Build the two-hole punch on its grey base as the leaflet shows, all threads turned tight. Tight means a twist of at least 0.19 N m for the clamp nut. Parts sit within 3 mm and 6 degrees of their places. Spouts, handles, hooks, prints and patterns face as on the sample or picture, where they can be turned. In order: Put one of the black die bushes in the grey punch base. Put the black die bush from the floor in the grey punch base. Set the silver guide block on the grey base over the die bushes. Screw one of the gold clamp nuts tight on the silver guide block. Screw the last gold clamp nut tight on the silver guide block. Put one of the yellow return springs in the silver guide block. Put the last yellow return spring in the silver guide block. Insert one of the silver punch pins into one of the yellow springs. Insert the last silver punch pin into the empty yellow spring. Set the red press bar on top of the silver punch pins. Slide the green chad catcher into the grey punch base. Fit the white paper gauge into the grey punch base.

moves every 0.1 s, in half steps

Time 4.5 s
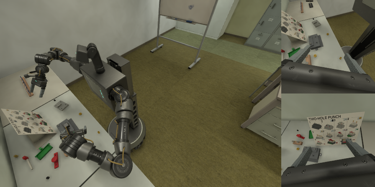C549 R272677403465568435410495544110e286643506 L378687333458561567590525535110e465666275

hold
R500496500 L500496500
R500484500e500484500 L500484500e500484500
R500466500e500466500 L500466500e500466500
R502452500e500454500 L500450500e500452500
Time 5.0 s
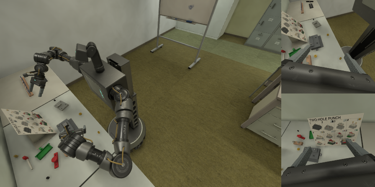C549 R272673403465568435410495544110e286640506 L377684332458561567590525535110e465663275

R502446502e500452498 L502446502e498450500
R500446500e500452498 L500448500e498452500
R500454500e500456498 L500454500e498456500
R500460500e500458500 L500460500e500458500
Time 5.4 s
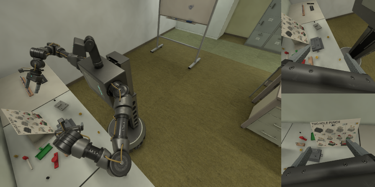C549 R272663403465568435410495544110e285630505 L377673333458561567590525535110e465653275

R500458500e500456500 L500456500e500456500
R500456500e500456500 L502458500e500456500
R500456500e500454500 L500456500e502456500
R500464500e500458502 L500466500e502462500
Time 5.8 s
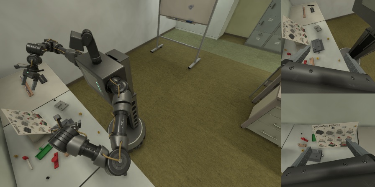C549 R272654403465568435410495544110e285621505 L378664333458561567590525535110e465645275

R500480500e500474502 L500480500e502476502
hold
L500500500
hold
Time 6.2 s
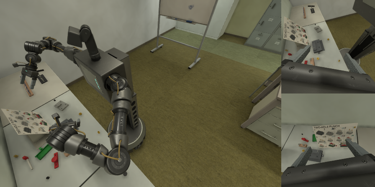C549 R272652403465568435410495544110e285618506 L378662333458561567590525535110e465642275

hold
hold
R496512508500504500494 L496504496500496500496
R489528517502508498479 L490514492498490498487
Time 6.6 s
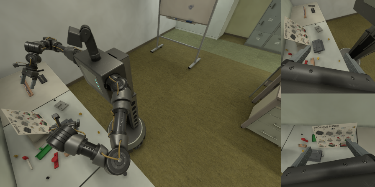C549 R272653404464568436411495545109e286619506 L377663332456561566590525536100e465642275

R475556531504516498500 L481526485498482496500
R466576544506522496470 L473534477498476496489
R460592552506526496500 L467542471496470496500
R458596554506528494485 L467544469496468494490
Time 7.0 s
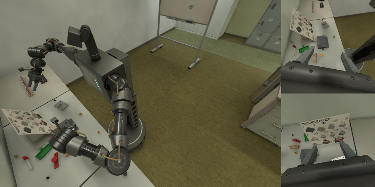C549 R265669413457571445419496558065e288623511 L371670327448564556583523551079e465645276

R460600556506528494500 L467546469496466492500
R460600554506528494492 L467546469498466494490
R462600554506528494500 L467548469498466494500
R462602554506528494492 L469548467498468494494
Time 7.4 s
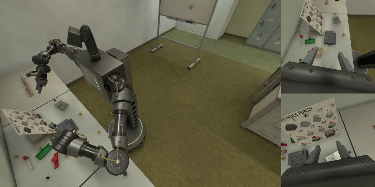C549 R257689424451575457432497573045e291628515 L364680321439567542570520568060e464649277

R462600552504528494500 L469546469498468492500
R462602554504528494493 L469548469500466492495
R464600554504528494500 L469548471500466492500
R464600552504528494497 L471548471500466494495
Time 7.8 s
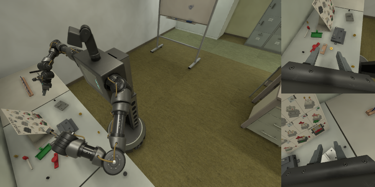C549 R250710435447579469447498585034e292631516 L358689315435571528554517583050e460654278

R464602550502528492500 L473548471500466494500
R466602548502528492500 L473548471500468494495
R468602549502528492500e479520467 L473548471502468492500
R468600547502528492500 L473548471502468492497
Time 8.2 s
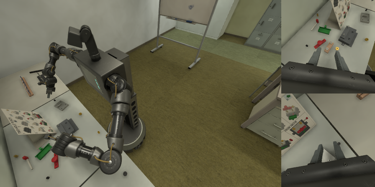C549 R243731445446582481465499594034e288635511 L352699310434574513535514593042e455659280

R466596546502528494500 L477544475502470494500
R474592543502526494500 L481534479502476496500
R479570533500520494500 L487524487502482496500
R487546523500512496500 L492516490500488498500
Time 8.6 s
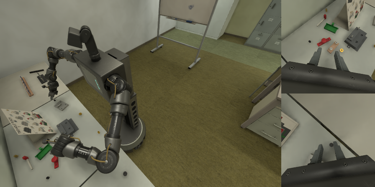C549 R237748452448585490480500598034e284641503 L348706306435576504520512597042e450663281

R494520510 L496508496500494500500
R500506504500502500500 L500504498500498500497
L500500498500498500497
L500498498500500500497
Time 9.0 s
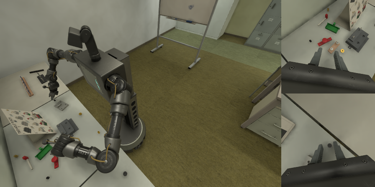C549 R237749453448585490482500598034e284642502 L348707305435576502518512598039e449664282

L500498500500500500500
hold
hold
R498508500
R496518500
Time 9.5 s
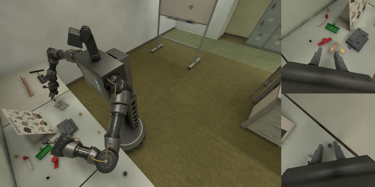C549 R237750453448585490482500598034e284642502 L348707306435576503518512598039e449664282

R492528500
R490532500
R492526500
R496518500
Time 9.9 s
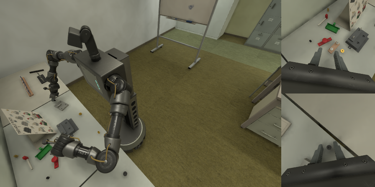C549 R235756453448585490482500598034e283645498 L348707305435576503518512598039e449664282

hold
hold
hold
R500500500500500500466
hold
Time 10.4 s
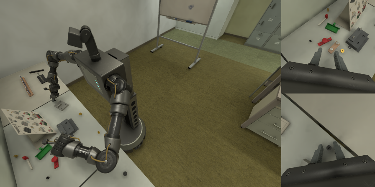C549 R235757453448585490482500598034e282646497 L348707305435576503518512598039e449664282

hold
hold
hold
hold
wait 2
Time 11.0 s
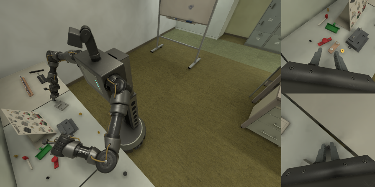C549 R235757453448585490482500598015e282646497 L348707305435576503518512598039e449664282

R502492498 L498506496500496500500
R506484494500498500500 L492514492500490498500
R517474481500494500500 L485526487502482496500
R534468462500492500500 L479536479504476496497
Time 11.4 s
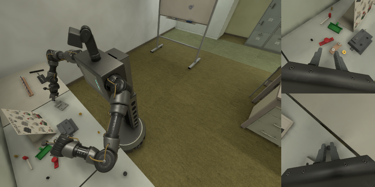C549 R237753451448585489479500598015e283644499 L346710304437577498510511599039e447665282

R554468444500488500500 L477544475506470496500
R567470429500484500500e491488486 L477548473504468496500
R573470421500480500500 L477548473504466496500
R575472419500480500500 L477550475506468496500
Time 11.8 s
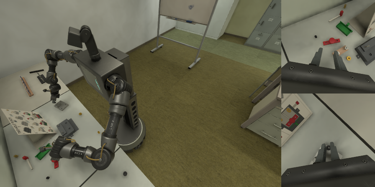C549 R250747436449585483468500595015e281642497 L341720298441580487488507599036e441669286

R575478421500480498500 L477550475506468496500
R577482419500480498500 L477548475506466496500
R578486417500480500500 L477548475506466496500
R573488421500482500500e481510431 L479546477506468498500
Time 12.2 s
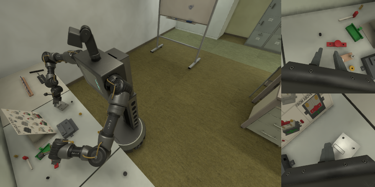C549 R265743420452585476456500590000e278644488 L336730293448582478466503594036e434674290

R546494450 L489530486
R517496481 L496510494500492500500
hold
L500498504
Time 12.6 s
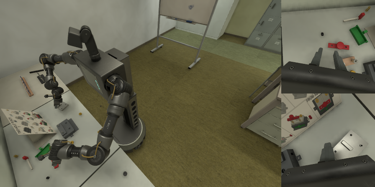C549 R269742415453585475453500588000e277645482 L335732292449583475460503592036e432676292

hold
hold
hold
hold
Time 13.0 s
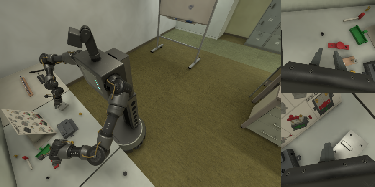C549 R269742415453585475453500588000e277645482 L335733292449583475460503592036e432676292

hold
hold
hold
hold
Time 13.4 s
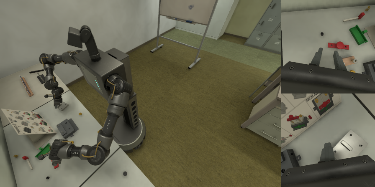C549 R269742416453585475453500588000e277645482 L335733292449583475460503592036e432676292

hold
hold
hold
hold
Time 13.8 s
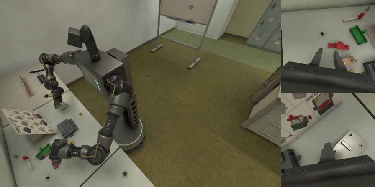C549 R269742416453585475453500588000e277645482 L335733292449583475460503592036e432676292

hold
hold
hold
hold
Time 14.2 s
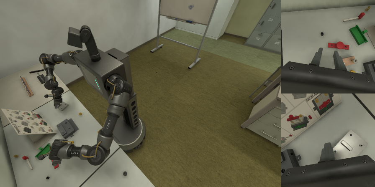C549 R269742416453585475453500588000e277645482 L335733292449583475460503592036e432676292

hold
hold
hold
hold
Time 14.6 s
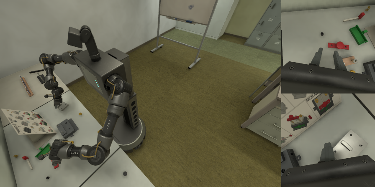C549 R269742416453585475453500588000e277645482 L335733292449583475460503592036e432676292

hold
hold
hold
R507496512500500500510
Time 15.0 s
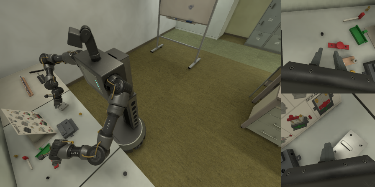C549 R269742416453585475453500588000e277645482 L335733292449583475460503592036e432676292

R513494529500498498515
R524490557502496498500
R533486579502496496517
R540484592502496496500
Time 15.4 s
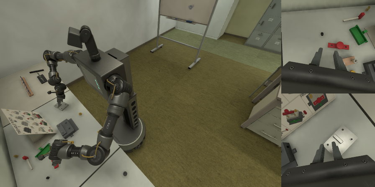C549 R275740428456586475451500587025e280643493 L335733292449583475460503592036e432676292

R542486600502496496507
R544490602504494496500
R544494602504494496506
R544498602502496496500
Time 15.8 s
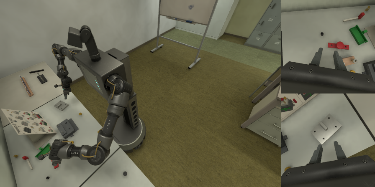C549 R284738448459588475448500586038e291638514 L335733292449583475460503592036e432676292

R542500602502496496500
R544504602502494496500
R542508602504494496500
R540512598504494496500e531462531 Le500500500
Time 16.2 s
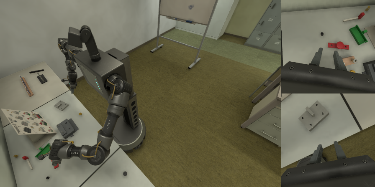C549 R293740469463590476445500584038e303630528 L335732292449582475460503592036e432676292

R536512589502496496503e517468511
R529510567e504480502
R518508543502498498500e502488502
R509504522e500496498
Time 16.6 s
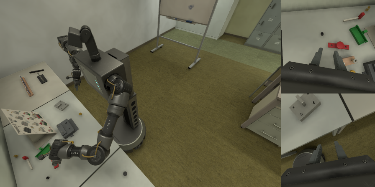C549 R298742481465591476444500583041e305625530 L335733292449583475460503592036e432676292

Re502500500
R502500500
hold
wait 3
R500500500500500500540
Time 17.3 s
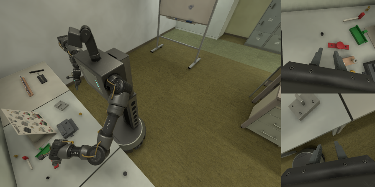C549 R299742481465591476444500583041e305625530 L335733292449583475460503592036e432676292

R500500500500500500540
R500500500500500500540
R500500500500500500540
R500500500500500500540
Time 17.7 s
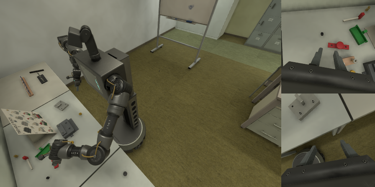C549 R299742481465591476444500583084e305625530 L335733292449583475460503592036e432676292

hold
hold
hold
hold
hold
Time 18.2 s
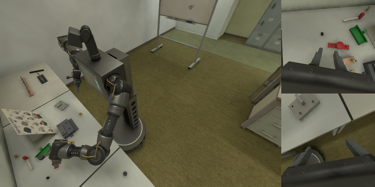C549 R298742481465591476444500583110e305625530 L335733292449583475460503592036e432676292

R508506508496500504500
R517512517492500510500
R525520529489500517500
R530524537487500521500e468600459
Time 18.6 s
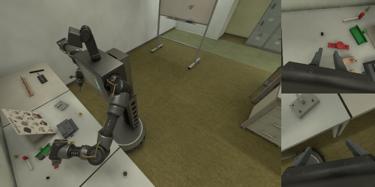C549 R302745485459586471444500583110e302632527 L335733292449582475460503592036e432676292

R530526539485500521500e485614467
R527522533489500519500e503602482
R521518523491500514500e514576493
R515516515493500512500e522556505
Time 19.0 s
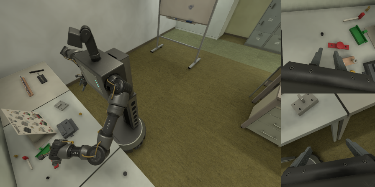C549 R307749491450579465443500582110e301650523 L335732292449582475460503592036e432676292

R515514513492500510500e533538519
R515514515492500510500e543528530
R515514517492502510500e548524534
R515516521492502510500e552522536
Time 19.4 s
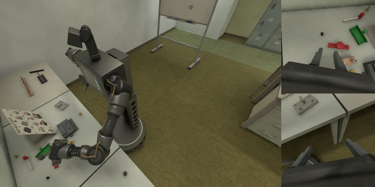C549 R310752494444573461444501583110e309657528 L335733292449583475460503592036e432676292

R517516521492500510500e554522534
R513512515496500508500e541516524
hold
R500500500500500502500
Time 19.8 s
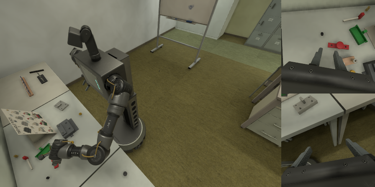C549 R312754497441569459444500583110e316660532 L335732292449582475460503592036e432676292

hold
R500500500
L498502498
L492506490
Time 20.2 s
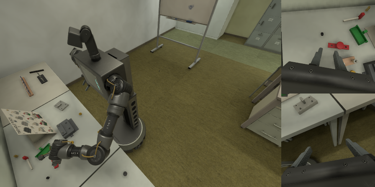C549 R312754497440569459443500582110e317660532 L335733292449583475460503592036e432676292

L481514477500500502500
L466524461500500504500
L456536450500502506497
L449544442498502506500
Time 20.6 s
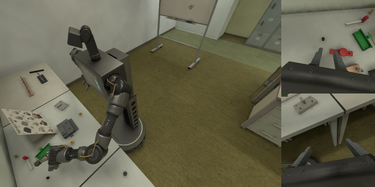C549 R312754497440569459443500582110e316660532 L327739284447581476461501592035e428676294

L447548440498502506500
L451548442498502506500
L460542452498500506500
L473532467
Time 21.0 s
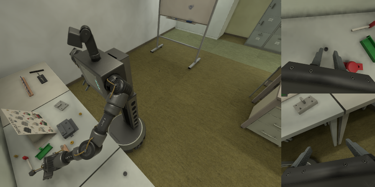C549 R312754497441569459443500582110e316660532 L318748274444579476461501592033e419676299

L483520479500500504500
hold
hold
L500500500498500500500
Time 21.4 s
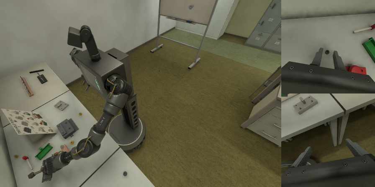C549 R312754497441569459443500582110e316660532 L317750272443579476461500592033e415676301

L500500500
hold
hold
L498506498
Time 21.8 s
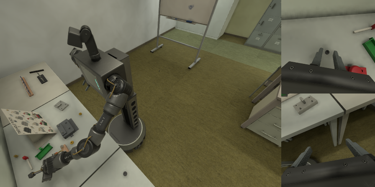C549 R312754497441569459443500582110e316660532 L316750272443579476461501592033e415676301

L494514498
L490524498
L490532496
L490528496
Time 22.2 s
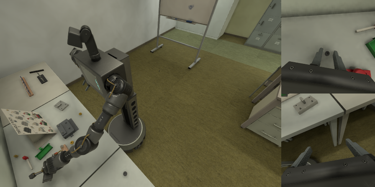C549 R312754497441569459443500582110e316660532 L315755271443579476462501592033e411677305

L494520496
hold
hold
L500500500
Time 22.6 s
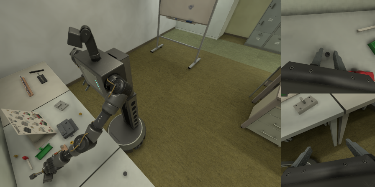C549 R312754497441569459443500582110e316660532 L314756271443579476461501592033e408677307

L500502500500500500467
hold
hold
hold
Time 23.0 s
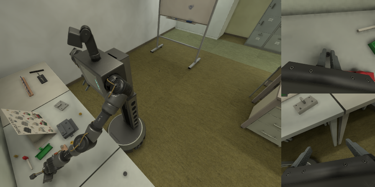C549 R312754497441569459443500582110e316660532 L314757271443579476461501592014e408677308

hold
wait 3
R488494495 L500492502
R471486485500500500489e484472501 L500482508502502500500
R445474474e472450499 L501468526
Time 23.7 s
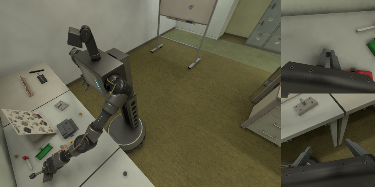C549 R309753495440569459444500583110e315658532 L314755272443579476462500592013e409677306

R426464465502502498480 L502460548500504500500
R412456458 L503454574500506500500
R406452454500500498491 L504454592500508500500
R404452454500500498500 L505456604500508500500
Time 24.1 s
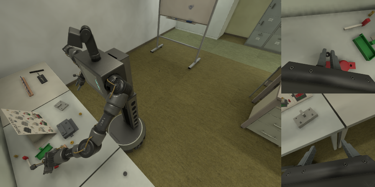C549 R293745488441570460444500583081e305645528 L315746285442579478465501594013e417677301

R404452454500502498492 L505460608500508500500
R406456456 L505468608502506500500
R402458454502500500495 L505476612502506500500
R400460452502500500500 L505482614500508500500
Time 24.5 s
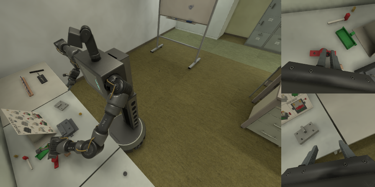C549 R273736479441571461445500583068e296630522 L316740307441579481469500595013e419680301

R400464452502502498495 L503486614500508500500
R400468454 L503490614500508500500e483528535
R398468454502500498495 L505492616502508500500
R400468454502500498500 L505500612500508500500
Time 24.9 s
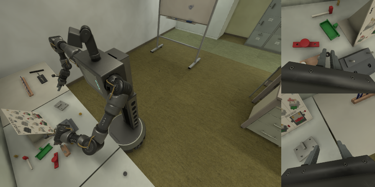C549 R252729470441572462445500584058e294620518 L317737330440578484475500597013e417685308

R402468454502502498495 L505508612500506500500
R402468452 L505518612500506500500
R400470452 L505522608500506500500
R400472452 L504528594500508500500
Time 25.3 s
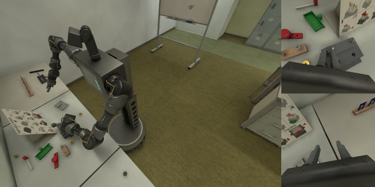C549 R232723460442572463446500584053e293621518 L319740352439578487479500598013e412690317

R400476454502502498500 L505530576
R398480456 L504526548502504500500
R400484458502502498497 L501518524
R402488456502502498500 L500510508
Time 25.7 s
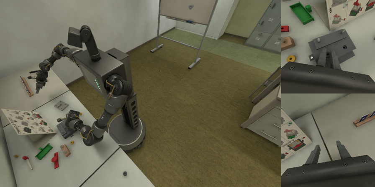C549 R211719452442573464447500585053e294645517 L320745363439579489482500598013e410692321

R402490450502502498500 L500504502500500500500
R404490448
R410488452
R428490465502502500500
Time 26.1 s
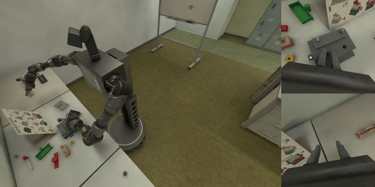C549 R191717442443574464447501585050e286660496 L319746363439579489482500598013e410692322

R451492478502502500500
R476496493
R490498500
hold
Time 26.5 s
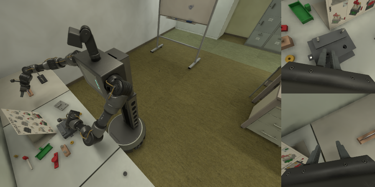C549 R185716439443574465448500585050e282659486 L319746363439579489482500598013e410692322

hold
hold
L500502498
L502504500
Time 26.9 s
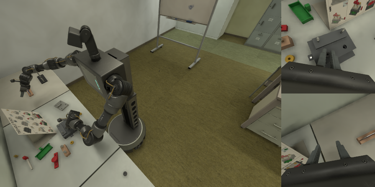C549 R184716439443574465448500585050e282659486 L319746363439579489482500598013e410692322

L502506500
L502508500
L500508500
L500508500
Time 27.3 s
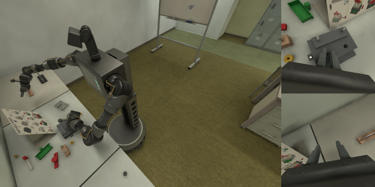C549 R184716439443574465448500585050e282659486 L320748363439579489482500598013e410692321

L500508500
L502506500
L502506500
L500506500
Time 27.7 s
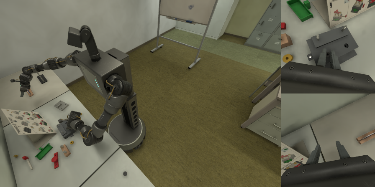C549 R184716439443574465448500585050e282659486 L320749363439579489482500598013e410692321

L500506500
L500506500
hold
L500502500
hold
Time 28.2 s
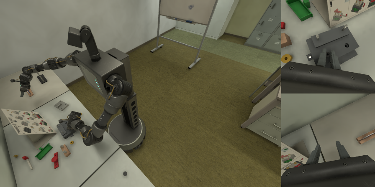C549 R184716439443574465448500585050e282659486 L320750363439578489482500598013e410692321

hold
L502502500500500500513
hold
hold
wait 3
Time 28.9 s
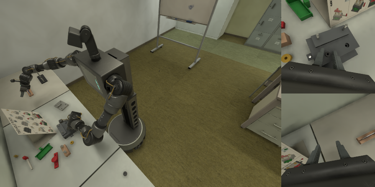C549 R184716439443574465448500585050e282659486 L320750363439578489482500598026e410692321

R516498495 L502492500
R534496493500500498497 L508482498
R560496487502500498500 L526472491500500498500
R581494484502500496500 L547466482500500496500
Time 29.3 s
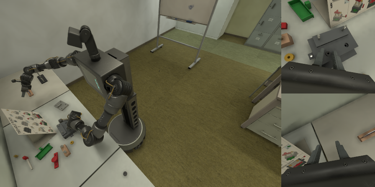C549 R190715438443575465448500586047e284660492 L322747363439579489482500598026e411693320

R601494480502502496500 L571466465502498492500
R609494477502502496497 L586470450504496490500
R611498475502502496500 L595476438504496490500
R611504475504500496500 L599480434502496490503e543500470
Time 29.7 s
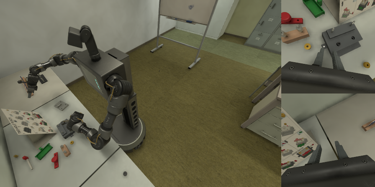C549 R211715433445577467449500586044e289658504 L338741354444582489480499598026e423699318

R609508475504500496500 L599480434501496488500e517442421
R609512475502502494500 L601480434501496486500e507398390
R609516475502502494500 L605482433501494486500e517386389
R611516477502502494497 L609484437501494486500e534396402
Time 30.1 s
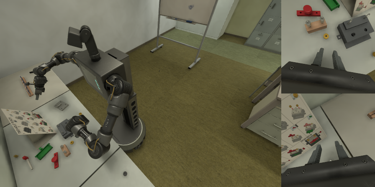C549 R233717428447579469451500587044e291656508 L357737341450586489478500597029e427684300

R611514477502502496500 L612488447503496486500e544402418
R609514477504502496500 L614492457503496486500e549406428
R607520475504502494500 L619496463503496486500e555412440
R605526475e490538456 L621498465503496486500e566416447
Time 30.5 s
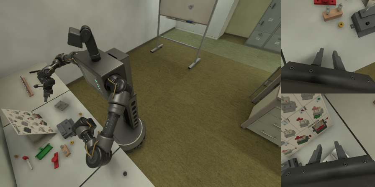C549 R255720423448581472452500588041e291661505 L380734331457590488475501597029e437666285

R607530475502502494500e482528445 L621498467505496486500e580424454
R603530478504502496500e473518429 L617498469505496488500e597446468
R581522480504500496500e465496427 L597498476504496490500e591470480
R559518483e461472432 L575500481502498492500
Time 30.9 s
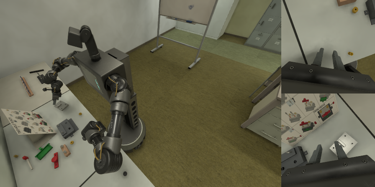C549 R275725418450582473452500588041e286664493 L402734325465593490472500596029e455655278

R544514490502502496500e457454430 L557498484502498494500
R542514492e456448420 L555498484502498494500
R540514492e460446410 L575498479504498492500
R538512494e468450407 L599498474504496492500
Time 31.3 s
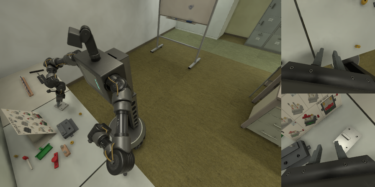C549 R284728416451583473453501588041e278655478 L415733321470595491471500596029e471652278

R524506499e483464433 L615500473504496490500
R512502501 L621502479504496490500
L620506489504496490500
R498504504502500498500 L620510495504496490500
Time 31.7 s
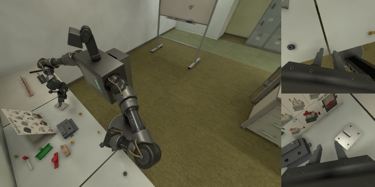C549 R287729415451583474453500588041e275650470 L438734316476597492468500595029e502647285

R498502502 L620514499504496490500
L622516497504496490500
L622514499504498490500
L622514499504498490500
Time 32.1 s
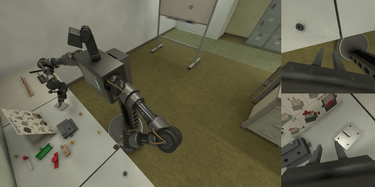C549 R287729415452584474453500588041e275650470 L463737315484598494466500594029e525636299

L618512501504496490500
L612512501504496490500
L588510500504498492500e536462544
L560508499502498494500e523480531
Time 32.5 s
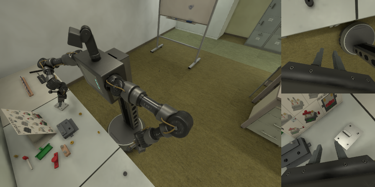C549 R287729416452584474453500588041e275650470 L484739315490599496464500593029e536625310

L532504499
hold
hold
hold
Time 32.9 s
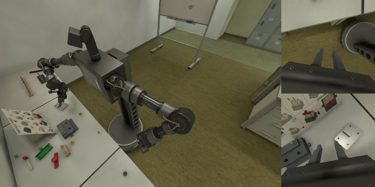C549 R287729416452584474453500588041e275650470 L489740315492600496463501593029e538624313

hold
R505496486500496500500e495488478 L488496493500500502500
R513490469500492500505e490480452 L471492481500498504505
R521484441500484500500e489466420 L446484464498494506500
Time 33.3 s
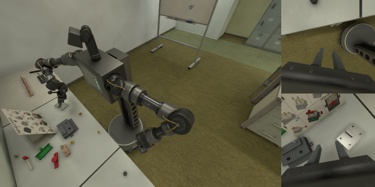C549 R288728412453584472450500586046e275648466 L485739313490599496462500593032e537625312

R529480421500476500503e494452406 L426478451496490510509
R534480402500470500500e498442398 L411474442495488512500
R538484398500470500500e504446400 L405472438493488512503
R538488400500470500500e509466420 L403472440493488512500
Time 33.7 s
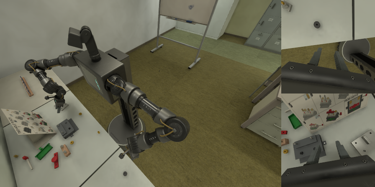C549 R295724392459584464434500575049e274638446 L467733301482598491455500589041e532630306

R536492408500472500500 L399472444493488512503
R529498431500478498500 L396476454493488512500
R518500453500486498500 L390476465493490512500
R507502478 L389480473493490512500
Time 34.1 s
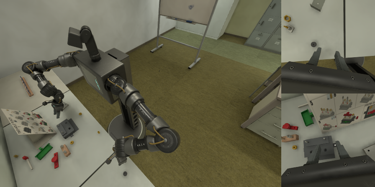C549 R299724379464584459424500565049e275637437 L445729293475596485448500586044e521636296

L387482477491488512504
L387482481491488512500
R500498502 L385482483491488512500e400526446
L386484491491488512500e394522449
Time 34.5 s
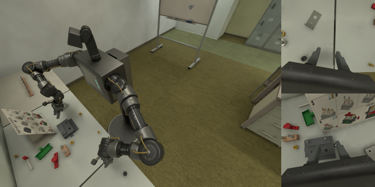C549 R300724379465584459424500565049e275638436 L422725289468592477441500581048e503643285

L388488501491488512500
L389494515491488512500
R500500500 L391498525490488510500
L395500531490490510500e341508479
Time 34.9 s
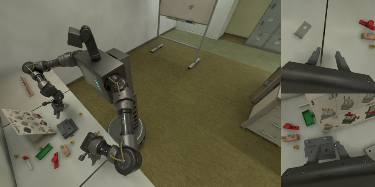C549 R300724379465584459424500565049e275638436 L400724293463587468435500576048e477648277

L403500530490490510500e337482487
L427498523492492506500e364470494
L453498516496494504500e406470500
L478500507
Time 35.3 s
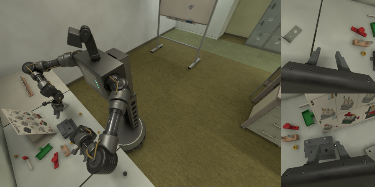C549 R299724379465584459424500565049e275638436 L386724297461584463431500572048e450644276

hold
L502500500500500500500
hold
hold
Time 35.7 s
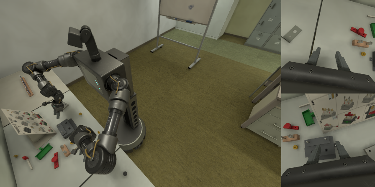C549 R300724379465584459424500565049e275638436 L386724297461584463431500572048e448643276

hold
hold
hold
B496500500
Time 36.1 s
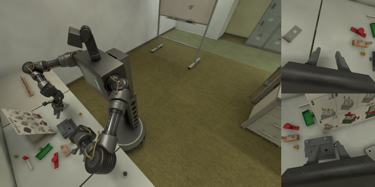C549 R300724379465584459424500565049e275638436 L386724297461584463431500572048e448643276

B489500500
B481500500
B473500500
B466500500
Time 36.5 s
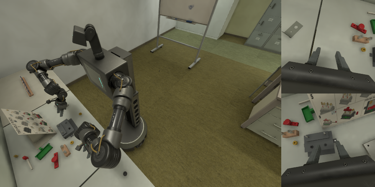C549 R306724386465584459424500565049e280638442 L393724304461584463431500572048e453643282

B459500500
B452500500
B446500499
B442500499
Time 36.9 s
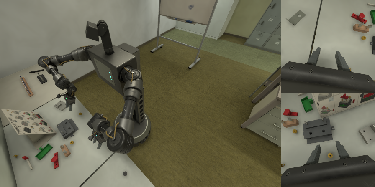C549 R321724402465584459424500565049e294638457 L407724320461584463431500572048e467643297

B438500500
B435500500
B431500500
B430500500
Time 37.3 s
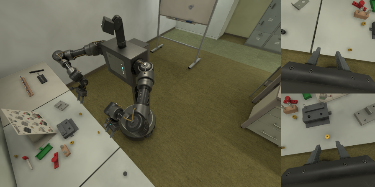C549 R341724423465584459424500565049e314638477 L427724341461584463431500572048e487643317

B429500500
B429500500
B430500500
B431500499
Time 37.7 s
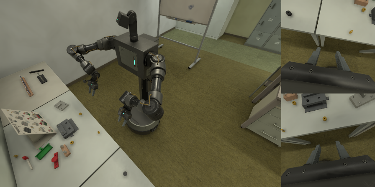C549 R362724445465584459424500565049e335638500 L449724363461584463431500572048e508643339

B434500499
B439500500
B442500500
B447500500
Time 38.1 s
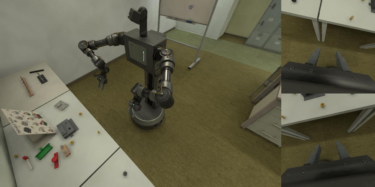C549 R380724465464584459424500565049e354638520 L467724383461584463431500572048e526643359

B453500500
B460500500
B467500500
B473500500
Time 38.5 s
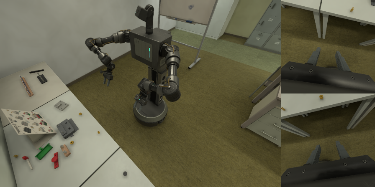C549 R392724477464584459424500565049e366638533 L478724395460584463431500572048e539643372

B481500500
B490500500
hold
hold
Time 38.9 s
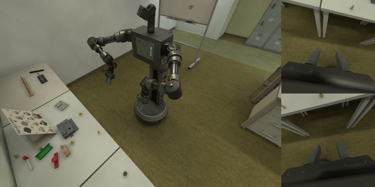C549 R394724480464584459424500565049e370638537 L481724397460584463431500572048e542643376

hold
hold
hold
hold
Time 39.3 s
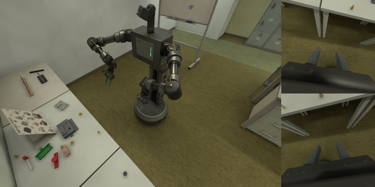C549 R394724479465584459424500565049e370638537 L481724397461584463431500572048e542643376

hold
hold
R491500488498500502500
R481500475494498504500
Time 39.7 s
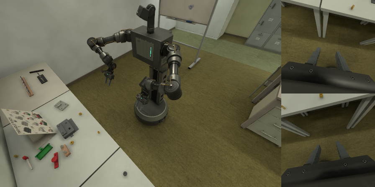C549 R393724478464583458424500565049e370638537 L481724397461584463431500572048e542643376

R464500454488496509500
R449500434485496513500
R437500423481496515500e497526532
R432500413479496517500
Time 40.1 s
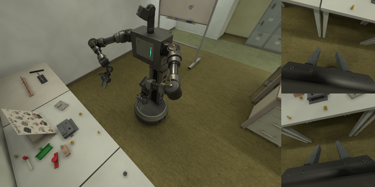C549 R382724465458575449423500563049e369643542 L481724397461584463431500572048e542643376

R430504411479496517500
R436512413479494517500
R442524414477494517500e511536481
R448536416477494517500e518540461
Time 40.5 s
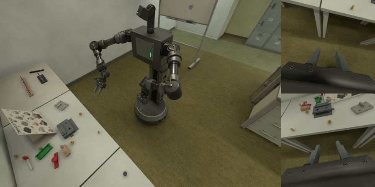C549 R370728447452562438421500561049e371649542 L481724397461584463431500572048e542643376

R454548416477494517500e526548447
R458554418477494517500e535560436
R468560419475494517500e547572430
R479562423475494515500e559588437
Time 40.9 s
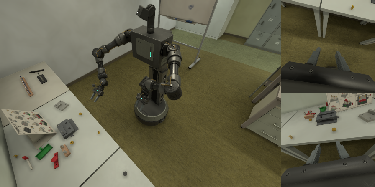C549 R361739431448546428419500558049e377660529 L481724397461584463431500572048e542643376

R493566434477494515500e572602449
R506566446481496513500
R512550461484496511500
R513534473488498507500
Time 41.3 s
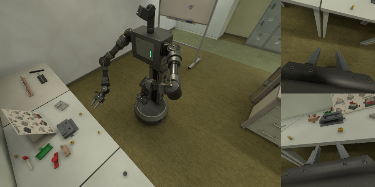C549 R361750421447533421417500555049e391679519 L481724397461584463431500572048e542643376

R507516488
R506508496
hold
hold
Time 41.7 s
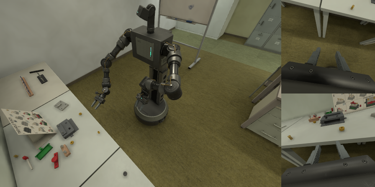C549 R362752420447531421417500556049e395682517 L481724397461584463431500572048e542643376

hold
R505492512502502500500 L500502492496496502500
R509482530506506498500 L499502484492492506500
R514468557510510494500 L501506472488484511500e486502503
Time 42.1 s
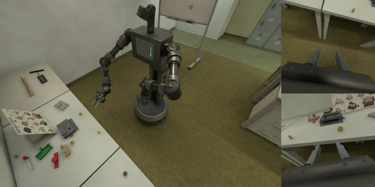C549 R363750424445534423418500558049e392680520 L481725395460582459428500570048e542644376

R521454577514514489500 L502510462483476515500e462500506
R526448595515518487500 L502512456479472517500e432496509
R530448601517520487500 L500514458479474517500e411498520
R531452605517520485500 L501512466483480513500e401490528
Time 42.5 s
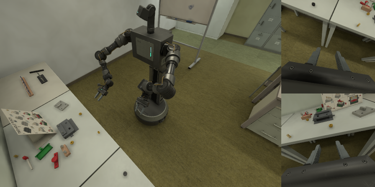C549 R369740443440547435426500567049e380669532 L481727387460571442417500556048e531644378

R533452607515520485500 L499508476486486507500e405488528
R533456609515520485500 L499502486e439486523
R535460609515520483500 L500498492496498502500
R530468595513518485500
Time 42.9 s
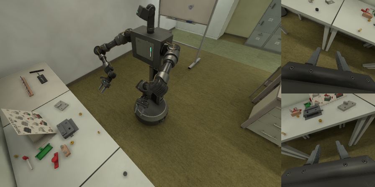C549 R377732464438560448436500577049e375665550 L481728384461567437415500553048e519641382

R525476579510514490500 L502500500500500500500
R521482567508512492500
R516486557508510492500
R510490548506508494500
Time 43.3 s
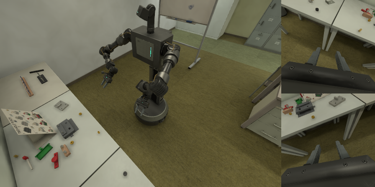C549 R381728477439566456442500581049e381678569 L481728384461567437415500553048e519641382

R505494528
R500494508500502500500
hold
hold
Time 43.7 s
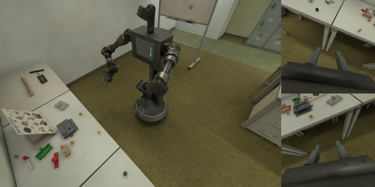C549 R381728479439567458443500582049e384682573 L481728384461567437415500553048e519641382

hold
hold
hold
L500500502e486494505
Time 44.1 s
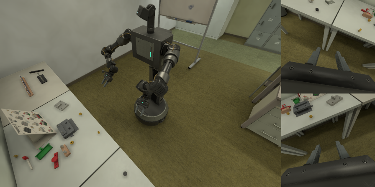C549 R381728479439567458443500582049e384681573 L481728384461567437415500553048e519641382

hold
hold
hold
hold
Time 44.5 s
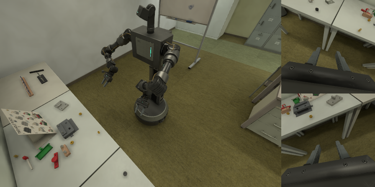C549 R381728479439567458443500582049e384682573 L481728385461567437415500553048e517641383

L502500498
B500500502
B500500505
B500500510
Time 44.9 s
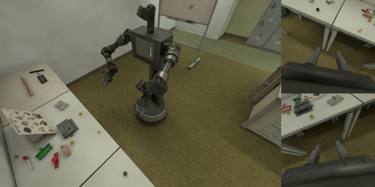C549 R382728478439567457442500582049e384682572 L482728384462567436414500552048e518641383

B500500514
B500500518
B500500522
R502500498 L502500500 B500500526
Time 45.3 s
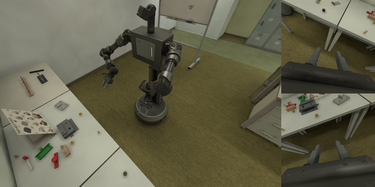C549 R385728470442567454438500578049e382682565 L491728382465567434412500547048e526641383

B500500529
B500500532
B500500536
B500500540
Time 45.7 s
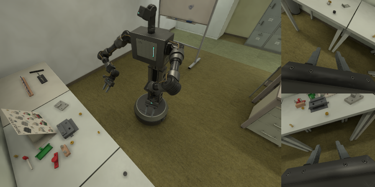C549 R392728456447567448430500571049e379682551 L506728380472567431407500537048e540641384

B500500544
B500500547
L502498500 B500500550
B500500554
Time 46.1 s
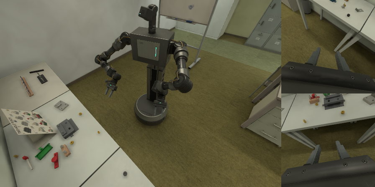C549 R403728438455567441420500560049e377682531 L527728379482567428403500524048e560641388

B500500557
R502498498 B500500560
B500500562
L500500500500498500500e488498499 B500500565
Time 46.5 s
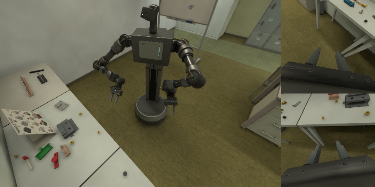C549 R422728417467567433411500545049e379682505 L554728383496567426400500505048e584640397

R500500500 Le488498499 B500500568
B500500570
L502500502 B500500573
B500500575
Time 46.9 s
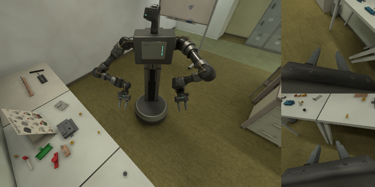C549 R447728398482567428403500525049e386682476 L584728393513567427401500483048e608640413

B500500578
B500500578
B500500581
B500500581
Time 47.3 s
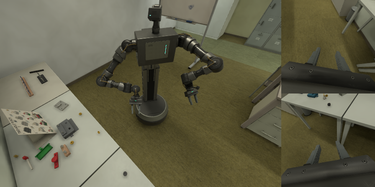C549 R480728384499567425400500501049e402682445 L615728412530567432408500460048e633640437

B500500582
B500500585
B500500586
B500500586
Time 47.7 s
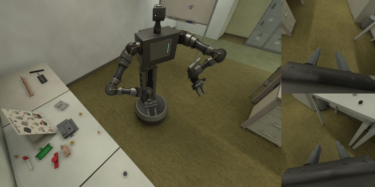C549 R518728379518567428403500475049e427682418 L641728440546567442422500438048e652640468

B500500587
B500500587
B500500588
B500500589
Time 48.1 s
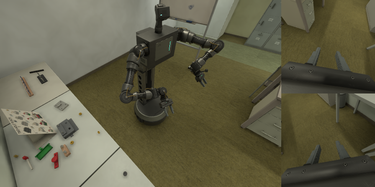C549 R557728383537567435413500450049e458682397 L659728475560567456441500419048e662640505

B500500589
B500500587
B500500587
B500500586
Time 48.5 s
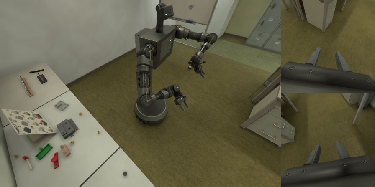C549 R593728398553567447429500429049e495682385 L668728513569567473464500407048e663640543

B500500585
B500500585
B500500584
B500500583
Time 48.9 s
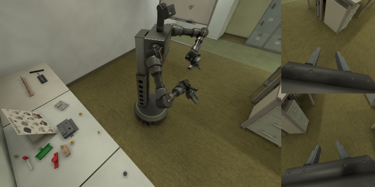C549 R624728420564567462450500414049e532682383 L666728551574567492489500401048e654640579

B500500581
B500500580
B500500578
B500500576
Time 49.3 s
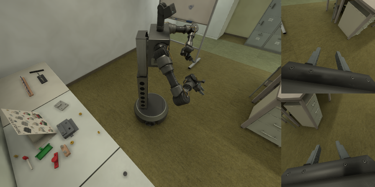C549 R646728448571567479472500404049e567682390 L656728585574567510513500401048e638640609

B500500573
B500500570
B500500570
B500500567
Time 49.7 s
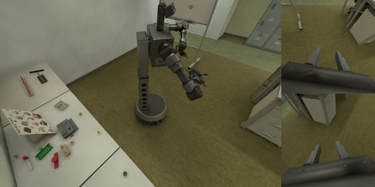C549 R660728476574567495493500400049e595682403 L641728612570567525534500406048e617640633

L500500500 B500500563
B500500561
B500500558
B500500555
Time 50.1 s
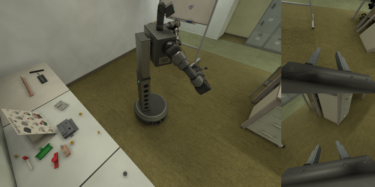C549 R667728502574567508511500401049e617682419 L623728632564567538551500414048e595640649

B500500551
B500500548
R500500498 B500500545
L502500500 B500500541
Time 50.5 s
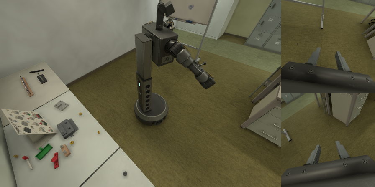C549 R669728523572567519525500403049e632682434 L607728646558567546562500422048e577640658

B500500538
B500500534
L500498498 B500500530
B500500527
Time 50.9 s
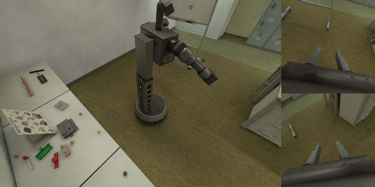C549 R668728538570567526535500406049e641682446 L595728654553567552570500428048e562640663

B500500523
R500500498 B500500519
B500500515
R500498498 L502500500500502500500 B500500511
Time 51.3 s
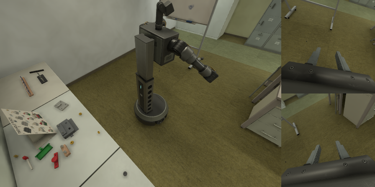C549 R667728546568567530540500408049e646682453 L588728658550567555574500432048e554640665

B500500507
R500500498
hold
hold
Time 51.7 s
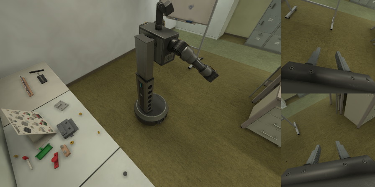C549 R667728547568567530541500409049e647682455 L587728658550567555574500432048e552640667

hold
hold
hold
B503500501
B508500504
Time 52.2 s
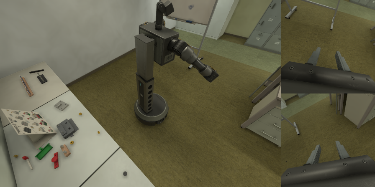C549 R668727547568567530541500409049e647682455 L587727659550567555574500432048e552640667

B514500508
B521500511
B528500514
B534501517
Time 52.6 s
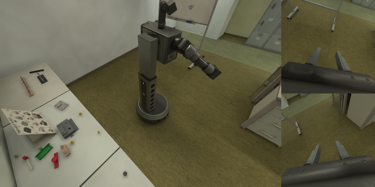C549 R675727558567567533544500410049e656682464 L591727667548567557576500435048e555640673

B540501521
B546501522
L500502502 B551501523
B555501527
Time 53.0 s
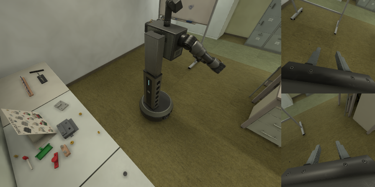C549 R689728582565567537550500413049e675682485 L597728684544567560580500441048e560640686

B559502529
R500500504 B562502531
B567502532
B569502532
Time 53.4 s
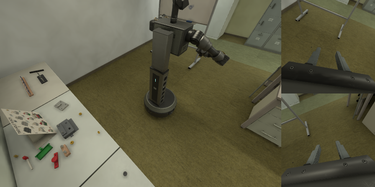C549 R704727615561567543558500419049e699682516 L603728708538567564586500449048e566640706

B572502535
B572502535
R498500500 B573503536
B573503537
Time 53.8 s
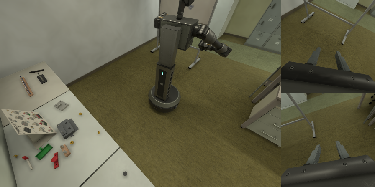C549 R718728655555567550567500426049e724682555 L608728736531567568591500459048e571640730

B572503534
B571502532
L498498498 B570502533
B567502533
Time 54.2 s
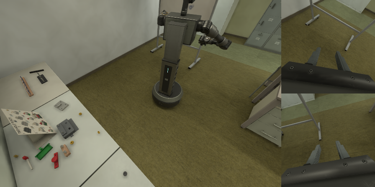C549 R728728694550567555574500433049e744682596 L610728763524567570595500468048e574640753

B564502533
B560502529
B557502527
B552502525
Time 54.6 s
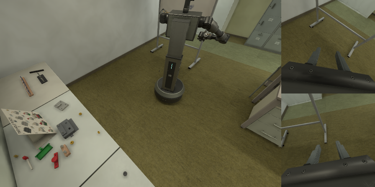C549 R732728728545567559580500440049e758682633 L608728786517567572597500477048e573640774

B547502522
B542501519
L500498498 B536501516
R500498496 B530501514
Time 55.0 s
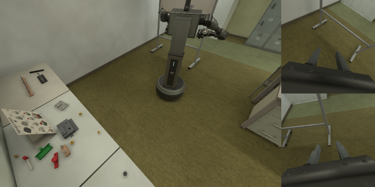C549 R734728751541567562583500445049e765682659 L606728801513567573598500483048e572640788

B524501511
L500498498 B517501507
B511501505
hold
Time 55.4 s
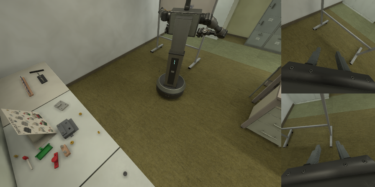C549 R735728759540567563584500446049e768682670 L606728807512567573599500484048e572640794

hold
hold
hold
hold
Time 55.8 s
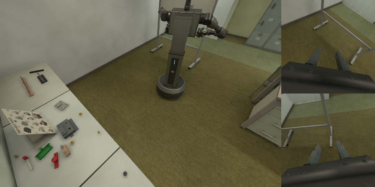C549 R734728758540567563584500446049e768682671 L606728807512567573599500484048e572640794

hold
hold
hold
B500500500
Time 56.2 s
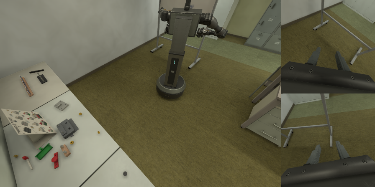C549 R734728759540567563584500447049e768682671 L606728807511567573599500485048e572640794

R500504500e500504500 L500504500
R500510500e500510500 L500510500e500510500
R500518500e500520500 L500518500e500518500
R500526500e500528500 L500526500e500526500
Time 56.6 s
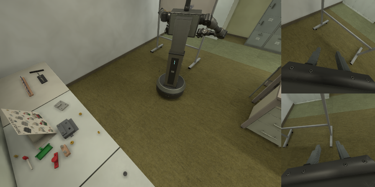C549 R734730759540567563584500447049e768683671 L606730807511567573599500485048e572642794

R500534500e500536500 L500534500e500534500
R500540500e500540500 L500540500e500540500
R500548500e504536506 L500546500e498546500
R500554500e507530514 L500554500e494552500
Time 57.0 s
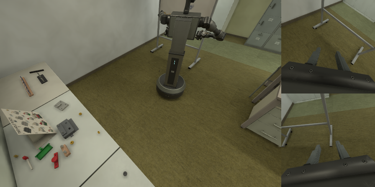C549 R734739759540567563585500447049e769690672 L606739807511567573599500485048e572650794

R500554500e507528514 L500554500e494552498
R500548500e504534508 L500550500e496546500
R500544498e500542500 L500544500e498542500
R500544496e500544498 L498542500e498542500
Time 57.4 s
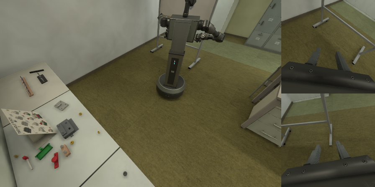C549 R734749759540567563584500446049e770697674 L606749807511567573599500485048e571660794

R498542498e498548496 L500540500e500542500
R498542500e498548498 L500542500e500542500
R498544500e500544500 L500544500e500544500
R502542500e500542500 L500544500e500544500
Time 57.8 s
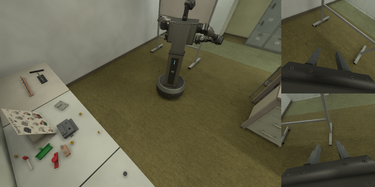C549 R734758759540567563585500447049e770706673 L606758807511567573599500485048e571669794

R502542500e500544498 L500542500e500542500
R500540500e500546498 L500540500e502542500
R500544500e500546500 L500544498e500546500
R500544498e500546498 L500544500e500546500
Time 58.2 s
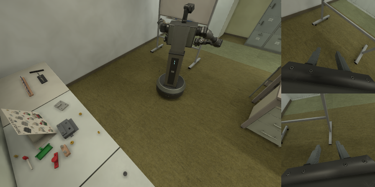C549 R734767759540567563584500446049e769715673 L606767807511567573599500485048e571677794

R500546500e502542504 L500546500e498546500
R500544500e500546500 L500544500e500544500
R500548500e500544502 L498548500e500546500
R500546500e500546500 L500544500e500544500
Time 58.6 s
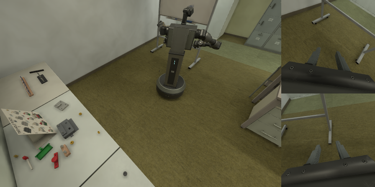C549 R734776759540567563584500447049e770724673 L606776807511567573599500485048e571687794

R500546500e500544502 L500546500e500546500
R498544500e500546498 L500544500e500544500
R498546500e500546500 L500546500e500546500
R500546500e500546500 L500546500e500546500
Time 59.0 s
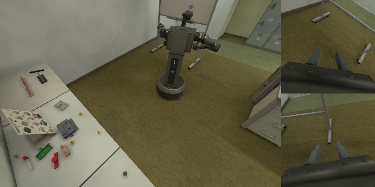C549 R734785759540567563585500447049e770734673 L606785807511567573599500485048e571696794

R500542500e500548496 L500542500e502544500
R500544500e500544500 L500546500e500546500
R500544498e500546498 L500542500e500544500
R500544500e500546500 L498544500e500546500
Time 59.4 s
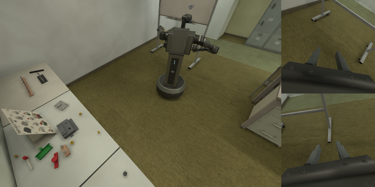C549 R734794759540567563585500447049e770743673 L606794807511567573599500485048e571705794

R500548500e500546500 L500548500e500548500
R500548500e500546502 L500548498e500548500
R500546500e500544500 L500546500e500546500
R500544500e500546498 L500544500e500544500
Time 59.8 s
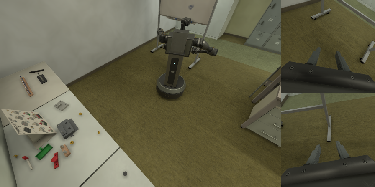C549 R734804759540567563584500447049e770752673 L606804807511567573599500485048e571714794

R500542500e498548498 L500542500e500544500
R500542500e498548496 L500542500e500542500
R500538500e496552492 L500538500e502540500
R500530500e493560484 L500530500e506534502
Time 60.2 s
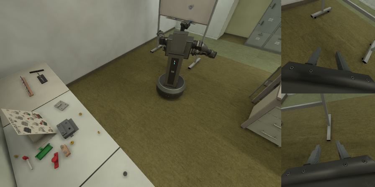C549 R734812759540567563585500447049e769762673 L606812807511567573599500485048e571723794

R500524498e493548488 L500522500e506526502
R500514498e498524496 L500514500
R500504502
R500500502
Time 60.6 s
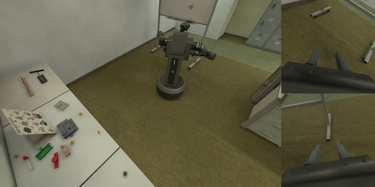C549 R734814759540567563584500446049e768769671 L606814807511567573599500485048e572726794

hold
hold
R500502500 L500502500
R500508500e500506500 L500508500
R500514500e500514500 L500514500e500516500
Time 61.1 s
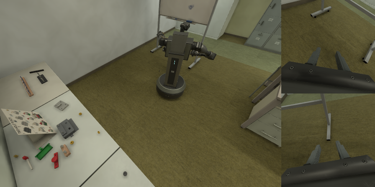C549 R734815759540567563584500447049e768768671 L606815807511567573599500485048e572727794

R500522500e500524500 L500522500e500524500
R500530500e500530500 L500530500e500530500
R500536500e500538500 L500536500e500536500
R500544500e500542500 L500544500e500544500
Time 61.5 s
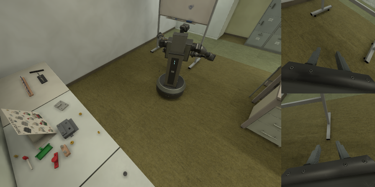C549 R734820759540567563584500446049e768774671 L606821807511567573599500485048e572733794

R500550500e504538506 L500550500e498550500
R500556500e507530516 L500556500e494554498
R500554498e507532512 L500554500e496550500
R500550500e502538506 L500550500e498548500
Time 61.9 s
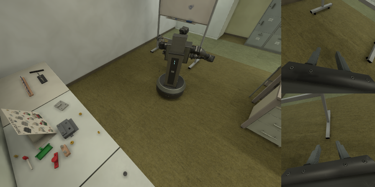C549 R734831759540567563584500447049e770781673 L606831807511567573599500485048e571743794

R500546498e500546500 L500546500e500546500
R500550500e500546502 L500548500e498548500
R500548500e500546500 L500548500e498548500
R500544500e498550498 L500544498e500546500
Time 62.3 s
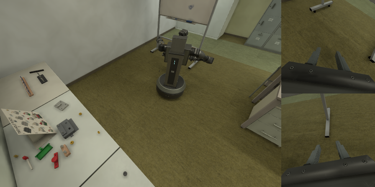C549 R734841759540567563584500446049e770790674 L606841807511567573599500485048e571753794

R498544498e498548498 L500544498e500544500
R500542500e500544498 L500542500e500542500
R500542500e500544498 L500542500e500542500
R500542500e500546496 L500540500e502542500
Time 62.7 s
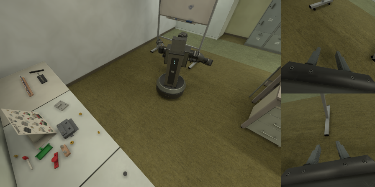C549 R734850759540567563584500447049e769800673 L606850807511567573599500485048e571762794

R500544500e502540502 L500544500e500544500
R500544500e500544502 L500546500e500544500
R500542500e500544500 L498544500e500544500
R500546500e500544502 L500544500e500546500
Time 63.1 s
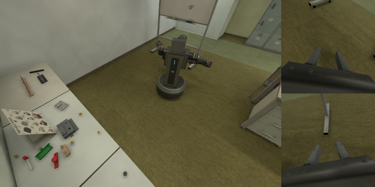C549 R734859759540567563584500446049e770808673 L606859807511567573599500485048e571771794

R500544500e500546500 L500544500e500546500
R500546500e500546500 L500548500e500548500
R500544498e498550496 L500544500e500544500
R500546500e500542502 L500546500e500544500
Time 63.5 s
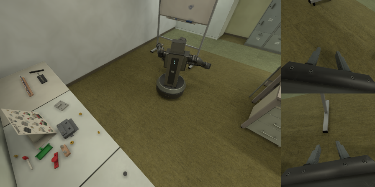C549 R734868759540567563584500447049e770818673 L606868807511567573599500485048e571780794

R500544500e500544500 L500544500e500544500
R500544500e500542502 L500544500e500544500
R500542500e500548496 L500540500e500544500
R500544500e500546500 L500544500e500546500
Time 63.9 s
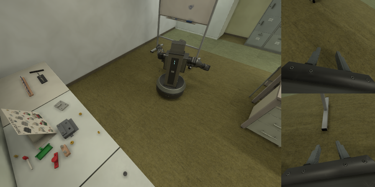C549 R734877759540567563585500447049e770826673 L606877807511567573599500485048e571789794

R500548498e500546502 L500548500e500548500
R500548500e502542504 L500550500e500548500
R500546500e500546500 L500548500e500546500
R500544500e498550496 L500542500e500544500
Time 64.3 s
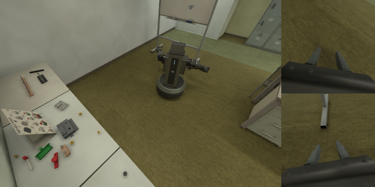C549 R734886759540567563585500447049e770836673 L606886807511567573599500485048e571798794

R500546500e500546500 L500544500e500546500
R500546500e500546500 L500546500e500546500
R500544500e498550498 L500546500e500546500
R500540500e496556490 L500540500e502542500
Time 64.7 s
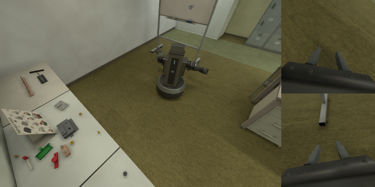C549 R734896759540567563584500446049e769846673 L606896807511567573599500485048e571807794

R500534500e491564484 L500532500e506538502
R500526500e493548488 L500524500e506528502
R500516500e498526496 L500516500e502518500
R500506502e500506502 L500510500
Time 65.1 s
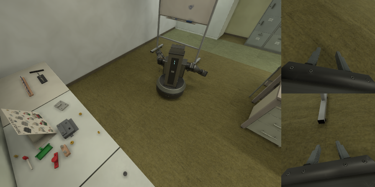C549 R734901759540567563584500446049e768855671 L606901807511567573599500485048e572813794

hold
hold
hold
L490512498496500500500
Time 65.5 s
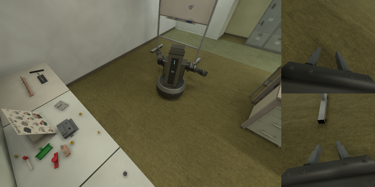C549 R734901759540567563584500446049e768855671 L606901807511567573599500485048e572814794

L482522501492500502500
L470538501486500503500e398498492
L462548502480500503497e375506483
L452562502476500501500e365522470
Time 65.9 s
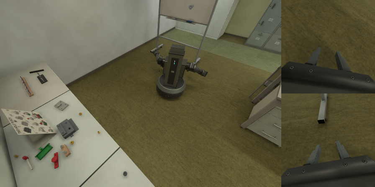C549 R734901759540567563585500447049e768856671 L600908808509573567599501486048e555814793

L448572502472502501500e370540458
L446576502472502501500e390548455
L448574502472502501500e420544459
L460558502478502501500
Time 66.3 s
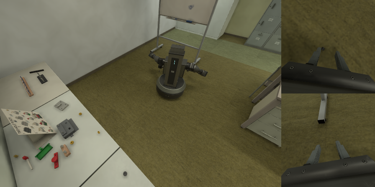C549 R734901759540567563584500447049e768855671 L590923809508585553599500485045e534822786

L472540499486500501500
L486522499492500500500
hold
L498502500
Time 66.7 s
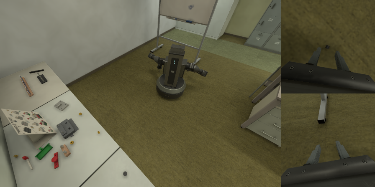C549 R734901759540567563584500446049e768856671 L586929809507588546599500485045e531824784

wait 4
L500500502
hold
hold
hold
L500500500498496500500
L498502500496488500500
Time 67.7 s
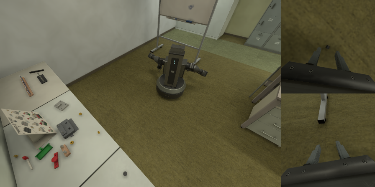C549 R734901759540567563584500447049e768856671 L586929809507588546599500486045e531824784

L496502500494480502500
L496504498490472502497
L496504498488466501500
L496506498488462499500
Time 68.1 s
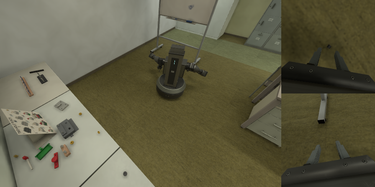C549 R734901759540567563584500446049e768856671 L585929809499591541600500503042e537825786

L496506496488462499500
L496506496488462499500
L496504496488462497500
L498504496488462497497
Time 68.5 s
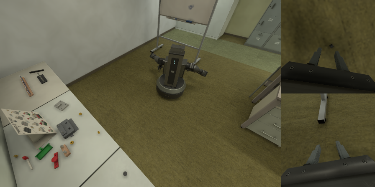C549 R734901759540567563584500446049e768856671 L585930808491594532595499530042e541827787

L498504498488464497500
L498504498488464495500e514498505
L498504496488464495500
L500504498490462492500
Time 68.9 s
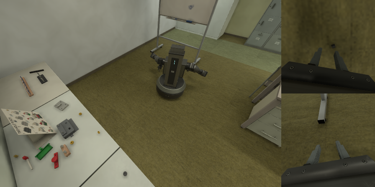C549 R734901759540567563584500447049e768856671 L584931807487597521585500553039e544827788

L500504496490462492500
L500504498492464492500
L500504498492464490500
L500504498492462490497
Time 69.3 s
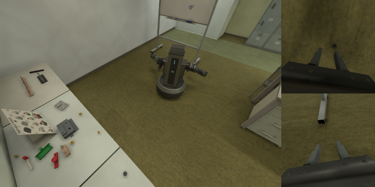C549 R734901759540567563584500447049e768856671 L584932807489599511568500573039e544829788

L500504496492462490500
L502504498494464490500
L502504500493464488500
L502504500493464488500
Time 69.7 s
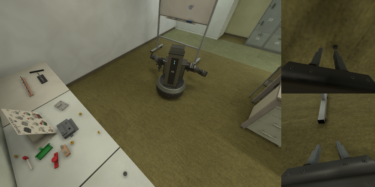C549 R734901759540567563584500447049e768856671 L584933806494600503547500588036e541830786

L502504500495464488500
L502504500497462488500
L502502500497462486500
L502502500497462486497
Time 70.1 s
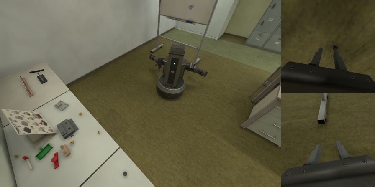C549 R734901759540567563584500447049e768856671 L585934806502600500522500598036e537832784

L502502502499464488500
L502504502499464488500
L502504502499464486500e475504487
L502504502501462486500
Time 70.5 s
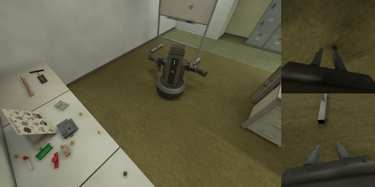C549 R734901759540567563584500447049e768856671 L585934807511599501496500600033e532834781

L502502502501462488500
L502502502503464488500
L502502504503464488500
L502504504505462488500
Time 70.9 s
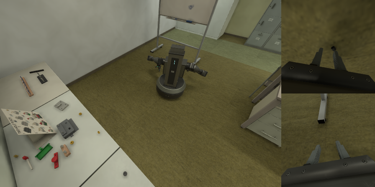C549 R734901759540567563584500447049e768856671 L586935807518598506471499596033e526835778

L502502504505462488500
L500502504505464488500
L500502506507464488500
L500504504507464488500
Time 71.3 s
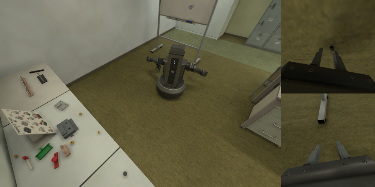C549 R734901759540567563584500447049e768856671 L586936808524596516447500585033e521838774

L500504504508462490500
L498502506510462490500
L500502506510464492500e485508485
L496502506510464492500
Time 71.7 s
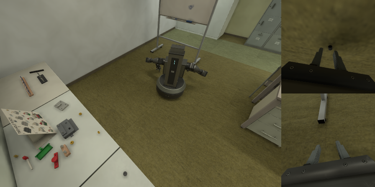C549 R734901759540567563584500447049e768856671 L586936809525593527427500568033e517840770

L498502506510464492500
L496502504510468494500
L500500504508476496500
L500500502506484498500
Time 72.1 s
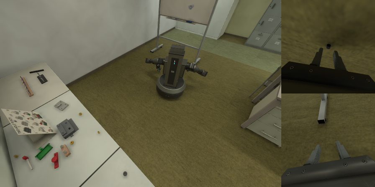C549 R734901759540567563584500447049e768855671 L585936810522590538413500550033e516843767

L500502500504492498500
hold
L500500500500500500500
hold
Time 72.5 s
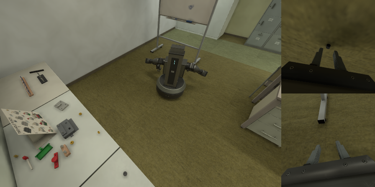C549 R734901759540567563584500447049e768855671 L585937810521589540412500547033e516843767

hold
L500506502496500502500
L500514504494500504500
L502526506490498504500
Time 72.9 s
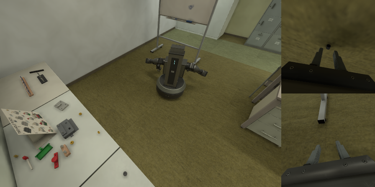C549 R734901759540567563584500446049e768855671 L586938811520590538412500547033e517844768

L504536508486498507500
L506538508486498507500
L504534508490500504500
L500524506
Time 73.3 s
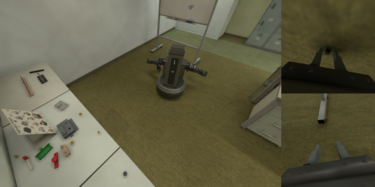C549 R734901759540567563584500446049e768856671 L586945812516594531411500546033e524847770

L500514502e512502507
L500506500e506498506
hold
hold
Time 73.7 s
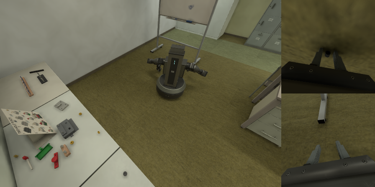C549 R734901759540567563584500447049e768856671 L586947812516594530411500546033e525847771

L500500500500500500496
hold
hold
L500500500500500500496
hold
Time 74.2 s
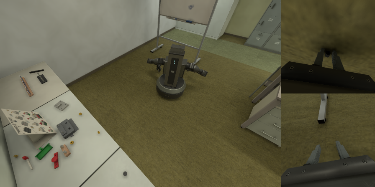C549 R734901759540567563584500447049e768856671 L586947812516594530411500546025e525847771

L500500500500500500496
hold
L500500500500500500496
hold
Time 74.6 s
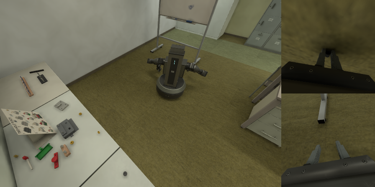C549 R734901759540567563584500447049e768856671 L586947812516594530411500546017e525847771

L500500500500500500496
hold
L500500500500500500496
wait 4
L500492500
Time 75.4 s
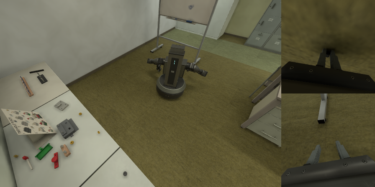C549 R734901759540567563584500447049e768856671 L586947812516594530411500546014e525847771

L502484500
L502472500498508502500
L504466496496516502500
L508464494492526504500
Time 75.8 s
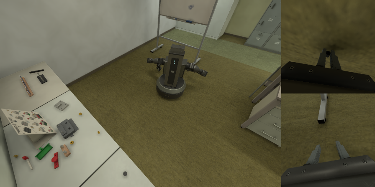C549 R734901759540567563584500447049e768856671 L587941812517595528415500552014e524845772

L510468490490532506500
L512472489490536506500
L510474490490538508500
L510474490492538508500
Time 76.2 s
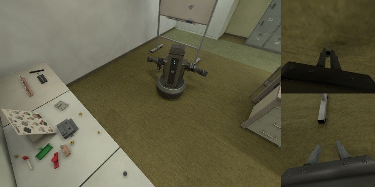C549 R734901759540567563584500446049e768856671 L589936810518597517431500572014e526840775

L510472490492538508500
L509474488492538508500
L510474490492538510500
L508474490494538510500
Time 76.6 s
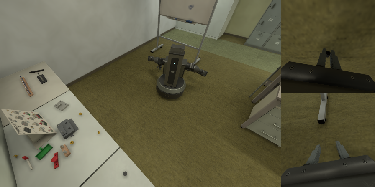C549 R734901759540567563584500446049e768856671 L591930807515599508453500588014e529836779

L508472490494538510500e527474525
L508472490495540512500
L510472492497540512500
L508472492497538512500
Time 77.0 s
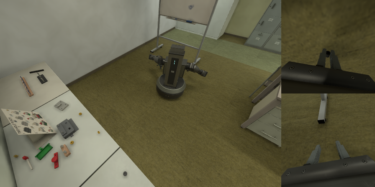C549 R734901759540567563584500446049e768856670 L593925806508600502479500598014e534831784

L508474492497538512500
L508474492499538512500
L508474492499538512500
L508472492500538510500e531462521
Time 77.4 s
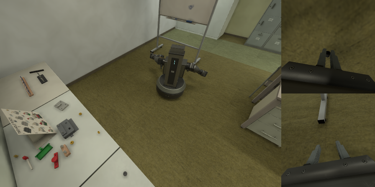C549 R734901759540567563584500446049e768856670 L594919804500600500505500600014e540828787

L508472492501538512500e537448524
L508472494503538512500e537448522
L510472494503538512500e541452520
R500500500 L508472494503538512500e537456516
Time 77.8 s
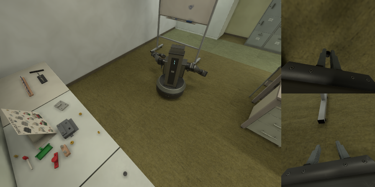C549 R734901759540567563584500446049e768856671 L596914802493600503532500595014e547818791

L508472494503538512500e537458514
L508474496504538510500e537456512
L510472496504538510500e534458511
L508472496506538510500e528466507
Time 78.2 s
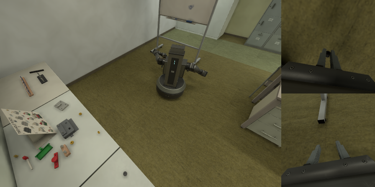C549 R734901759540567563584500446049e768856671 L597908801487599509556500583014e554809793

L510472496506538510500
L510472494506538510500
L512472495508538508500
L510472496508538508500e528462503
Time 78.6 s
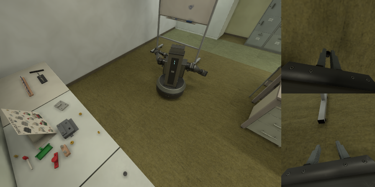C549 R734901759540567563584500447049e768855671 L599903800485597518576500565014e559804794

L510472498508538508500e530454503
L512472495508538508500e526462501
Re500500500 L512474495510538506500e518474499
L512472495510538506500
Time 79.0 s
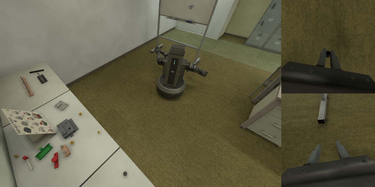C549 R734902759540567563584500447049e768856671 L601897799486595529590500543014e564797795

L514470495510538506500
L514474495510538504500
L514474495512540503500
L514472495512538501500
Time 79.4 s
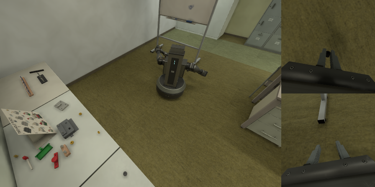C549 R734901759540567563584500446049e768855671 L604892798493592539599500517014e566793794

L516472495512538501500
L516472495512538499500
L516472495512538499500
L516472495510538500500
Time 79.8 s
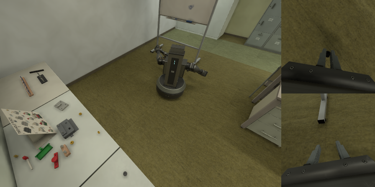C549 R734901759540567563584500447049e768855671 L607886797505588547599500490014e564790794

L516472493510538500500
L516474493510536498500
L516476493510532496500
L510484498506522498500
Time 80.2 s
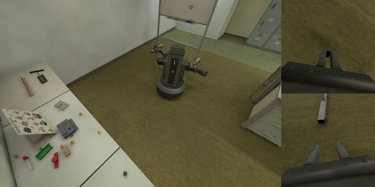C549 R734901759540567563584500447049e768855671 L610881796518585550594500467014e558789793

Le490496498
Re500500500
hold
hold
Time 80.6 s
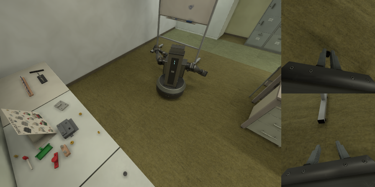C549 R734902759540567563584500447049e768855671 L611881796519585550593500464014e556789793

hold
L502496498502504500500
L504494498504510498500
L504494498
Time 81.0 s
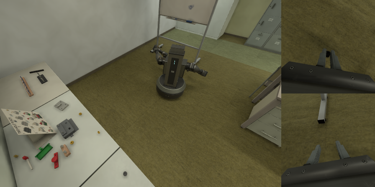C549 R734901759540567563584500447049e768855671 L611880796521584550592500461014e555789793

hold
hold
hold
R500498500 L498498500
R500494500e500494500 L500492500e502490500
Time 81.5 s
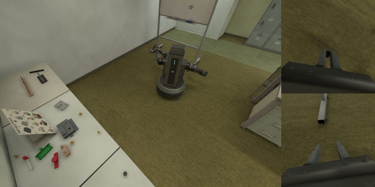C549 R734901759540567563584500447049e768855671 L611879796522584550592500460014e554789793

R500486500e500484500 L500486500e502482500
R500476500e502474502 L500478500e502476500
R500468500e500468500 L500470500e500470500
R500462500e500462500 L500462500e500464500
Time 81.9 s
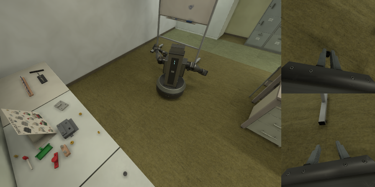C549 R734896759540567563584500447049e768851671 L611874796522584550592500460014e554784793

R500456500e498458498 L500454500e500456500
R500450500e496460494 L500450500e500450500
R500442500e493466488 L500442500e500444498
R500444500e494466490 L500446500e500446498
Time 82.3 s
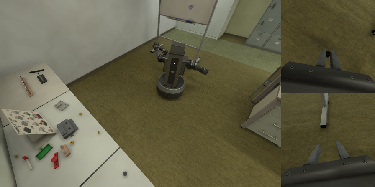C549 R734885759540567563584500447049e767844670 L611863796522584550592500460014e554774792

R500450500e496464494 L500450500e500450500
R500454500e500456500 L500454500e502454500
R500456500e502452504 L500456500e500458500
R500456500e502454502 L500458500e500458500
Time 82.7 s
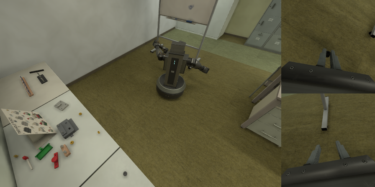C549 R734876759540567563584500447049e767835669 L611854796522584550592500460014e554765792

R500458500e500456502 L500460500e500460500
R500456500e498460498 L500456500e500456500
R500456500e500456500 L500456500e500456500
R500458500e502454502 L500456500e500458500
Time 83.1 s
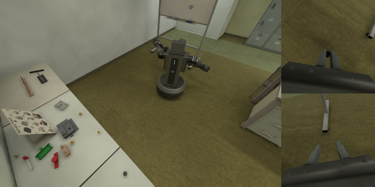C549 R734867759540567563584500447049e767827669 L611846796522584550592500460014e554756792

R502460500e502454502 L500460500e500460500
R500458500e500456500 L500458500e500458500
R500454500e498458498 L500454500e500454500
R500454500e500456500 L500454500e500454500
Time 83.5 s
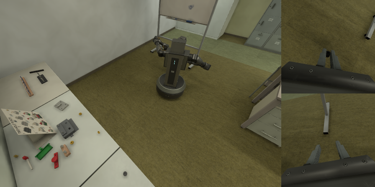C549 R734859759540567563584500446049e767818669 L611837796522584550592500460014e554747792

R500458500e500458500 L500456500e500456500
R500458500e500458500 L500458500e500458500
R500458500e500458500 L500458500e500460500
R500458500e500456500 L500458500e500458500
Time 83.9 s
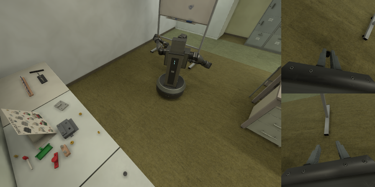C549 R734850759540567563584500446049e767809669 L611828796522584550592500460014e554739792

R500456500e500456500 L498456498e500456500
R500456500e500454502 L500456498e502456500
R500454500e500456500 L500456500e500456500
R500454500e498458498 L500454500e500456500
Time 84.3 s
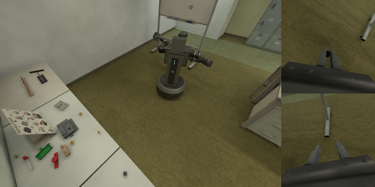C549 R734841759540567563584500446049e767800669 L611819796522584550592500460014e554730792

R500454500e498456498 L500454500e500454500
R500452500e500452500 L500452500e500452500
R500454500e502448504 L500456500e500454500
R500452500e500454500 L500452500e500454500
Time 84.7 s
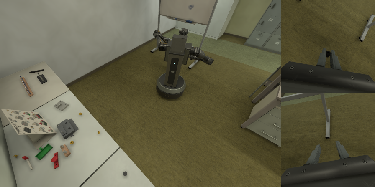C549 R734832759540567563584500446049e767791669 L611810796522584550592500460014e554720792

R500452500e500454500 L500454500e500454500
R500456498e500456500 L500454500e500454500
R500458500e500456502 L500456500e500456500
R500458500e500456502 L500458500e500458500
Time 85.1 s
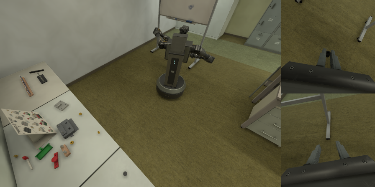C549 R734823759540567563585500447049e767782669 L611801796522584550592500460014e554711792

R500458500e502452504 L500458500e500458500
R500462500e504448508 L500464500e500464502
R500470500e509442514 L500470500e500470502
R500478500e506456510 L500478500e500478502
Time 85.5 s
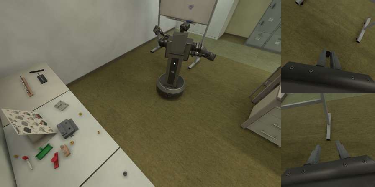C549 R734816759540567563584500446049e768771671 L611794796522584550592500460014e554704793

R500486500e502480504 L498486500
Re498498498
hold
hold
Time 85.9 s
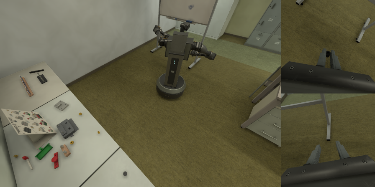C549 R734815759540567563584500446049e768768671 L611793796522584550592500460014e554702793

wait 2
R500496500e500496500 L500494500
R500488500e500490500 L500488500e504486500
R500480500e500480500 L500480500e504478500
R500472500e500472500 L500472498e502472500
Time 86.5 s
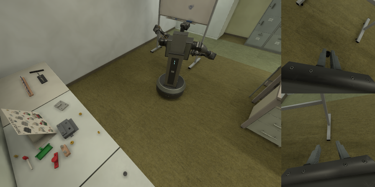C549 R734813759540567563584500446049e768767671 L611791796522584550592500460014e554700793

R500464500e500464500 L500464498e500466500
R500458500e498460498 L500458500e500460500
R500450500e498458496 L500452500e500452500
R500444500e494466490 L500446500e500446498
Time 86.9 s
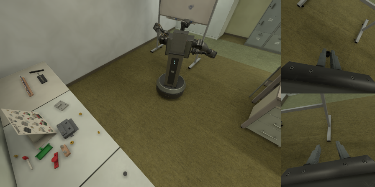C549 R734804759540567563584500446049e768759671 L611782796522584550592500460014e554692793

R500446498e491472488 L500444500e500446498
R500450500e494466492 L500450500e500452500
R500452500e498458498 L500454500e500454500
R500454502e500454502 L500454500e502454500
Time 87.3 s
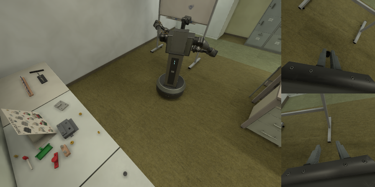C549 R734794759540567563584500447049e767752669 L611772796522584550592500461014e554681792

R500454500e500456500 L500454500e500454500
R500456500e502452502 L500456500e500458500
R500456500e502452502 L500456500e500456500
R500456500e502452502 L500456500e500458500
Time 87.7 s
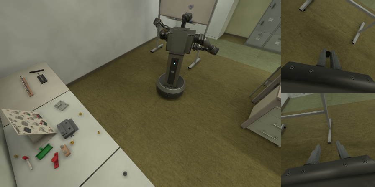C549 R734785759540567563584500446049e767743669 L611763796522584550592500460014e554672792

R500456500e500458498 L500454500e500454500
R500456500e500458498 L500456500e500456500
R500456500e500456500 L500458500e500456500
R500454500e500456498 L500456500e500456500
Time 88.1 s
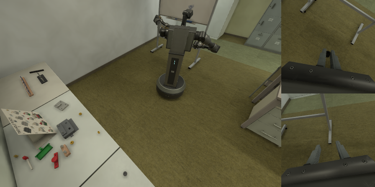C549 R734776759540567563584500447049e767734669 L611754796522584550592500460014e554663792

R500454500e500454500 L500454500e500456500
R500454498e498456498 L500452500e500454500
R500454500e502450502 L500454500e502454500
R500454500e500454500 L500454500e502452500
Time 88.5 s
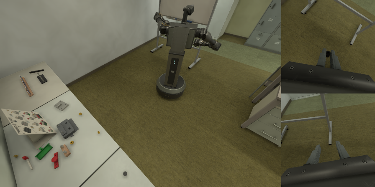C549 R734767759540567563585500447049e767725669 L611745796522584550592500460014e554654792

R500456500e502454502 L500456500e500456500
R498458500e500456500 L500456500e500458500
R500456500e500454502 L498456498e500458500
R500454500e500456498 L500454500e500454500
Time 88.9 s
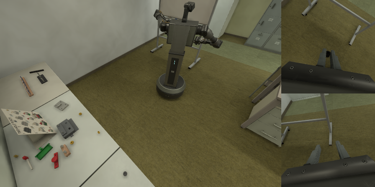C549 R734758759540567563584500446049e767715669 L611736796522584550592500460014e554645792

R500454498e500458498 L500454500e500454500
R500456500e500456500 L500456500e500456500
R500454500e500456500 L500454498e500456500
R500454500e500454500 L500456500e500456500
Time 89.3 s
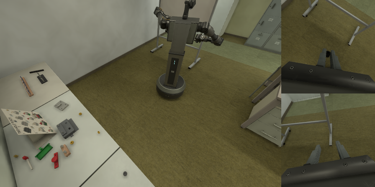C549 R734749759540567563584500446049e767707669 L611727796522584550592500460014e554636792

R500456500e500454500 L500456500e500456500
R500456500e502452502 L500456500e500456500
R500454500e500456500 L500454500e500454500
R500456500e500458498 L500456500e500456500
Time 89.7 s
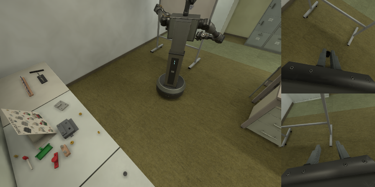C549 R734739759540567563584500446049e767697669 L611718796522584550592500460014e554627792

R500456500e500456500 L500456500e500456500
R500458500e502452504 L500458500e500458500
R500462500e504448506 L500462500e500462500
R500470500e509440514 L500468500e500468502
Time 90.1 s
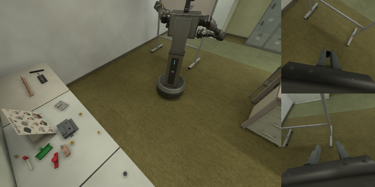C549 R734731759540567563584500446049e768688670 L611709796522584550592500460014e554619792

R500476500e506454510 L500476500e500476502
R500484500e502478504 L498486500
hold
L500496500
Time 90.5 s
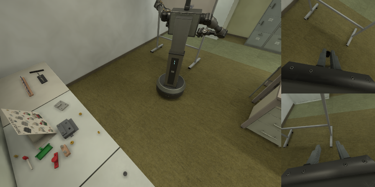C549 R734728759540567563584500446049e768681671 L611706796522584550592500460014e554616793

hold
hold
hold
hold
B500500503
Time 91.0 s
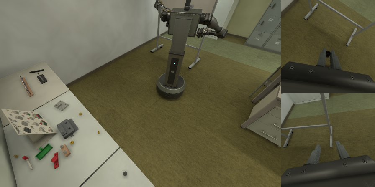C549 R734728759540567563585500447049e768682671 L611706796522584550592500460014e554615793

B500500507
B500500512
B500500516
B500500520
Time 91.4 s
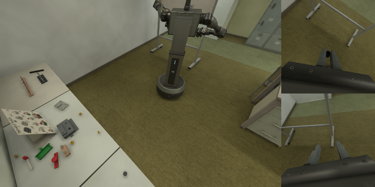C549 R731728763537567564587500450049e768682675 L606706795520584551593500464014e550615790

B500500523
L498498498 B500500527
R498500500 B500500531
B500500534
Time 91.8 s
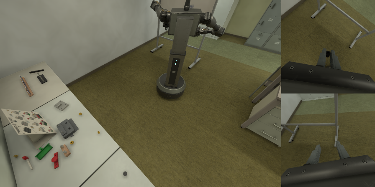C549 R721728772532567567590500457049e766682687 L594706793515584552596500472014e540615784

L498500500 B500500537
B500500541
B500500545
B500500549
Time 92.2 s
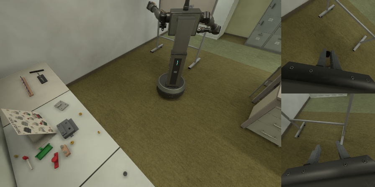C549 R706728783523567571595500469049e762682704 L578706788508584554599500485014e525615773

R498498500 B500500552
B500500555
B500500557
B500500560
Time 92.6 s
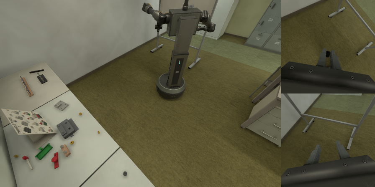C549 R684728796511567574599500486049e753682726 L557706778499584555600500502014e508615755

B500500563
B500500566
L498500498 B500500568
B500500571
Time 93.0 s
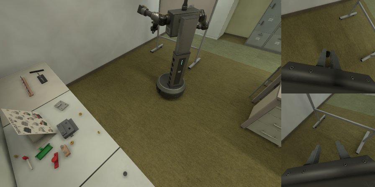C549 R656728805496567574600500506049e737682751 L534706762488584553598500522014e492615730

B500500574
R498500500 B500500575
B500500576
B500500579
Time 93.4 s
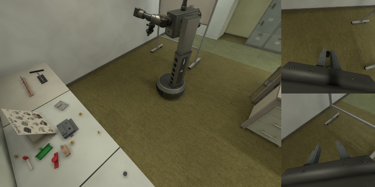C549 R621728808479567571596500529049e714682774 L513706739476584549590500544014e479615698

B500500582
R500498498 B500500582
B500500584
B500500585
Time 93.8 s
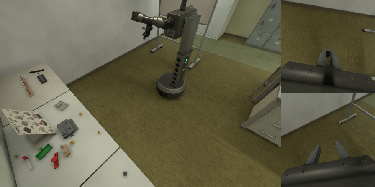C549 R585728803462567564586500552049e683682793 L497706709465584542576500565014e475615661

B500500586
B500500587
B500500587
B500500588
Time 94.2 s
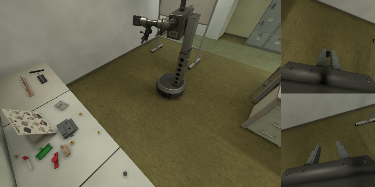C549 R549728788446567551569500572049e647682803 L489706674455584531557500582014e480615622

B500500588
B500500587
B500500587
B500500588
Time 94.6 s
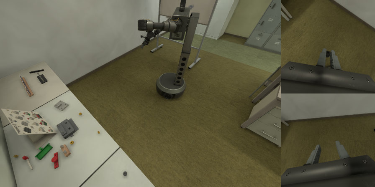C549 R518728763435567536547500588049e608682804 L490706638449584518533500594014e495615585

B500500588
B500500587
B500500587
B500500585
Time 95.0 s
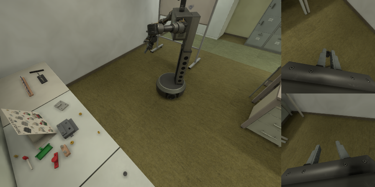C549 R495728732428567517523500597049e571682795 L501706604446584504507500600014e519615554

B500500583
B500500581
B500500580
B500500579
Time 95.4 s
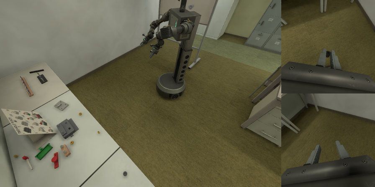C549 R482728698426567499498500600049e540682778 L519706575446584491483500598014e549615531

B500500578
B500500574
B500500573
B500500571
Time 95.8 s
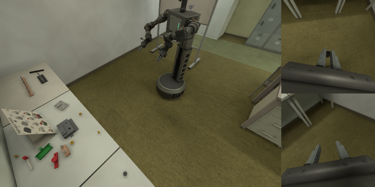C549 R477728665428567482476500597049e515682755 L541706554450584479461500592014e581615518

B500500567
B500500565
B500500563
B500500560
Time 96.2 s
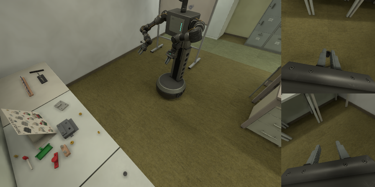C549 R479728636432567468458500591049e499682732 L563706540455584469444500583014e610615512

B500500558
R500500502 B500500553
B500500550
B500500547
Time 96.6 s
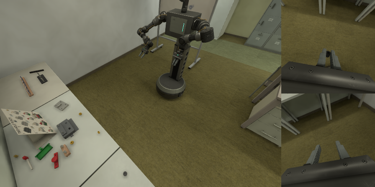C549 R484728614438567458444500583049e488682710 L583706531460584462431500573014e635615511

B500500544
L498498500 B500500540
B500500536
B500500532
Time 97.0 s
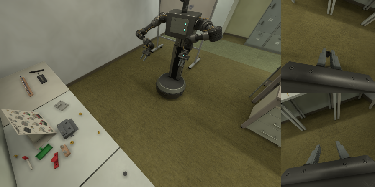C549 R491728597444567451434500575049e483682693 L599706527465584458423500564014e653615514

B500500529
R498498502 B500500526
B500500522
B500500518
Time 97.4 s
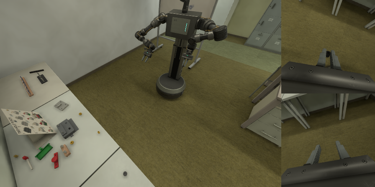C549 R496728588448567447429500570049e481682682 L609706526468584456419500558014e664615517

R500500502 L498500502 B500500514
B500500510
B500500506
hold
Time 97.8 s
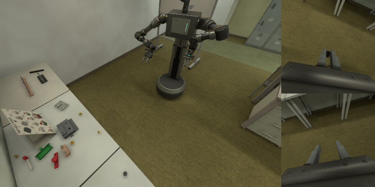C549 R498728585449567446427500568049e481682677 L612706526469584455417500556014e669615518

L500500500 B504500500
B511500500
B519500500
B526500500
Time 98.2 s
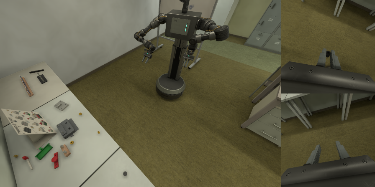C549 R495727580449566445427500568049e478682674 L609705521469584454417500556014e667615515

B533500499
B539500499
B544500500
B550500500
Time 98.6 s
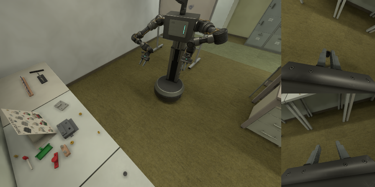C549 R486727565449567445427500568049e470682660 L600706506469584455417500556014e658615500

B556500500
B560500500
R498502498 B564500500
B567500500
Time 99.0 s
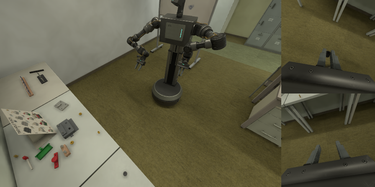C549 R472728542449567446427500568049e456682638 L586706483469584455417500556014e645615479

B570500500
B571500501
B572500501
B572500500
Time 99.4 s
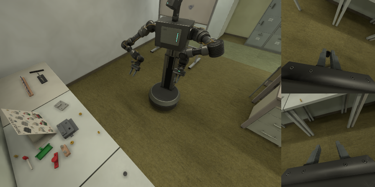C549 R456728515449567446427500568049e440682611 L570706456470584455417500556014e629615452

B572500500
B570500500
B567500500
B565500500
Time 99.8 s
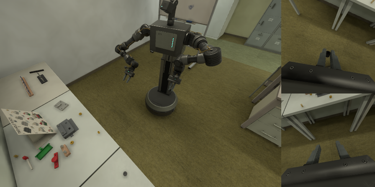C549 R440728489449567446427500568049e425682585 L554706430470584455417500556014e613615426

B561500500
B557500500
B553500500
B548500500
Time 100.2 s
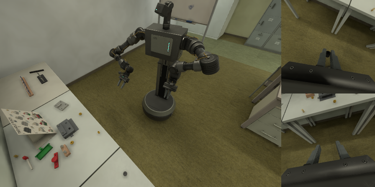C549 R427728468449567446427500568049e411682563 L542706409470584455417500556014e600615404

B541500500
B534500500
B528500500
B521500500
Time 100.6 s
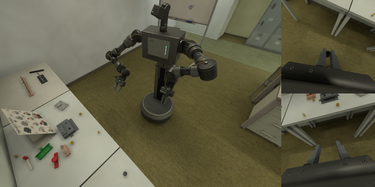C549 R420728456449567446427500568049e403682550 L534706397470584455417500556014e592615391

B514500500
B507500500
B504500499
B509500496
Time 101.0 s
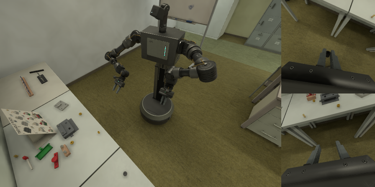C549 R418728454449567446427500568049e401682546 L532706394469584455417500556014e589615387

B518500490
B527500485
B534500481
B542499477
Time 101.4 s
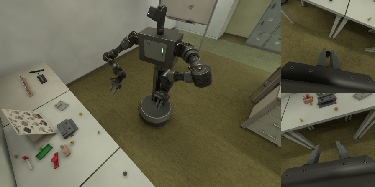C549 R408728448447567448430500571049e396682543 L519706384467584456420500560014e578615377

L498500500 B549499473
B554499471
R498502500 B560499469
B563498466
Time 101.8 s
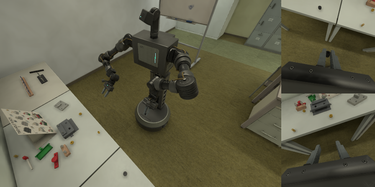C549 R388728441442567453437500578049e385682536 L493706367463584459425500567014e552615355

B567498463
B569498463
B571498463
B571497462
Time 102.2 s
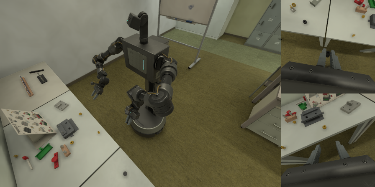C549 R362728435437567460446500584049e370681529 L458706349459584464434500575014e516615330

B570497463
B567498466
B564498468
B560498468
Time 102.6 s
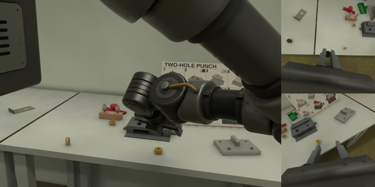C516 R525573415539567563585500448049e560526326 L401551450521584550593500462014e342460441

B555498470
B549498475
B542499479
B535499483
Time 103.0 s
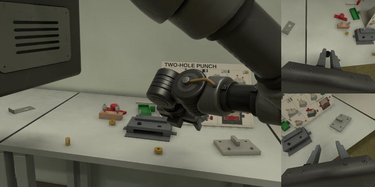C516 R540573426543567560581500442049e568526335 L419551470524584549589500455014e360460467

R497496498 B527499486
B519499490
L498498496 B511499495
hold
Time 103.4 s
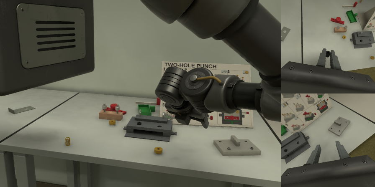C516 R545573429545567559580500440049e572527338 L426551476526584548588500453014e368460478

hold
hold
hold
hold
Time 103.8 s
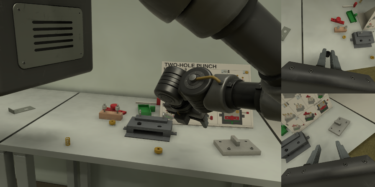C516 R545573429545567559580500440049e572527338 L425551476526584548588500453014e368460478

L503494502 B500500500
L507488499
L526488499504502498500
L550496501509506496500
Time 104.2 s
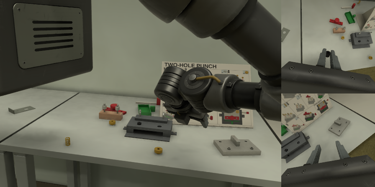C516 R545572429545567559580500440049e572527338 L429549476527583549588500452014e370459477

L579510503513508494500
L597522503515510490500
L606528503518510489500
L605530502518510489500e594544493
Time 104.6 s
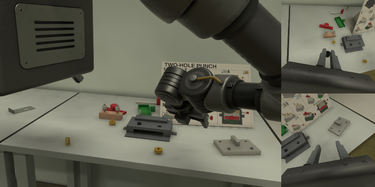C516 R545573429545567559580500440049e572527338 L448554476535575556585500447014e388465478

L607534501518510489500
L606538500516512488500
L605542502516512488500
L602542503517512487500e544554488
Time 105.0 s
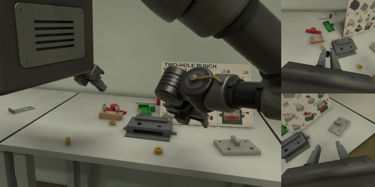C516 R545573429545567559580500440049e572526339 L469562476545566560580500441014e402477475

L603542501517510487500e557542482
L603542501517510487500e568528474
L603544501516512488500e579518467
L601546500514512487500e574528464
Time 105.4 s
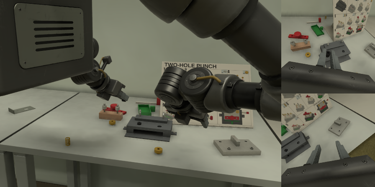C516 R545573429545567559580500440049e572527338 L490571477554555564576500435014e415484470

L599550499515512486500e563548462
L596552502515512486500e554566457
L596554502515512486500e551578451
L594552501515512486500e543586444
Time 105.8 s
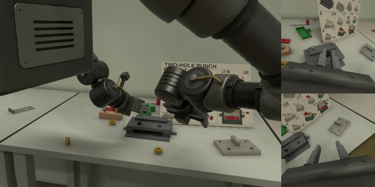C516 R545573429545567559580500440049e572526338 L510581476563543564571500430014e427496461

L582552498512510486500e533592443
L564546500510508490500e522584446
L539536499506506494500e508564461
L519522499504504498500e502540476
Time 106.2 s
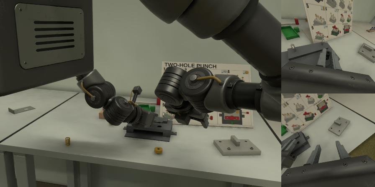C516 R545573429545567559580500440049e572527338 L522590476569536563568500426014e432513450

L504512500
L500506500
hold
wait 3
L497500501
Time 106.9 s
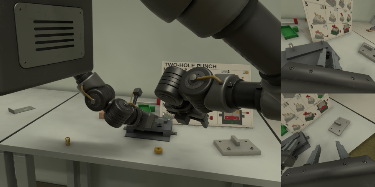C516 R545573429545567559580500440049e572526339 L522591476569535563567500426014e431515449

hold
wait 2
L500500500
L500502500
L500506500e492516498
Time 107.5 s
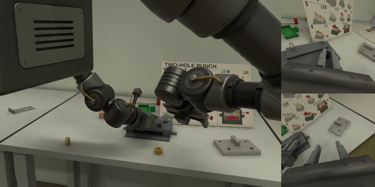C516 R545573429545567559580500440049e572526338 L522591476569535563567500426014e431515449

L501510498501500498500e491522492
L498510499e492520493
L500508500e494514494
L500508500e493514496
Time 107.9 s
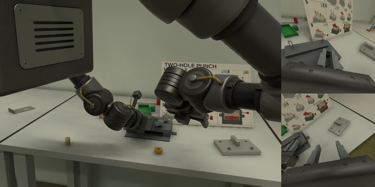C516 R545573429545567559580500440049e572527338 L522593476569535563567500426014e430519448

L500506500e493514496
L499504502e493510496
L498504499e493510496
Le492510498
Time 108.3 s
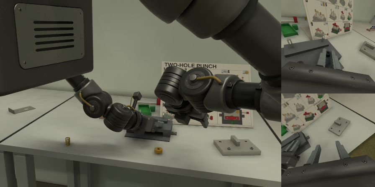C516 R545573429545567559580500440049e572527338 L522594476569534563567500426014e429521447

hold
hold
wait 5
L500498500500500500513
hold
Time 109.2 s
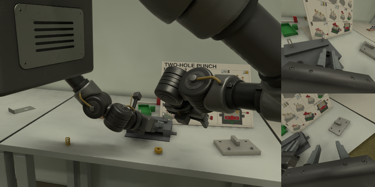C516 R545573429545567559580500440049e572527338 L522594476569534563567500426015e428522447

hold
hold
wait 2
L498492496
L496482495e488492514
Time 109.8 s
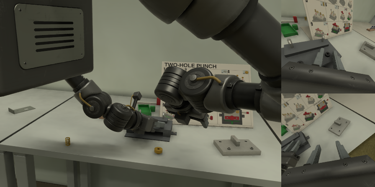C516 R545573429545567559580500440049e572527338 L522594476569534563567500426027e428522447

L496458495e475486527
L495438497e468478537
L499420502e472462541
L503414506
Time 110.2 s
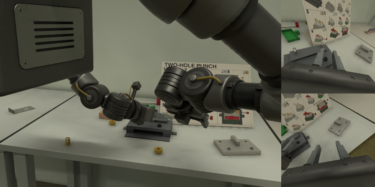C516 R545573429545567559580500440049e572527338 L521582475569535563567500426027e423517454

L506430506
L505454503
L502476501
hold
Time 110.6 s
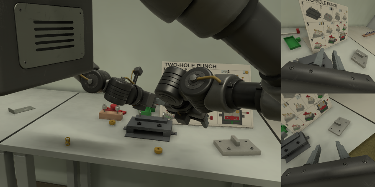C516 R545573429545567559580500440049e572526338 L522572476569535563567500426027e421511459

hold
hold
L500500500 B504500500
B517500500
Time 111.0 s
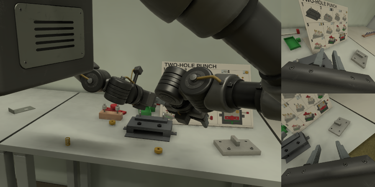C516 R545572429545566560580500440049e572526339 L522571476569534563567500426027e421511459

B532500500
B544500501
L505510512497500501500 B547500501
B542500501
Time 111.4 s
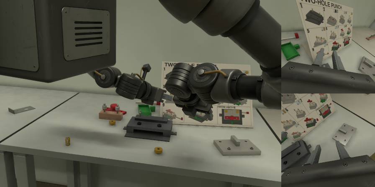C516 R554573447545567559580500440049e579526354 L531572495569535563567500426027e429511474

B529500500
B513500500
hold
hold
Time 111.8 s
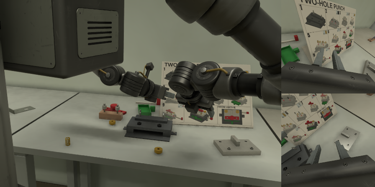C516 R556573451545567559580500440049e582527361 L532571498569535563567500426027e432511481

hold
hold
hold
hold
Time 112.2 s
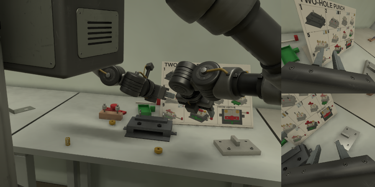C516 R556573451545567559580500440049e582526361 L533572499569535563567500426027e432511481

hold
hold
L500500500
hold
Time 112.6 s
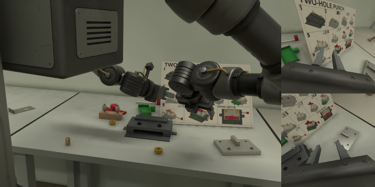C516 R556573451545567559580500440049e582526361 L533572498569535563567500426027e432511481

L497500501
R502502501499494502500 L488500498496500502500
R511504501498490503493e458564437 L476502498493498508506
R515504502496486502500e433592423 L471502498492498509500
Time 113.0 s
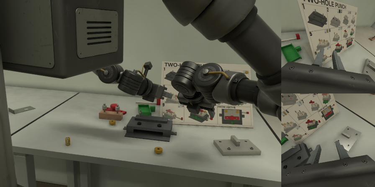C516 R557574452541568561582500443042e579533355 L530572498568539562568500427028e429511483

R524504498497488501500e419590428 L470502497492500509500
R527502497498488499500e425572450 L470502497491500508500
R527504497497490501500e445548471 L471502498491498508500
R524502498497490501500 L471502498491498508500
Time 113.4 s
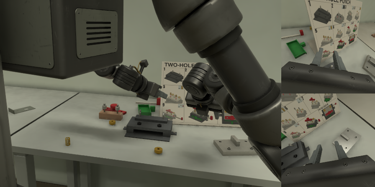C516 R561575451535570562587500451042e564548345 L524572498565546560568499427033e423511486

R530510496496484502495 L461504496489498512505
R541516496494474503500 L438508492482498520500
R551524495488466505492 L418510490476498526503
R557528493488464505500 L409512490472496528500
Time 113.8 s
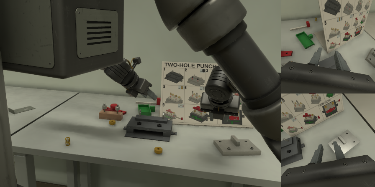C516 R570579450522574564595500468034e567544343 L511574496556562554569500428041e412515488

R558530492488462505500 L406514490471496527500
R556530491489462503500 L406518490471496527500
R555530492488462500500 L407520489472496528504e483518493
R551534492488464500500 L408522487472496528500e495486509
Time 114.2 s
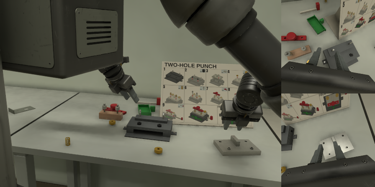C516 R581585448504579561600500494034e576536343 L492577494542581542571499430045e402524486

R542530494490470501500 L407522489471496530500e497456526
R531522495493478501500 L407524489470496529500e493442533
R517512498496486500500 L407526489470496529500e486440533
L413528487471496527500e483444530
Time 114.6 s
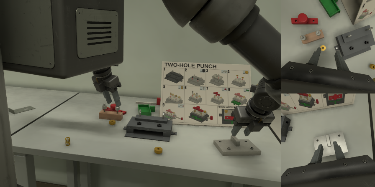C516 R587589447495582557600500508034e579532346 L474582492525594526573500431045e400514491

R503500499 L426524488475496523500e487452523
L448516491483498518500e491464516
L466508495490498510500e495478509
L486504497
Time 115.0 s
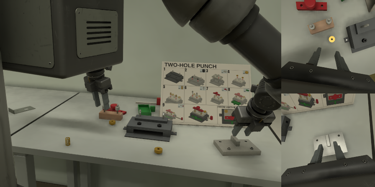C516 R587589447495582557600500508034e579532347 L464585491515598516574500433045e397507495

hold
hold
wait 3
L502502501
hold
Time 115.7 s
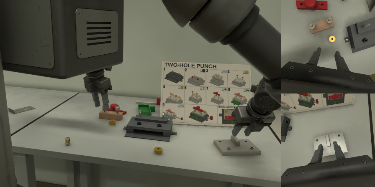C516 R587589447495582557600500508034e579532347 L464585491514598516574500433045e397507495

hold
hold
R498506503
R497514505
R497526510
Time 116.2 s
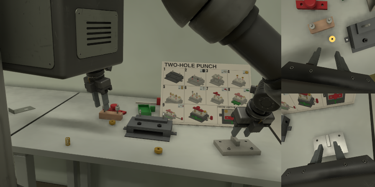C516 R587591448495582557600500508034e579532347 L464585491514598516574500433045e397507495

R499534513
R499536513
R499530511
R498522508
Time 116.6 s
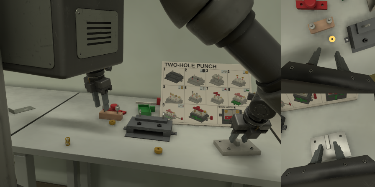C516 R586597450495582557600500508034e577535350 L464585491514598516574500433045e397507495

R500512504
hold
hold
R500500500500500500466
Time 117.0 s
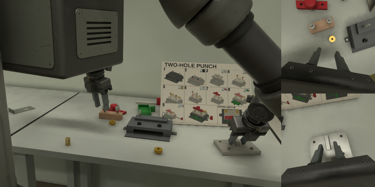C516 R586599451495582557600500508034e576536351 L464585491514598516574500433045e397507495

hold
hold
hold
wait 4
R497492501
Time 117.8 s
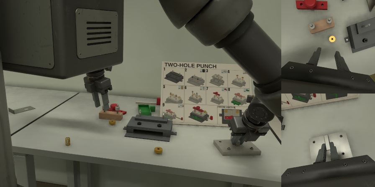C516 R586599451495582557600500508014e576536351 L464585491514598516574500433045e397507495

R491482504e497502501
R473466510500502500500
R452454519500506500500
R430448527500508500500
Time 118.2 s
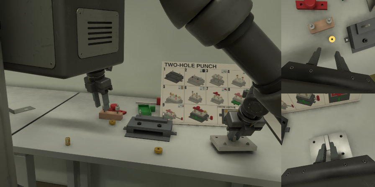C516 R582594453496582556600500506014e575537352 L464585491514598516574500433045e397507495

R414448534503508499500
R403454537503510499500
R399460537502510501500e467528550
R399462539502510501500
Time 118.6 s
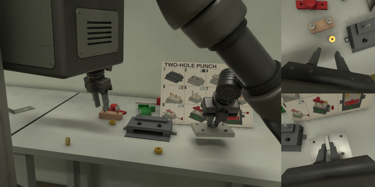C516 R563586460501582557600500499014e571540359 L464585491514598516574500433045e397507495

R399464539502510501500
R397468540500510500500
R397470540500510500500e473496588
R394472541500510500500e486476598
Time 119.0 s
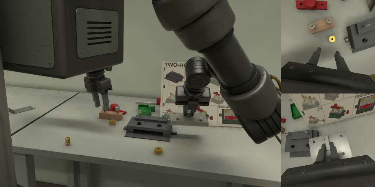C516 R543580468505582557600500492014e564543375 L464585491514598516574500433045e397507495

R396474537502510501500e487462603
R394480536501510503500e479456610
R399486537499510502500e466454612
R409494534500510500500e461456600
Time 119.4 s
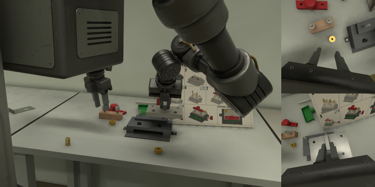C516 R522576476509582556599500485014e560535397 L464585491514598516574500433045e397507495

R427500527500508500500e467464578
R453506514e480474546
R478506506500502500500e493486521
R493504501e501494505
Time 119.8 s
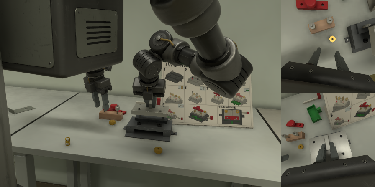C516 R512578481511582556598500481014e555530408 L464585491514598516574500433045e397507495

Re502498501
hold
hold
R500498500
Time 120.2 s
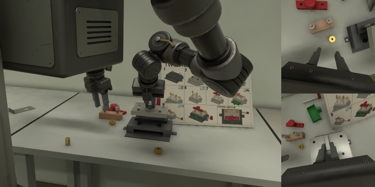C516 R512578481511582556598500481014e555529408 L464585491514598516574500433045e397507495

R501498503e507492504
R501498505e509486508
R502498508502500501500e511482509
R501500510e508486507
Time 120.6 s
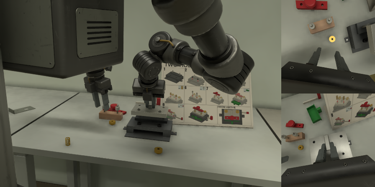C516 R512578482511582556598500481014e557527409 L464585491514598516574500433045e397507495

R501500510
R501498510
R502500508
R502500508
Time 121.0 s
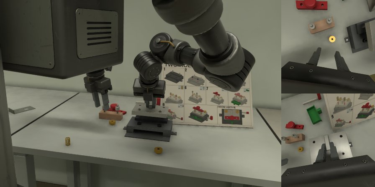C516 R512579484511582556598500481014e557526409 L464585491514598516574500433045e397507495

R502502508
R501502507
R499504502
R498502499
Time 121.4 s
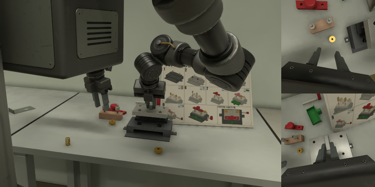C516 R513580486511582556598500481014e557526409 L464585491514598516574500433045e397507495

R499502497
R501502498
R501506498
R500508500
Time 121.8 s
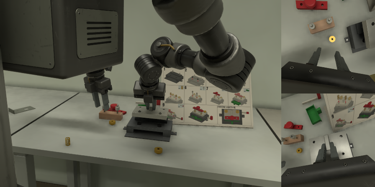C516 R513582486511582556598500481014e557527409 L464585491514598516574500433045e397507495

R498508499
R499508497
R499508497
R501508498
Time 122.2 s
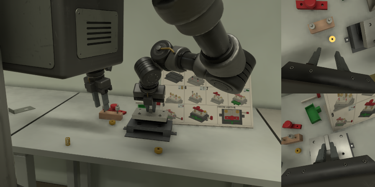C516 R513584486511582556598500481014e558528408 L464585491514598516574500433045e397507495

R500492500
hold
hold
hold
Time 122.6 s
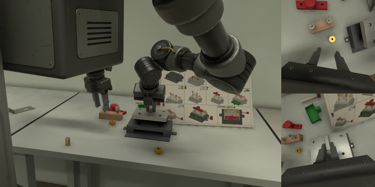C516 R513584486511582556598500481014e557528408 L464585491514598516574500433045e397507495

hold
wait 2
R500496496
R500498496
R501500498
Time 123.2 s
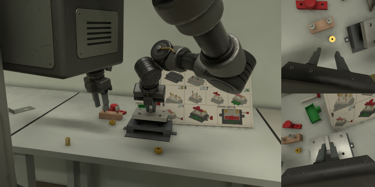C516 R513584486511582556598500481014e558528408 L464585491514598516574500433045e397507495

hold
R500500500
hold
R497498501
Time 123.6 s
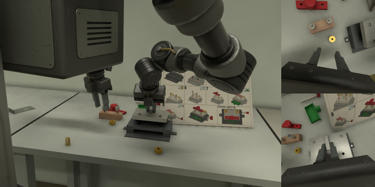C516 R513584486511582556598500481014e558528408 L464585491514598516574500433045e397507495

R497498498
R498498496
hold
R499500497
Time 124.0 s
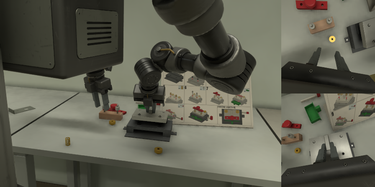C516 R513585486511582556598500481014e558528408 L464585491514598516574500433045e397507495

R501500498
R501500498
hold
R498498499
hold
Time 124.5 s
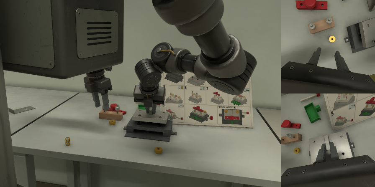C516 R513586486511582556598500481014e558528407 L464585491514598516574500433045e397507495

hold
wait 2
R501498498
R501502498
R499506497
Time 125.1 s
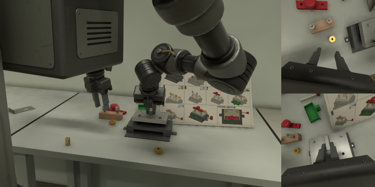C516 R513586486511582556598500481014e558528407 L464585491514598516574500433045e397507495

R498506499
R498504499
R498502499
R499502497
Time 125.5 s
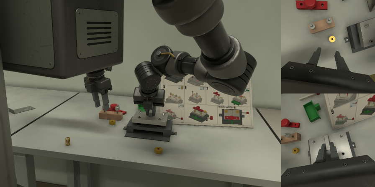C516 R513588486511582556598500481014e558529407 L464585491514598516574500433045e397507495

hold
hold
R500502500500502500511
hold
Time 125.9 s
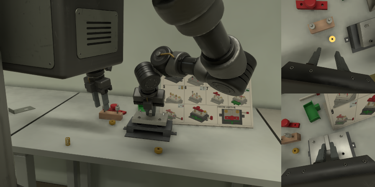C516 R513588486511582557598500480021e558529407 L464585491514598516574500433045e397507495

hold
hold
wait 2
R500492496
R499484493
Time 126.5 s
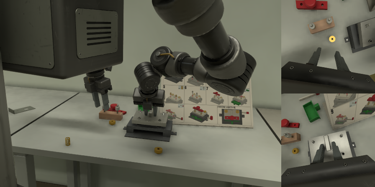C516 R513588485511582556598500480025e558529407 L464585491514598516574500433045e397507495

R498472487497498501500
R498466478495496501506
R499472465490492501500
R503486451485486503507e519476504
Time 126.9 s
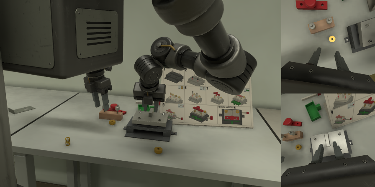C516 R512582481509584554599500483031e558528407 L464585491514598516574500433045e397507495

R505502438477480503500e531460506
R508514429471478502504e537448507
R510522425469476501500e534446508
R509524424470476499504e532444509
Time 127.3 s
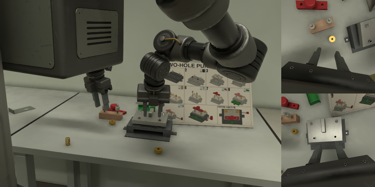C516 R513584468501592540600500497041e565519408 L464585491514598516574500433045e397507495

R510526425469474498500e526448510
R509526427469474498500e518450513
R511528428470474497500e512454516
R511530428471476495500e505456519
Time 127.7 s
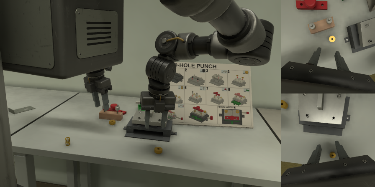C516 R515589453497598520599500515045e569509410 L464585491514598516574500433045e397507495

R511530433472476493500e496464523
R509526440475478495500e494474519
R508520454480484495500e493482517
R506514469486490497500e492486514
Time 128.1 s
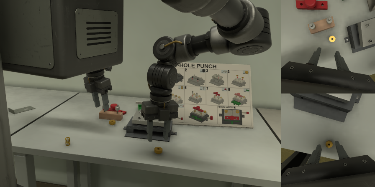C516 R517595441499600503596500529045e568504414 L464585491514598516574500433045e397507495

R503508486
hold
hold
hold
R500504500
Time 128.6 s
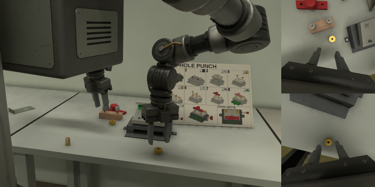C516 R518596439500600500595500531045e568503415 L464585491514598516574500433045e397507495

R500512500
R501522498500498500500
R503528499
R502530501
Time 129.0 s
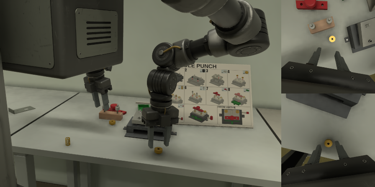C516 R518600439500600500595500532045e567505414 L464585491514598516574500433045e397507495

R502528501
R500520500
R500512500
hold
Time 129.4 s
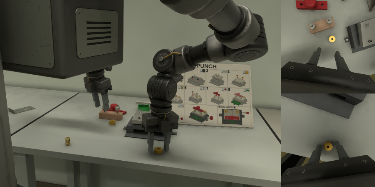C516 R518604439500600500595500532045e566508414 L464585491514598516574500433045e397507495

hold
hold
R500500500500500500460
R500500500500500500460
R498500499500500500460
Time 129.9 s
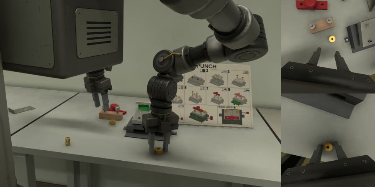C516 R518604439500600500595500532032e566508414 L464585491514598516574500433045e397507495

R498498499500500500461
hold
hold
R500500500
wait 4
R502492501
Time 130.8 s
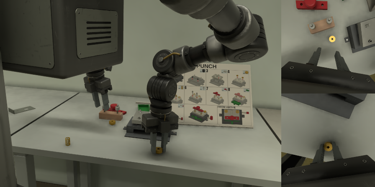C516 R518604439500600500595500532025e566508414 L464585491514598516574500433045e397507495

R501482505500496500500
R502470517500488500500
R504464530500480500500
R506462545500472500500
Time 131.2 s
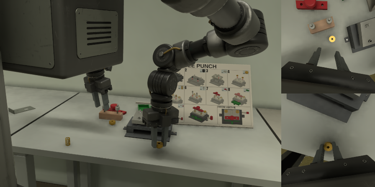C516 R518599442500600500592500539025e566504415 L464585491514598516574500433045e397507495

R508462558500464500500
R508464562500460500500
R510466563500460500500
R510468563500460500500
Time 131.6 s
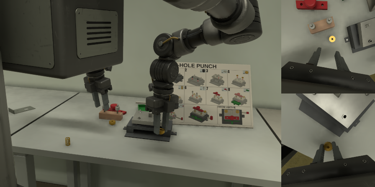C516 R520592454500600500579500562025e564497421 L464585491514598516574500433045e397507495

R509470565501460498500
R509472565501460498500
R510472568500460500500
R510474568500460500500
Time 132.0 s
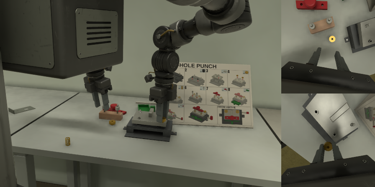C516 R523586468500600500559500581025e558490427 L464585491514598516574500433045e397507495

R510476568502460501500
R510478568502460501500
R511482566500462500500
R509490561501466498500
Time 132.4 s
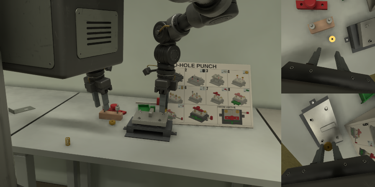C516 R525582481500600500534500594025e550486433 L464585491514598516574500433045e397507495

R506498550501472498500
R504506530500480500500
R503510515
R502508504502496501500
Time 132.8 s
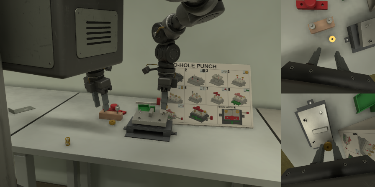C516 R526582489500600499520501598025e543486437 L464585491514598516574500433045e397507495

hold
hold
hold
R497500501
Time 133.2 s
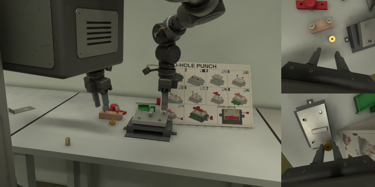C516 R526583489500600500520500598025e543486436 L464585491514598516574500433045e397507495

R497502501
R498506499
R500510500498500499500
R499510502
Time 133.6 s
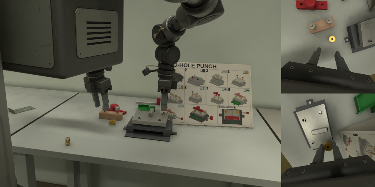C516 R526584489500600500520500598025e542487437 L464585491514598516574500433045e397507495

R499510502
R500508500
R500508500
R500506500
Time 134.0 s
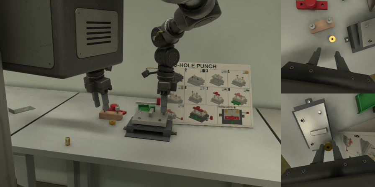C516 R526586489500600499520500598025e541488437 L464585491514598516574500433045e397507495

R500506500
R500508500
R500508500
R498508499
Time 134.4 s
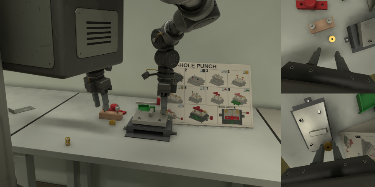C516 R526588489500600499520500598025e540489437 L464585491514598516574500433045e397507495

R500504500
R500500500
hold
hold
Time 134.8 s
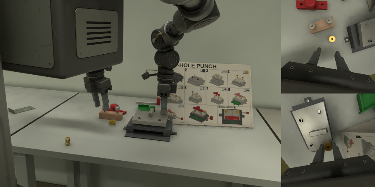C516 R526588489500600499520500598025e540489437 L464585491514598516574500433045e397507495

hold
hold
hold
R500500500500546500500
R500500500500590500500
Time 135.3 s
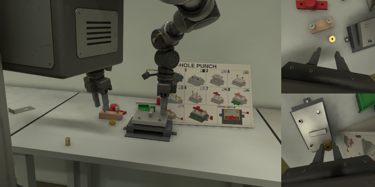C516 R526588489500600500529500596025e540490437 L464585491514598516574500433045e397507495

R500500500500614500500
R500500500500618500500
R500500500501618498500
R500500500501616498500
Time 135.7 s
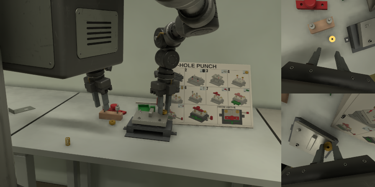C516 R526588489500600500589500545025e541495436 L464585491514598516574500433045e397507495

R500500500500616500500
R500500500500616500500
R500500500498616499500
R498500499498616499500
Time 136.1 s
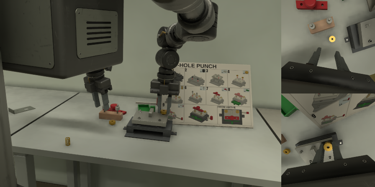C516 R526588489500600500594500467025e541499434 L464585491514598516574500433045e397507495

R498500499498618499500e495510497
R498500499498616499500e496502500
R498500499498616499500
R498500499498616499500e496498502
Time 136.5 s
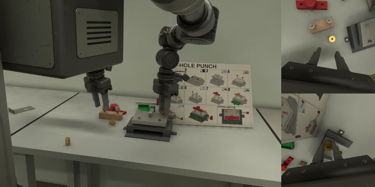C516 R526588489500600500540500408025e541501434 L464585491514598516574500433045e397507495

R498500499498616499500e496494502
R498500499498616499500
R498500499498616499500e495498501
R498500499500616500500e500492504
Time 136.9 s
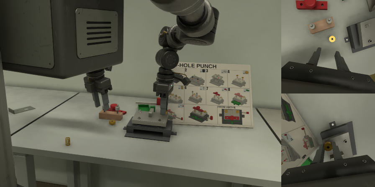C516 R526588489500600500461500408025e541501434 L464585491514598516574500433045e397507495

R498500499500616500500
R500500500500616500500e499498502
R500500500500618500500
R500500500500616500500e498498503
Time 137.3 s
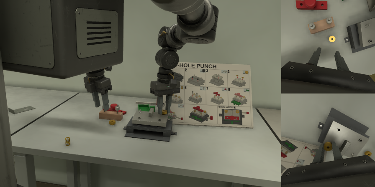C516 R526588489501600500406501465025e541501434 L464585491514598516574500433045e397507495

R500500500500618500500
R500500500500618500500e499500502
R500500500500618500500e499498502
R500500500500610500500
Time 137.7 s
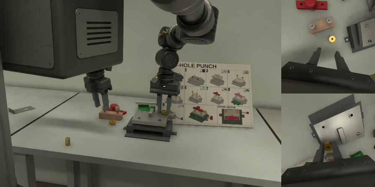C516 R526588489500600500410500544025e541501434 L464585491514598516574500433045e397507495

R500500500500572500500
R500500500500530500500
hold
hold
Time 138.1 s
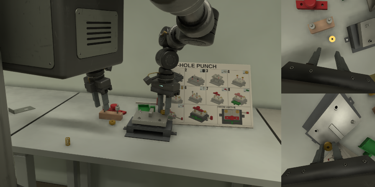C516 R526588489500600500429500570025e541502434 L464585491514598516574500433045e397507495

R500500500500454500511
R500500500500406500500
R500500500500382500500
R500500500500380500500
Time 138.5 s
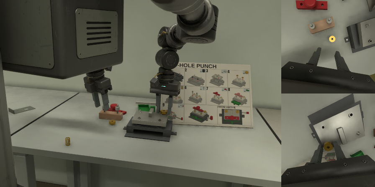C516 R526588489500600500404500526036e541500434 L464585491514598516574500433045e397507495

R500500500500380500500e500476509
R500498500500380500500
R498498499500380500500
R500498500500380500500
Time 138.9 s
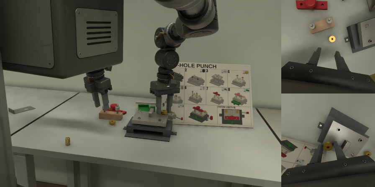C516 R526588489500600500416500446036e541495435 L464585491514598516574500433045e397507495

R500500500500380500500
R500500500500380500500e495470509
R498500499500380500500
R500498500500380500500
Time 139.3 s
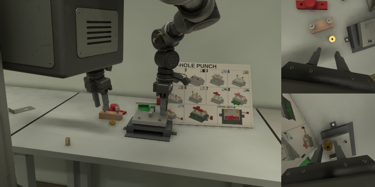C516 R526588489500600500484500401036e540490437 L464585491514598516574500433045e397507495

R500498500500380500500
R500498500500380500500
R500498500500380500500e495482504
R500500500499378502500e497496501
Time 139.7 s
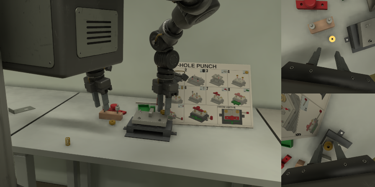C516 R526588489501600500563500422036e539485438 L464585491514598516574500433045e397507495

R500500500500380500500e500500500
R500500500500380500500e499502502
R500498500500380500500e501500498
R500500500499380502500
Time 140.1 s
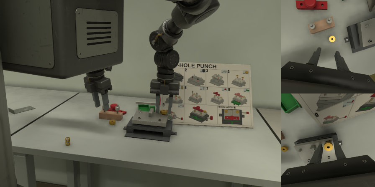C516 R526588489501600500600499494036e539485438 L464585491514598516574500433045e397507495

R501500498500380500500e502500501
R498500499502380501500e505502499
R499500497499380502500e502500497
R500498500500378500500e500498500
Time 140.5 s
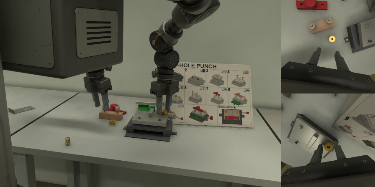C516 R526588489500600500572500570036e539485438 L464585491514598516574500433045e397507495

R500500500500378500500e499502502
R500500500500388500500e500500500
R500500500500428500500
R500498500500470500500
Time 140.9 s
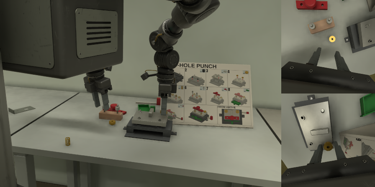C516 R526588489501600500507500600036e539484438 L464585491514598516574500433045e397507495

hold
R500500500
hold
R500500500499524502464
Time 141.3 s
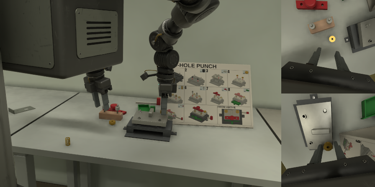C516 R526588489501600500504500600036e539484438 L464585491514598516574500433045e397507495

R500500500500568500500
R500500500500602500500
R500500500500616500500
R500500500500618500500
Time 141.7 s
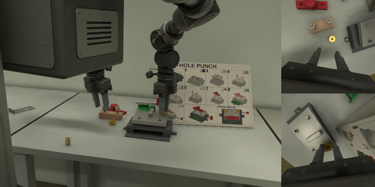C516 R526588489500600499560500580027e540488437 L464585491514598516574500433045e397507495

R500500500501618498500
R500500500501618498500
R500500500501616498500
R500500500501616498500
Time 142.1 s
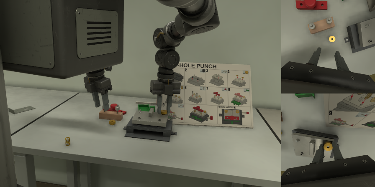C516 R526588489500600500599500512027e541494436 L464585491514598516574500433045e397507495

R498500499501618498500
R498500499499618497500
R498500499498616499500
R498500499498618499500
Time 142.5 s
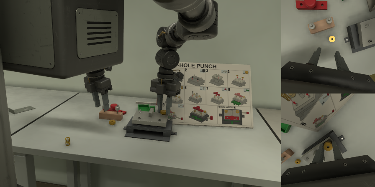C516 R526588489500600500576500435027e541498435 L464585491514598516574500433045e397507495

R498500499498618499500
R498500499498618499500e495510497
R498500499498616499500e496500500
R498500499498618499500e495498501
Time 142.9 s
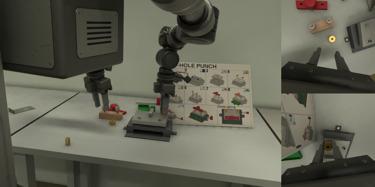C516 R526588489500600500505500400027e541501434 L464585491514598516574500433045e397507495

R498500499498618499500e495500501
R498500499500616500500e498500503
R498500499500616500500
R498500499500618500500e498498503
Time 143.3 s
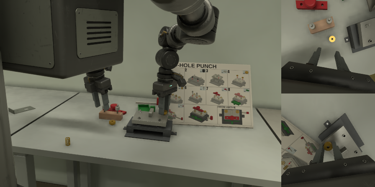C516 R526588489501600500431500428027e541501434 L464585491514598516574500433045e397507495

R499500502500618500500e498492503
R499500502500618500500
R499500502500618500500e497502501
R499500502500618500500e497498501
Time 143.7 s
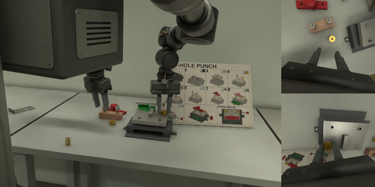C516 R526588489501600500400501501027e541501434 L464585491514598516574500433045e397507495

R500500500500618500500
R500500500500594500500
R500500500500550500500
hold
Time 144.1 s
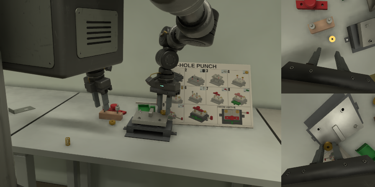C516 R526588489500600500420500559027e540502434 L464585491514598516574500433045e397507495

hold
hold
R500500500500454500510e501486505
R500500500500408500500
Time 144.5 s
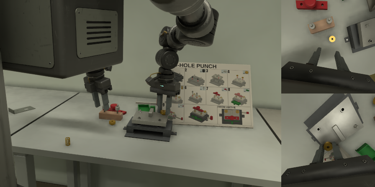C516 R526588489500600500414500552027e541501434 L464585491514598516574500433045e397507495

R500500500500384500500
R499500502500380500500
R502500501500382500500
R500500500500382500500
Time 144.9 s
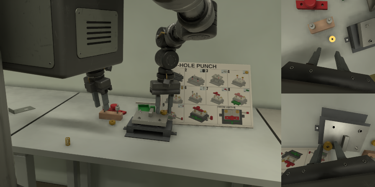C516 R526588489500600500404500473037e541497435 L464585491514598516574500433045e397507495

R500500500500382500500
R500498500500382500500e500470509
R500500500500382500500
R500498500500382500500
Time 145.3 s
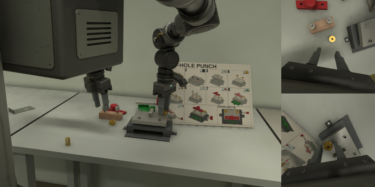C516 R526588489500600500454500411037e541492436 L464585491514598516574500433045e397507495

R498498499500380500500
R499500497500380500500
R500500500500380500500
R500500500500382500500
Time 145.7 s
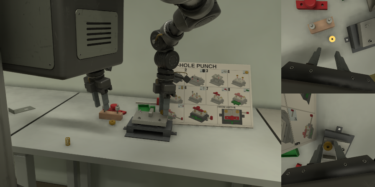C516 R526588489500600500535500406037e540487438 L464585491514598516574500433045e397507495

R500498500500382500500
R501500498500382500500e498494503
R500498500500382500500e500502500
R501500498499382502500e500502500
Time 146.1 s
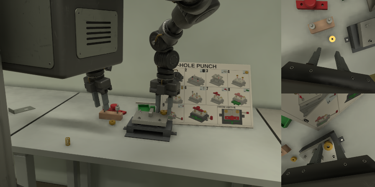C516 R526588489500600500593499462037e539485438 L464585491514598516574500433045e397507495

R500500500500382500500e500502500
R499500502500382500500e498502499
R500500500500382500500e500502500
R500500500500382500500e500500500
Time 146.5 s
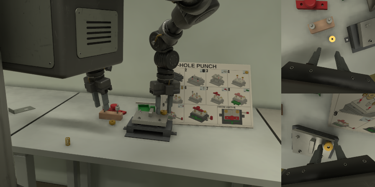C516 R526588489501600500591500542037e539485438 L464585491514598516574500433045e397507495

R500500500500380500500e500500500
R500500500499380502500e498498499
R500498500499380502500e498494499
R500498500500390500500
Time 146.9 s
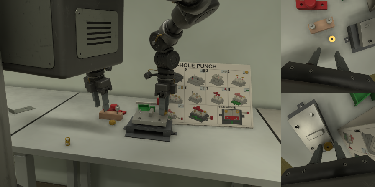C516 R526588489500600499529500596037e539485438 L464585491514598516574500433045e397507495

R498500499500428500500
hold
R500500500500494500500
hold
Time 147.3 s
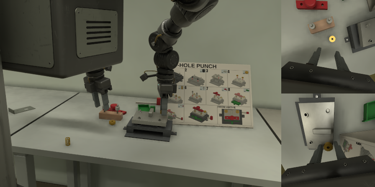C516 R526588489501600500498500600037e538483439 L464585491514598516574500433045e397507495

hold
R500500500500546500464
R500500500500592500500
R503500499500616500500
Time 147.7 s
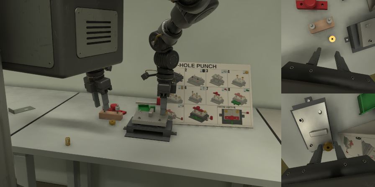C516 R526588489501600500527500596032e538485438 L464585491514598516574500433045e397507495

R501500498500618500500
R501500498500618500500
R501500498500618500500
R501500498500618500500
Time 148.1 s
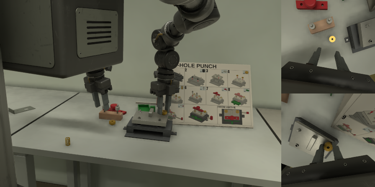C516 R526588489500600500589500546027e540491437 L464585491514598516574500433045e397507495

R501500498500618500500
R499500497498618499500
R499500497498618499500
R499500497498618499500
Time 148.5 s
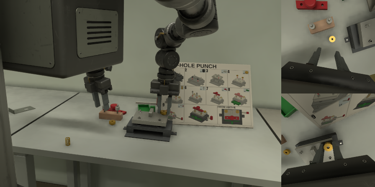C516 R526588489500600500594500466027e541496435 L464585491514598516574500433045e397507495

R498500496498616499500
R498500496498616499500
R498500496498618499500
R497500498498618499500
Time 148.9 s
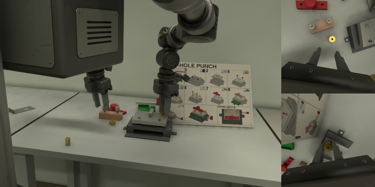C516 R526588489500600500539500408027e541500434 L464585491514598516574500433045e397507495

R497500498498618499500e495502501
R497500498498618499500
R496500500498616499500e494496503
R497500501498618499500
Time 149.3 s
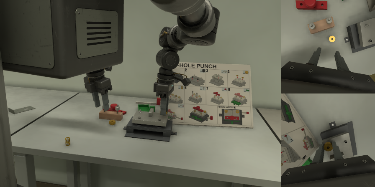C516 R526588489500600501459501409027e541501434 L464585491514598516574500433045e397507495

R497500501497618501500e491496504
R497500501499618502500e495496504
R497500501499616502500
R499500502499620502500e495500504
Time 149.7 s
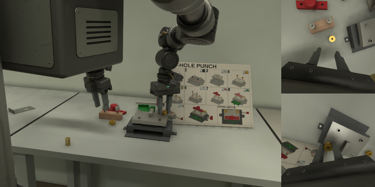C516 R526588489501600500406501467027e541501434 L464585491514598516574500433045e397507495

R498500503499618502500e495494504
R498500503500618500500
R499500502500610500500e499496502
R501500503500572500500
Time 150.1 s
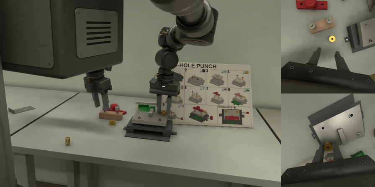C516 R526588489501600500411501545027e540501434 L464585491514598516574500433045e397507495

R501500503500532500500
hold
hold
R501500503500452500510
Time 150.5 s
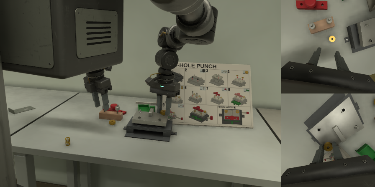C516 R526588489501600500418501558027e540501434 L464585491514598516574500433045e397507495

R501500503500406500500
R501500503499382502500
R500500500499380502500
R500498500500380500500
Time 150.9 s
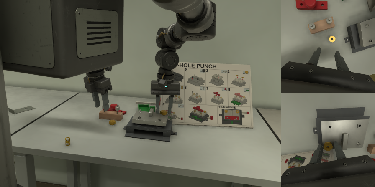C516 R526588489500600500400500490037e540498435 L464585491514598516574500433045e397507495

R501500498500380500500e501472505
R500498500502382501500
R500498500500382500500
R500500500500382500500
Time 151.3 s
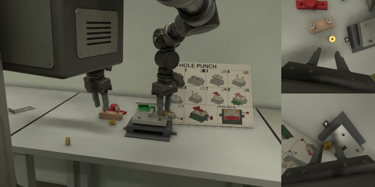C516 R526588489500600500440500420037e541493436 L464585491514598516574500433045e397507495

R500500500500380500500
R498500499500382500500
R497498501500382500500
R499498502499382502500
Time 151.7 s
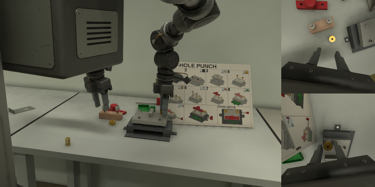C516 R526588489501600500519500402037e540488438 L464585491514598516574500433045e397507495

R502500501499382502500
R500500500500382500500e497490501
R498500499502382501500e503496499
R500500500502382501500e505502499
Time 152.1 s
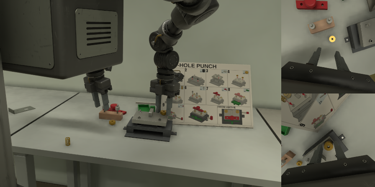C516 R526588489500600500585500447037e539486438 L464585491514598516574500433045e397507495

R503500499500380500500e501500498
R500500500500380500500e500502500
R500498500500380500500e500498500
R500498500500382500500e500498500
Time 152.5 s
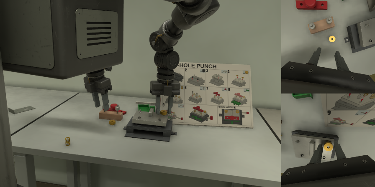C516 R526588489500600500596500527037e539486438 L464585491514598516574500433045e397507495

R500500500500382500500e498496499
R500500500499380502500e498500499
R498500499499382502500e501502498
R498500499500382500500e503504499
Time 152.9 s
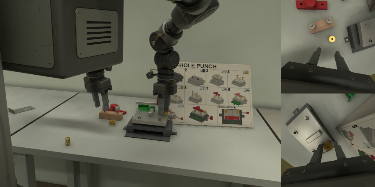C516 R526588489500600499546500589037e539485438 L464585491514598516574500433045e397507495

R500500500500388500500
R500500500500426500500
R500498500500470500500
hold
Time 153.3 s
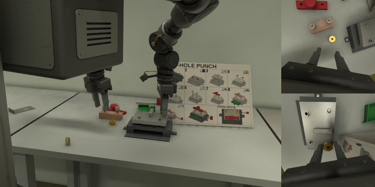C516 R526588489501600500494500600037e538484439 L464585491514598516574500433045e397507495

hold
hold
R500500500500544500463
R500500500500590500500
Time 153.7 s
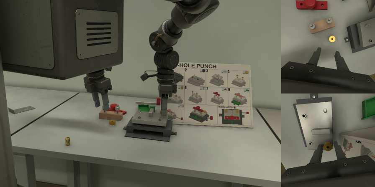C516 R526588489501600500513500599036e538485438 L464585491514598516574500433045e397507495

R500502500500614500500
R501500498500614500500
R500500500500616500500
R500500500500616500500
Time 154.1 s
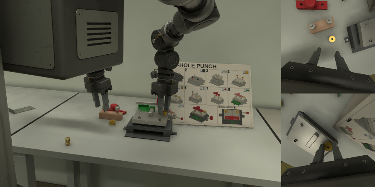C516 R526588489500600499580500560025e540490437 L464585491514598516574500433045e397507495

R501500498501616498500
R501500498501616498500
R499500497501614498500
R499500497500614500500
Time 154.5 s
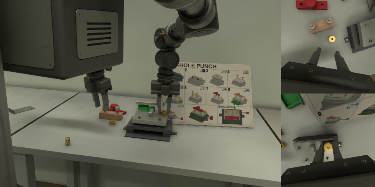C516 R526588489500600500599500484025e541495435 L464585491514598516574500433045e397507495

R499500497500614500500
R498500499498616499500
R498500499498616499500
R498500499500616500500
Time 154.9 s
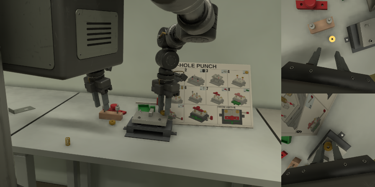C516 R526588489500600500556500417025e541500434 L464585491514598516574500433045e397507495

R498500499500614500500e497512498
R498502499498614499500
R498502499500616500500e496500502
R498502499500616500500e498496503
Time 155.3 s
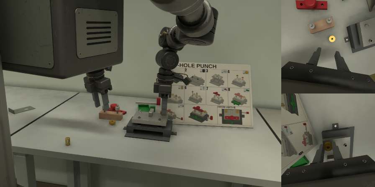C516 R526588489501600500479500402025e540501434 L464585491514598516574500433045e397507495

R498502499500614500500
R498502499500612500500e499500502
R497502501500602500500
R497502501500588500500e497500501
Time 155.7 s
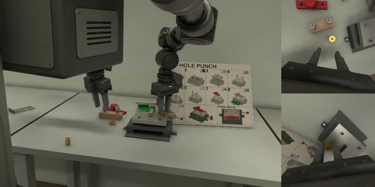C516 R526588489500600500419500442025e540501434 L464585491514598516574500433045e397507495

R499502502500582500500
R499502502500578500500e499496502
R499502502500578500500
R499502502500578500500e500498500
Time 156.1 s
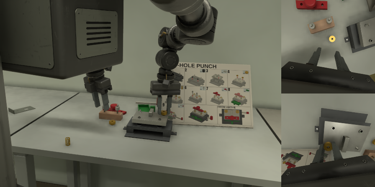C516 R526588489500600500400500493025e540501434 L464585491514598516574500433045e397507495

R499502502500580500500
R499502502500580500500e499498502
R499502502500578500500
R499502502500574500500
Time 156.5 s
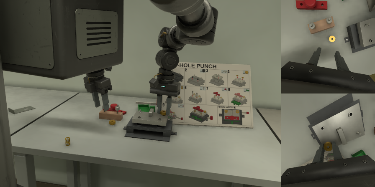C516 R526588489500600500411500545025e540501434 L464585491514598516574500433045e397507495

R500502500500548500500
hold
hold
hold
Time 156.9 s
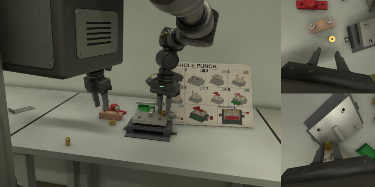C516 R526588489500600500419500558025e541502434 L464585491514598516574500433045e397507495

R500502500500456500511
R499502502500414500500e499480506
R499500502500390500500
R502498501500390500500
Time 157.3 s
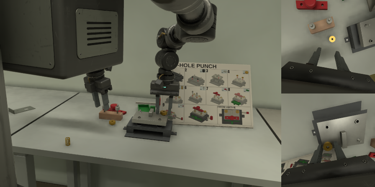C516 R526589489500600500400500505036e540499435 L464585491514598516574500433045e397507495

R501498498500390500500
R500498500500390500500
R500500500500388500500
R500500500500388500500
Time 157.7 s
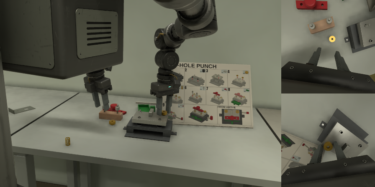C516 R526589489500600500425500434036e540496436 L464585491514598516574500433045e397507495

R500500500500390500500e499474506
R500498500500390500500
R498498499500390500500
R498500499499390502500
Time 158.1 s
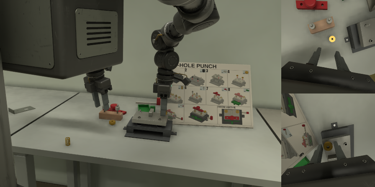C516 R526589489501600500492500400036e540491437 L464585491514598516574500433045e397507495

R500500500499390502500
R500500500502390501500
R500500500502388501500
R500498500500390500500e496488502
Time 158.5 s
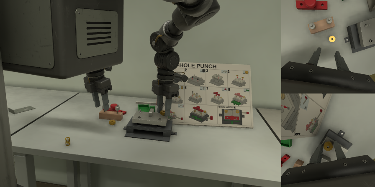C516 R526589489500600500564500423036e539487438 L464585491514598516574500433045e397507495

R500498500500390500500
R500500500500390500500e497494501
R500500500500390500500e498498499
R500500500500396500500e502506497
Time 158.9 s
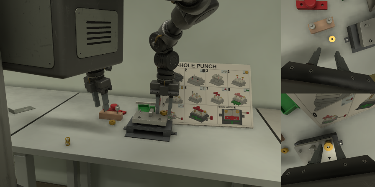C516 R526589489501600499599499489036e538485438 L464585491514598516574500433045e397507495

R500500500500432500500
hold
hold
hold
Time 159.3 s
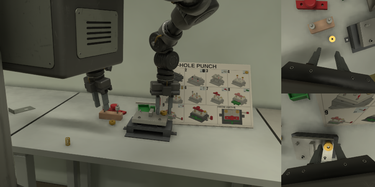C516 R526589489501600500600499510036e538486438 L464585491514598516574500433045e397507495

R500498500500532500464
R500500500500562500500
R501500498500578500500
R501502498500580500500
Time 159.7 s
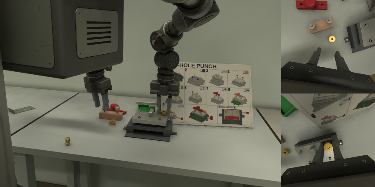C516 R526589489501600500595499470027e539488438 L464585491514598516574500433045e397507495

R498502499500580500500
R498502499500580500500
R498502499500580500500
R498502499500580500500
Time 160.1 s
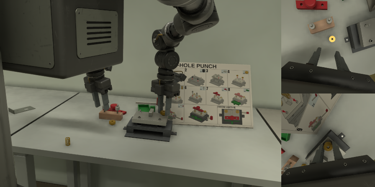C516 R526589489500600499565499424027e540492437 L464585491514598516574500433045e397507495

R498502499500580500500
R498502499500580500500
R498502499500580500500
R498502499500580500500
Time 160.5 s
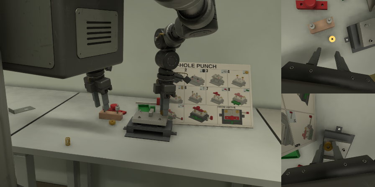C516 R526589489500600500516500401027e540495436 L464585491514598516574500433045e397507495

R500500500500500500500
hold
hold
hold
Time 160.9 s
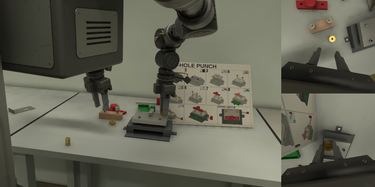C516 R526589489500600500521500402027e540496436 L464585491514598516574500433045e397507495

hold
hold
R500500500500502500500
R500500500500508500500
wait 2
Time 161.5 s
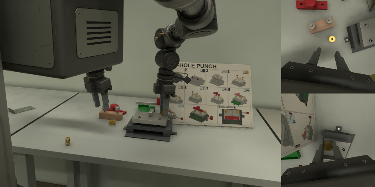C516 R526589489500600500519500402027e540496436 L464585491514598516574500433045e397507495

hold
R500500500500504500512
hold
hold
hold
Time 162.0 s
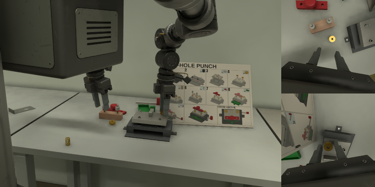C516 R526589489500600500518500402039e541496435 L464585491514598516574500433045e397507495

hold
hold
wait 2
R500492500 L502500501500494500500
R501480498500498500500 L502502501499488502500e512488502
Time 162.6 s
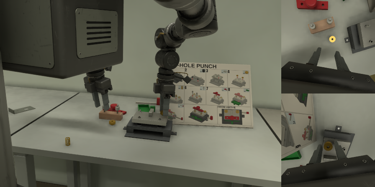C516 R526588489500600500518499402039e541496435 L464585491514598516576500435045e397507495

R506464497502494497500 L505504503496480502500e520480505
R516454493502488492500 L507506504496472502500e529476505
R527452485502480488500e536450493 L508508507496466502500e533476503
R541456477504474484500e544446488 L508508507496462502500e536476502
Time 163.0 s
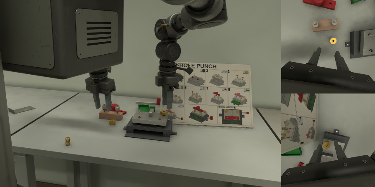C516 R530579487506600502528500404039e546489434 L466587492509598516587500451045e403503495

R552472470506470481500e551458479 L508506507495462501500e532480500
R559490465507468479500 L509508505494462503500e535478499
R563504462509468480500 L509510505494460503500e533480498
R565508463510468483500 L509510505495460501500e532482497
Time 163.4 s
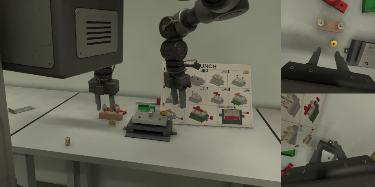C516 R542577480519598510548500412039e557483429 L467589493503599513597500477045e410499495

R566510462510468483500 L508510507495462501500e527484497
R565508463513468482500 L509508505496462500500e527484497
R565508463514468483500e565506443 L509508505496462500500e525488496
R565508463514468483500 L509508505496462500500e519498495
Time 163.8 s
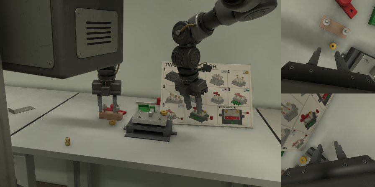C516 R555579472527593524567500425039e569482419 L469591494500600510600500504045e415496494

R565510463515468486500 L509510505493462501500
R562510464515468486500 L509510505494462499500
R558512466517470487500 L509512505494462499500
R550514469516472488500 L509510505495462497500
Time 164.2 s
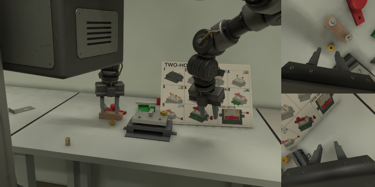C516 R567581465529587540581499441039e582484404 L471593495498600505595500530045e417498493

R539514476511478493500 L509510505495462497500
R525512484507484495500 L509510505495462497500
R512506495505492499500 L509510505497464498500
L509510505497466498500
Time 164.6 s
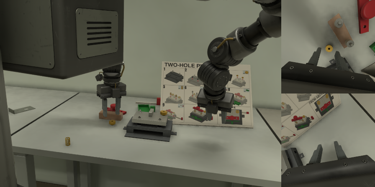C516 R571583462528584547586500449039e588486393 L473595496499600502584500554045e418501492

L507508504497474498500
L503506502497484498500
L502502501498492499500
hold
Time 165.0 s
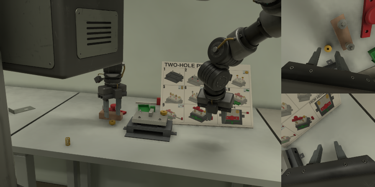C516 R571583462528584547586500449039e588486393 L474596497500600500578500563045e419503491

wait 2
L500504500
L498512499
L498522499
L498528499
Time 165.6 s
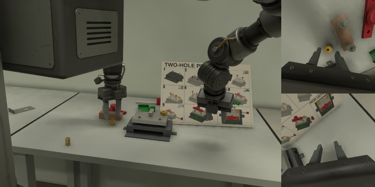C516 R571583462528584547586500449039e588486393 L474598497500600500578500563045e419504490

L500530500501500498500
L500528500
L500520500
L498512499
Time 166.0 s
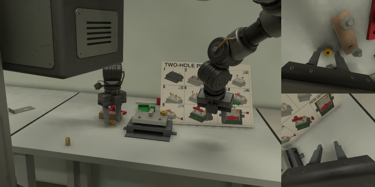C516 R571583462528584547586500449039e588486393 L474604497500600500578500563045e420508489

hold
hold
L500500500500500500460
L500500500500500500460
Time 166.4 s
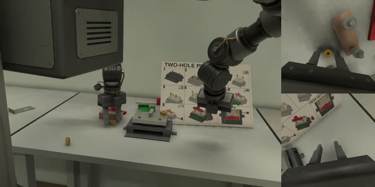C516 R571583462528584547586500449039e588486393 L473604497500600500578500563045e420508489

L500500500500500500460
L500500500500500500465
hold
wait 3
L500492500
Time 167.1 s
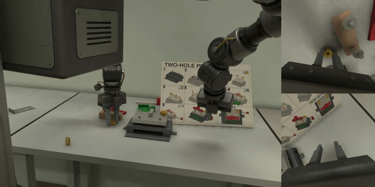C516 R571583462528584547586500449039e588486393 L474604497500600500578500563026e420508489

L503482499500496500500
L510472499500488500500
L517466498500480500500
L527464497500472500500
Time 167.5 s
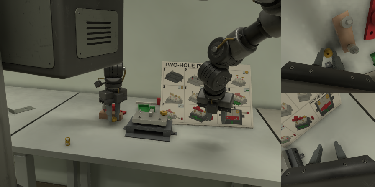C516 R571583462528584547586500449039e588486393 L475600496501600500573500568026e420506489

L532466497500464500500
L537468496500460500500
L536470497500460500500e539476492
L537472496500462500500e542470492
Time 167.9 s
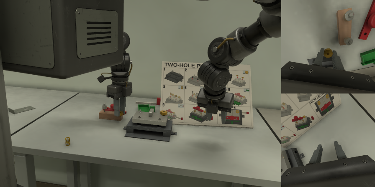C516 R571583462528584547586500449039e588486393 L482593496500600500553500585026e426503488

L539472497500460500500e543468490
L539472497500460500500e542472487
L539472497500460500500e541476484
L537474496500460500500e539478483
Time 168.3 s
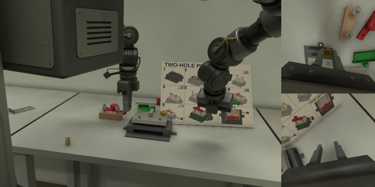C516 R571583462528584547586500449039e588486393 L490587495500600500527500596026e435497485

L539474497500460500500e541478480
L541474496500460500500
L540476495500462500500
L535486495500466500500
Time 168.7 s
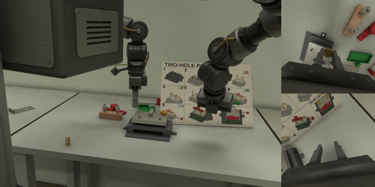C516 R571583462528584547586500449039e588486393 L498583494500600500499500600026e443494480

L529494498500472500500
L519504499500482500500
L509508500
L503508499501498498500
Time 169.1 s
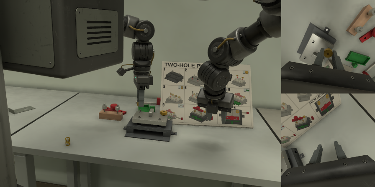C516 R571583462528584547586500449039e588486393 L502583494500600500486500599026e449494475

hold
L500500500500498500500
hold
hold
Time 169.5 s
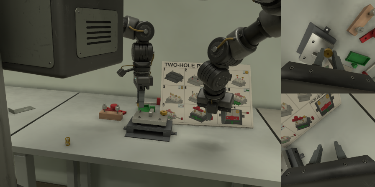C516 R571583462528584547586500449039e588486393 L503583494500600500485500599026e449494475

hold
L498502499
L498504499
L498508499
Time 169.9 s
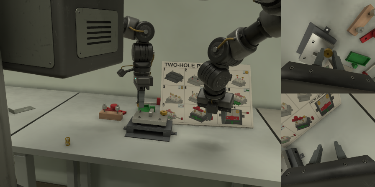C516 R571583462528584547586500449039e588486393 L502584494500600500485500599026e449495475

L498510499
L501510498
L500508500
L500506500
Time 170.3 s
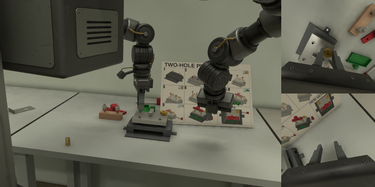C516 R571583462528584547586500449039e588486393 L503586493500600500485500599026e449496474

L500506500
L500506500
L500510500
L500510500
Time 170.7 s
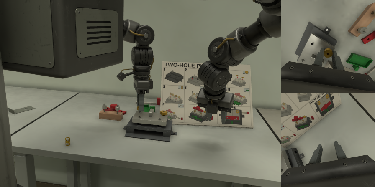C516 R571583462528584547586500449039e588486393 L502587493500600500485500599026e450497474

L500508500
L500504500
L500500500
hold
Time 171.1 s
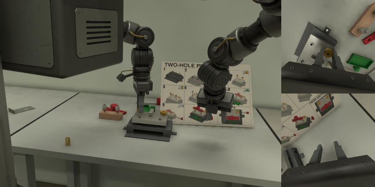C516 R571583462528584547586500449039e588486393 L502588493500600500485500599026e450497473

hold
hold
hold
hold
L500500500500544500500
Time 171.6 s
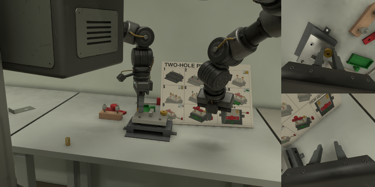C516 R571583462528584547586500449039e588486393 L502588493500600500487500599026e450497473

L500500500500590500500
L500500500500612500500
L500500500502614501500
L500500500500614500500
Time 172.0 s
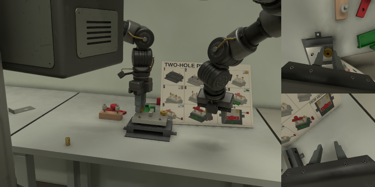C516 R571583462528584547586500449039e588486393 L502588493500600500559500581026e450495474

L500500500500614500500
L501500498502614501500
L501500498502612501500
L500500500500612500500
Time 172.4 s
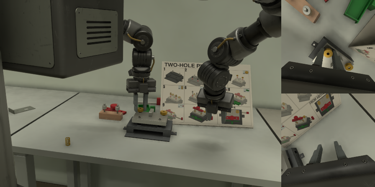C516 R571583462528584547586500449039e588486393 L502588493500600500599500515026e451491474

L500500500500614500500e502488501
L500500500500616500500e503496499
L500500500500614500500e500502500
L500500500500612500500e501502498
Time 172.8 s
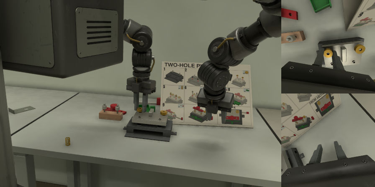C516 R571583462528584547586500449039e588486393 L503588493500600500580500440026e451489474

L500500500500614500500e500500500
L498500499500616500500e499500502
L498500499500614500500e499502502
L498500499500614500500e502502501
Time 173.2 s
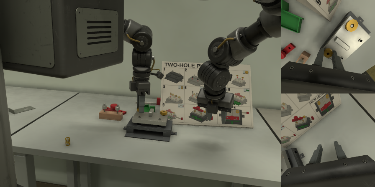C516 R571583462528584547586500449039e588486393 L503588493500600500513500401026e451489474

L500500500500614500500e501498498
L500500500500614500500e503498499
L500500500502614501500e501500498
L500500500500614500500e498500499
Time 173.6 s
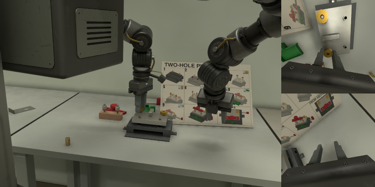C516 R571583462528584547586500449039e588486393 L503588493500600500438500421026e451489474

L500500500500608500500
L500500500502570501500
L500500500502530501500
hold
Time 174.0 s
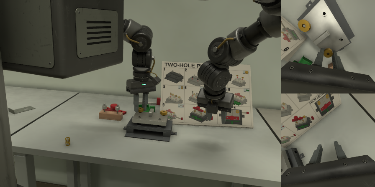C516 R571583462528584547586500449039e588486393 L502588493500600500411500453026e452488474

hold
L500500500500452500510
L500500500500406500500
L499500502500382500500
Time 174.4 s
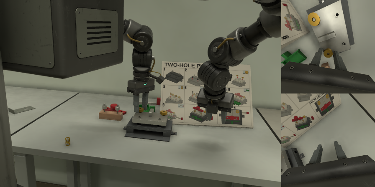C516 R571583462528584547586500449039e588486393 L503588493500600500437500422036e451489474

L497500501500380500500
L499500502502380501500
L500500500502380501500
L501500498500380500500
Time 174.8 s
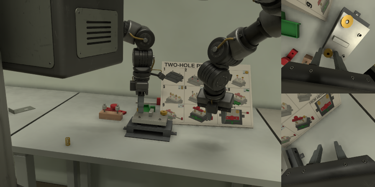C516 R571583462528584547586500449039e588486393 L503588493500600500516500401036e451494473

L498500499501380498500
L498500499500380500500
L499500502500380500500
L501500498500382500500
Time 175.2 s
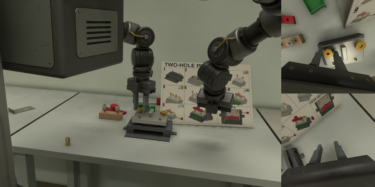C516 R571583462528584547586500449039e588486393 L502588493500600500584500446036e450498473

L500500500500382500500
L500498500500380500500
L498500499500380500500
L500500500500380500500
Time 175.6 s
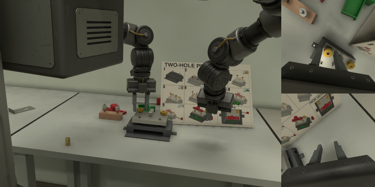C516 R571583462528584547586500449039e588486393 L503588493500600500597500526036e450501472

L500500500500380500500
L500498500500380500500
L500498500500380500500
L498500499500380500500
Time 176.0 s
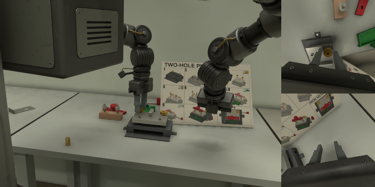C516 R571583462528584547586500449039e588486393 L503588493500600500545500589036e449503471

L498500499500380500500
L500500500500380500500
L500500500500380500500
L501500498500380500500
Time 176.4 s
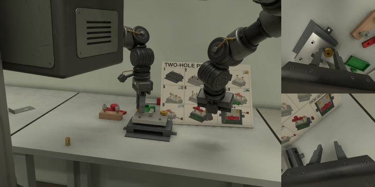C516 R571583462528584547586500449039e588486393 L503588493500600500465500594036e449505471

L500498500500380500500
L500500500500378500500
L498500499500386500500
L498500499500426500500
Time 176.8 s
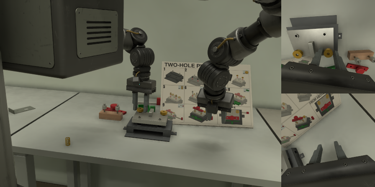C516 R571583462528584547586500449039e588486393 L502588493500600500408500540036e448507471

L499500502500470500500
L500500500
hold
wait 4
L497498501
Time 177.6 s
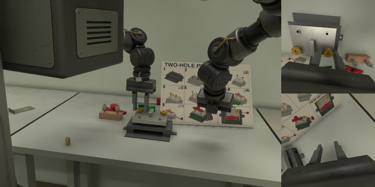C516 R571583462528584547586500449039e588486393 L502588493500600500406500535036e448507471

hold
hold
hold
L500500500500542500464
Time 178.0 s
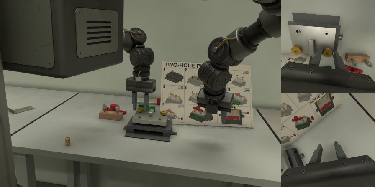C516 R571583462528584547586500449039e588486393 L502588493500600500406500535036e448507471

L500500500500586500500
L500500500500608500500
L500500500500610500500
L500500500500612500500
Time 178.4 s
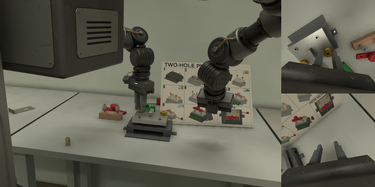C516 R571583462528584547586500449039e588486393 L502588493500600500448500585026e448506471

L500500500500612500500
L500500500500612500500
L500500500500612500500
L500500500500610500500
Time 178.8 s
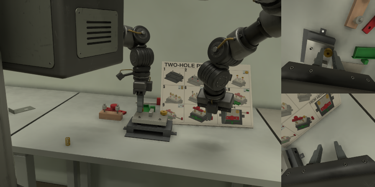C516 R571583462528584547586500449039e588486393 L502588493500600500523500597026e449504471

L500500500500610500500
L498500499500612500500
L498500499500612500500
L498500499500612500500
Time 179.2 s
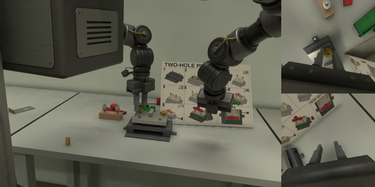C516 R571583462528584547586500449039e588486393 L502588494500600500584500554026e449503472

L498500499500612500500
L498500499500612500500
L498500499500612500500
L498500499500612500500
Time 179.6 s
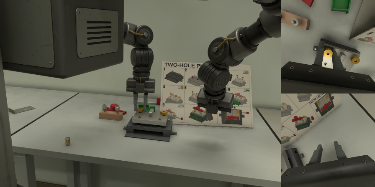C516 R571583462528584547586500449039e588486393 L502588494500600500598500479026e449500473

L498500499500612500500
L498500499500612500500
L498500499502612501500
L498500499502612501500
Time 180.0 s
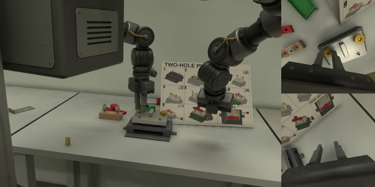C516 R571583462528584547586500449039e588486393 L503588493500600500555500416026e450498473

L498500499500612500500e503476506
L498500499500612500500
L498500499502612501500
L498500499502612501500
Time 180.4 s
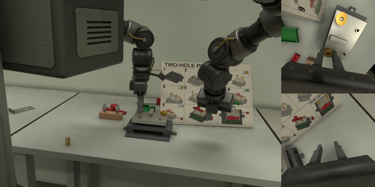C516 R571583462528584547586500449039e588486393 L503588493500600500480500402026e450493474

L497500501500604500500
L497500501500568500500
L497500501502528501500
hold
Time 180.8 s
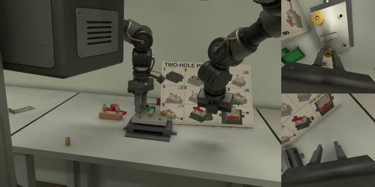C516 R571583462528584547586500449039e588486393 L503588493500600500436500423026e451490474

L497500501500500500500
hold
hold
L500500500500500500500
hold
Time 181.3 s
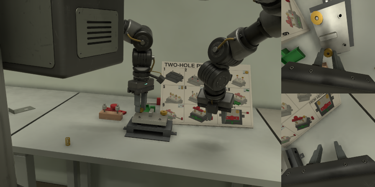C516 R571583462528584547586500449039e588486393 L503588493500600500435500424026e451490474

hold
hold
L497500501500454500510
L497500501500410500500
L497500501500388500500
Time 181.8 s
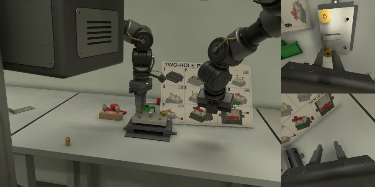C516 R571583462528584547586500449039e588486393 L503588493500600500460500408026e450492474

L497500501502386501500
L500500500500386500500
L501500498500386500500
L500500500500386500500
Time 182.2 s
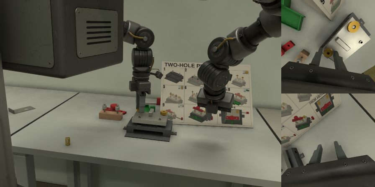C516 R571583462528584547586500449039e588486393 L502588493500600500537500407036e450496473

L500500500500386500500
L500500500500386500500
L498500499500386500500
L500500500500386500500
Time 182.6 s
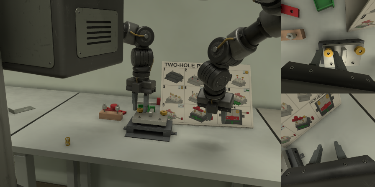C516 R571583462528584547586500449039e588486393 L502588493500600500592500462036e450499473

L498500499500386500500
L501500498500388500500
L500500500502386501500
L500500500500386500500
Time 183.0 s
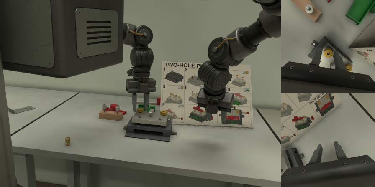C516 R571583462528584547586500449039e588486393 L502588493500600500592500539036e449502472

L500498500500388500500
L497500501500388500500
L499500497500386500500
L500500500500386500500
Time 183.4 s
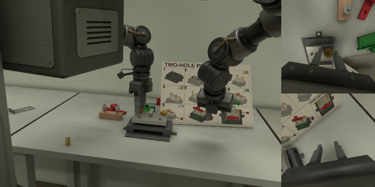C516 R571583462528584547586500449039e588486393 L502588493500600500537500593036e449504472

L500500500500386500500
L500500500500386500500
L500500500500386500500
L500500500500388500500
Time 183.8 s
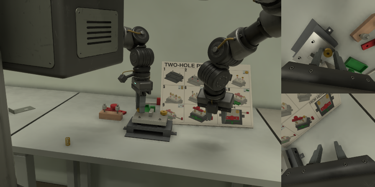C516 R571583462528584547586500449039e588486393 L502588493500600500460500592036e449505471

L498500499500386500500
L500500500500386500500
L500500500500394500500
L500500500500432500500
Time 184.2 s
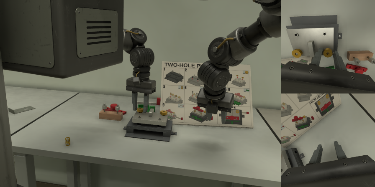C516 R571583462528584547586500449039e588486393 L502588493500600500407500537036e448507471

L500500500500472500500
hold
hold
hold
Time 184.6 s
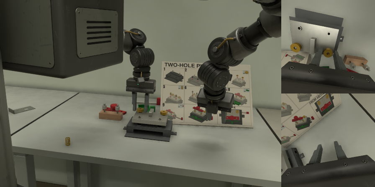C516 R571583462528584547586500449039e588486393 L502588493500600500403500525036e448508470

L498500499501544498464
L498500499500588500500
L498500499500612500500
L499498502500612500500
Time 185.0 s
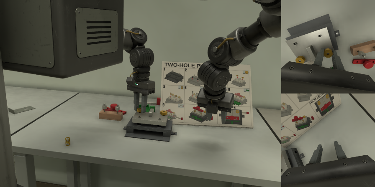C516 R571583462528584547586500449039e588486393 L502588493500600500433500574026e448507471

L500498500500612500500
L500498500502612501500
L500498500500614500500
L500498500500614500500
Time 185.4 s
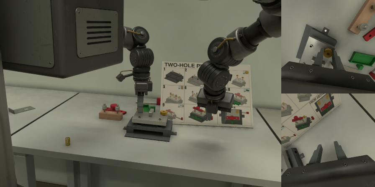C516 R571583462528584547586500449039e588486393 L502588493500600500504500600026e449505471

L500498500500614500500
L500498500500614500500
L500498500500614500500
L501498498500614500500
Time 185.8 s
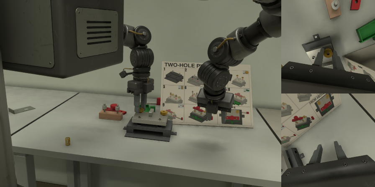C516 R571583462528584547586500449039e588486393 L502588494500600500574500567026e449503471

L499498497500614500500
L499498497500614500500
L499498497500614500500
L499498497500610500500
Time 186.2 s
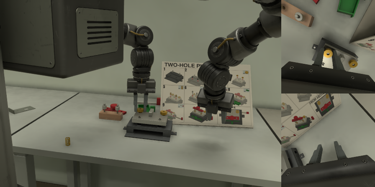C516 R571583463528584547586500449039e588486393 L502589494500600500600500495026e450501472

L499498497500584500500
L498498499500558500500
L498498499500540500500
L498498499500536500500
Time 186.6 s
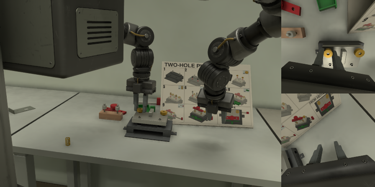C516 R571583462528584547586500449039e588486393 L503589494500600500590500456026e450500472

L497498498500538500500
L497498498500542500500
L497498498500566500500
L497498498500592500500e500480509
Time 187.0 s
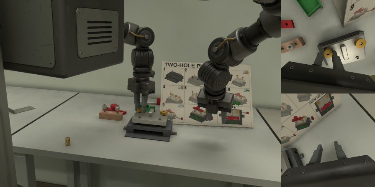C516 R571583462528584547586500449039e588486393 L503589494500600500566500425026e450499473

L497498498500608500500
L497498498500614500500
L497498498500614500500
L498498499500614500500
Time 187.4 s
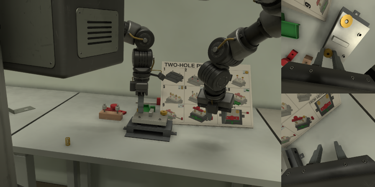C516 R571583462528584547586500449039e588486393 L503589493500600500494500400026e450495474

L497498501500612500500
L497498501500606500500
L497498501500570500500
hold
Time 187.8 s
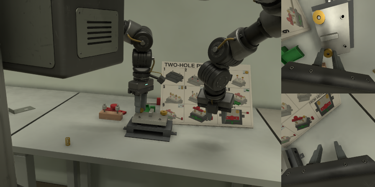C516 R571583462528584547586500449039e588486393 L503589493500600500438500421026e451491474

hold
L497498501500500500500
hold
hold
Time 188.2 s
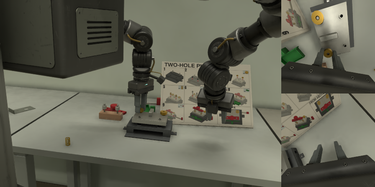C516 R571583462528584547586500449039e588486393 L503589493500600500437500422026e451491474

L497498501500454500510
L497498501500410500500
L497498501500388500500
L497498501500384500500
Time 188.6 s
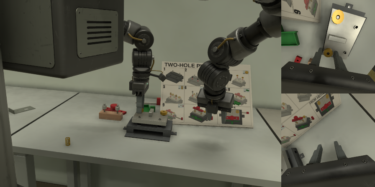C516 R571583462528584547586500449039e588486393 L502588493500600500491500400036e450493474

L498500499500386500500
L500500500500386500500
L500500500500386500500
L500500500500388500500
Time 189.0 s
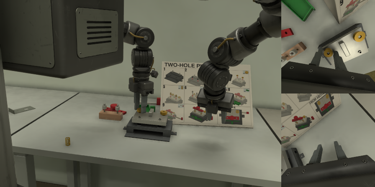C516 R571583462528584547586500449039e588486393 L502588493500600500564500423036e450497473

L498500499500388500500
L501500498500386500500
L500500500500386500500
L501500498500386500500
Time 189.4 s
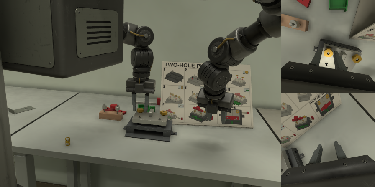C516 R571583462528584547586500449039e588486393 L502588493500600500600500492036e450500472

L500500500500386500500
L500500500500388500500
L498500499500388500500
L500500500500386500500
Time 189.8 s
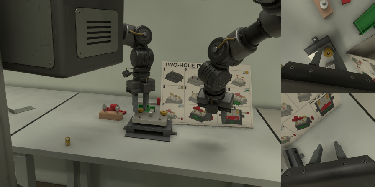C516 R571583462528584547586500449039e588486393 L502588493500600500576500565036e449502472

L499500502500386500500
L500500500500386500500
L498500499500386500500
L498500499500388500500
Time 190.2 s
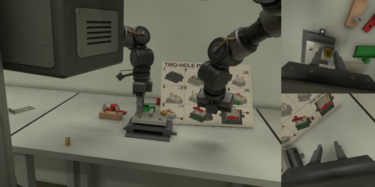C516 R571583462528584547586500449039e588486393 L502589493500600500507500600036e449504471

L500500500500388500500
L500500500500386500500
L500500500500388500500
L500500500500388500500
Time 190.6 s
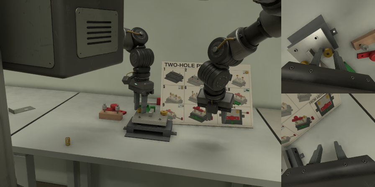C516 R571583462528584547586500449039e588486393 L502589493500600500434500575036e448506471

L500500500500386500500
L500500500500394500500
L500498500500430500500
hold
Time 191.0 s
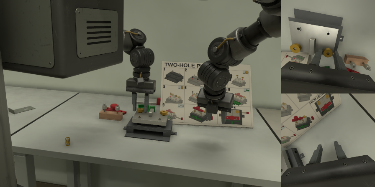C516 R571583462528584547586500449039e588486393 L502588493500600500403500525036e448508470

L498500499500494500500
hold
hold
hold
L500500500500546500464
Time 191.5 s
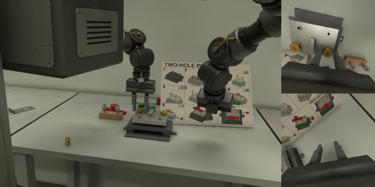C516 R571583462528584547586500449039e588486393 L502589493500600500403500524036e448508470

L500500500500590500500
L500498500500614500500
L500498500500614500500
L500498500500614500500
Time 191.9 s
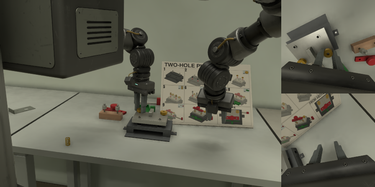C516 R571583462528584547586500449039e588486393 L502589493500600500440500580026e448506471

L500498500500614500500
L500498500500614500500
L500498500500616500500
L500498500500614500500
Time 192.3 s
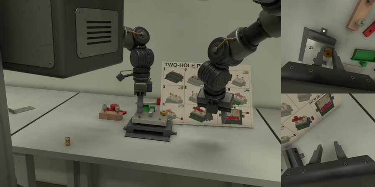C516 R571583462528584547586500449039e588486393 L502589493500600500516500599026e449505471

L500498500500614500500
L500498500500614500500
L498498499500614500500
L498498499500614500500
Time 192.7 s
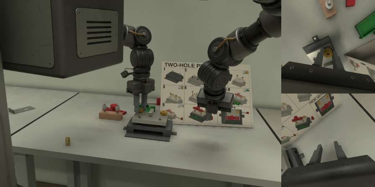C516 R571583462528584547586500449039e588486393 L502589494500600500582500558026e449503471

L498498499500614500500
L498500499500614500500
L498500499500616500500
L498500499500614500500
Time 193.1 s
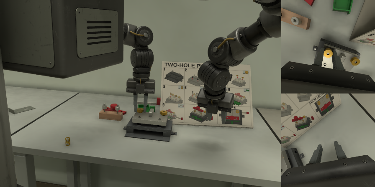C516 R571583462528584547586500449039e588486393 L502589494500600500598500482026e450501472

L498500499500614500500
L498500499500614500500
L498500499500616500500
L498500499500614500500e501478507
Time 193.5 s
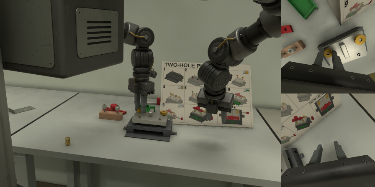C516 R571583462528584547586500449039e588486393 L503589493500600500555500417026e450498473

L498500499500614500500
L498500499502614501500
L498500499502610501500
L497500501502590501500
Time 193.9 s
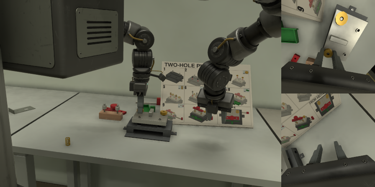C516 R571583462528584547586500449039e588486393 L503589493500600500480500402026e450494474

L497498501502568501500
L497498501500554500500
L497498501500546500500
L497498501502530501500
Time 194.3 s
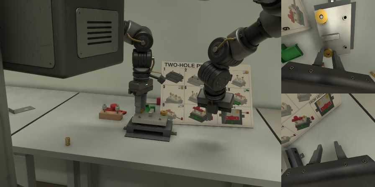C516 R571583462528584547586500449039e588486393 L503589493500600500442500419026e451491474

hold
hold
hold
L497498501500454500510
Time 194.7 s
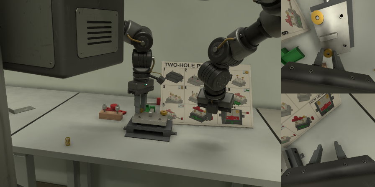C516 R571583462528584547586500449039e588486393 L503589493500600500437500422026e451491474

L497498501500408500500
L497500501502384501500
L500500500502384501500
L501500498500384500500
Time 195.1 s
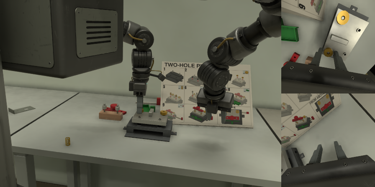C516 R571583462528584547586500449039e588486393 L502589493500600500502500400036e450495474

L500500500500384500500
L500500500500384500500
L500500500500382500500
L500500500500382500500
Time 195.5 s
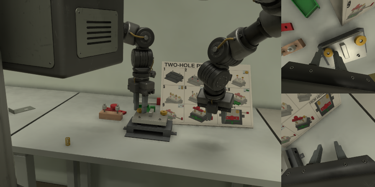C516 R571583462528584547586500449039e588486393 L502589493500600500574500433036e450498473

L500500500500384500500
L500500500500384500500
L498500499500384500500
L498500499500384500500
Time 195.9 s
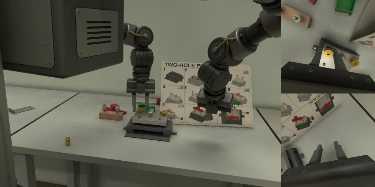C516 R571583462528584547586500449039e588486393 L502589493500600500600500508036e450501472

L498500499500384500500
L500500500500384500500
L500500500500384500500
L500500500500384500500
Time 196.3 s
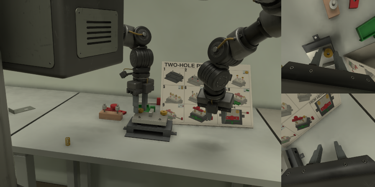C516 R571583462528584547586500449039e588486393 L502589493500600500563500578036e449504472

L500498500500384500500
L500500500500382500500
L499500497500382500500
L500500500500384500500
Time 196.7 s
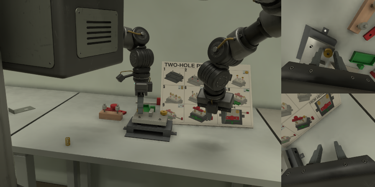C516 R571583462528584547586500449039e588486393 L502589493500600500486500599036e448506471

L500500500500384500500
L500500500500384500500
L498500499500390500500
L500500500500428500500
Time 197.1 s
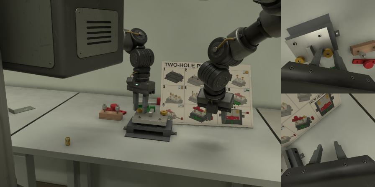C516 R571583462528584547586500449039e588486393 L502589493500600500420500559036e448507471

L500500500
hold
L500500500500500500500
hold
hold
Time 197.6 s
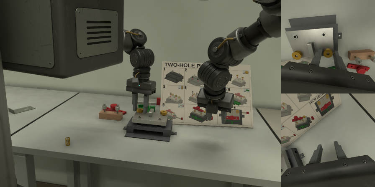C516 R571583462528584547586500449039e588486393 L502589493500600500413500549036e448508470

L500498500500530500464
L500498500500560500500
L500500500500576500500
L500500500500578500500
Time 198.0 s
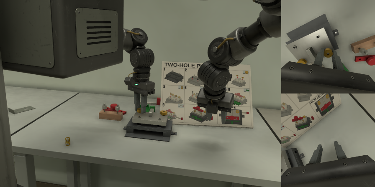C516 R571583462528584547586500449039e588486393 L502589493500600500438500579026e448507470

L500500500500578500500
L500500500500578500500
L500500500500578500500
L500500500500578500500
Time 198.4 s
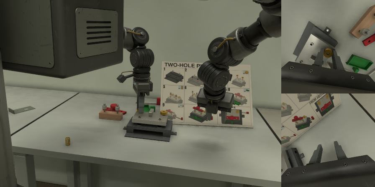C516 R571583462528584547586500449039e588486393 L502589493500600500488500599026e449506471

L500500500500578500500
L500500500500576500500
L500500500500578500500
L498500499500578500500
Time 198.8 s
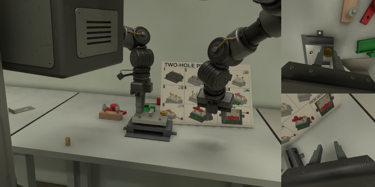C516 R571583462528584547586500449039e588486393 L502589493500600500541500591026e449505471

L498500499500578500500
L498500499500578500500
L498500499500576500500
L498500499500576500500
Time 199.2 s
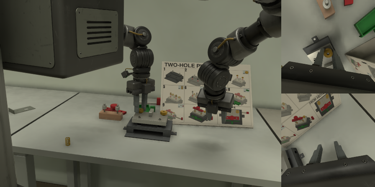C516 R571583462528584547586500449039e588486393 L502589494500600500582500557026e449503472

L498500499500578500500
L498500499500578500500
L498500499499578502500
L498500499499578502500
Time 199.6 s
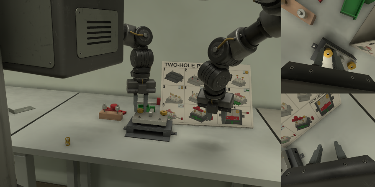C516 R571583462528584547586500449039e588486393 L502589494500600500600500506026e449502472

L498500499500578500500
L498500499500578500500
L498500499500578500500
L498500499500574500500
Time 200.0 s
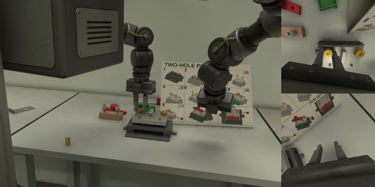C516 R571583462528584547586500449039e588486393 L503589494501600500589500454026e449501472

L498498499500482500500
hold
hold
hold
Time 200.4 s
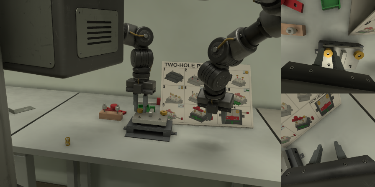C516 R571583462528584547586500449039e588486393 L502589493500600500594500466026e449501472

hold
L500500500500502500500
L500500500500506500500
L500500500500508500500
hold
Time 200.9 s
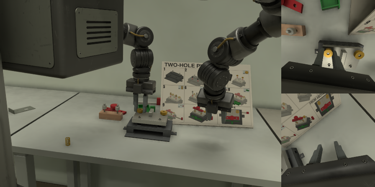C516 R571583462528584547586500449039e588486393 L502589493500600500594500465026e450501472

hold
L498498499500506500500
L498498499500510500500
L498498499500510500500
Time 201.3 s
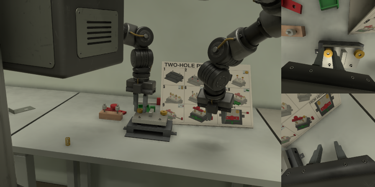C516 R571583462528584547586500449039e588486393 L502589493500600500592500462026e449501472

hold
hold
L500498500500502500513
hold
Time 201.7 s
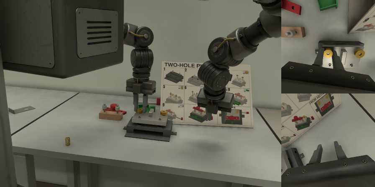C516 R571583462528584547586500449039e588486393 L502589493500600500592500460027e450501472

hold
hold
hold
hold
L498492499
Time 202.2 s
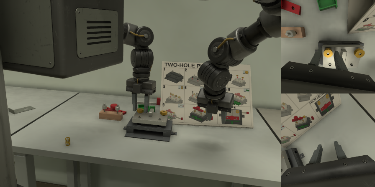C516 R571583462528584547586500449039e588486393 L503589493500600500591500460039e450500472

L497484498500502500500
L489476491503506499500
L480472479506514497500e444490549
L463478465510522494500e421492561
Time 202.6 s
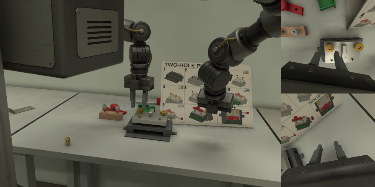C516 R571583462528584547586500449039e588486393 L500584491502600503589500454039e444499478

L449488452511530493500e419492557
L440496443511534493500e423488550
L441496439512536491497e435478541
L440498436512538491500e445468536
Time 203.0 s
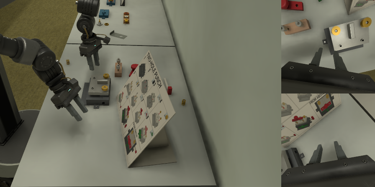C538 R453672430552584484472500404039e390574397 L450671515513599493454500411036e444585575

L423496543493538487500e515474556
L426498543491538489500e508492552
L427500544490536488500e504508556
L430504547488536489500e500514558
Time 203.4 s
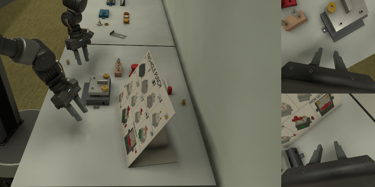C538 R453672430552584484472500404039e390574397 L436671524519597483433500425036e447582586

L430506550488538489500e497522567
L433508550488538489500
L435510551487536490500
L435510554487536490500
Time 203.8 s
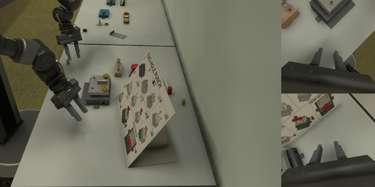C538 R453672430552584484472500404039e390574397 L423672534520593469416500445036e446588601

L435512554486536492500
L439516555486538495500
L449522559484536496500
L463526562484534496500
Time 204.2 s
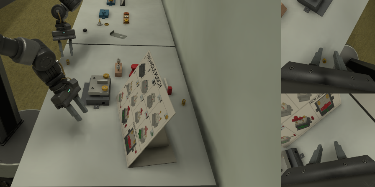C538 R453672430552584484472500404039e390574397 L411676546514589456405499468036e435600629

L473530560486532495500
L484524548487526496500
L489516531490518496500
L498508514
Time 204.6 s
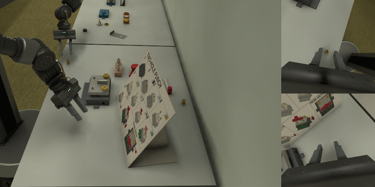C538 R453672430552584484472500404039e390574397 L408680555509585448401500483036e418604652

hold
hold
hold
hold
L500506497500502500500
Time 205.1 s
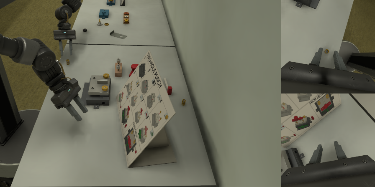C538 R453672430552584484472500404039e390574397 L408681555509585448401500483036e417605653

L501514496
L503524494
L504532493499502501500
L504536493
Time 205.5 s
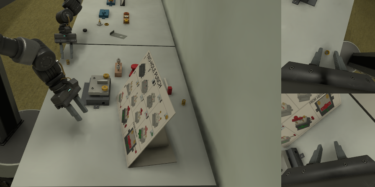C538 R453672430552584484472500404039e390574397 L409686554508585447401500485036e416607652

L504532493
L501522493
L501512496e504504490
hold
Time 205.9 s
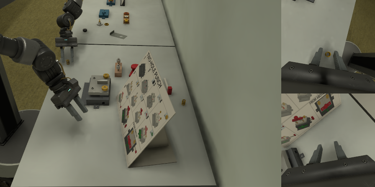C538 R453672430552584484472500404039e390574397 L409690553508584447401500485036e416610650

hold
hold
L500500500500500500495
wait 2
L500498500500500500495
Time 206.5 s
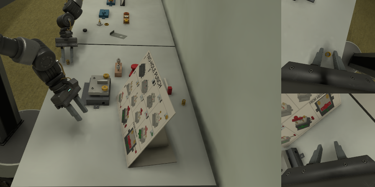C538 R453672430552584484472500404039e390574397 L409690552508584447401500485031e416610650

L500498500500500500495
L499500501500500500495
L499500501500500500495
L500500500500500500495
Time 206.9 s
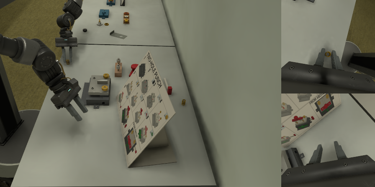C538 R453672430552584484472500404039e390574397 L409690553508584447401500485021e416609650

L500500500500500500495
L500500500500500500495
L500500500500500500495
hold
L500500500500500500495
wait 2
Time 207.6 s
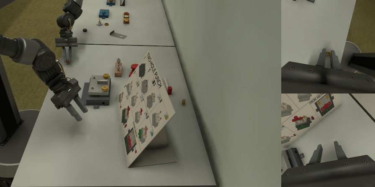C538 R453672430552584484472500404039e390574397 L409690553508584447401500485015e416609650

L501492499
L504484493500498500500
L517470480500492500500
L532462464500486500500
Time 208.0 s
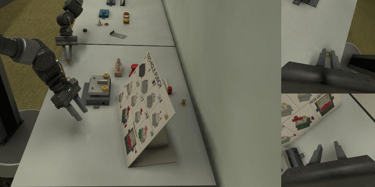C538 R453672430552584484472500404039e390574397 L411686550510584447402500482015e418609649

L550456445500480500500
L562456429500476500500
L569458422501474499500
L570460421501472499500
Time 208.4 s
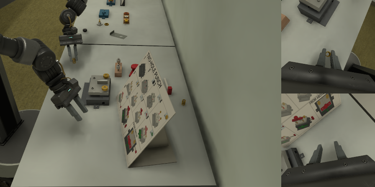C538 R453672430552584484472500404039e390574397 L424677536518584449406500466015e429606635

L570466421500470500500e561472395
L572468419500470500500
L572470419500472500500
L573472418500472500500
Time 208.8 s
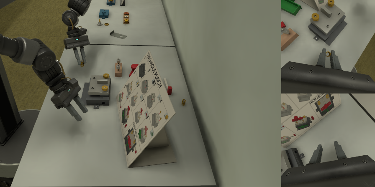C538 R453672430552584484472500404039e390574397 L438671519528584454415500448015e440600613

L572480419500472500500
L570484421499472499500
L562494429499474499500
L551500444499480499500
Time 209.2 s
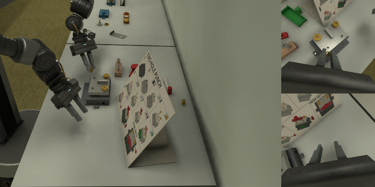C538 R453672430552584484472500404039e390574397 L451669504536584460426499433015e442598594

L530508465500488500500
L515510484500494500500
L506508497
hold
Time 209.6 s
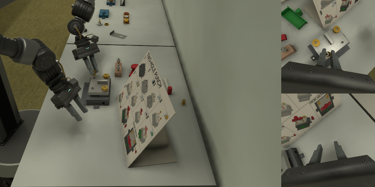C538 R453672430552584484472500404039e390574397 L454670500538584461429499430015e442599589

hold
hold
hold
L500502500
L500504500
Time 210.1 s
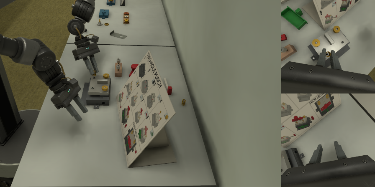C538 R453672430552584484472500404039e390574397 L454671500538584461429499430015e442599589

L499508499
L497508500501500499500
L499510501
L500510500
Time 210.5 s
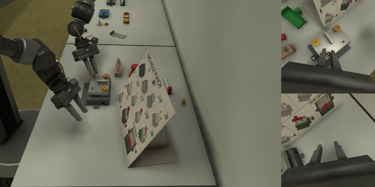C538 R453672430552584484472500404039e390574397 L454673500538584462429500430015e441600588

L500508500
L499506499
L499506501
L500506500
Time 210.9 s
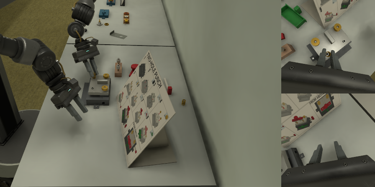C538 R453672430552584484472500404039e390574397 L454674500538584462429500430015e441601588

L500504500
L500504500
hold
hold
hold
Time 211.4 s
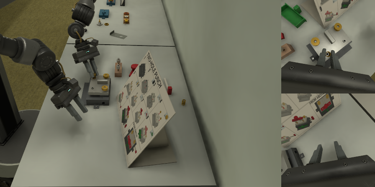C538 R453672430552584484472500404039e390574397 L454675500538584462429500430015e441601588

L500500500500500500512
hold
hold
hold
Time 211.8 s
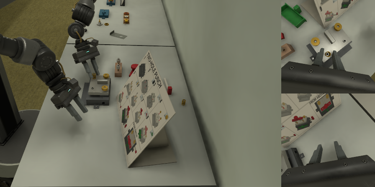C538 R453672430552584484472500404039e390574397 L454675500538584462429500430027e441601588

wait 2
L499494501
L497486503
L496472504
L497460503
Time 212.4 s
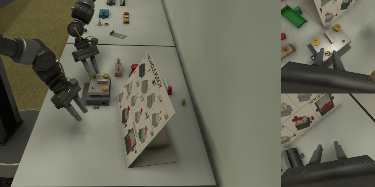C538 R453672430552584484472500404039e390574397 L454672501538584461429500430027e441600589

L499450501
L501446499
L503452497
L503466497
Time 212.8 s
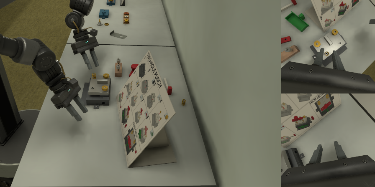C538 R453672430552584484472500404039e390574397 L454662501538584461429500430027e444594588

L503482497
hold
L500500500
hold
hold
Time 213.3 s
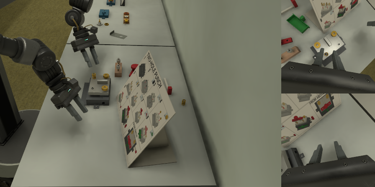C538 R453672430552584484472500404039e390574397 L454660500538584462429500430027e444593587

B504500496
B515500484
B531499467
R504506496 L506504494 B544498451
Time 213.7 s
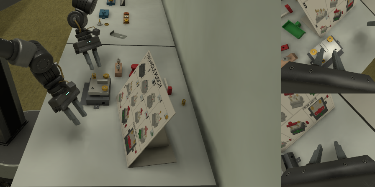C538 R454671420551584480465500406039e389574392 L459659490536584459424500435027e453593580

R505510491 B552497444
B555497442
B551497446
B542498455
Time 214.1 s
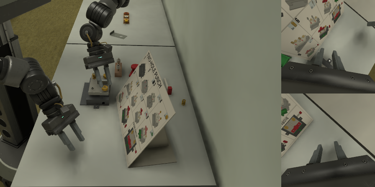C538 R454672392546584473450500414039e385574377 L472660460528584454414500449027e480592551

B529499469
R499496504 B513500487
R500494506 L497496509
hold
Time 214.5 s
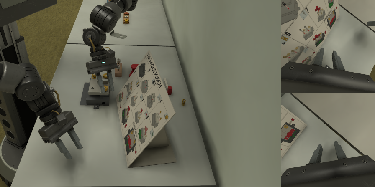C538 R454672386546584471447500416039e384574372 L474660454526584453412500452027e488592540

hold
hold
L503504494
hold
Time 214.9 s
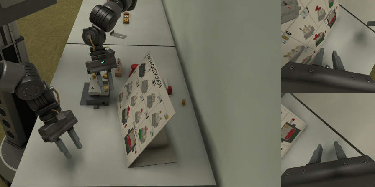C538 R454672386546584471446500416039e384574372 L475660454526584453412500452027e488593540

hold
hold
hold
hold
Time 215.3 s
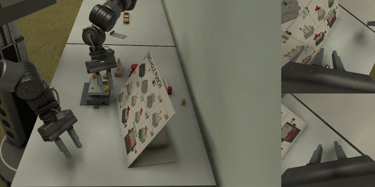C538 R454672387546584471446500416039e384574372 L474660454526584453412500452027e488593540

L505500513500498500500
L508498532500496500503
L514494560500494500500
L520494586500492500505
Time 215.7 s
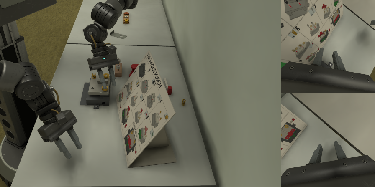C538 R454672386546584471446500416039e384574372 L476659462528584453414500449032e490592545

L525494601499490499500
L527494608499488499500
L529494608500488500500
L535496605500488500500
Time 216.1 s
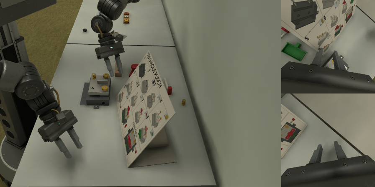C538 R454672386546584471446500416039e384574372 L482658484532584455418500443032e494592564

L549502594499490499500
L563506582497492497503
L579512570496494499500
L591516562494494497500e481498607
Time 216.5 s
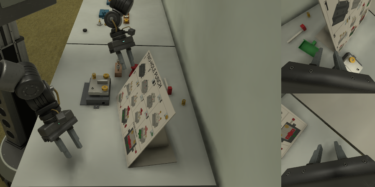C538 R454672386546584471446500416039e384574372 L496660499535582455421500438035e493592587

L597518551496496496500e479500585
L597518540494496494500e482500563
L599522520494496494500
L602528503494496494500
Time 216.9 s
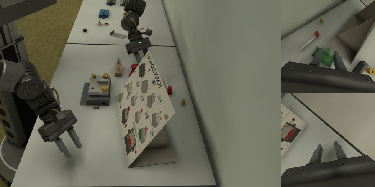C538 R454672387546584471446500416039e384574372 L516664506539579453423500436035e490592600

L603532485494498494500
L604532472493498493500
L601532464493496493500
L594534457494496494500
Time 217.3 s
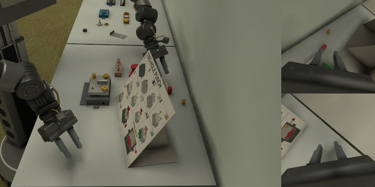C538 R454672386546584471446500416039e384574372 L537671501543576451425500434035e491596594

L584534444
L575534430497498497500
L565532421
L555530422
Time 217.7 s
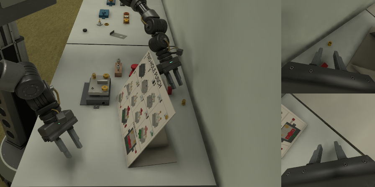C538 R454672386546584471446500416039e384574372 L552678487544574450425500434035e491601575

L538520437500500500500
L524514457
L511506477
hold
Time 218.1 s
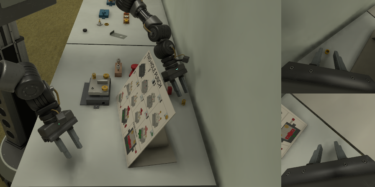C538 R454672386546584471446500416039e384574372 L557680480544574450425500434035e489602559

hold
hold
hold
L500506497
L504514496
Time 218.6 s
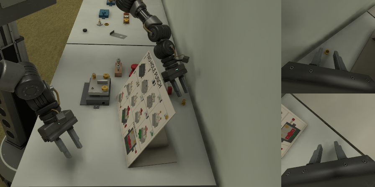C538 R454672386546584471446500416039e384574372 L557680480544574450425500434035e489602558

L507526493
L507534490
L507536490
L508530491
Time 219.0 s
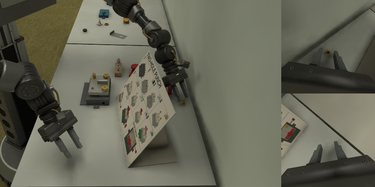C538 R454672386546584471446500416039e384574372 L558687478544575450425500434035e486605550

L507520493
L504512496
hold
hold
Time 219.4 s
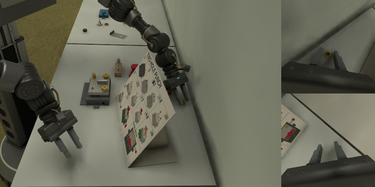C538 R454672386546584471446500416039e384574372 L559690477544574450425500434035e482607542

hold
L500500500500500500495
hold
hold
L499500501500500500495
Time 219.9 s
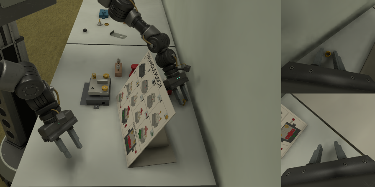C538 R454672386546584471446500416039e384574372 L559690477544574450425500434030e482607541

hold
L500500500500500500495
L500500500
L500500500500500500495
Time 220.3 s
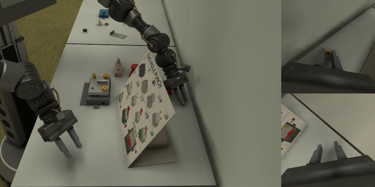C538 R454672386546584471446500416039e384574372 L559690477544574450425500434020e482607541

hold
L500500500500500500495
hold
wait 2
L500500500500500500505
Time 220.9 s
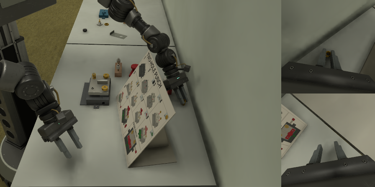C538 R454672386546584471446500416039e384574372 L559690477544574450425500434015e482607541

hold
hold
L499492501
L494484506
L486470520
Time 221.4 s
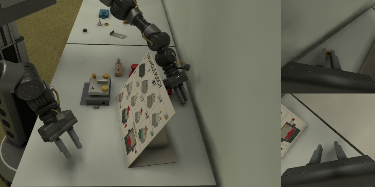C538 R454672386546584471446500416039e384574372 L558688478544575450425500434015e484606545

L475462535
L462454555
L446450568
L437450575
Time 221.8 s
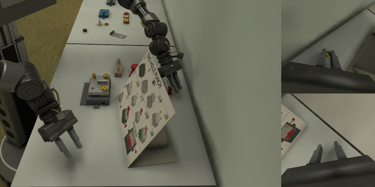C538 R454672386546584471446500416039e384574372 L550679489545574450425501434015e490602571

L432450574
L422456564502502504500
L414460553503502506500
L403464540506502506500
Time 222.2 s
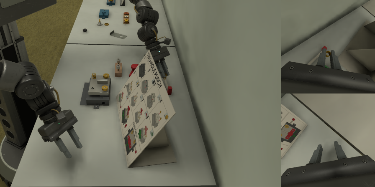C538 R454672386546584471446500416039e384574372 L535669501543576451425500434015e490598593

L397466532506504506500e494474552
L396468522506504506500
L394470515506506506500
L397474498504506504500
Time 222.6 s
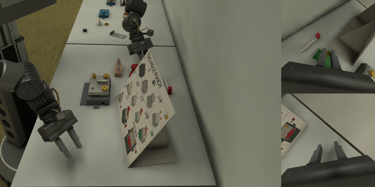C538 R454672386546584471446500416039e384574372 L514663506540579452423500436015e489593602

L399478475503508503500
L400482457501508501500
L401484444501508501500
L402488443499510501500e515510426
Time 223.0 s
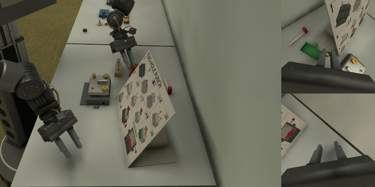C538 R454672386546584471446500416039e384574372 L494659498536579451419500441015e491595594

L401494441497514500500e511514422
L401508447497516497500e501530432
L400520451496520496500e489546445
L400530454494522497500e477560464
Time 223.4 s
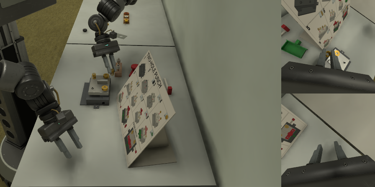C538 R454672386546584471446500416039e384574372 L474661488532577445413500451015e491600580

L399534456494524497500
L410534461494522497500
L426536468494518497500
L451530479496512499500
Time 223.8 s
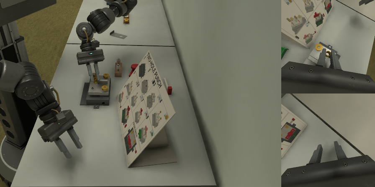C538 R454672386546584471446500416039e384574372 L457668480525575438407500463015e484614577

L474522489497506500500
L491512497
L497506500
hold
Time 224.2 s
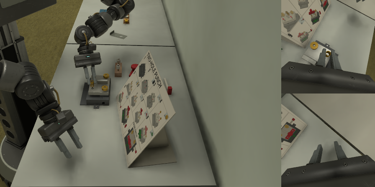C538 R454672386546584471446500416039e384574372 L454671480524574437406500465015e481618578

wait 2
L501502501
L501504501
L499508501
L499510501
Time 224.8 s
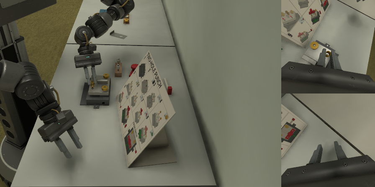C538 R454672386546584471446500416039e384574372 L455671480524574437406500465015e481619579

L500512503
L501510501
L500508500
L500506500
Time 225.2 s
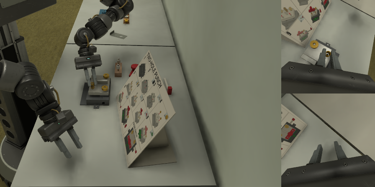C538 R454672386546584471446500416039e384574372 L455673480524574437406500465015e480620580

L500506500
L500504500
hold
L500502500
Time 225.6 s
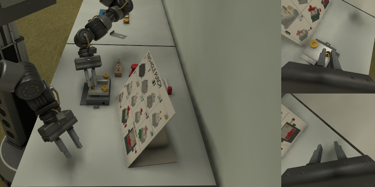C538 R454672386546584471446500416039e384574372 L455674480524574437406500465015e479620581

hold
hold
L500502500500500500512
hold
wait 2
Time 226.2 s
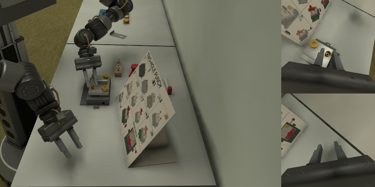C538 R454672386546584471446500416039e384574372 L455675480524574437406500465027e479621581

hold
hold
L497492503
L497482509500500500503
L499464518501500501500
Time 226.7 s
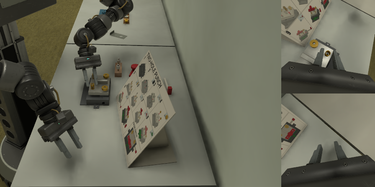C538 R454672386546584471446500416039e384574372 L454673481524574437406500465027e479620581

L504450531504500501507
L514446552507500501500e551422490
L524454573510500504500
L532476591511500505500
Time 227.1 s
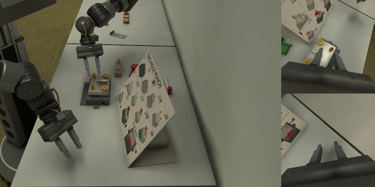C538 R454672386546584471446500416039e384574372 L457663490522577440406500465034e488607581

L535494602514500505500
L539506609514500505500
L539510609514500505503
L538512608513500504500
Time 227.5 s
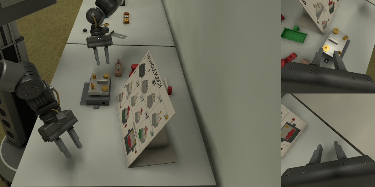C538 R454672387546584471446500416039e384574372 L465663511520583447406500465034e487598601

L537512609511500505500
L538512608511500505500
L539514609513500504500
L536516604513500504500e458454582
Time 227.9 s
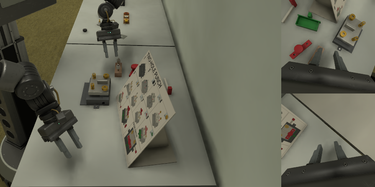C538 R454672386546584471446500416039e384574372 L472666533517587454406500465037e479590624

L533520593511500505500e463458567
L526520569507500504500
L515518545506500503500
L506510522
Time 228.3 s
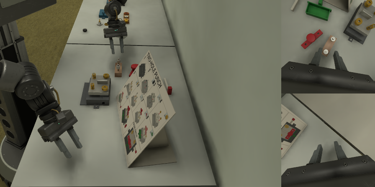C538 R454672386546584471446500416039e384574372 L478669547515590460406500465037e473584635

hold
L500500500
hold
hold
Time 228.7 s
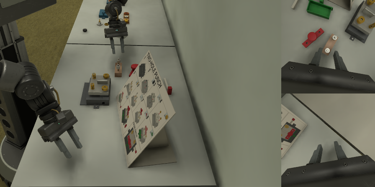C538 R454672386546584471446500416039e384574372 L478670548515591460406500465037e473584635

hold
L501508499
L501516496
L501530493
L503538491
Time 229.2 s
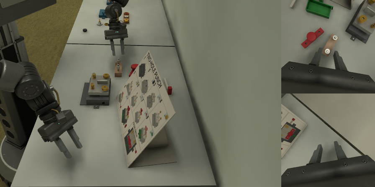C538 R454672386546584471446500416039e384574372 L479673547514591460406500465037e473586634

L503542491
L503536491
L503526494
L501514496
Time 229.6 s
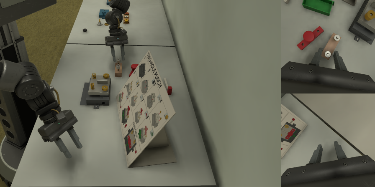C538 R454672386546584471446500416039e384574372 L479680546514591460406500465037e473591632

hold
L500502500
L499500501500500500495
hold
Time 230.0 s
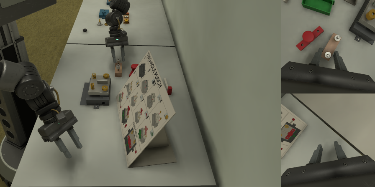C538 R454672386546584471446500416039e384574372 L479681546515591460406500465037e473591631

hold
L500500500500500500495
hold
L500500500500500500495
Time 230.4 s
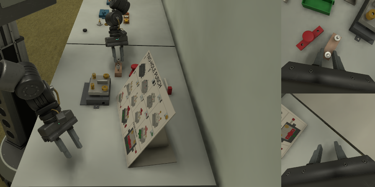C538 R454672386546584471446500416039e384574372 L479681546515591460406500465027e473591631

hold
L500500500500500500495
hold
L500500500500500500495
hold
L500500500500500500495
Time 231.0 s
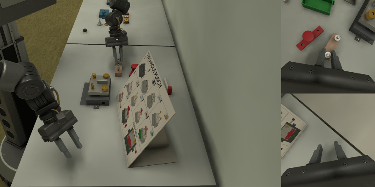C538 R454672386546584471446500416039e384574372 L479681546514591460406500465018e473591631

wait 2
L500490500
L500480500
L500462500
L501450499
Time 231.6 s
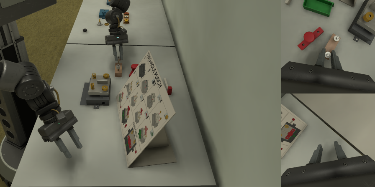C538 R454672386546584471446500416039e384574372 L479678546514591460406500465018e474589632

L504442490500496500500
L508442480500490500500
L520448456500482500500
L530456434501472499500e563494416
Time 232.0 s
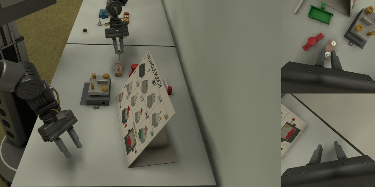C538 R454672387546584471446500416039e384574372 L481666542517590461409500459018e478585629

L526464415501466499500e578496381
L513468405501460501500
L488472403501458501500
L465474403500458500500e570460282
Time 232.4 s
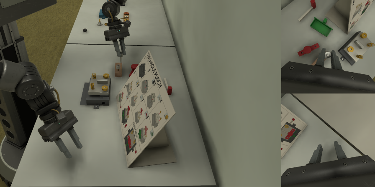C538 R454672386546584471446500416039e384574372 L483660524526591467422499437018e492584601

L447480414501460499500e551428250
L437484424501460499500e519402228
L426488438503460500500e475400225
L418492450503460500500e430404229
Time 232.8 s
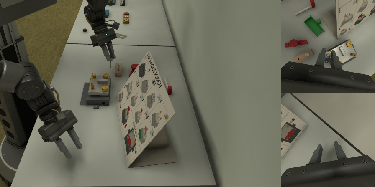C538 R454672386546584471446500416039e384574372 L471656508534591475442499419018e496568550

L418500461501464499500e401424265
L424508469500468500500e388444310
L446512479500476500500e409468375
L470516491501486501500e445492433
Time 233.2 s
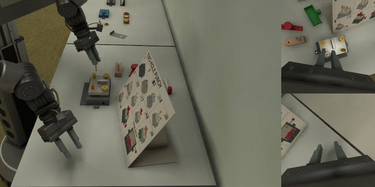C538 R454672386546584471446500416039e384575372 L456657501540590483461500408018e476557511

L489508495500494503500e478494476
Le494500494
L499502501
L499500501500500500500
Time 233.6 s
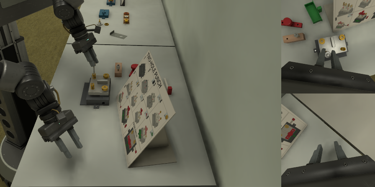C538 R454672387546584471446500416039e384574372 L455659501539591485463500407018e473556508

hold
hold
hold
L499502501
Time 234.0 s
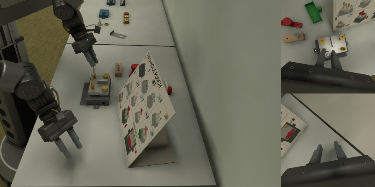C538 R454672386546584471446500416039e384574372 L455659501539591485463500407018e473556508

L499506501
L499508501
L499510501
L500510500
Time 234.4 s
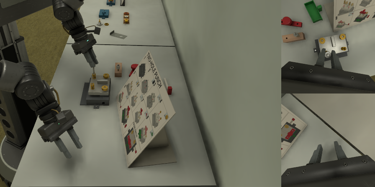C538 R454672386546584471446500416039e384574372 L455660501539591485463500407018e473558507

L500512500
L500512500
L500512500
L500510500
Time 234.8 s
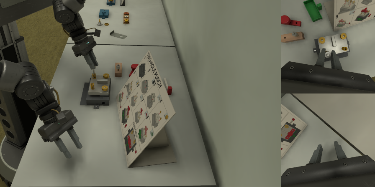C538 R454672386546584471446500416039e384574372 L455663501539591485463500407018e473560508

L500510500
L499512501
L499512501
L500510500
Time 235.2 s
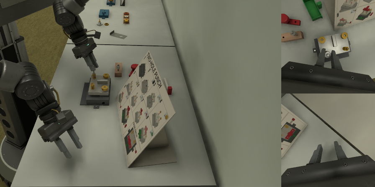C538 R454672386546584471446500416039e384574372 L455665501539591485464500407018e473563508

L500506500
L500506500
L500506500
L500508500
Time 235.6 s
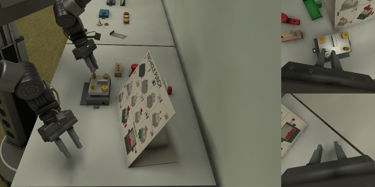C538 R454672386546584471446500416039e384574372 L455667501539591485463500407018e473564508

L500508500
L499510501
L499510501
L500512500
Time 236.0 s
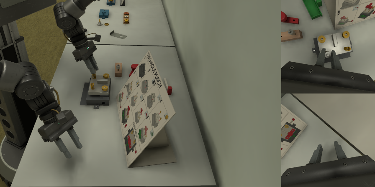C538 R454672386546584471446500416039e384574372 L455669501539591485464500407018e473566508

L500510500
L500510500
L500506500
hold
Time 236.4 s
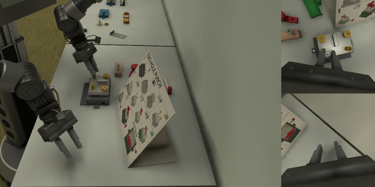C538 R454672386546584471446500416039e384574372 L455670501539591485463500407018e474568508

hold
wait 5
L500500500500500500512
hold
hold
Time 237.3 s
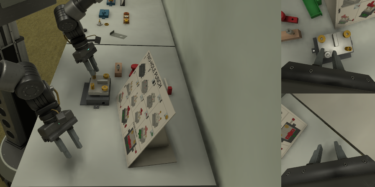C538 R454672386546584471446500416039e384574372 L455671501539591485463500407030e474568508

hold
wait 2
L499492501
L497482503500500500503
L494466503500506500500
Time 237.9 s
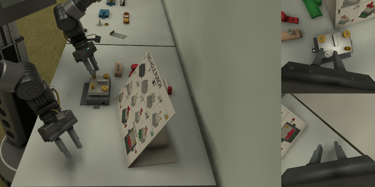C538 R454672386546584471446500416039e384574372 L455669501539591485463500407030e473567508

L496454504500512497505
L503452511500520497500
L515462522498528496500
L529482539497534497500e539478543
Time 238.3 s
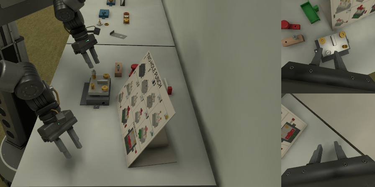C538 R454672386546584471446500416039e384574372 L455660503539590479452501413035e475559509

L539500551496536496500e561500578
L538510553497532497500e582522620
L534514549497528497500e590540663
L531516546497526497500e588556712
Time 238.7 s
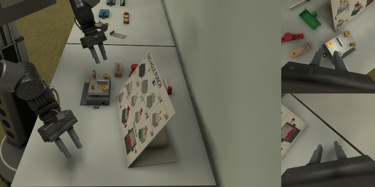C538 R454672386546584471446500416039e384574372 L462661513535588469433500426035e489562531

L528514543497526497500e568572753
L526512542496524499500e529586779
L529510539496524499503e488592779
L531510543497526497500e451584760
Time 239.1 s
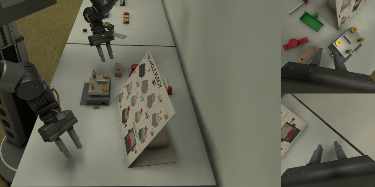C538 R454672386546584471446500416039e384575372 L468664521530587462422500438035e498578581

L534510546497528497500e429558722
L534512546494530497500e421530682
L534516543493532499500
L531518537493530499500
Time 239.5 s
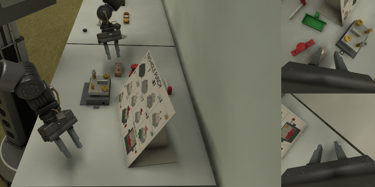C538 R454672387546584471446500416039e384574372 L475667531523586455411500454038e485585618

L520516525494524497500
L510512512496514499500
hold
L500502500500502500500
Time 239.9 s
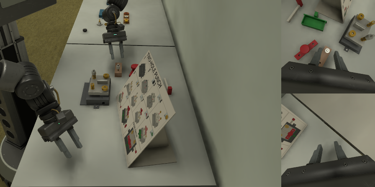C538 R454672386546584471446500416039e384574372 L479670534519585451407500464038e479585627

hold
hold
L501506499
L501516496
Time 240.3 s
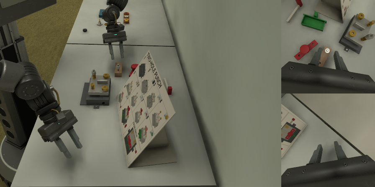C538 R454672386546584471446500416039e384574372 L479670534519585451406500465038e480585626

L503530491
L504538487
L504540487
L504536490
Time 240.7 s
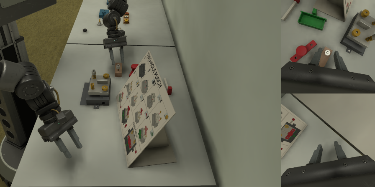C538 R454672386546584471446500416039e384574372 L479677532519585451406500465038e480590623

L503526491
L501516496
hold
L500502500
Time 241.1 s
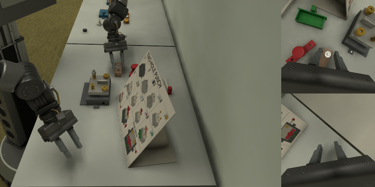C538 R454672386546584471446500416039e384574372 L480681531519585451406500465038e480592622

hold
L500500500500500500495
hold
hold
hold
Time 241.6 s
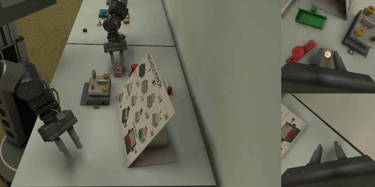C538 R454672386546584471446500416039e384574372 L480681531519585451406500465033e480592622

L500500500500500500495
hold
L500500500500500500495
hold
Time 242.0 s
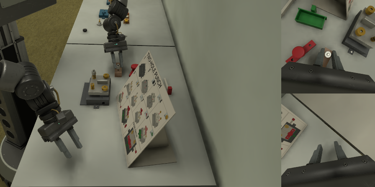C538 R454672386546584471446500416039e384574372 L480681531519585451406500465023e480592622

L500500500500500500495
hold
L500500500500500500495
hold
L500500500500500500495
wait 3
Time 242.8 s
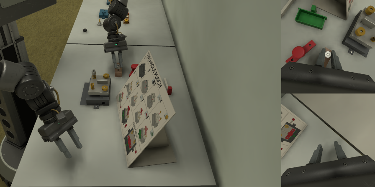C538 R454672386546584471446500416039e384574372 L480681531519585451406500465018e480592622

L500490500
L500480500
L500462500
L499448499
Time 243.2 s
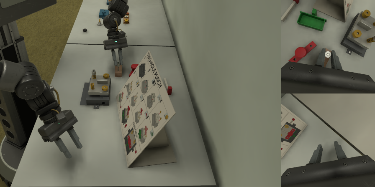C538 R454672386546584471446500416039e384574372 L480676531519585451406500465018e480590623

L494442492
L490440479e522468483
L479446452e540476447
L467452427e555486411
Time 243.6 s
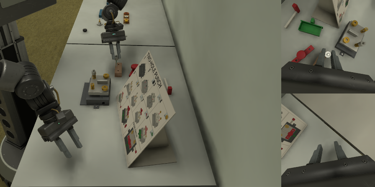C538 R454671387546584471446500416039e384574372 L477664525519585450406500465018e484584619

L457460409e564490375
L454466401e561486346
L451472395e555478323
L448476392500500500500e541468307
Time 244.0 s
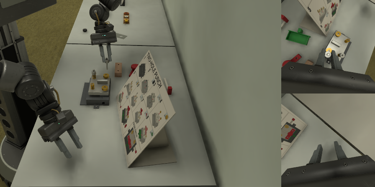C538 R454672386546584471446500416039e384574372 L467658505518585450406500465018e496582590

L448480392
L451486395
L454496406
L461506422
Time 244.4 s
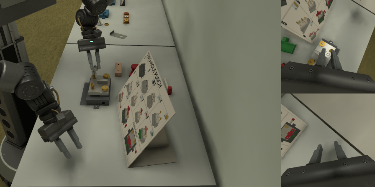C538 R454672386546584471446500416039e384574372 L457656485519585450406500465018e496576553

L475512451
L487512476
L496508493
hold
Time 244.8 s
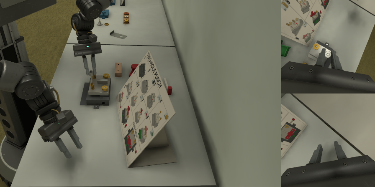C538 R454672386546584471446500416039e384574372 L454658480519585450406500465018e493578544

hold
hold
hold
L499502501
L500506503
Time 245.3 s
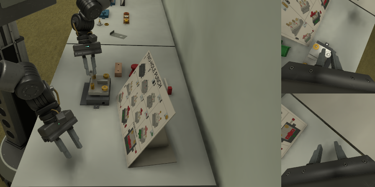C538 R454672386546584471446500416039e384574372 L454658480519585450406500465018e493578544

L501508501
L500510500
L500512500
L500512500
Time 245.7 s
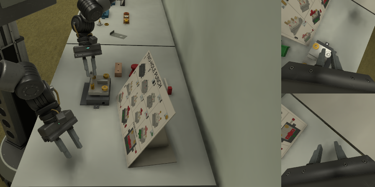C538 R454672386546584471446500416039e384574372 L454660480518585450406500465018e493581546

L500510500
L500510500
L499512501
L499512501
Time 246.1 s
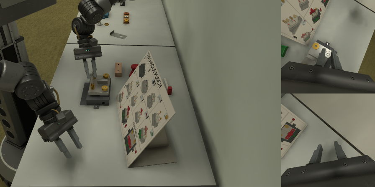C538 R454672386546584471446500416039e384574372 L455663480519585450406500465018e493583547

L500512500
L500510500e499504501
L500510500
L500508500
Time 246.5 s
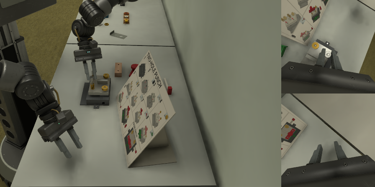C538 R454672386546584471446500416039e384574372 L455665480519585450406500465018e493585547

L500506500
L500506500
L500508500
L499508501
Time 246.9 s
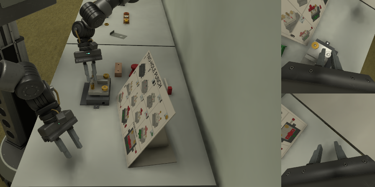C538 R454672386546584471446500416039e384574372 L455667480519585450406500465018e493586548

L499510501
L500510500
L500512500
L500510500
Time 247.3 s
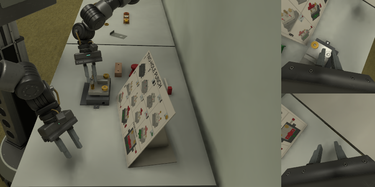C538 R454672386546584471446500416039e384574372 L455669480519585450406500465018e492589549

L500510500
L500506500
hold
hold
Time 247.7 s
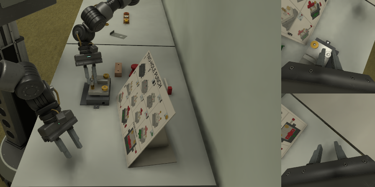C538 R454672386546584471446500416039e384574372 L455670480519585450406500465018e492590550

hold
L500500500500500500513
hold
hold
hold
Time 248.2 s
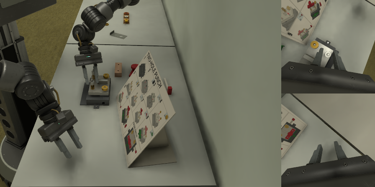C538 R454672386546584471446500416039e384574372 L455670480519585450406500465031e492590550

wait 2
L499494504
L497484509500500500503
L496472524500494500500
L495466543503488500510
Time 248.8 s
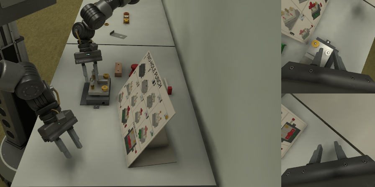C538 R454672386546584471446500416039e384574372 L454667482519585451407500464034e493588550

L493468571506480503500
L498472592507472504507e497434448
L508480604507466504500e493420435
L524488608509464503504e492420439
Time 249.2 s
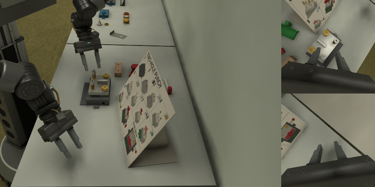C538 R454672386546584471446500416039e384574372 L454662498525587457414499448048e493576541

L542502604509462503500e506454497
L556512601507462504504e524486567
L566520599506462506500e533506628
L572524599506464506500
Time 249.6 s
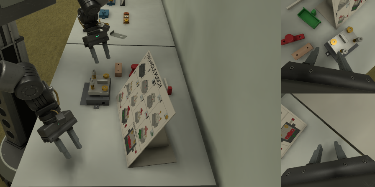C538 R454672386546584471446500416039e384575372 L464663518532589469431500428056e497571552

L577526584506464506500
L580532573504464507500
L586538563504464507500
L590538556504464507500e484508606
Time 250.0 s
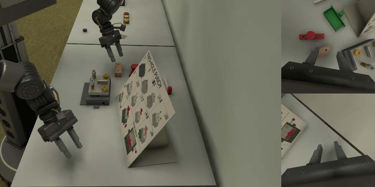C538 R454672386546584471446500416039e384574372 L481670534534592480451500413056e498574585

L587540550504466507500e486504572
L582536545502468507500e487500554
L562528534502476504500
L540518522500484503500
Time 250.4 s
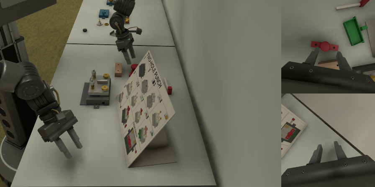C538 R454672386546584471446500416039e384575372 L497677542533594490471500404056e495575597

L517508511
L506502506
hold
hold
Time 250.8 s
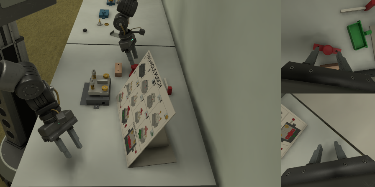C538 R454672386546584471446500416039e384574372 L500678544533594491474500404056e495575599

hold
hold
L499500499
hold
L500500497
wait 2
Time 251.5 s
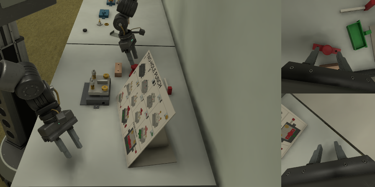C538 R454672386546584471446500416039e384574372 L500678543533594491474500404056e495575598

hold
L500508500
L503516500
L506530500
L508540500500498500500
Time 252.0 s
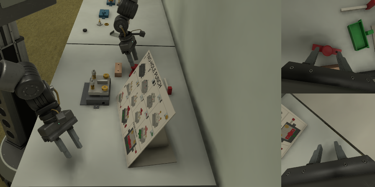C538 R454672386546584471446500416039e384574372 L500681543533594491474500404056e495578598

L508542500
L507536498
L504526498
L501516499
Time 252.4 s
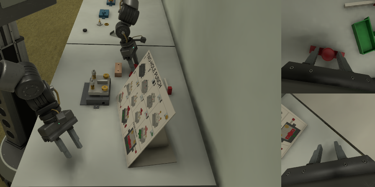C538 R454672386546584471446500416039e384574372 L501689543533594491475500403056e494583597

L501506499
hold
L500500500
L500500500500500500460
L500500500500500500460
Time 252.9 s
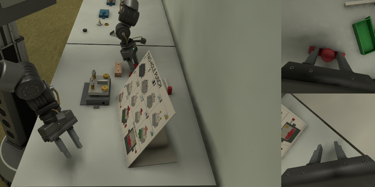C538 R454672386546584471446500416039e384574372 L502690543533594491475500403056e494583596

L500500500500500500460
L500500500500500500460
L499500501500500500490
L499500501500500500490
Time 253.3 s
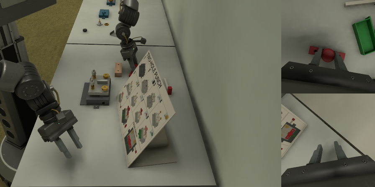C538 R454672386546584471446500416039e384574372 L502690543533594491475500403037e494583596

L500500500500500500490
hold
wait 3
L499490499
L494480494
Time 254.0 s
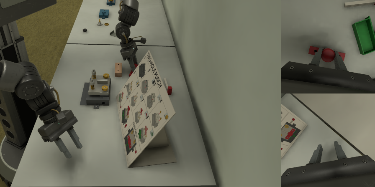C538 R454672386546584471446500416039e384575372 L502689543533594491474500403036e494583596

L481464479500496500500e512476470
L467452463500492500500e517474444
L452444443501490499500
L439442431503488500500
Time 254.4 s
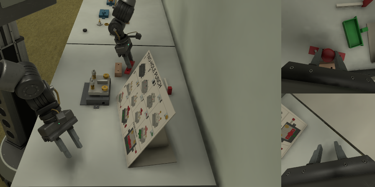C538 R454672387546584471446500416039e384574372 L494679535534594492480499402036e497579587

L433444422501486501500
L430446420501486501500e505468344
L429450418500486500500e490444322
L429452418501486499500e473424308
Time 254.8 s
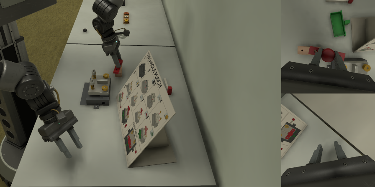C538 R454672387546584471446500416039e384574372 L480669519534594495489499401036e498572557

L427454420501486499500e455430321
L426456418501486501500e440432340
L425460417500486503500e430440362
L429466418500486500500e419440370
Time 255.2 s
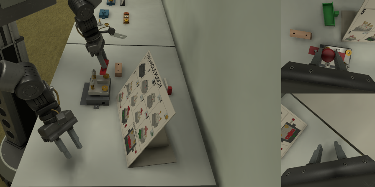C538 R454672386546584471446500416039e384575372 L465661503534594499498500400036e486558524

L435478427500488500500e424462397
L446488438500490500500e440484426
L462504461e467504460
L484506482499496501500
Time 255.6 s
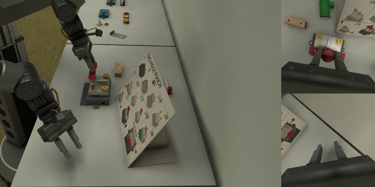C538 R454672386546584471446500416039e384574372 L455659492534594502504500400036e473553508

L496508496
hold
hold
hold
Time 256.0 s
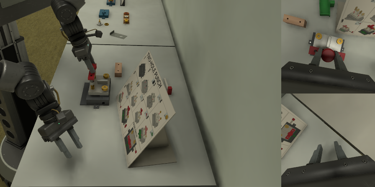C538 R454672386546584471446500416039e384575372 L455659492534594502505500400036e473554508

hold
L500502500
L500506500
L500510500
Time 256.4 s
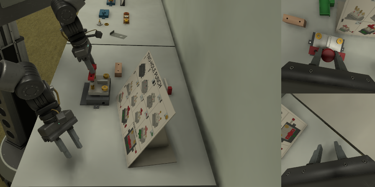C538 R454672386546584471446500416039e384575372 L455660492534594501505500400036e473554508

L500512500
L500510500
L500508500
L500506500
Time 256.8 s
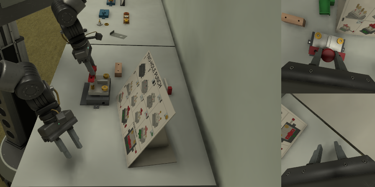C538 R454672386546584471446500416039e384574372 L455662491534594502505500400036e473556508

L499506501
L499508501
L500510500
L500510500
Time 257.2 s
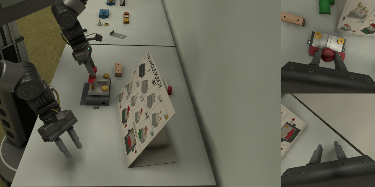C538 R454672386546584471446500416039e384574372 L455664491534594501505500400036e473558507

L500508500
L500506500
hold
L500500500
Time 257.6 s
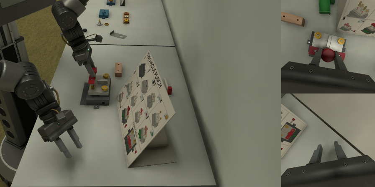C538 R454672386546584471446500416039e384574372 L455665491534594501505500400036e473559507

hold
hold
hold
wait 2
L500500500500500500514
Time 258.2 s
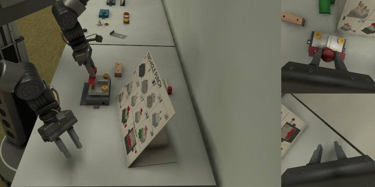C538 R454672386546584471446500416039e384575372 L455665491534594501505500400036e473559507

hold
hold
hold
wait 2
L499490501
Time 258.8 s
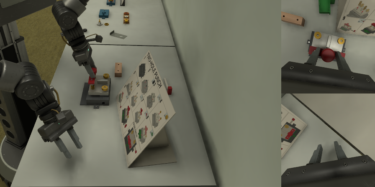C538 R454672386546584471446500416039e384574372 L455665491534594501505500400050e473559507

L496480502
L494466503500498500500
L495458509500494503496
L500456520499484507500
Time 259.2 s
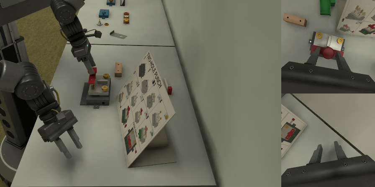C538 R454672386546584471446500416039e384575372 L454659492533594502507500400050e473554508

L505462530499476513492
L514468538498470514500
L518474539496466516497
L522486535495464517500
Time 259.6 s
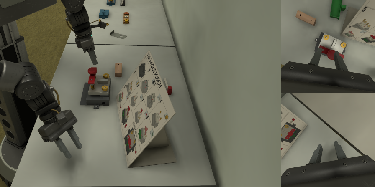C538 R454672386546584471446500416039e384575372 L456652499523597506526499403039e481548519

L526498528493462519500
L534514519493464519500
L540524513492464517500
L543528510490464516500
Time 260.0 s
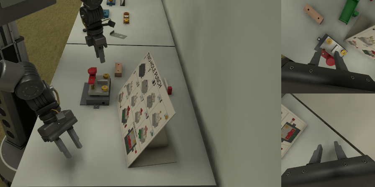C538 R454672386546584471446500416039e384575372 L463654503510599505550500413039e491550535

L541528509489464514496e530526576
L541528509488464513500e523524569
L543528507488464513495e522532573
L543528507486464512500e519532573
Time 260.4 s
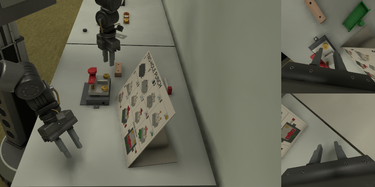C538 R454672386546584471446500416039e384574372 L471659504499600499570500429034e496556550

L544530509486464512500e514536572
L545528507485464510500e509532566
L545526502485464510500e507536565
L547524497485464507500e504532556
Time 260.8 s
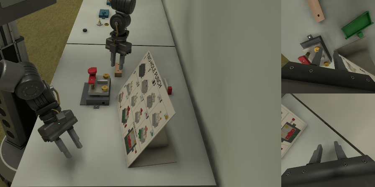C538 R454672386546584471446500416039e384574372 L481665505493599488586500449034e499563564

L548524496483462506500
L551522493482464505500
L551520493482464505500
L552522495482464505500
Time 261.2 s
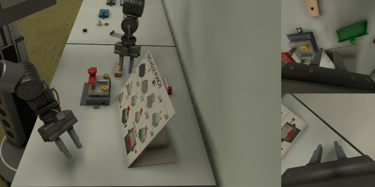C538 R454672386546584471446500416039e384575372 L491670504493596475596500472034e499570574

L552522495482464505500
L551522493482464502500
L552520495480464500500
L555520494482462499500e491530533
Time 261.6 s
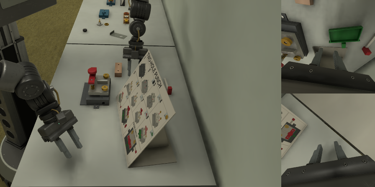C538 R454672386546584471446500416039e384575372 L501674503499592462600500497034e498577582

L555522494482462499500e491530524
L551520493482464496500
L548518496483468495500
L538514498487476496500
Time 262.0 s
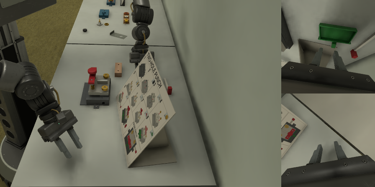C538 R454672386546584471446500416039e384575372 L512678501511587452598500522034e496583587

L525510499491484497500
L513504498496492499500
hold
hold
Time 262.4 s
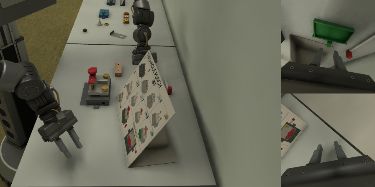C538 R454672386546584471446500416039e384575372 L515680501516585449596500529034e495586588

hold
L499508499
L500516497
L501528493
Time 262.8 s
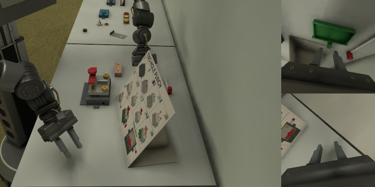C538 R454672386546584471446500416039e384575372 L515682501515585449596500529034e495587587

L504536490
L504538487
L503534489
L501522493
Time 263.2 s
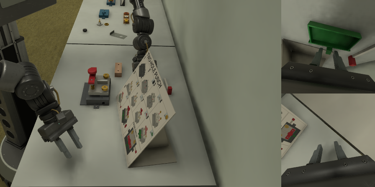C538 R454672386546584471446500416039e384575372 L516689498515585449596500529034e494592583

L500514497500498500500
hold
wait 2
L500500500500500500465
hold
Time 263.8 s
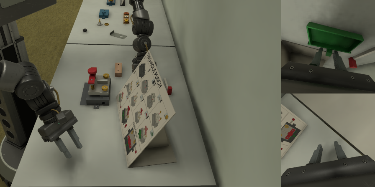C538 R454672386546584471446500416039e384575372 L516690498516585450595500530034e494593582

hold
hold
hold
hold
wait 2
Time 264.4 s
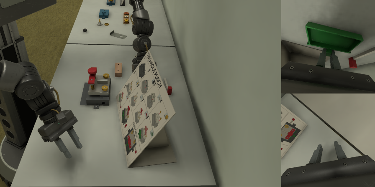C538 R454672386546584471446500416039e384575372 L516690498516585450595500530014e494593582

L500490500
L494480500500502500500
L477462501500506500500e509468511
L458448501500508500500
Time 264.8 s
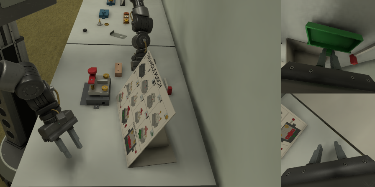C538 R454672386546584471446500416039e384575372 L513685498515585449596500527014e494590584

L439436503500512500500
L424430505500516500500
L415426505500518500500
L412426505500518500500
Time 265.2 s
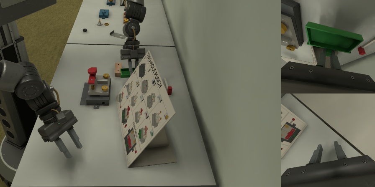C538 R454672386546584471446500416039e384575372 L498671499510585448598499517014e496582590

L411426503501518501500e506454514
L412428502501520501500e507452504
L414428503500520500500e506452500
L411432503499520501500
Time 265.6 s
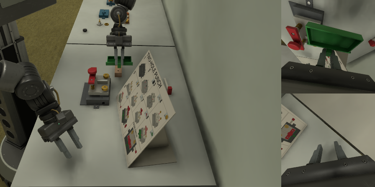C538 R454672386546584471446500416039e384574372 L480656500503585447600499504014e497573592

L407444499500518503500
L399458495501518501500
L394476490500518500500
L388490484500520500500
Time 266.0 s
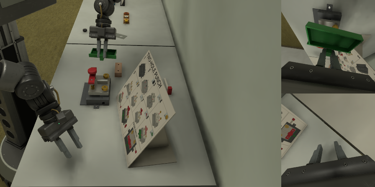C538 R454672386546584471446500416039e384574372 L460649500496585447600499492014e498569586

L386498483500518500500e509508409
L386500483500518500500e505504391
L389508483501518501500
L399518481501520501500
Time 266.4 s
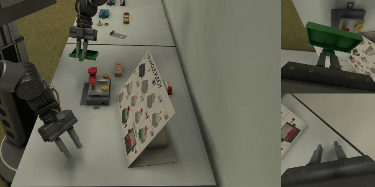C538 R454672386546584471446500416039e384575372 L438650496489585448598500479014e499571566

L415542479501520501500
L432564476500518500500
L444584474499518501500
L453594474499518501500
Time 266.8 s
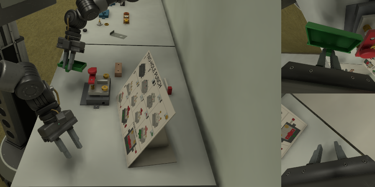C538 R454672386546584471446500416039e384574372 L424663492482585450594500466014e494587554

L456598474500518500500e462610508
L457598473499516499500e458596501
L461592477499514499500
L470578482500512500500
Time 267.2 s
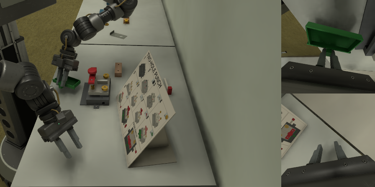C538 R454672386546584471446500416039e384574372 L415682487477585453590500456014e486607555

L483556489500508500500
L491534495
L497516500
hold
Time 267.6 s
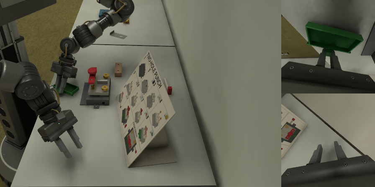C538 R454672386546584471446500416039e384574372 L414689485476585453589500454014e482614555

hold
L500500500
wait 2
L500502500
L500504500
L500508500
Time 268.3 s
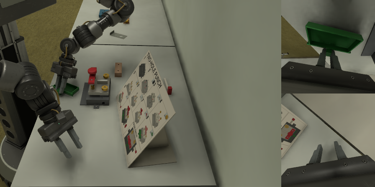C538 R454672386546584471446500416039e384574372 L414689485476585453589500454014e482614555

L501508501
L501506501
L501504499
hold
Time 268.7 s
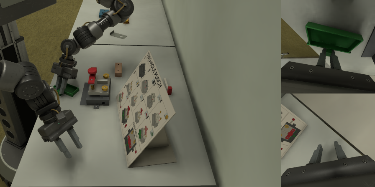C538 R454672386546584471446500416039e384574372 L414690485476585453589500454014e481615556

L500500500
hold
hold
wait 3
L500500500500500500516
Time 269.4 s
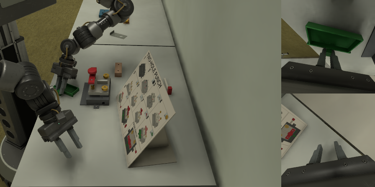C538 R454672386546584471446500416039e384574372 L414690486476585453589500454014e481615556

hold
hold
hold
hold
hold
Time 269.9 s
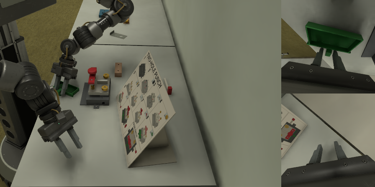C538 R454672386546584471446500416039e384574372 L414690485476585453589500454030e481615556

R496498510500496500500 L501492501
R491498524501488501500 L503482506500502500500
R483496544501480501500 L507468513501504499500
R477494561500472503500 L510460524504506498500
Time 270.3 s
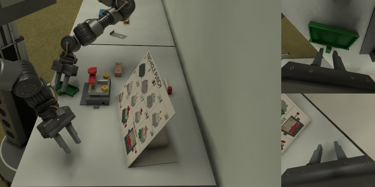C538 R452671393548585476455500411039e383574371 L415686487475585454588500453030e483612556

R472492573502466504500 L516460538508512494500
R471492580502462504497 L521466550514520491503
R469494581502462504500 L525472560518528490500
R468496583502462504500e501498501 L528476563520532488500e528424471
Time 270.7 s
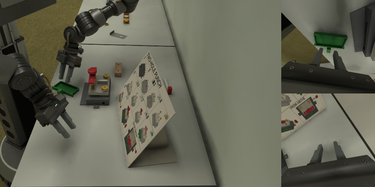C538 R446670408550586489479499402036e381574371 L419679497475591466580500440033e489601553

R468496580502462504500e507498504 L533480564519532485500
R468498580502462504500e510502507 L537482563519532483500
R468502580502462504500 L545486557519534483500
R467506581502462504500 L552488550518534481500
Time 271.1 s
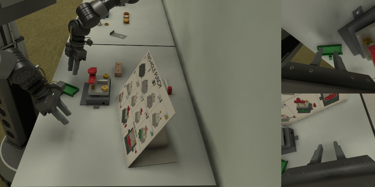C538 R440670425548588502506500400036e383574372 L428676509480596482564499424033e493587549

R467506581500460506500 L559492545518534481500
R467506581500460506500 L565492542517532480500
R465506580499462504500 L567494539514532480500
R465508580499462504500e536516523 L567492539512532478503
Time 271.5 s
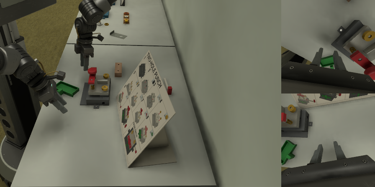C538 R433671441543589514532500405036e388578375 L441674517491600495545500411033e494578547

R465508580499462504500e542514526 L566492538511532477500
R465508580499462504500e546514530 L566492538509532476500
R464510579499462504500e546518536 L567494537509532476500
R465512577499462504500e548520540 L569494532507532476500
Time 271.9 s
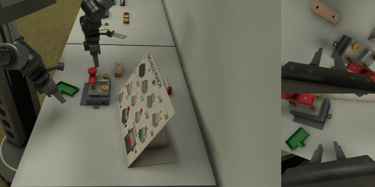C538 R426673457535590524556500417036e397581381 L454673524508600502524500403036e495572547

R465516577499462504500 L571496527507532476500
R465518577497462503500 L574498521505532474500
R465518577497462503500 L575500517502532474500
R466518576497464503500 L575500514501532476500e503492525
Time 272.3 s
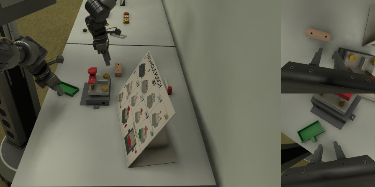C538 R420677473526592530576500435036e408586391 L469672528525597500502500400036e496570550

R468518571497464503500 L574502512501532476500
R469516564497468503500 L575500511499532475500e508512555
R476514549497476503500 L572500511497532475500e509536595
R485508533499484501500 L572500511495532476500e507544626
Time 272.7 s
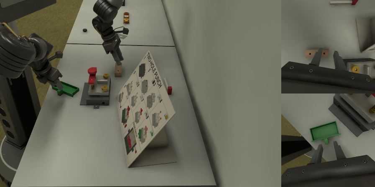C538 R414680484518593533588500452036e416591402 L484672530540591492479500402036e498572562

R493504519500490500500 L571502510494532478500
R496500507500496500500 L567500508492530479500
L550498506494524483500
L534496505495516487500
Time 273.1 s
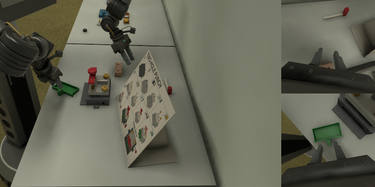C538 R414680486517593533589500454036e418592405 L496673532549585481461501408036e497577587

L517496500496508493500
hold
hold
hold
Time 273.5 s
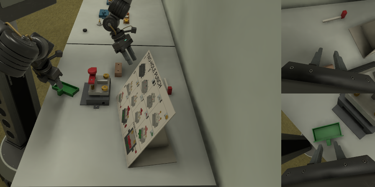C538 R414680486517593533589500454036e418592404 L498672532550584478459500409036e496578593

R501508501
R503516503
R504528504
R504534504
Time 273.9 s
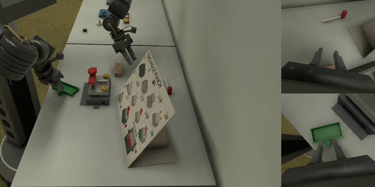C538 R414684487517593533589500454036e417594405 L498672532550584478459500409036e496578593

R503536506e473548496
R503534506e473544496
R502526504e482530499
R501514501e493514502
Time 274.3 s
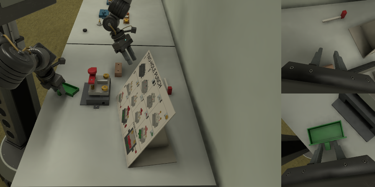C538 R415690488517593533589500454036e412602404 L498672532550584478459500409036e496578593

hold
hold
R500500500
R500500500500500500464
hold
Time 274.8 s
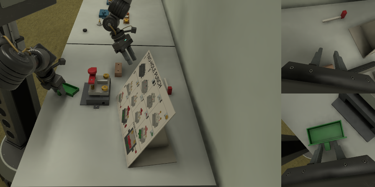C538 R415690487517593533589500454036e412603404 L498672532550584478459500409036e496578593

hold
hold
hold
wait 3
R500492500
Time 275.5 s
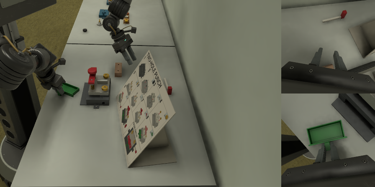C538 R415690488517593533589500454015e412603404 L498672532550584478459500409036e496578593

R500484500
R504476501500508500500
R509474503500518500500
R513480504500528500500
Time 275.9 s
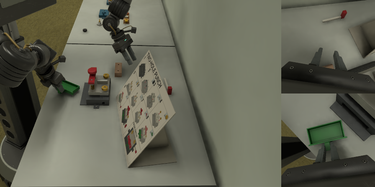C538 R416686488519593532586500449015e414600405 L498672532550584478459500409036e496578593

R514490505500536500500
R517496505499540499500
R517498505499540499500
R517498505500540500500
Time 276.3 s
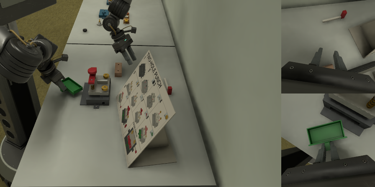C538 R419685489527593526570500429015e418600411 L498672532550584478459500409036e496578593

R516500504500542500500
R517500502500542500500
R516500504500542500500
R517500502499542501500
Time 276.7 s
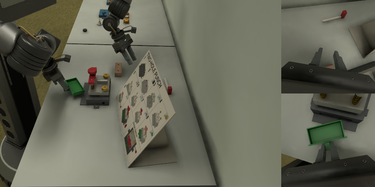C538 R423685489533593518547500412015e423601420 L498672532550584478459500409036e496578593

R516502504499542501500
R517502502497542500500 L500500500
R516504504499542499500
R513508504500536500500e517494558
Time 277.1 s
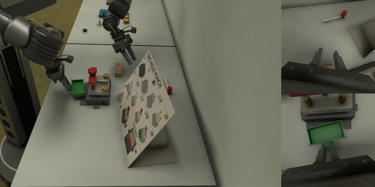C538 R426685490537593507520500402015e428600433 L498672532550584478459500409036e496578593

R510514501500530500500e514492546
R506514500500520500500e511490532
R503514500500510500500e506494520
R503510500500504500500e503496508
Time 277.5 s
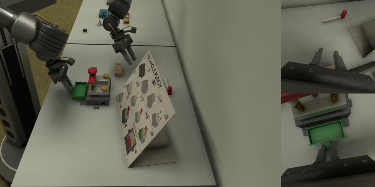C538 R428688490537593502505500400015e430599440 L498672532550584478459500409036e496578593

R500504500
hold
hold
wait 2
R503502500
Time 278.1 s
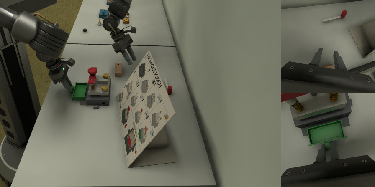C538 R428689490537593501504500400015e431599441 L498672532550584478459500409036e496578593

R507502501
R510504501
R511502500
R511502500
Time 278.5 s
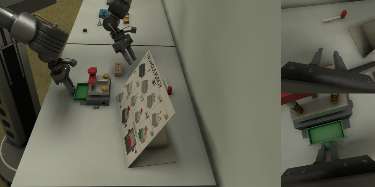C538 R430689490537593501504500400015e430599439 L498672532550584478459500409036e496578593

R508500500
R506500500
R506500500
R508500500
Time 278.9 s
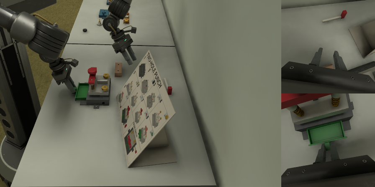C538 R431689490537593501504500400015e430598439 L498672532550584478459500409036e496578593

R508500500
R511500500
R511500500
R511500500
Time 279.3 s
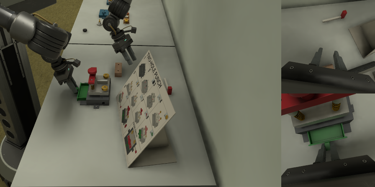C538 R433689490537593501504500400015e430598438 L498672532550584478459500409036e496578593

R510500501
R513500501
R513500501
R513500501
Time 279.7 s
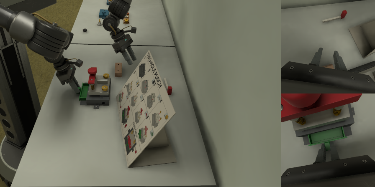C538 R436689491537593501504500400015e431597437 L498672532550584478459500409036e496578593

R510500501
R511500500e497504492
R511500500e493512487
R511500500e491516486
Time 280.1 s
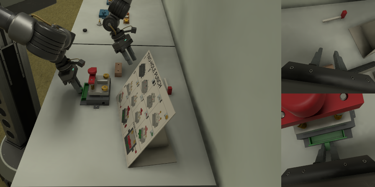C538 R438689491537593502504500400015e430598436 L498672532550584478459500409036e496578593

R511500500e493512490
R513500501
R513500501
R513500501
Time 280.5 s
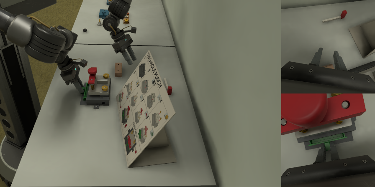C538 R441689491537593501504500400015e429599434 L498672532550584478459500409036e496578593

R511500500
R511500500
R510500501
R508500500
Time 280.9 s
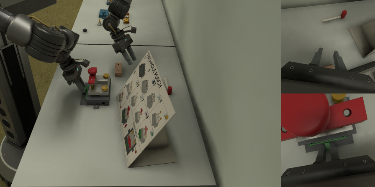C538 R443689491537593501504500400015e429599434 L498672532550584478459500409036e496578593

R506500500
hold
hold
R500500500500500500512
hold
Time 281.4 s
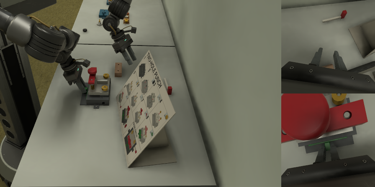C538 R443689491537593501504500400015e429598434 L498672532550584478459500409036e496578593

hold
hold
hold
hold
R499492499 L508500494501504501500
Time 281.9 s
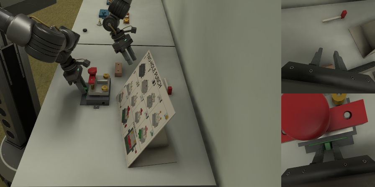C538 R443689491537593501504500400027e429598434 L498672532550584478459500409036e496578593

R496484499 L518498487502512504500
R494470494500502500500 L533496474503522506500
R490462488 L546496464503530508500
R484458468500506497500 L557494458504536510500
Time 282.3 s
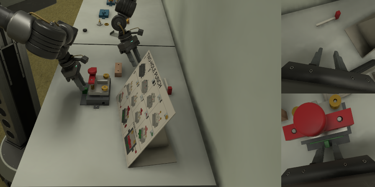C538 R442683489538593501503500400027e430595433 L505672526542587473445500417036e496576595

R479460444500512494500e509456479 L560494455506538508500
R474464420500516492500e509446470 L560498455507540510500
R472470404500518492500e508438466 L560502455507540510500
R471476397500518492500e500444459 L561504456509540508500
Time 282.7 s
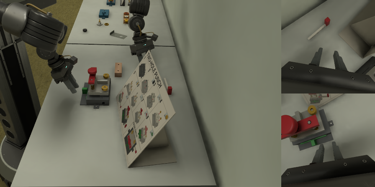C538 R436676473543590497492500400027e432585427 L517672517528591468424500435036e497572591

R471480395498518493500e492458454 L558506456510538507500
R471484395497520492500e485480449 L558508456510538507500
R469486393497520492500e477490443 L560510458510538507500
R469490393498520490500e469494434 L561512459510538504500
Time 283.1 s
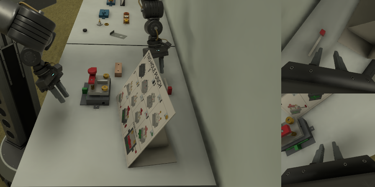C538 R430672452547588490479500402027e429579417 L530674508515594469409500458036e499571577

R471494395497518492500 L560514460510538504500
R471498400497518492500 L556516462511538503500
R474500409497516492500e417516390 L553516465511534503500
R479502430497512494500e406522393 L543512472507526501500e482538414
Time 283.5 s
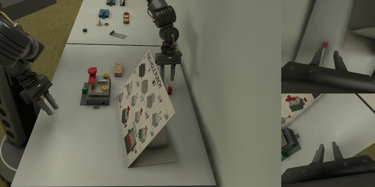C538 R424672432551585483467500405027e417580398 L541677500505596473402500482036e497575557

R488502452498508496500e413520414 L528506482506518500500e483534440
R494500478e447510455 L513504493
Re477502484 L506502500
Re496498499
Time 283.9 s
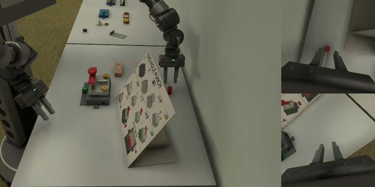C538 R423672428551584481465500406027e405583387 L543678498503597475401500488036e495579549

Re500498503
Re500500503
Re497500503
hold
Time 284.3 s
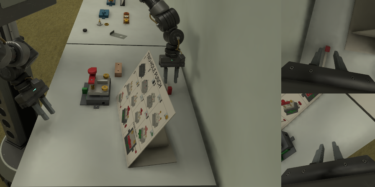C538 R423672428551584481465500406027e405583387 L543678498504597475401500487036e495579549

hold
L500508500
L501516499
L500530494
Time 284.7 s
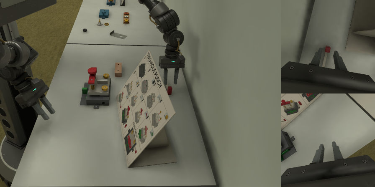C538 R423672428551584481465500406027e404583386 L543680498504597474401500487036e494581548

L501538493
L501542493e475550465
L503538494e471552464
L500528497
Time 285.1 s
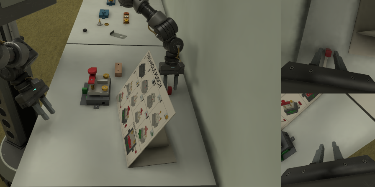C538 R423672428551584481465500406027e403583386 L543688497503597475401500487036e489590542

L500516497
hold
L499502499
hold
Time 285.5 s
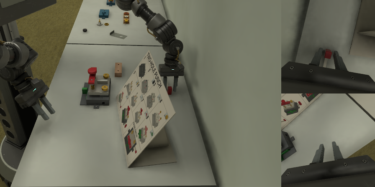C538 R423672428551584481465500406027e403583386 L543689497503597475401500487036e488593539

L500500500500500500463
hold
hold
hold
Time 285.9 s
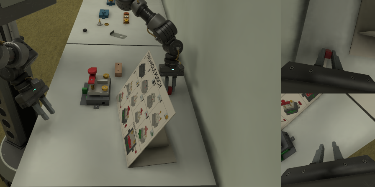C538 R423672428551584481465500406027e403583386 L543689497503597475401500487017e488593539

hold
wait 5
L500500503
hold
hold
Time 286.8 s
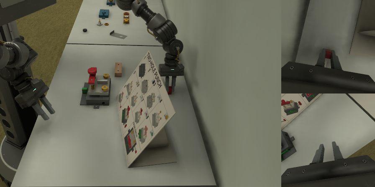C538 R423672428551584481465500406027e403583386 L543689497503597475401500487016e488593540

hold
L497492500
L493480502497500500500
L480456506494498500500
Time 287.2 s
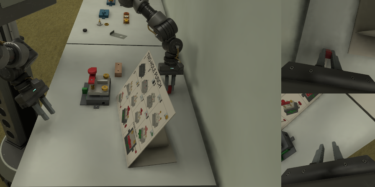C538 R423672428551584481465500406027e403583386 L542687497504596474401500487016e490590542

L464436512494498500500e542436609
L444418515490498499500
R499500501 L431410517487500499500
L424406519486498500500
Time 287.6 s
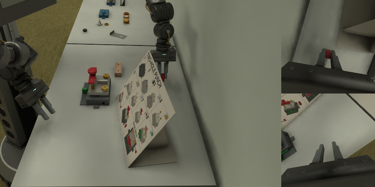C538 R423672428551584481465500406027e404583386 L531671500506594467401501486016e498577567

L421410516487498499500
L417424509492502500500
L411440498499508501500
L401460483507514504500
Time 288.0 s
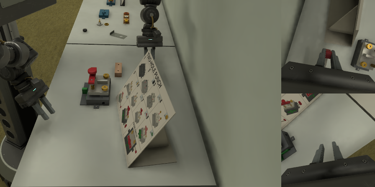C538 R423672428551584481465500406027e404583386 L514656502505593463401501488016e499569583

L393476470513518504500
L392486460517520502500
L394490454517518502500
L412500441516514501500
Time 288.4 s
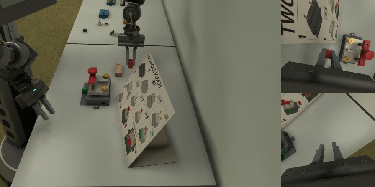C538 R423672428551584481465500406027e404583386 L493653494500596473400500501016e499565572

L433510425511508500500
L453522408508500500500
L464528396506496500500e476516377
L469532390504494501500e467520378
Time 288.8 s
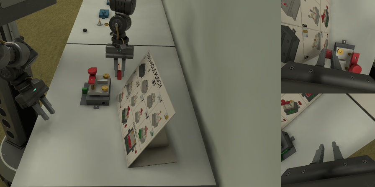C538 R423672428551584481465500406027e404583386 L483658475500598478400500501016e496567549

L472532390503492500500e459522384
L472530390503492500500
L472530390503494500500
L472532393504494498500
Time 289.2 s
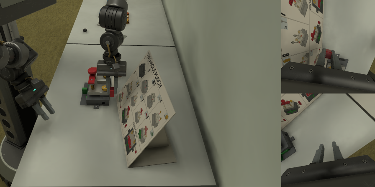C538 R423672428551584481465500406027e403583386 L477664453500598481400499496016e486572525

L472536396501494499500
L473548416499496499500
L472562440493498499500
L474576469490500499500
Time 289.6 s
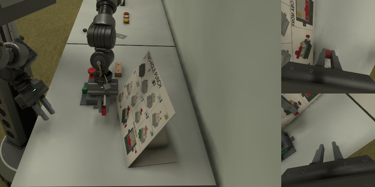C538 R423672428551584481465500406027e403583386 L471675437501598480400499494016e471580508

L480580492489502497500
L489566503491502497500
L494542503494502500500
L499518501
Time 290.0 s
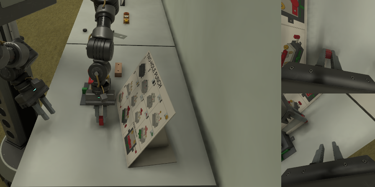C538 R423672428551584481465500406027e403583386 L469686437501597475400500495016e469589509

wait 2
L499500501
hold
L500500503503500500500
L500502506508500500500
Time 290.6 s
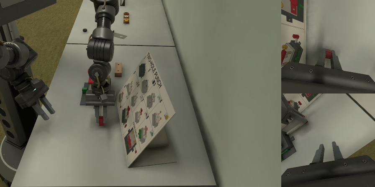C538 R423672428551584481465500406027e403583386 L469687438501597475400500495016e469590509

L499504510514502500500
L498506514521502501500
L498504514521502501500
L498502514517500500500
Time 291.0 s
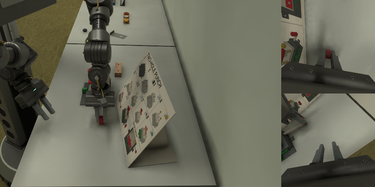C538 R423672428551584481465500406027e403583386 L468688439500599486400500497016e462589503

L499502516
L500498503500500500500
hold
L501498501
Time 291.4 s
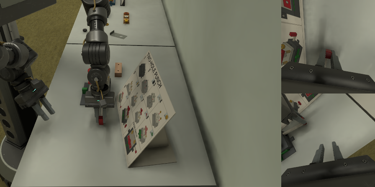C538 R423672428551584481465500406027e403583386 L468688439500599488400500497016e461589501

hold
hold
hold
L500498500
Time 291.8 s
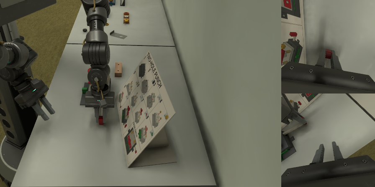C538 R423672428551584481465500406027e403583386 L468688439500599488400500497016e460589501

L501498496497500500500
L500500494492500500500
L500498494484500499500
L501496499484498499500
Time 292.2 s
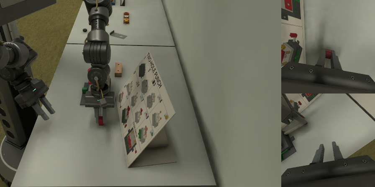C538 R423672428551584481465500406027e403583386 L468688439501599483400500497016e464590504

L501494501486498500500
L499496501492500500500
hold
hold
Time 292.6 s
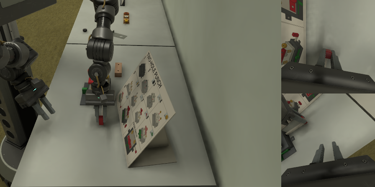C538 R423672428551584481465500406027e403583386 L468687439501597477400500496016e469590509

hold
hold
L500500503497500500500
L500500503
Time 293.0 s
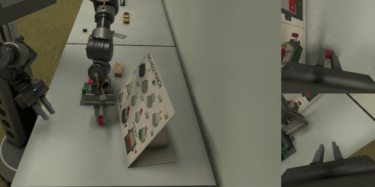C538 R423672428551584481465500406027e403583386 L468687439501597476400500496016e469590509

L500500506496498502500
L500500506494498500500
L500500508
L499500507
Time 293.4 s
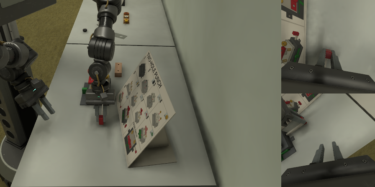C538 R423672428551584481465500406027e403583386 L468687440501596473400500495016e472590512

L500500508
L500500511
L500502514
L500502500
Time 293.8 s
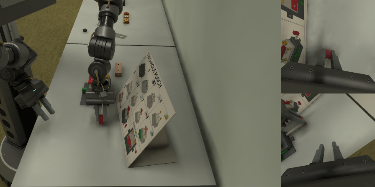C538 R423672428551584481465500406027e403583386 L468687440501596472400500495016e473590514

L500502500
hold
hold
hold
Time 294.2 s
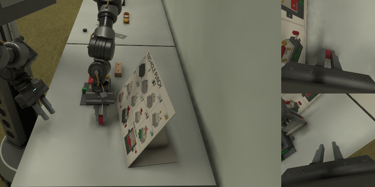C538 R423672428551584481465500406027e403583386 L468687440501596473400500495016e472590512

hold
hold
L503496503
L502496504
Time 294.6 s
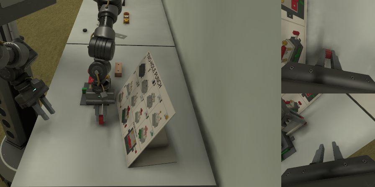C538 R423672428551584481465500406027e403583386 L468687440501596473400500495016e472590513

L500498503
L497500503
L496502502
L497502503
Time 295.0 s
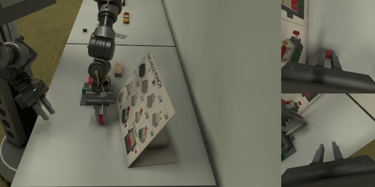C538 R423672428551584481465500406027e403583386 L468687440501596473400500496016e472590512

L499504501
L500504503
L503504503
L503502503
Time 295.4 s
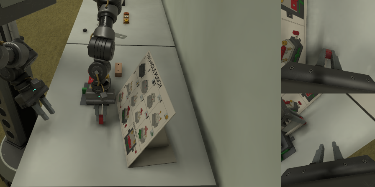C538 R423672428551584481465500406027e403583386 L468687440501597474400500495016e472590512

L503500503
hold
L503498503
L500500503
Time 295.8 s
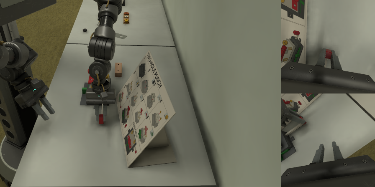C538 R423672428551584481465500406027e403583386 L468686440501596473400499495016e472590513

hold
hold
L500502503
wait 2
L499502501
L496504502
L494504503
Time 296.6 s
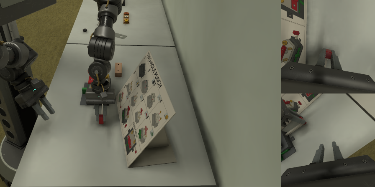C538 R423672428551584481465500406027e403583386 L468687440501596474400500496016e472590512

L497506503
hold
L501506501
L503504503
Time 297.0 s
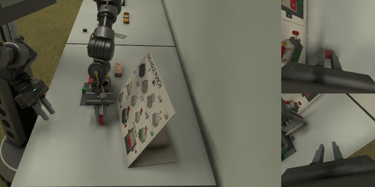C538 R423672428551584481465500406027e403583386 L468687440501597474400500496016e471590512

hold
L504502501
L504500501
hold
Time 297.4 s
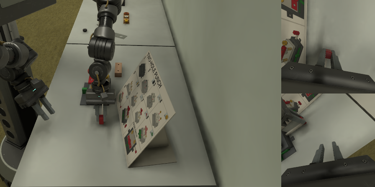C538 R423672428551584481465500406027e403583386 L469687440501597474400499495016e472590512

L501498501
L500496503
hold
L497498503
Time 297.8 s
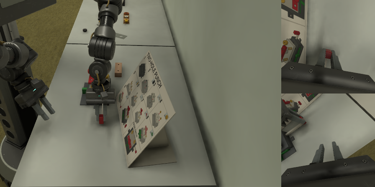C538 R423672428551584481465500406027e403583386 L468686440501596473400499495016e472590513

L496498502
L496500502
L496502502
hold
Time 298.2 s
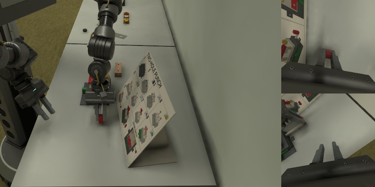C538 R423672428551584481465500406027e403583386 L468686440501596473400500495016e472590513

L499504501
hold
L503502503
hold
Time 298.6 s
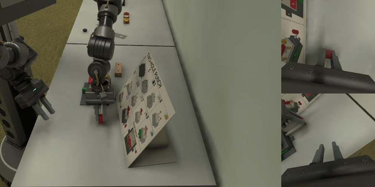C538 R423672428551584481465500406027e403583386 L468687441501597474400500495016e472590512

hold
hold
hold
L500500503
L500500506
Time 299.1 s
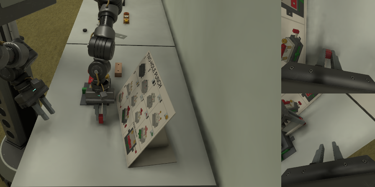C538 R423672428551584481465500406027e403583386 L468687441501597474400500495016e472590513

L502502510
L499502513
L499502513
L500502514
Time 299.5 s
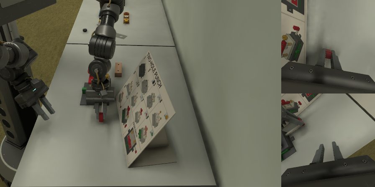C538 R423672428551584481465500406027e403583386 L468687443501597474400500495016e474590515

L500502514
L500502514
L499502513
L499502513
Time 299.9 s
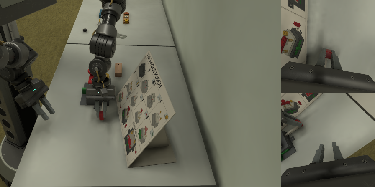C538 R423672428551584481465500406027e403583386 L468687446501597474400500495016e476590517

L500502514
L500500514
L500502514
L499502513
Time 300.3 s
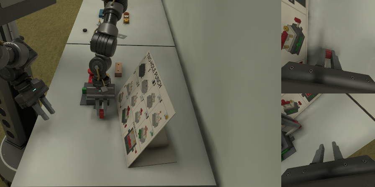C538 R423672428551584481465500406027e403583386 L468687449501597474400500495016e478590519

L499502513
L501500496
hold
hold
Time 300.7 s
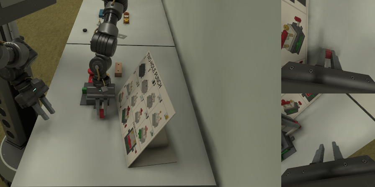C538 R423672428551584481465500406027e403583386 L468687449501597474400500495016e478590520

hold
L500500497
hold
L500502500
L500502503
L500502506
L500502511
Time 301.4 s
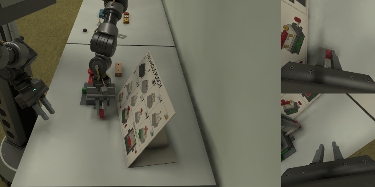C538 R423672428551584481465500406027e403583386 L468687449501597474400500495016e478590520

L499502513
L499502516
L500502514
L500502514
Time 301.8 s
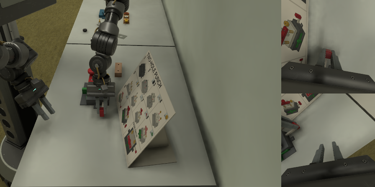C538 R423672428551584481465500406027e403583386 L468687451501597474400500495016e480590522

L499502513
L499502513
L499502513
L500502514
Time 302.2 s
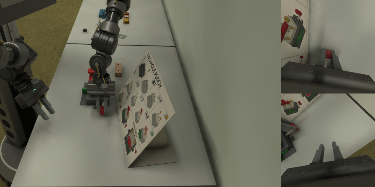C538 R423672428551584481465500406027e403583386 L467687454501597474400500495016e481590524

L502502513
L499502513
L499502513
L499500513
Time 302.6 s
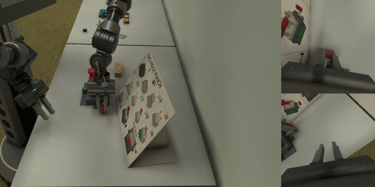C538 R423672428551584481465500406027e403583386 L467687456501597474400500495016e482590526

L499500513
L500500511
L500502511
L500504514
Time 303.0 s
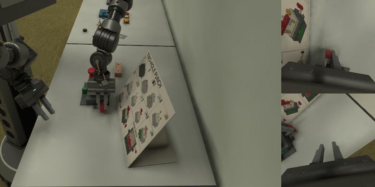C538 R423672428551584481465500406027e403583386 L467686457501596473400500495016e483589528

L499504516
hold
hold
L500504511
L502504507
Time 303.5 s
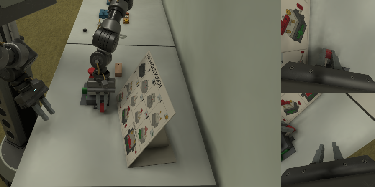C538 R423672428551584481465500406027e403583386 L467686457501596473400500495016e483589528

L502504504
L500504500
hold
hold
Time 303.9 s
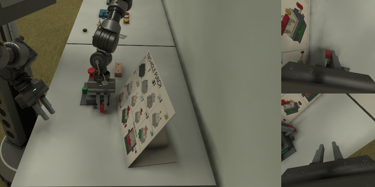C538 R423672428551584481465500406027e403583386 L467687457501596474400500495016e483590527

hold
L500500500500500500500
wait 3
L500500500500500500513
hold
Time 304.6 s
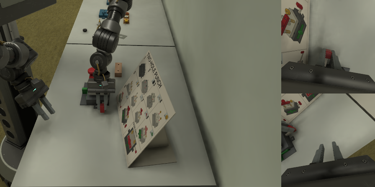C538 R423672428551584481465500406027e403583386 L467687457501597474400500495022e483590527

hold
hold
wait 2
L501492501
L500482503
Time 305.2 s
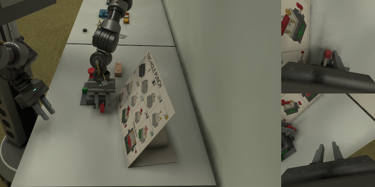C538 R423672428551584481465500406027e403583386 L467686457501597474400500495029e483589527

L502464504499498499500
L500448506500494500506
L502436504500484500500
L501430501500474500505
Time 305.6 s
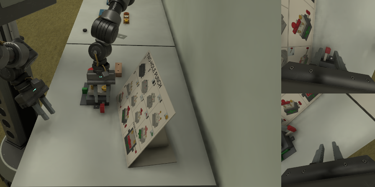C538 R423672428551584481465500406027e403583386 L468675458503596473401500488039e485584528

L500428500500464500500
L501426499500462500500
L503428497500462500500
L503434497500464500500
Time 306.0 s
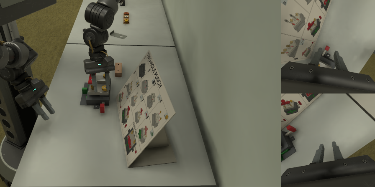C538 R423672428551584481465500406027e403583386 L468660458510596475407500463039e487576527

L501450499500472500500
L500466500501482501500
L500484500501490501500
hold
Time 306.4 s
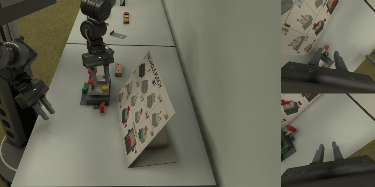C538 R423672428551584481465500406027e403583386 L468654458512596476413499452039e486571526

hold
L500500500
hold
hold
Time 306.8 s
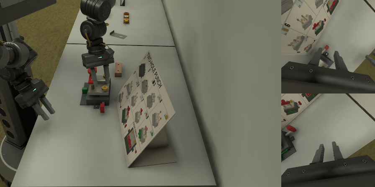C538 R423672428551584481465500406027e403583386 L468654457512596477413499452039e486571525

hold
hold
hold
hold
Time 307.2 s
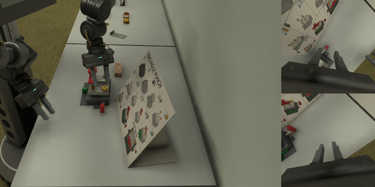C538 R423672428551584481465500406027e403583386 L468654457512596477412499452039e486571525

done
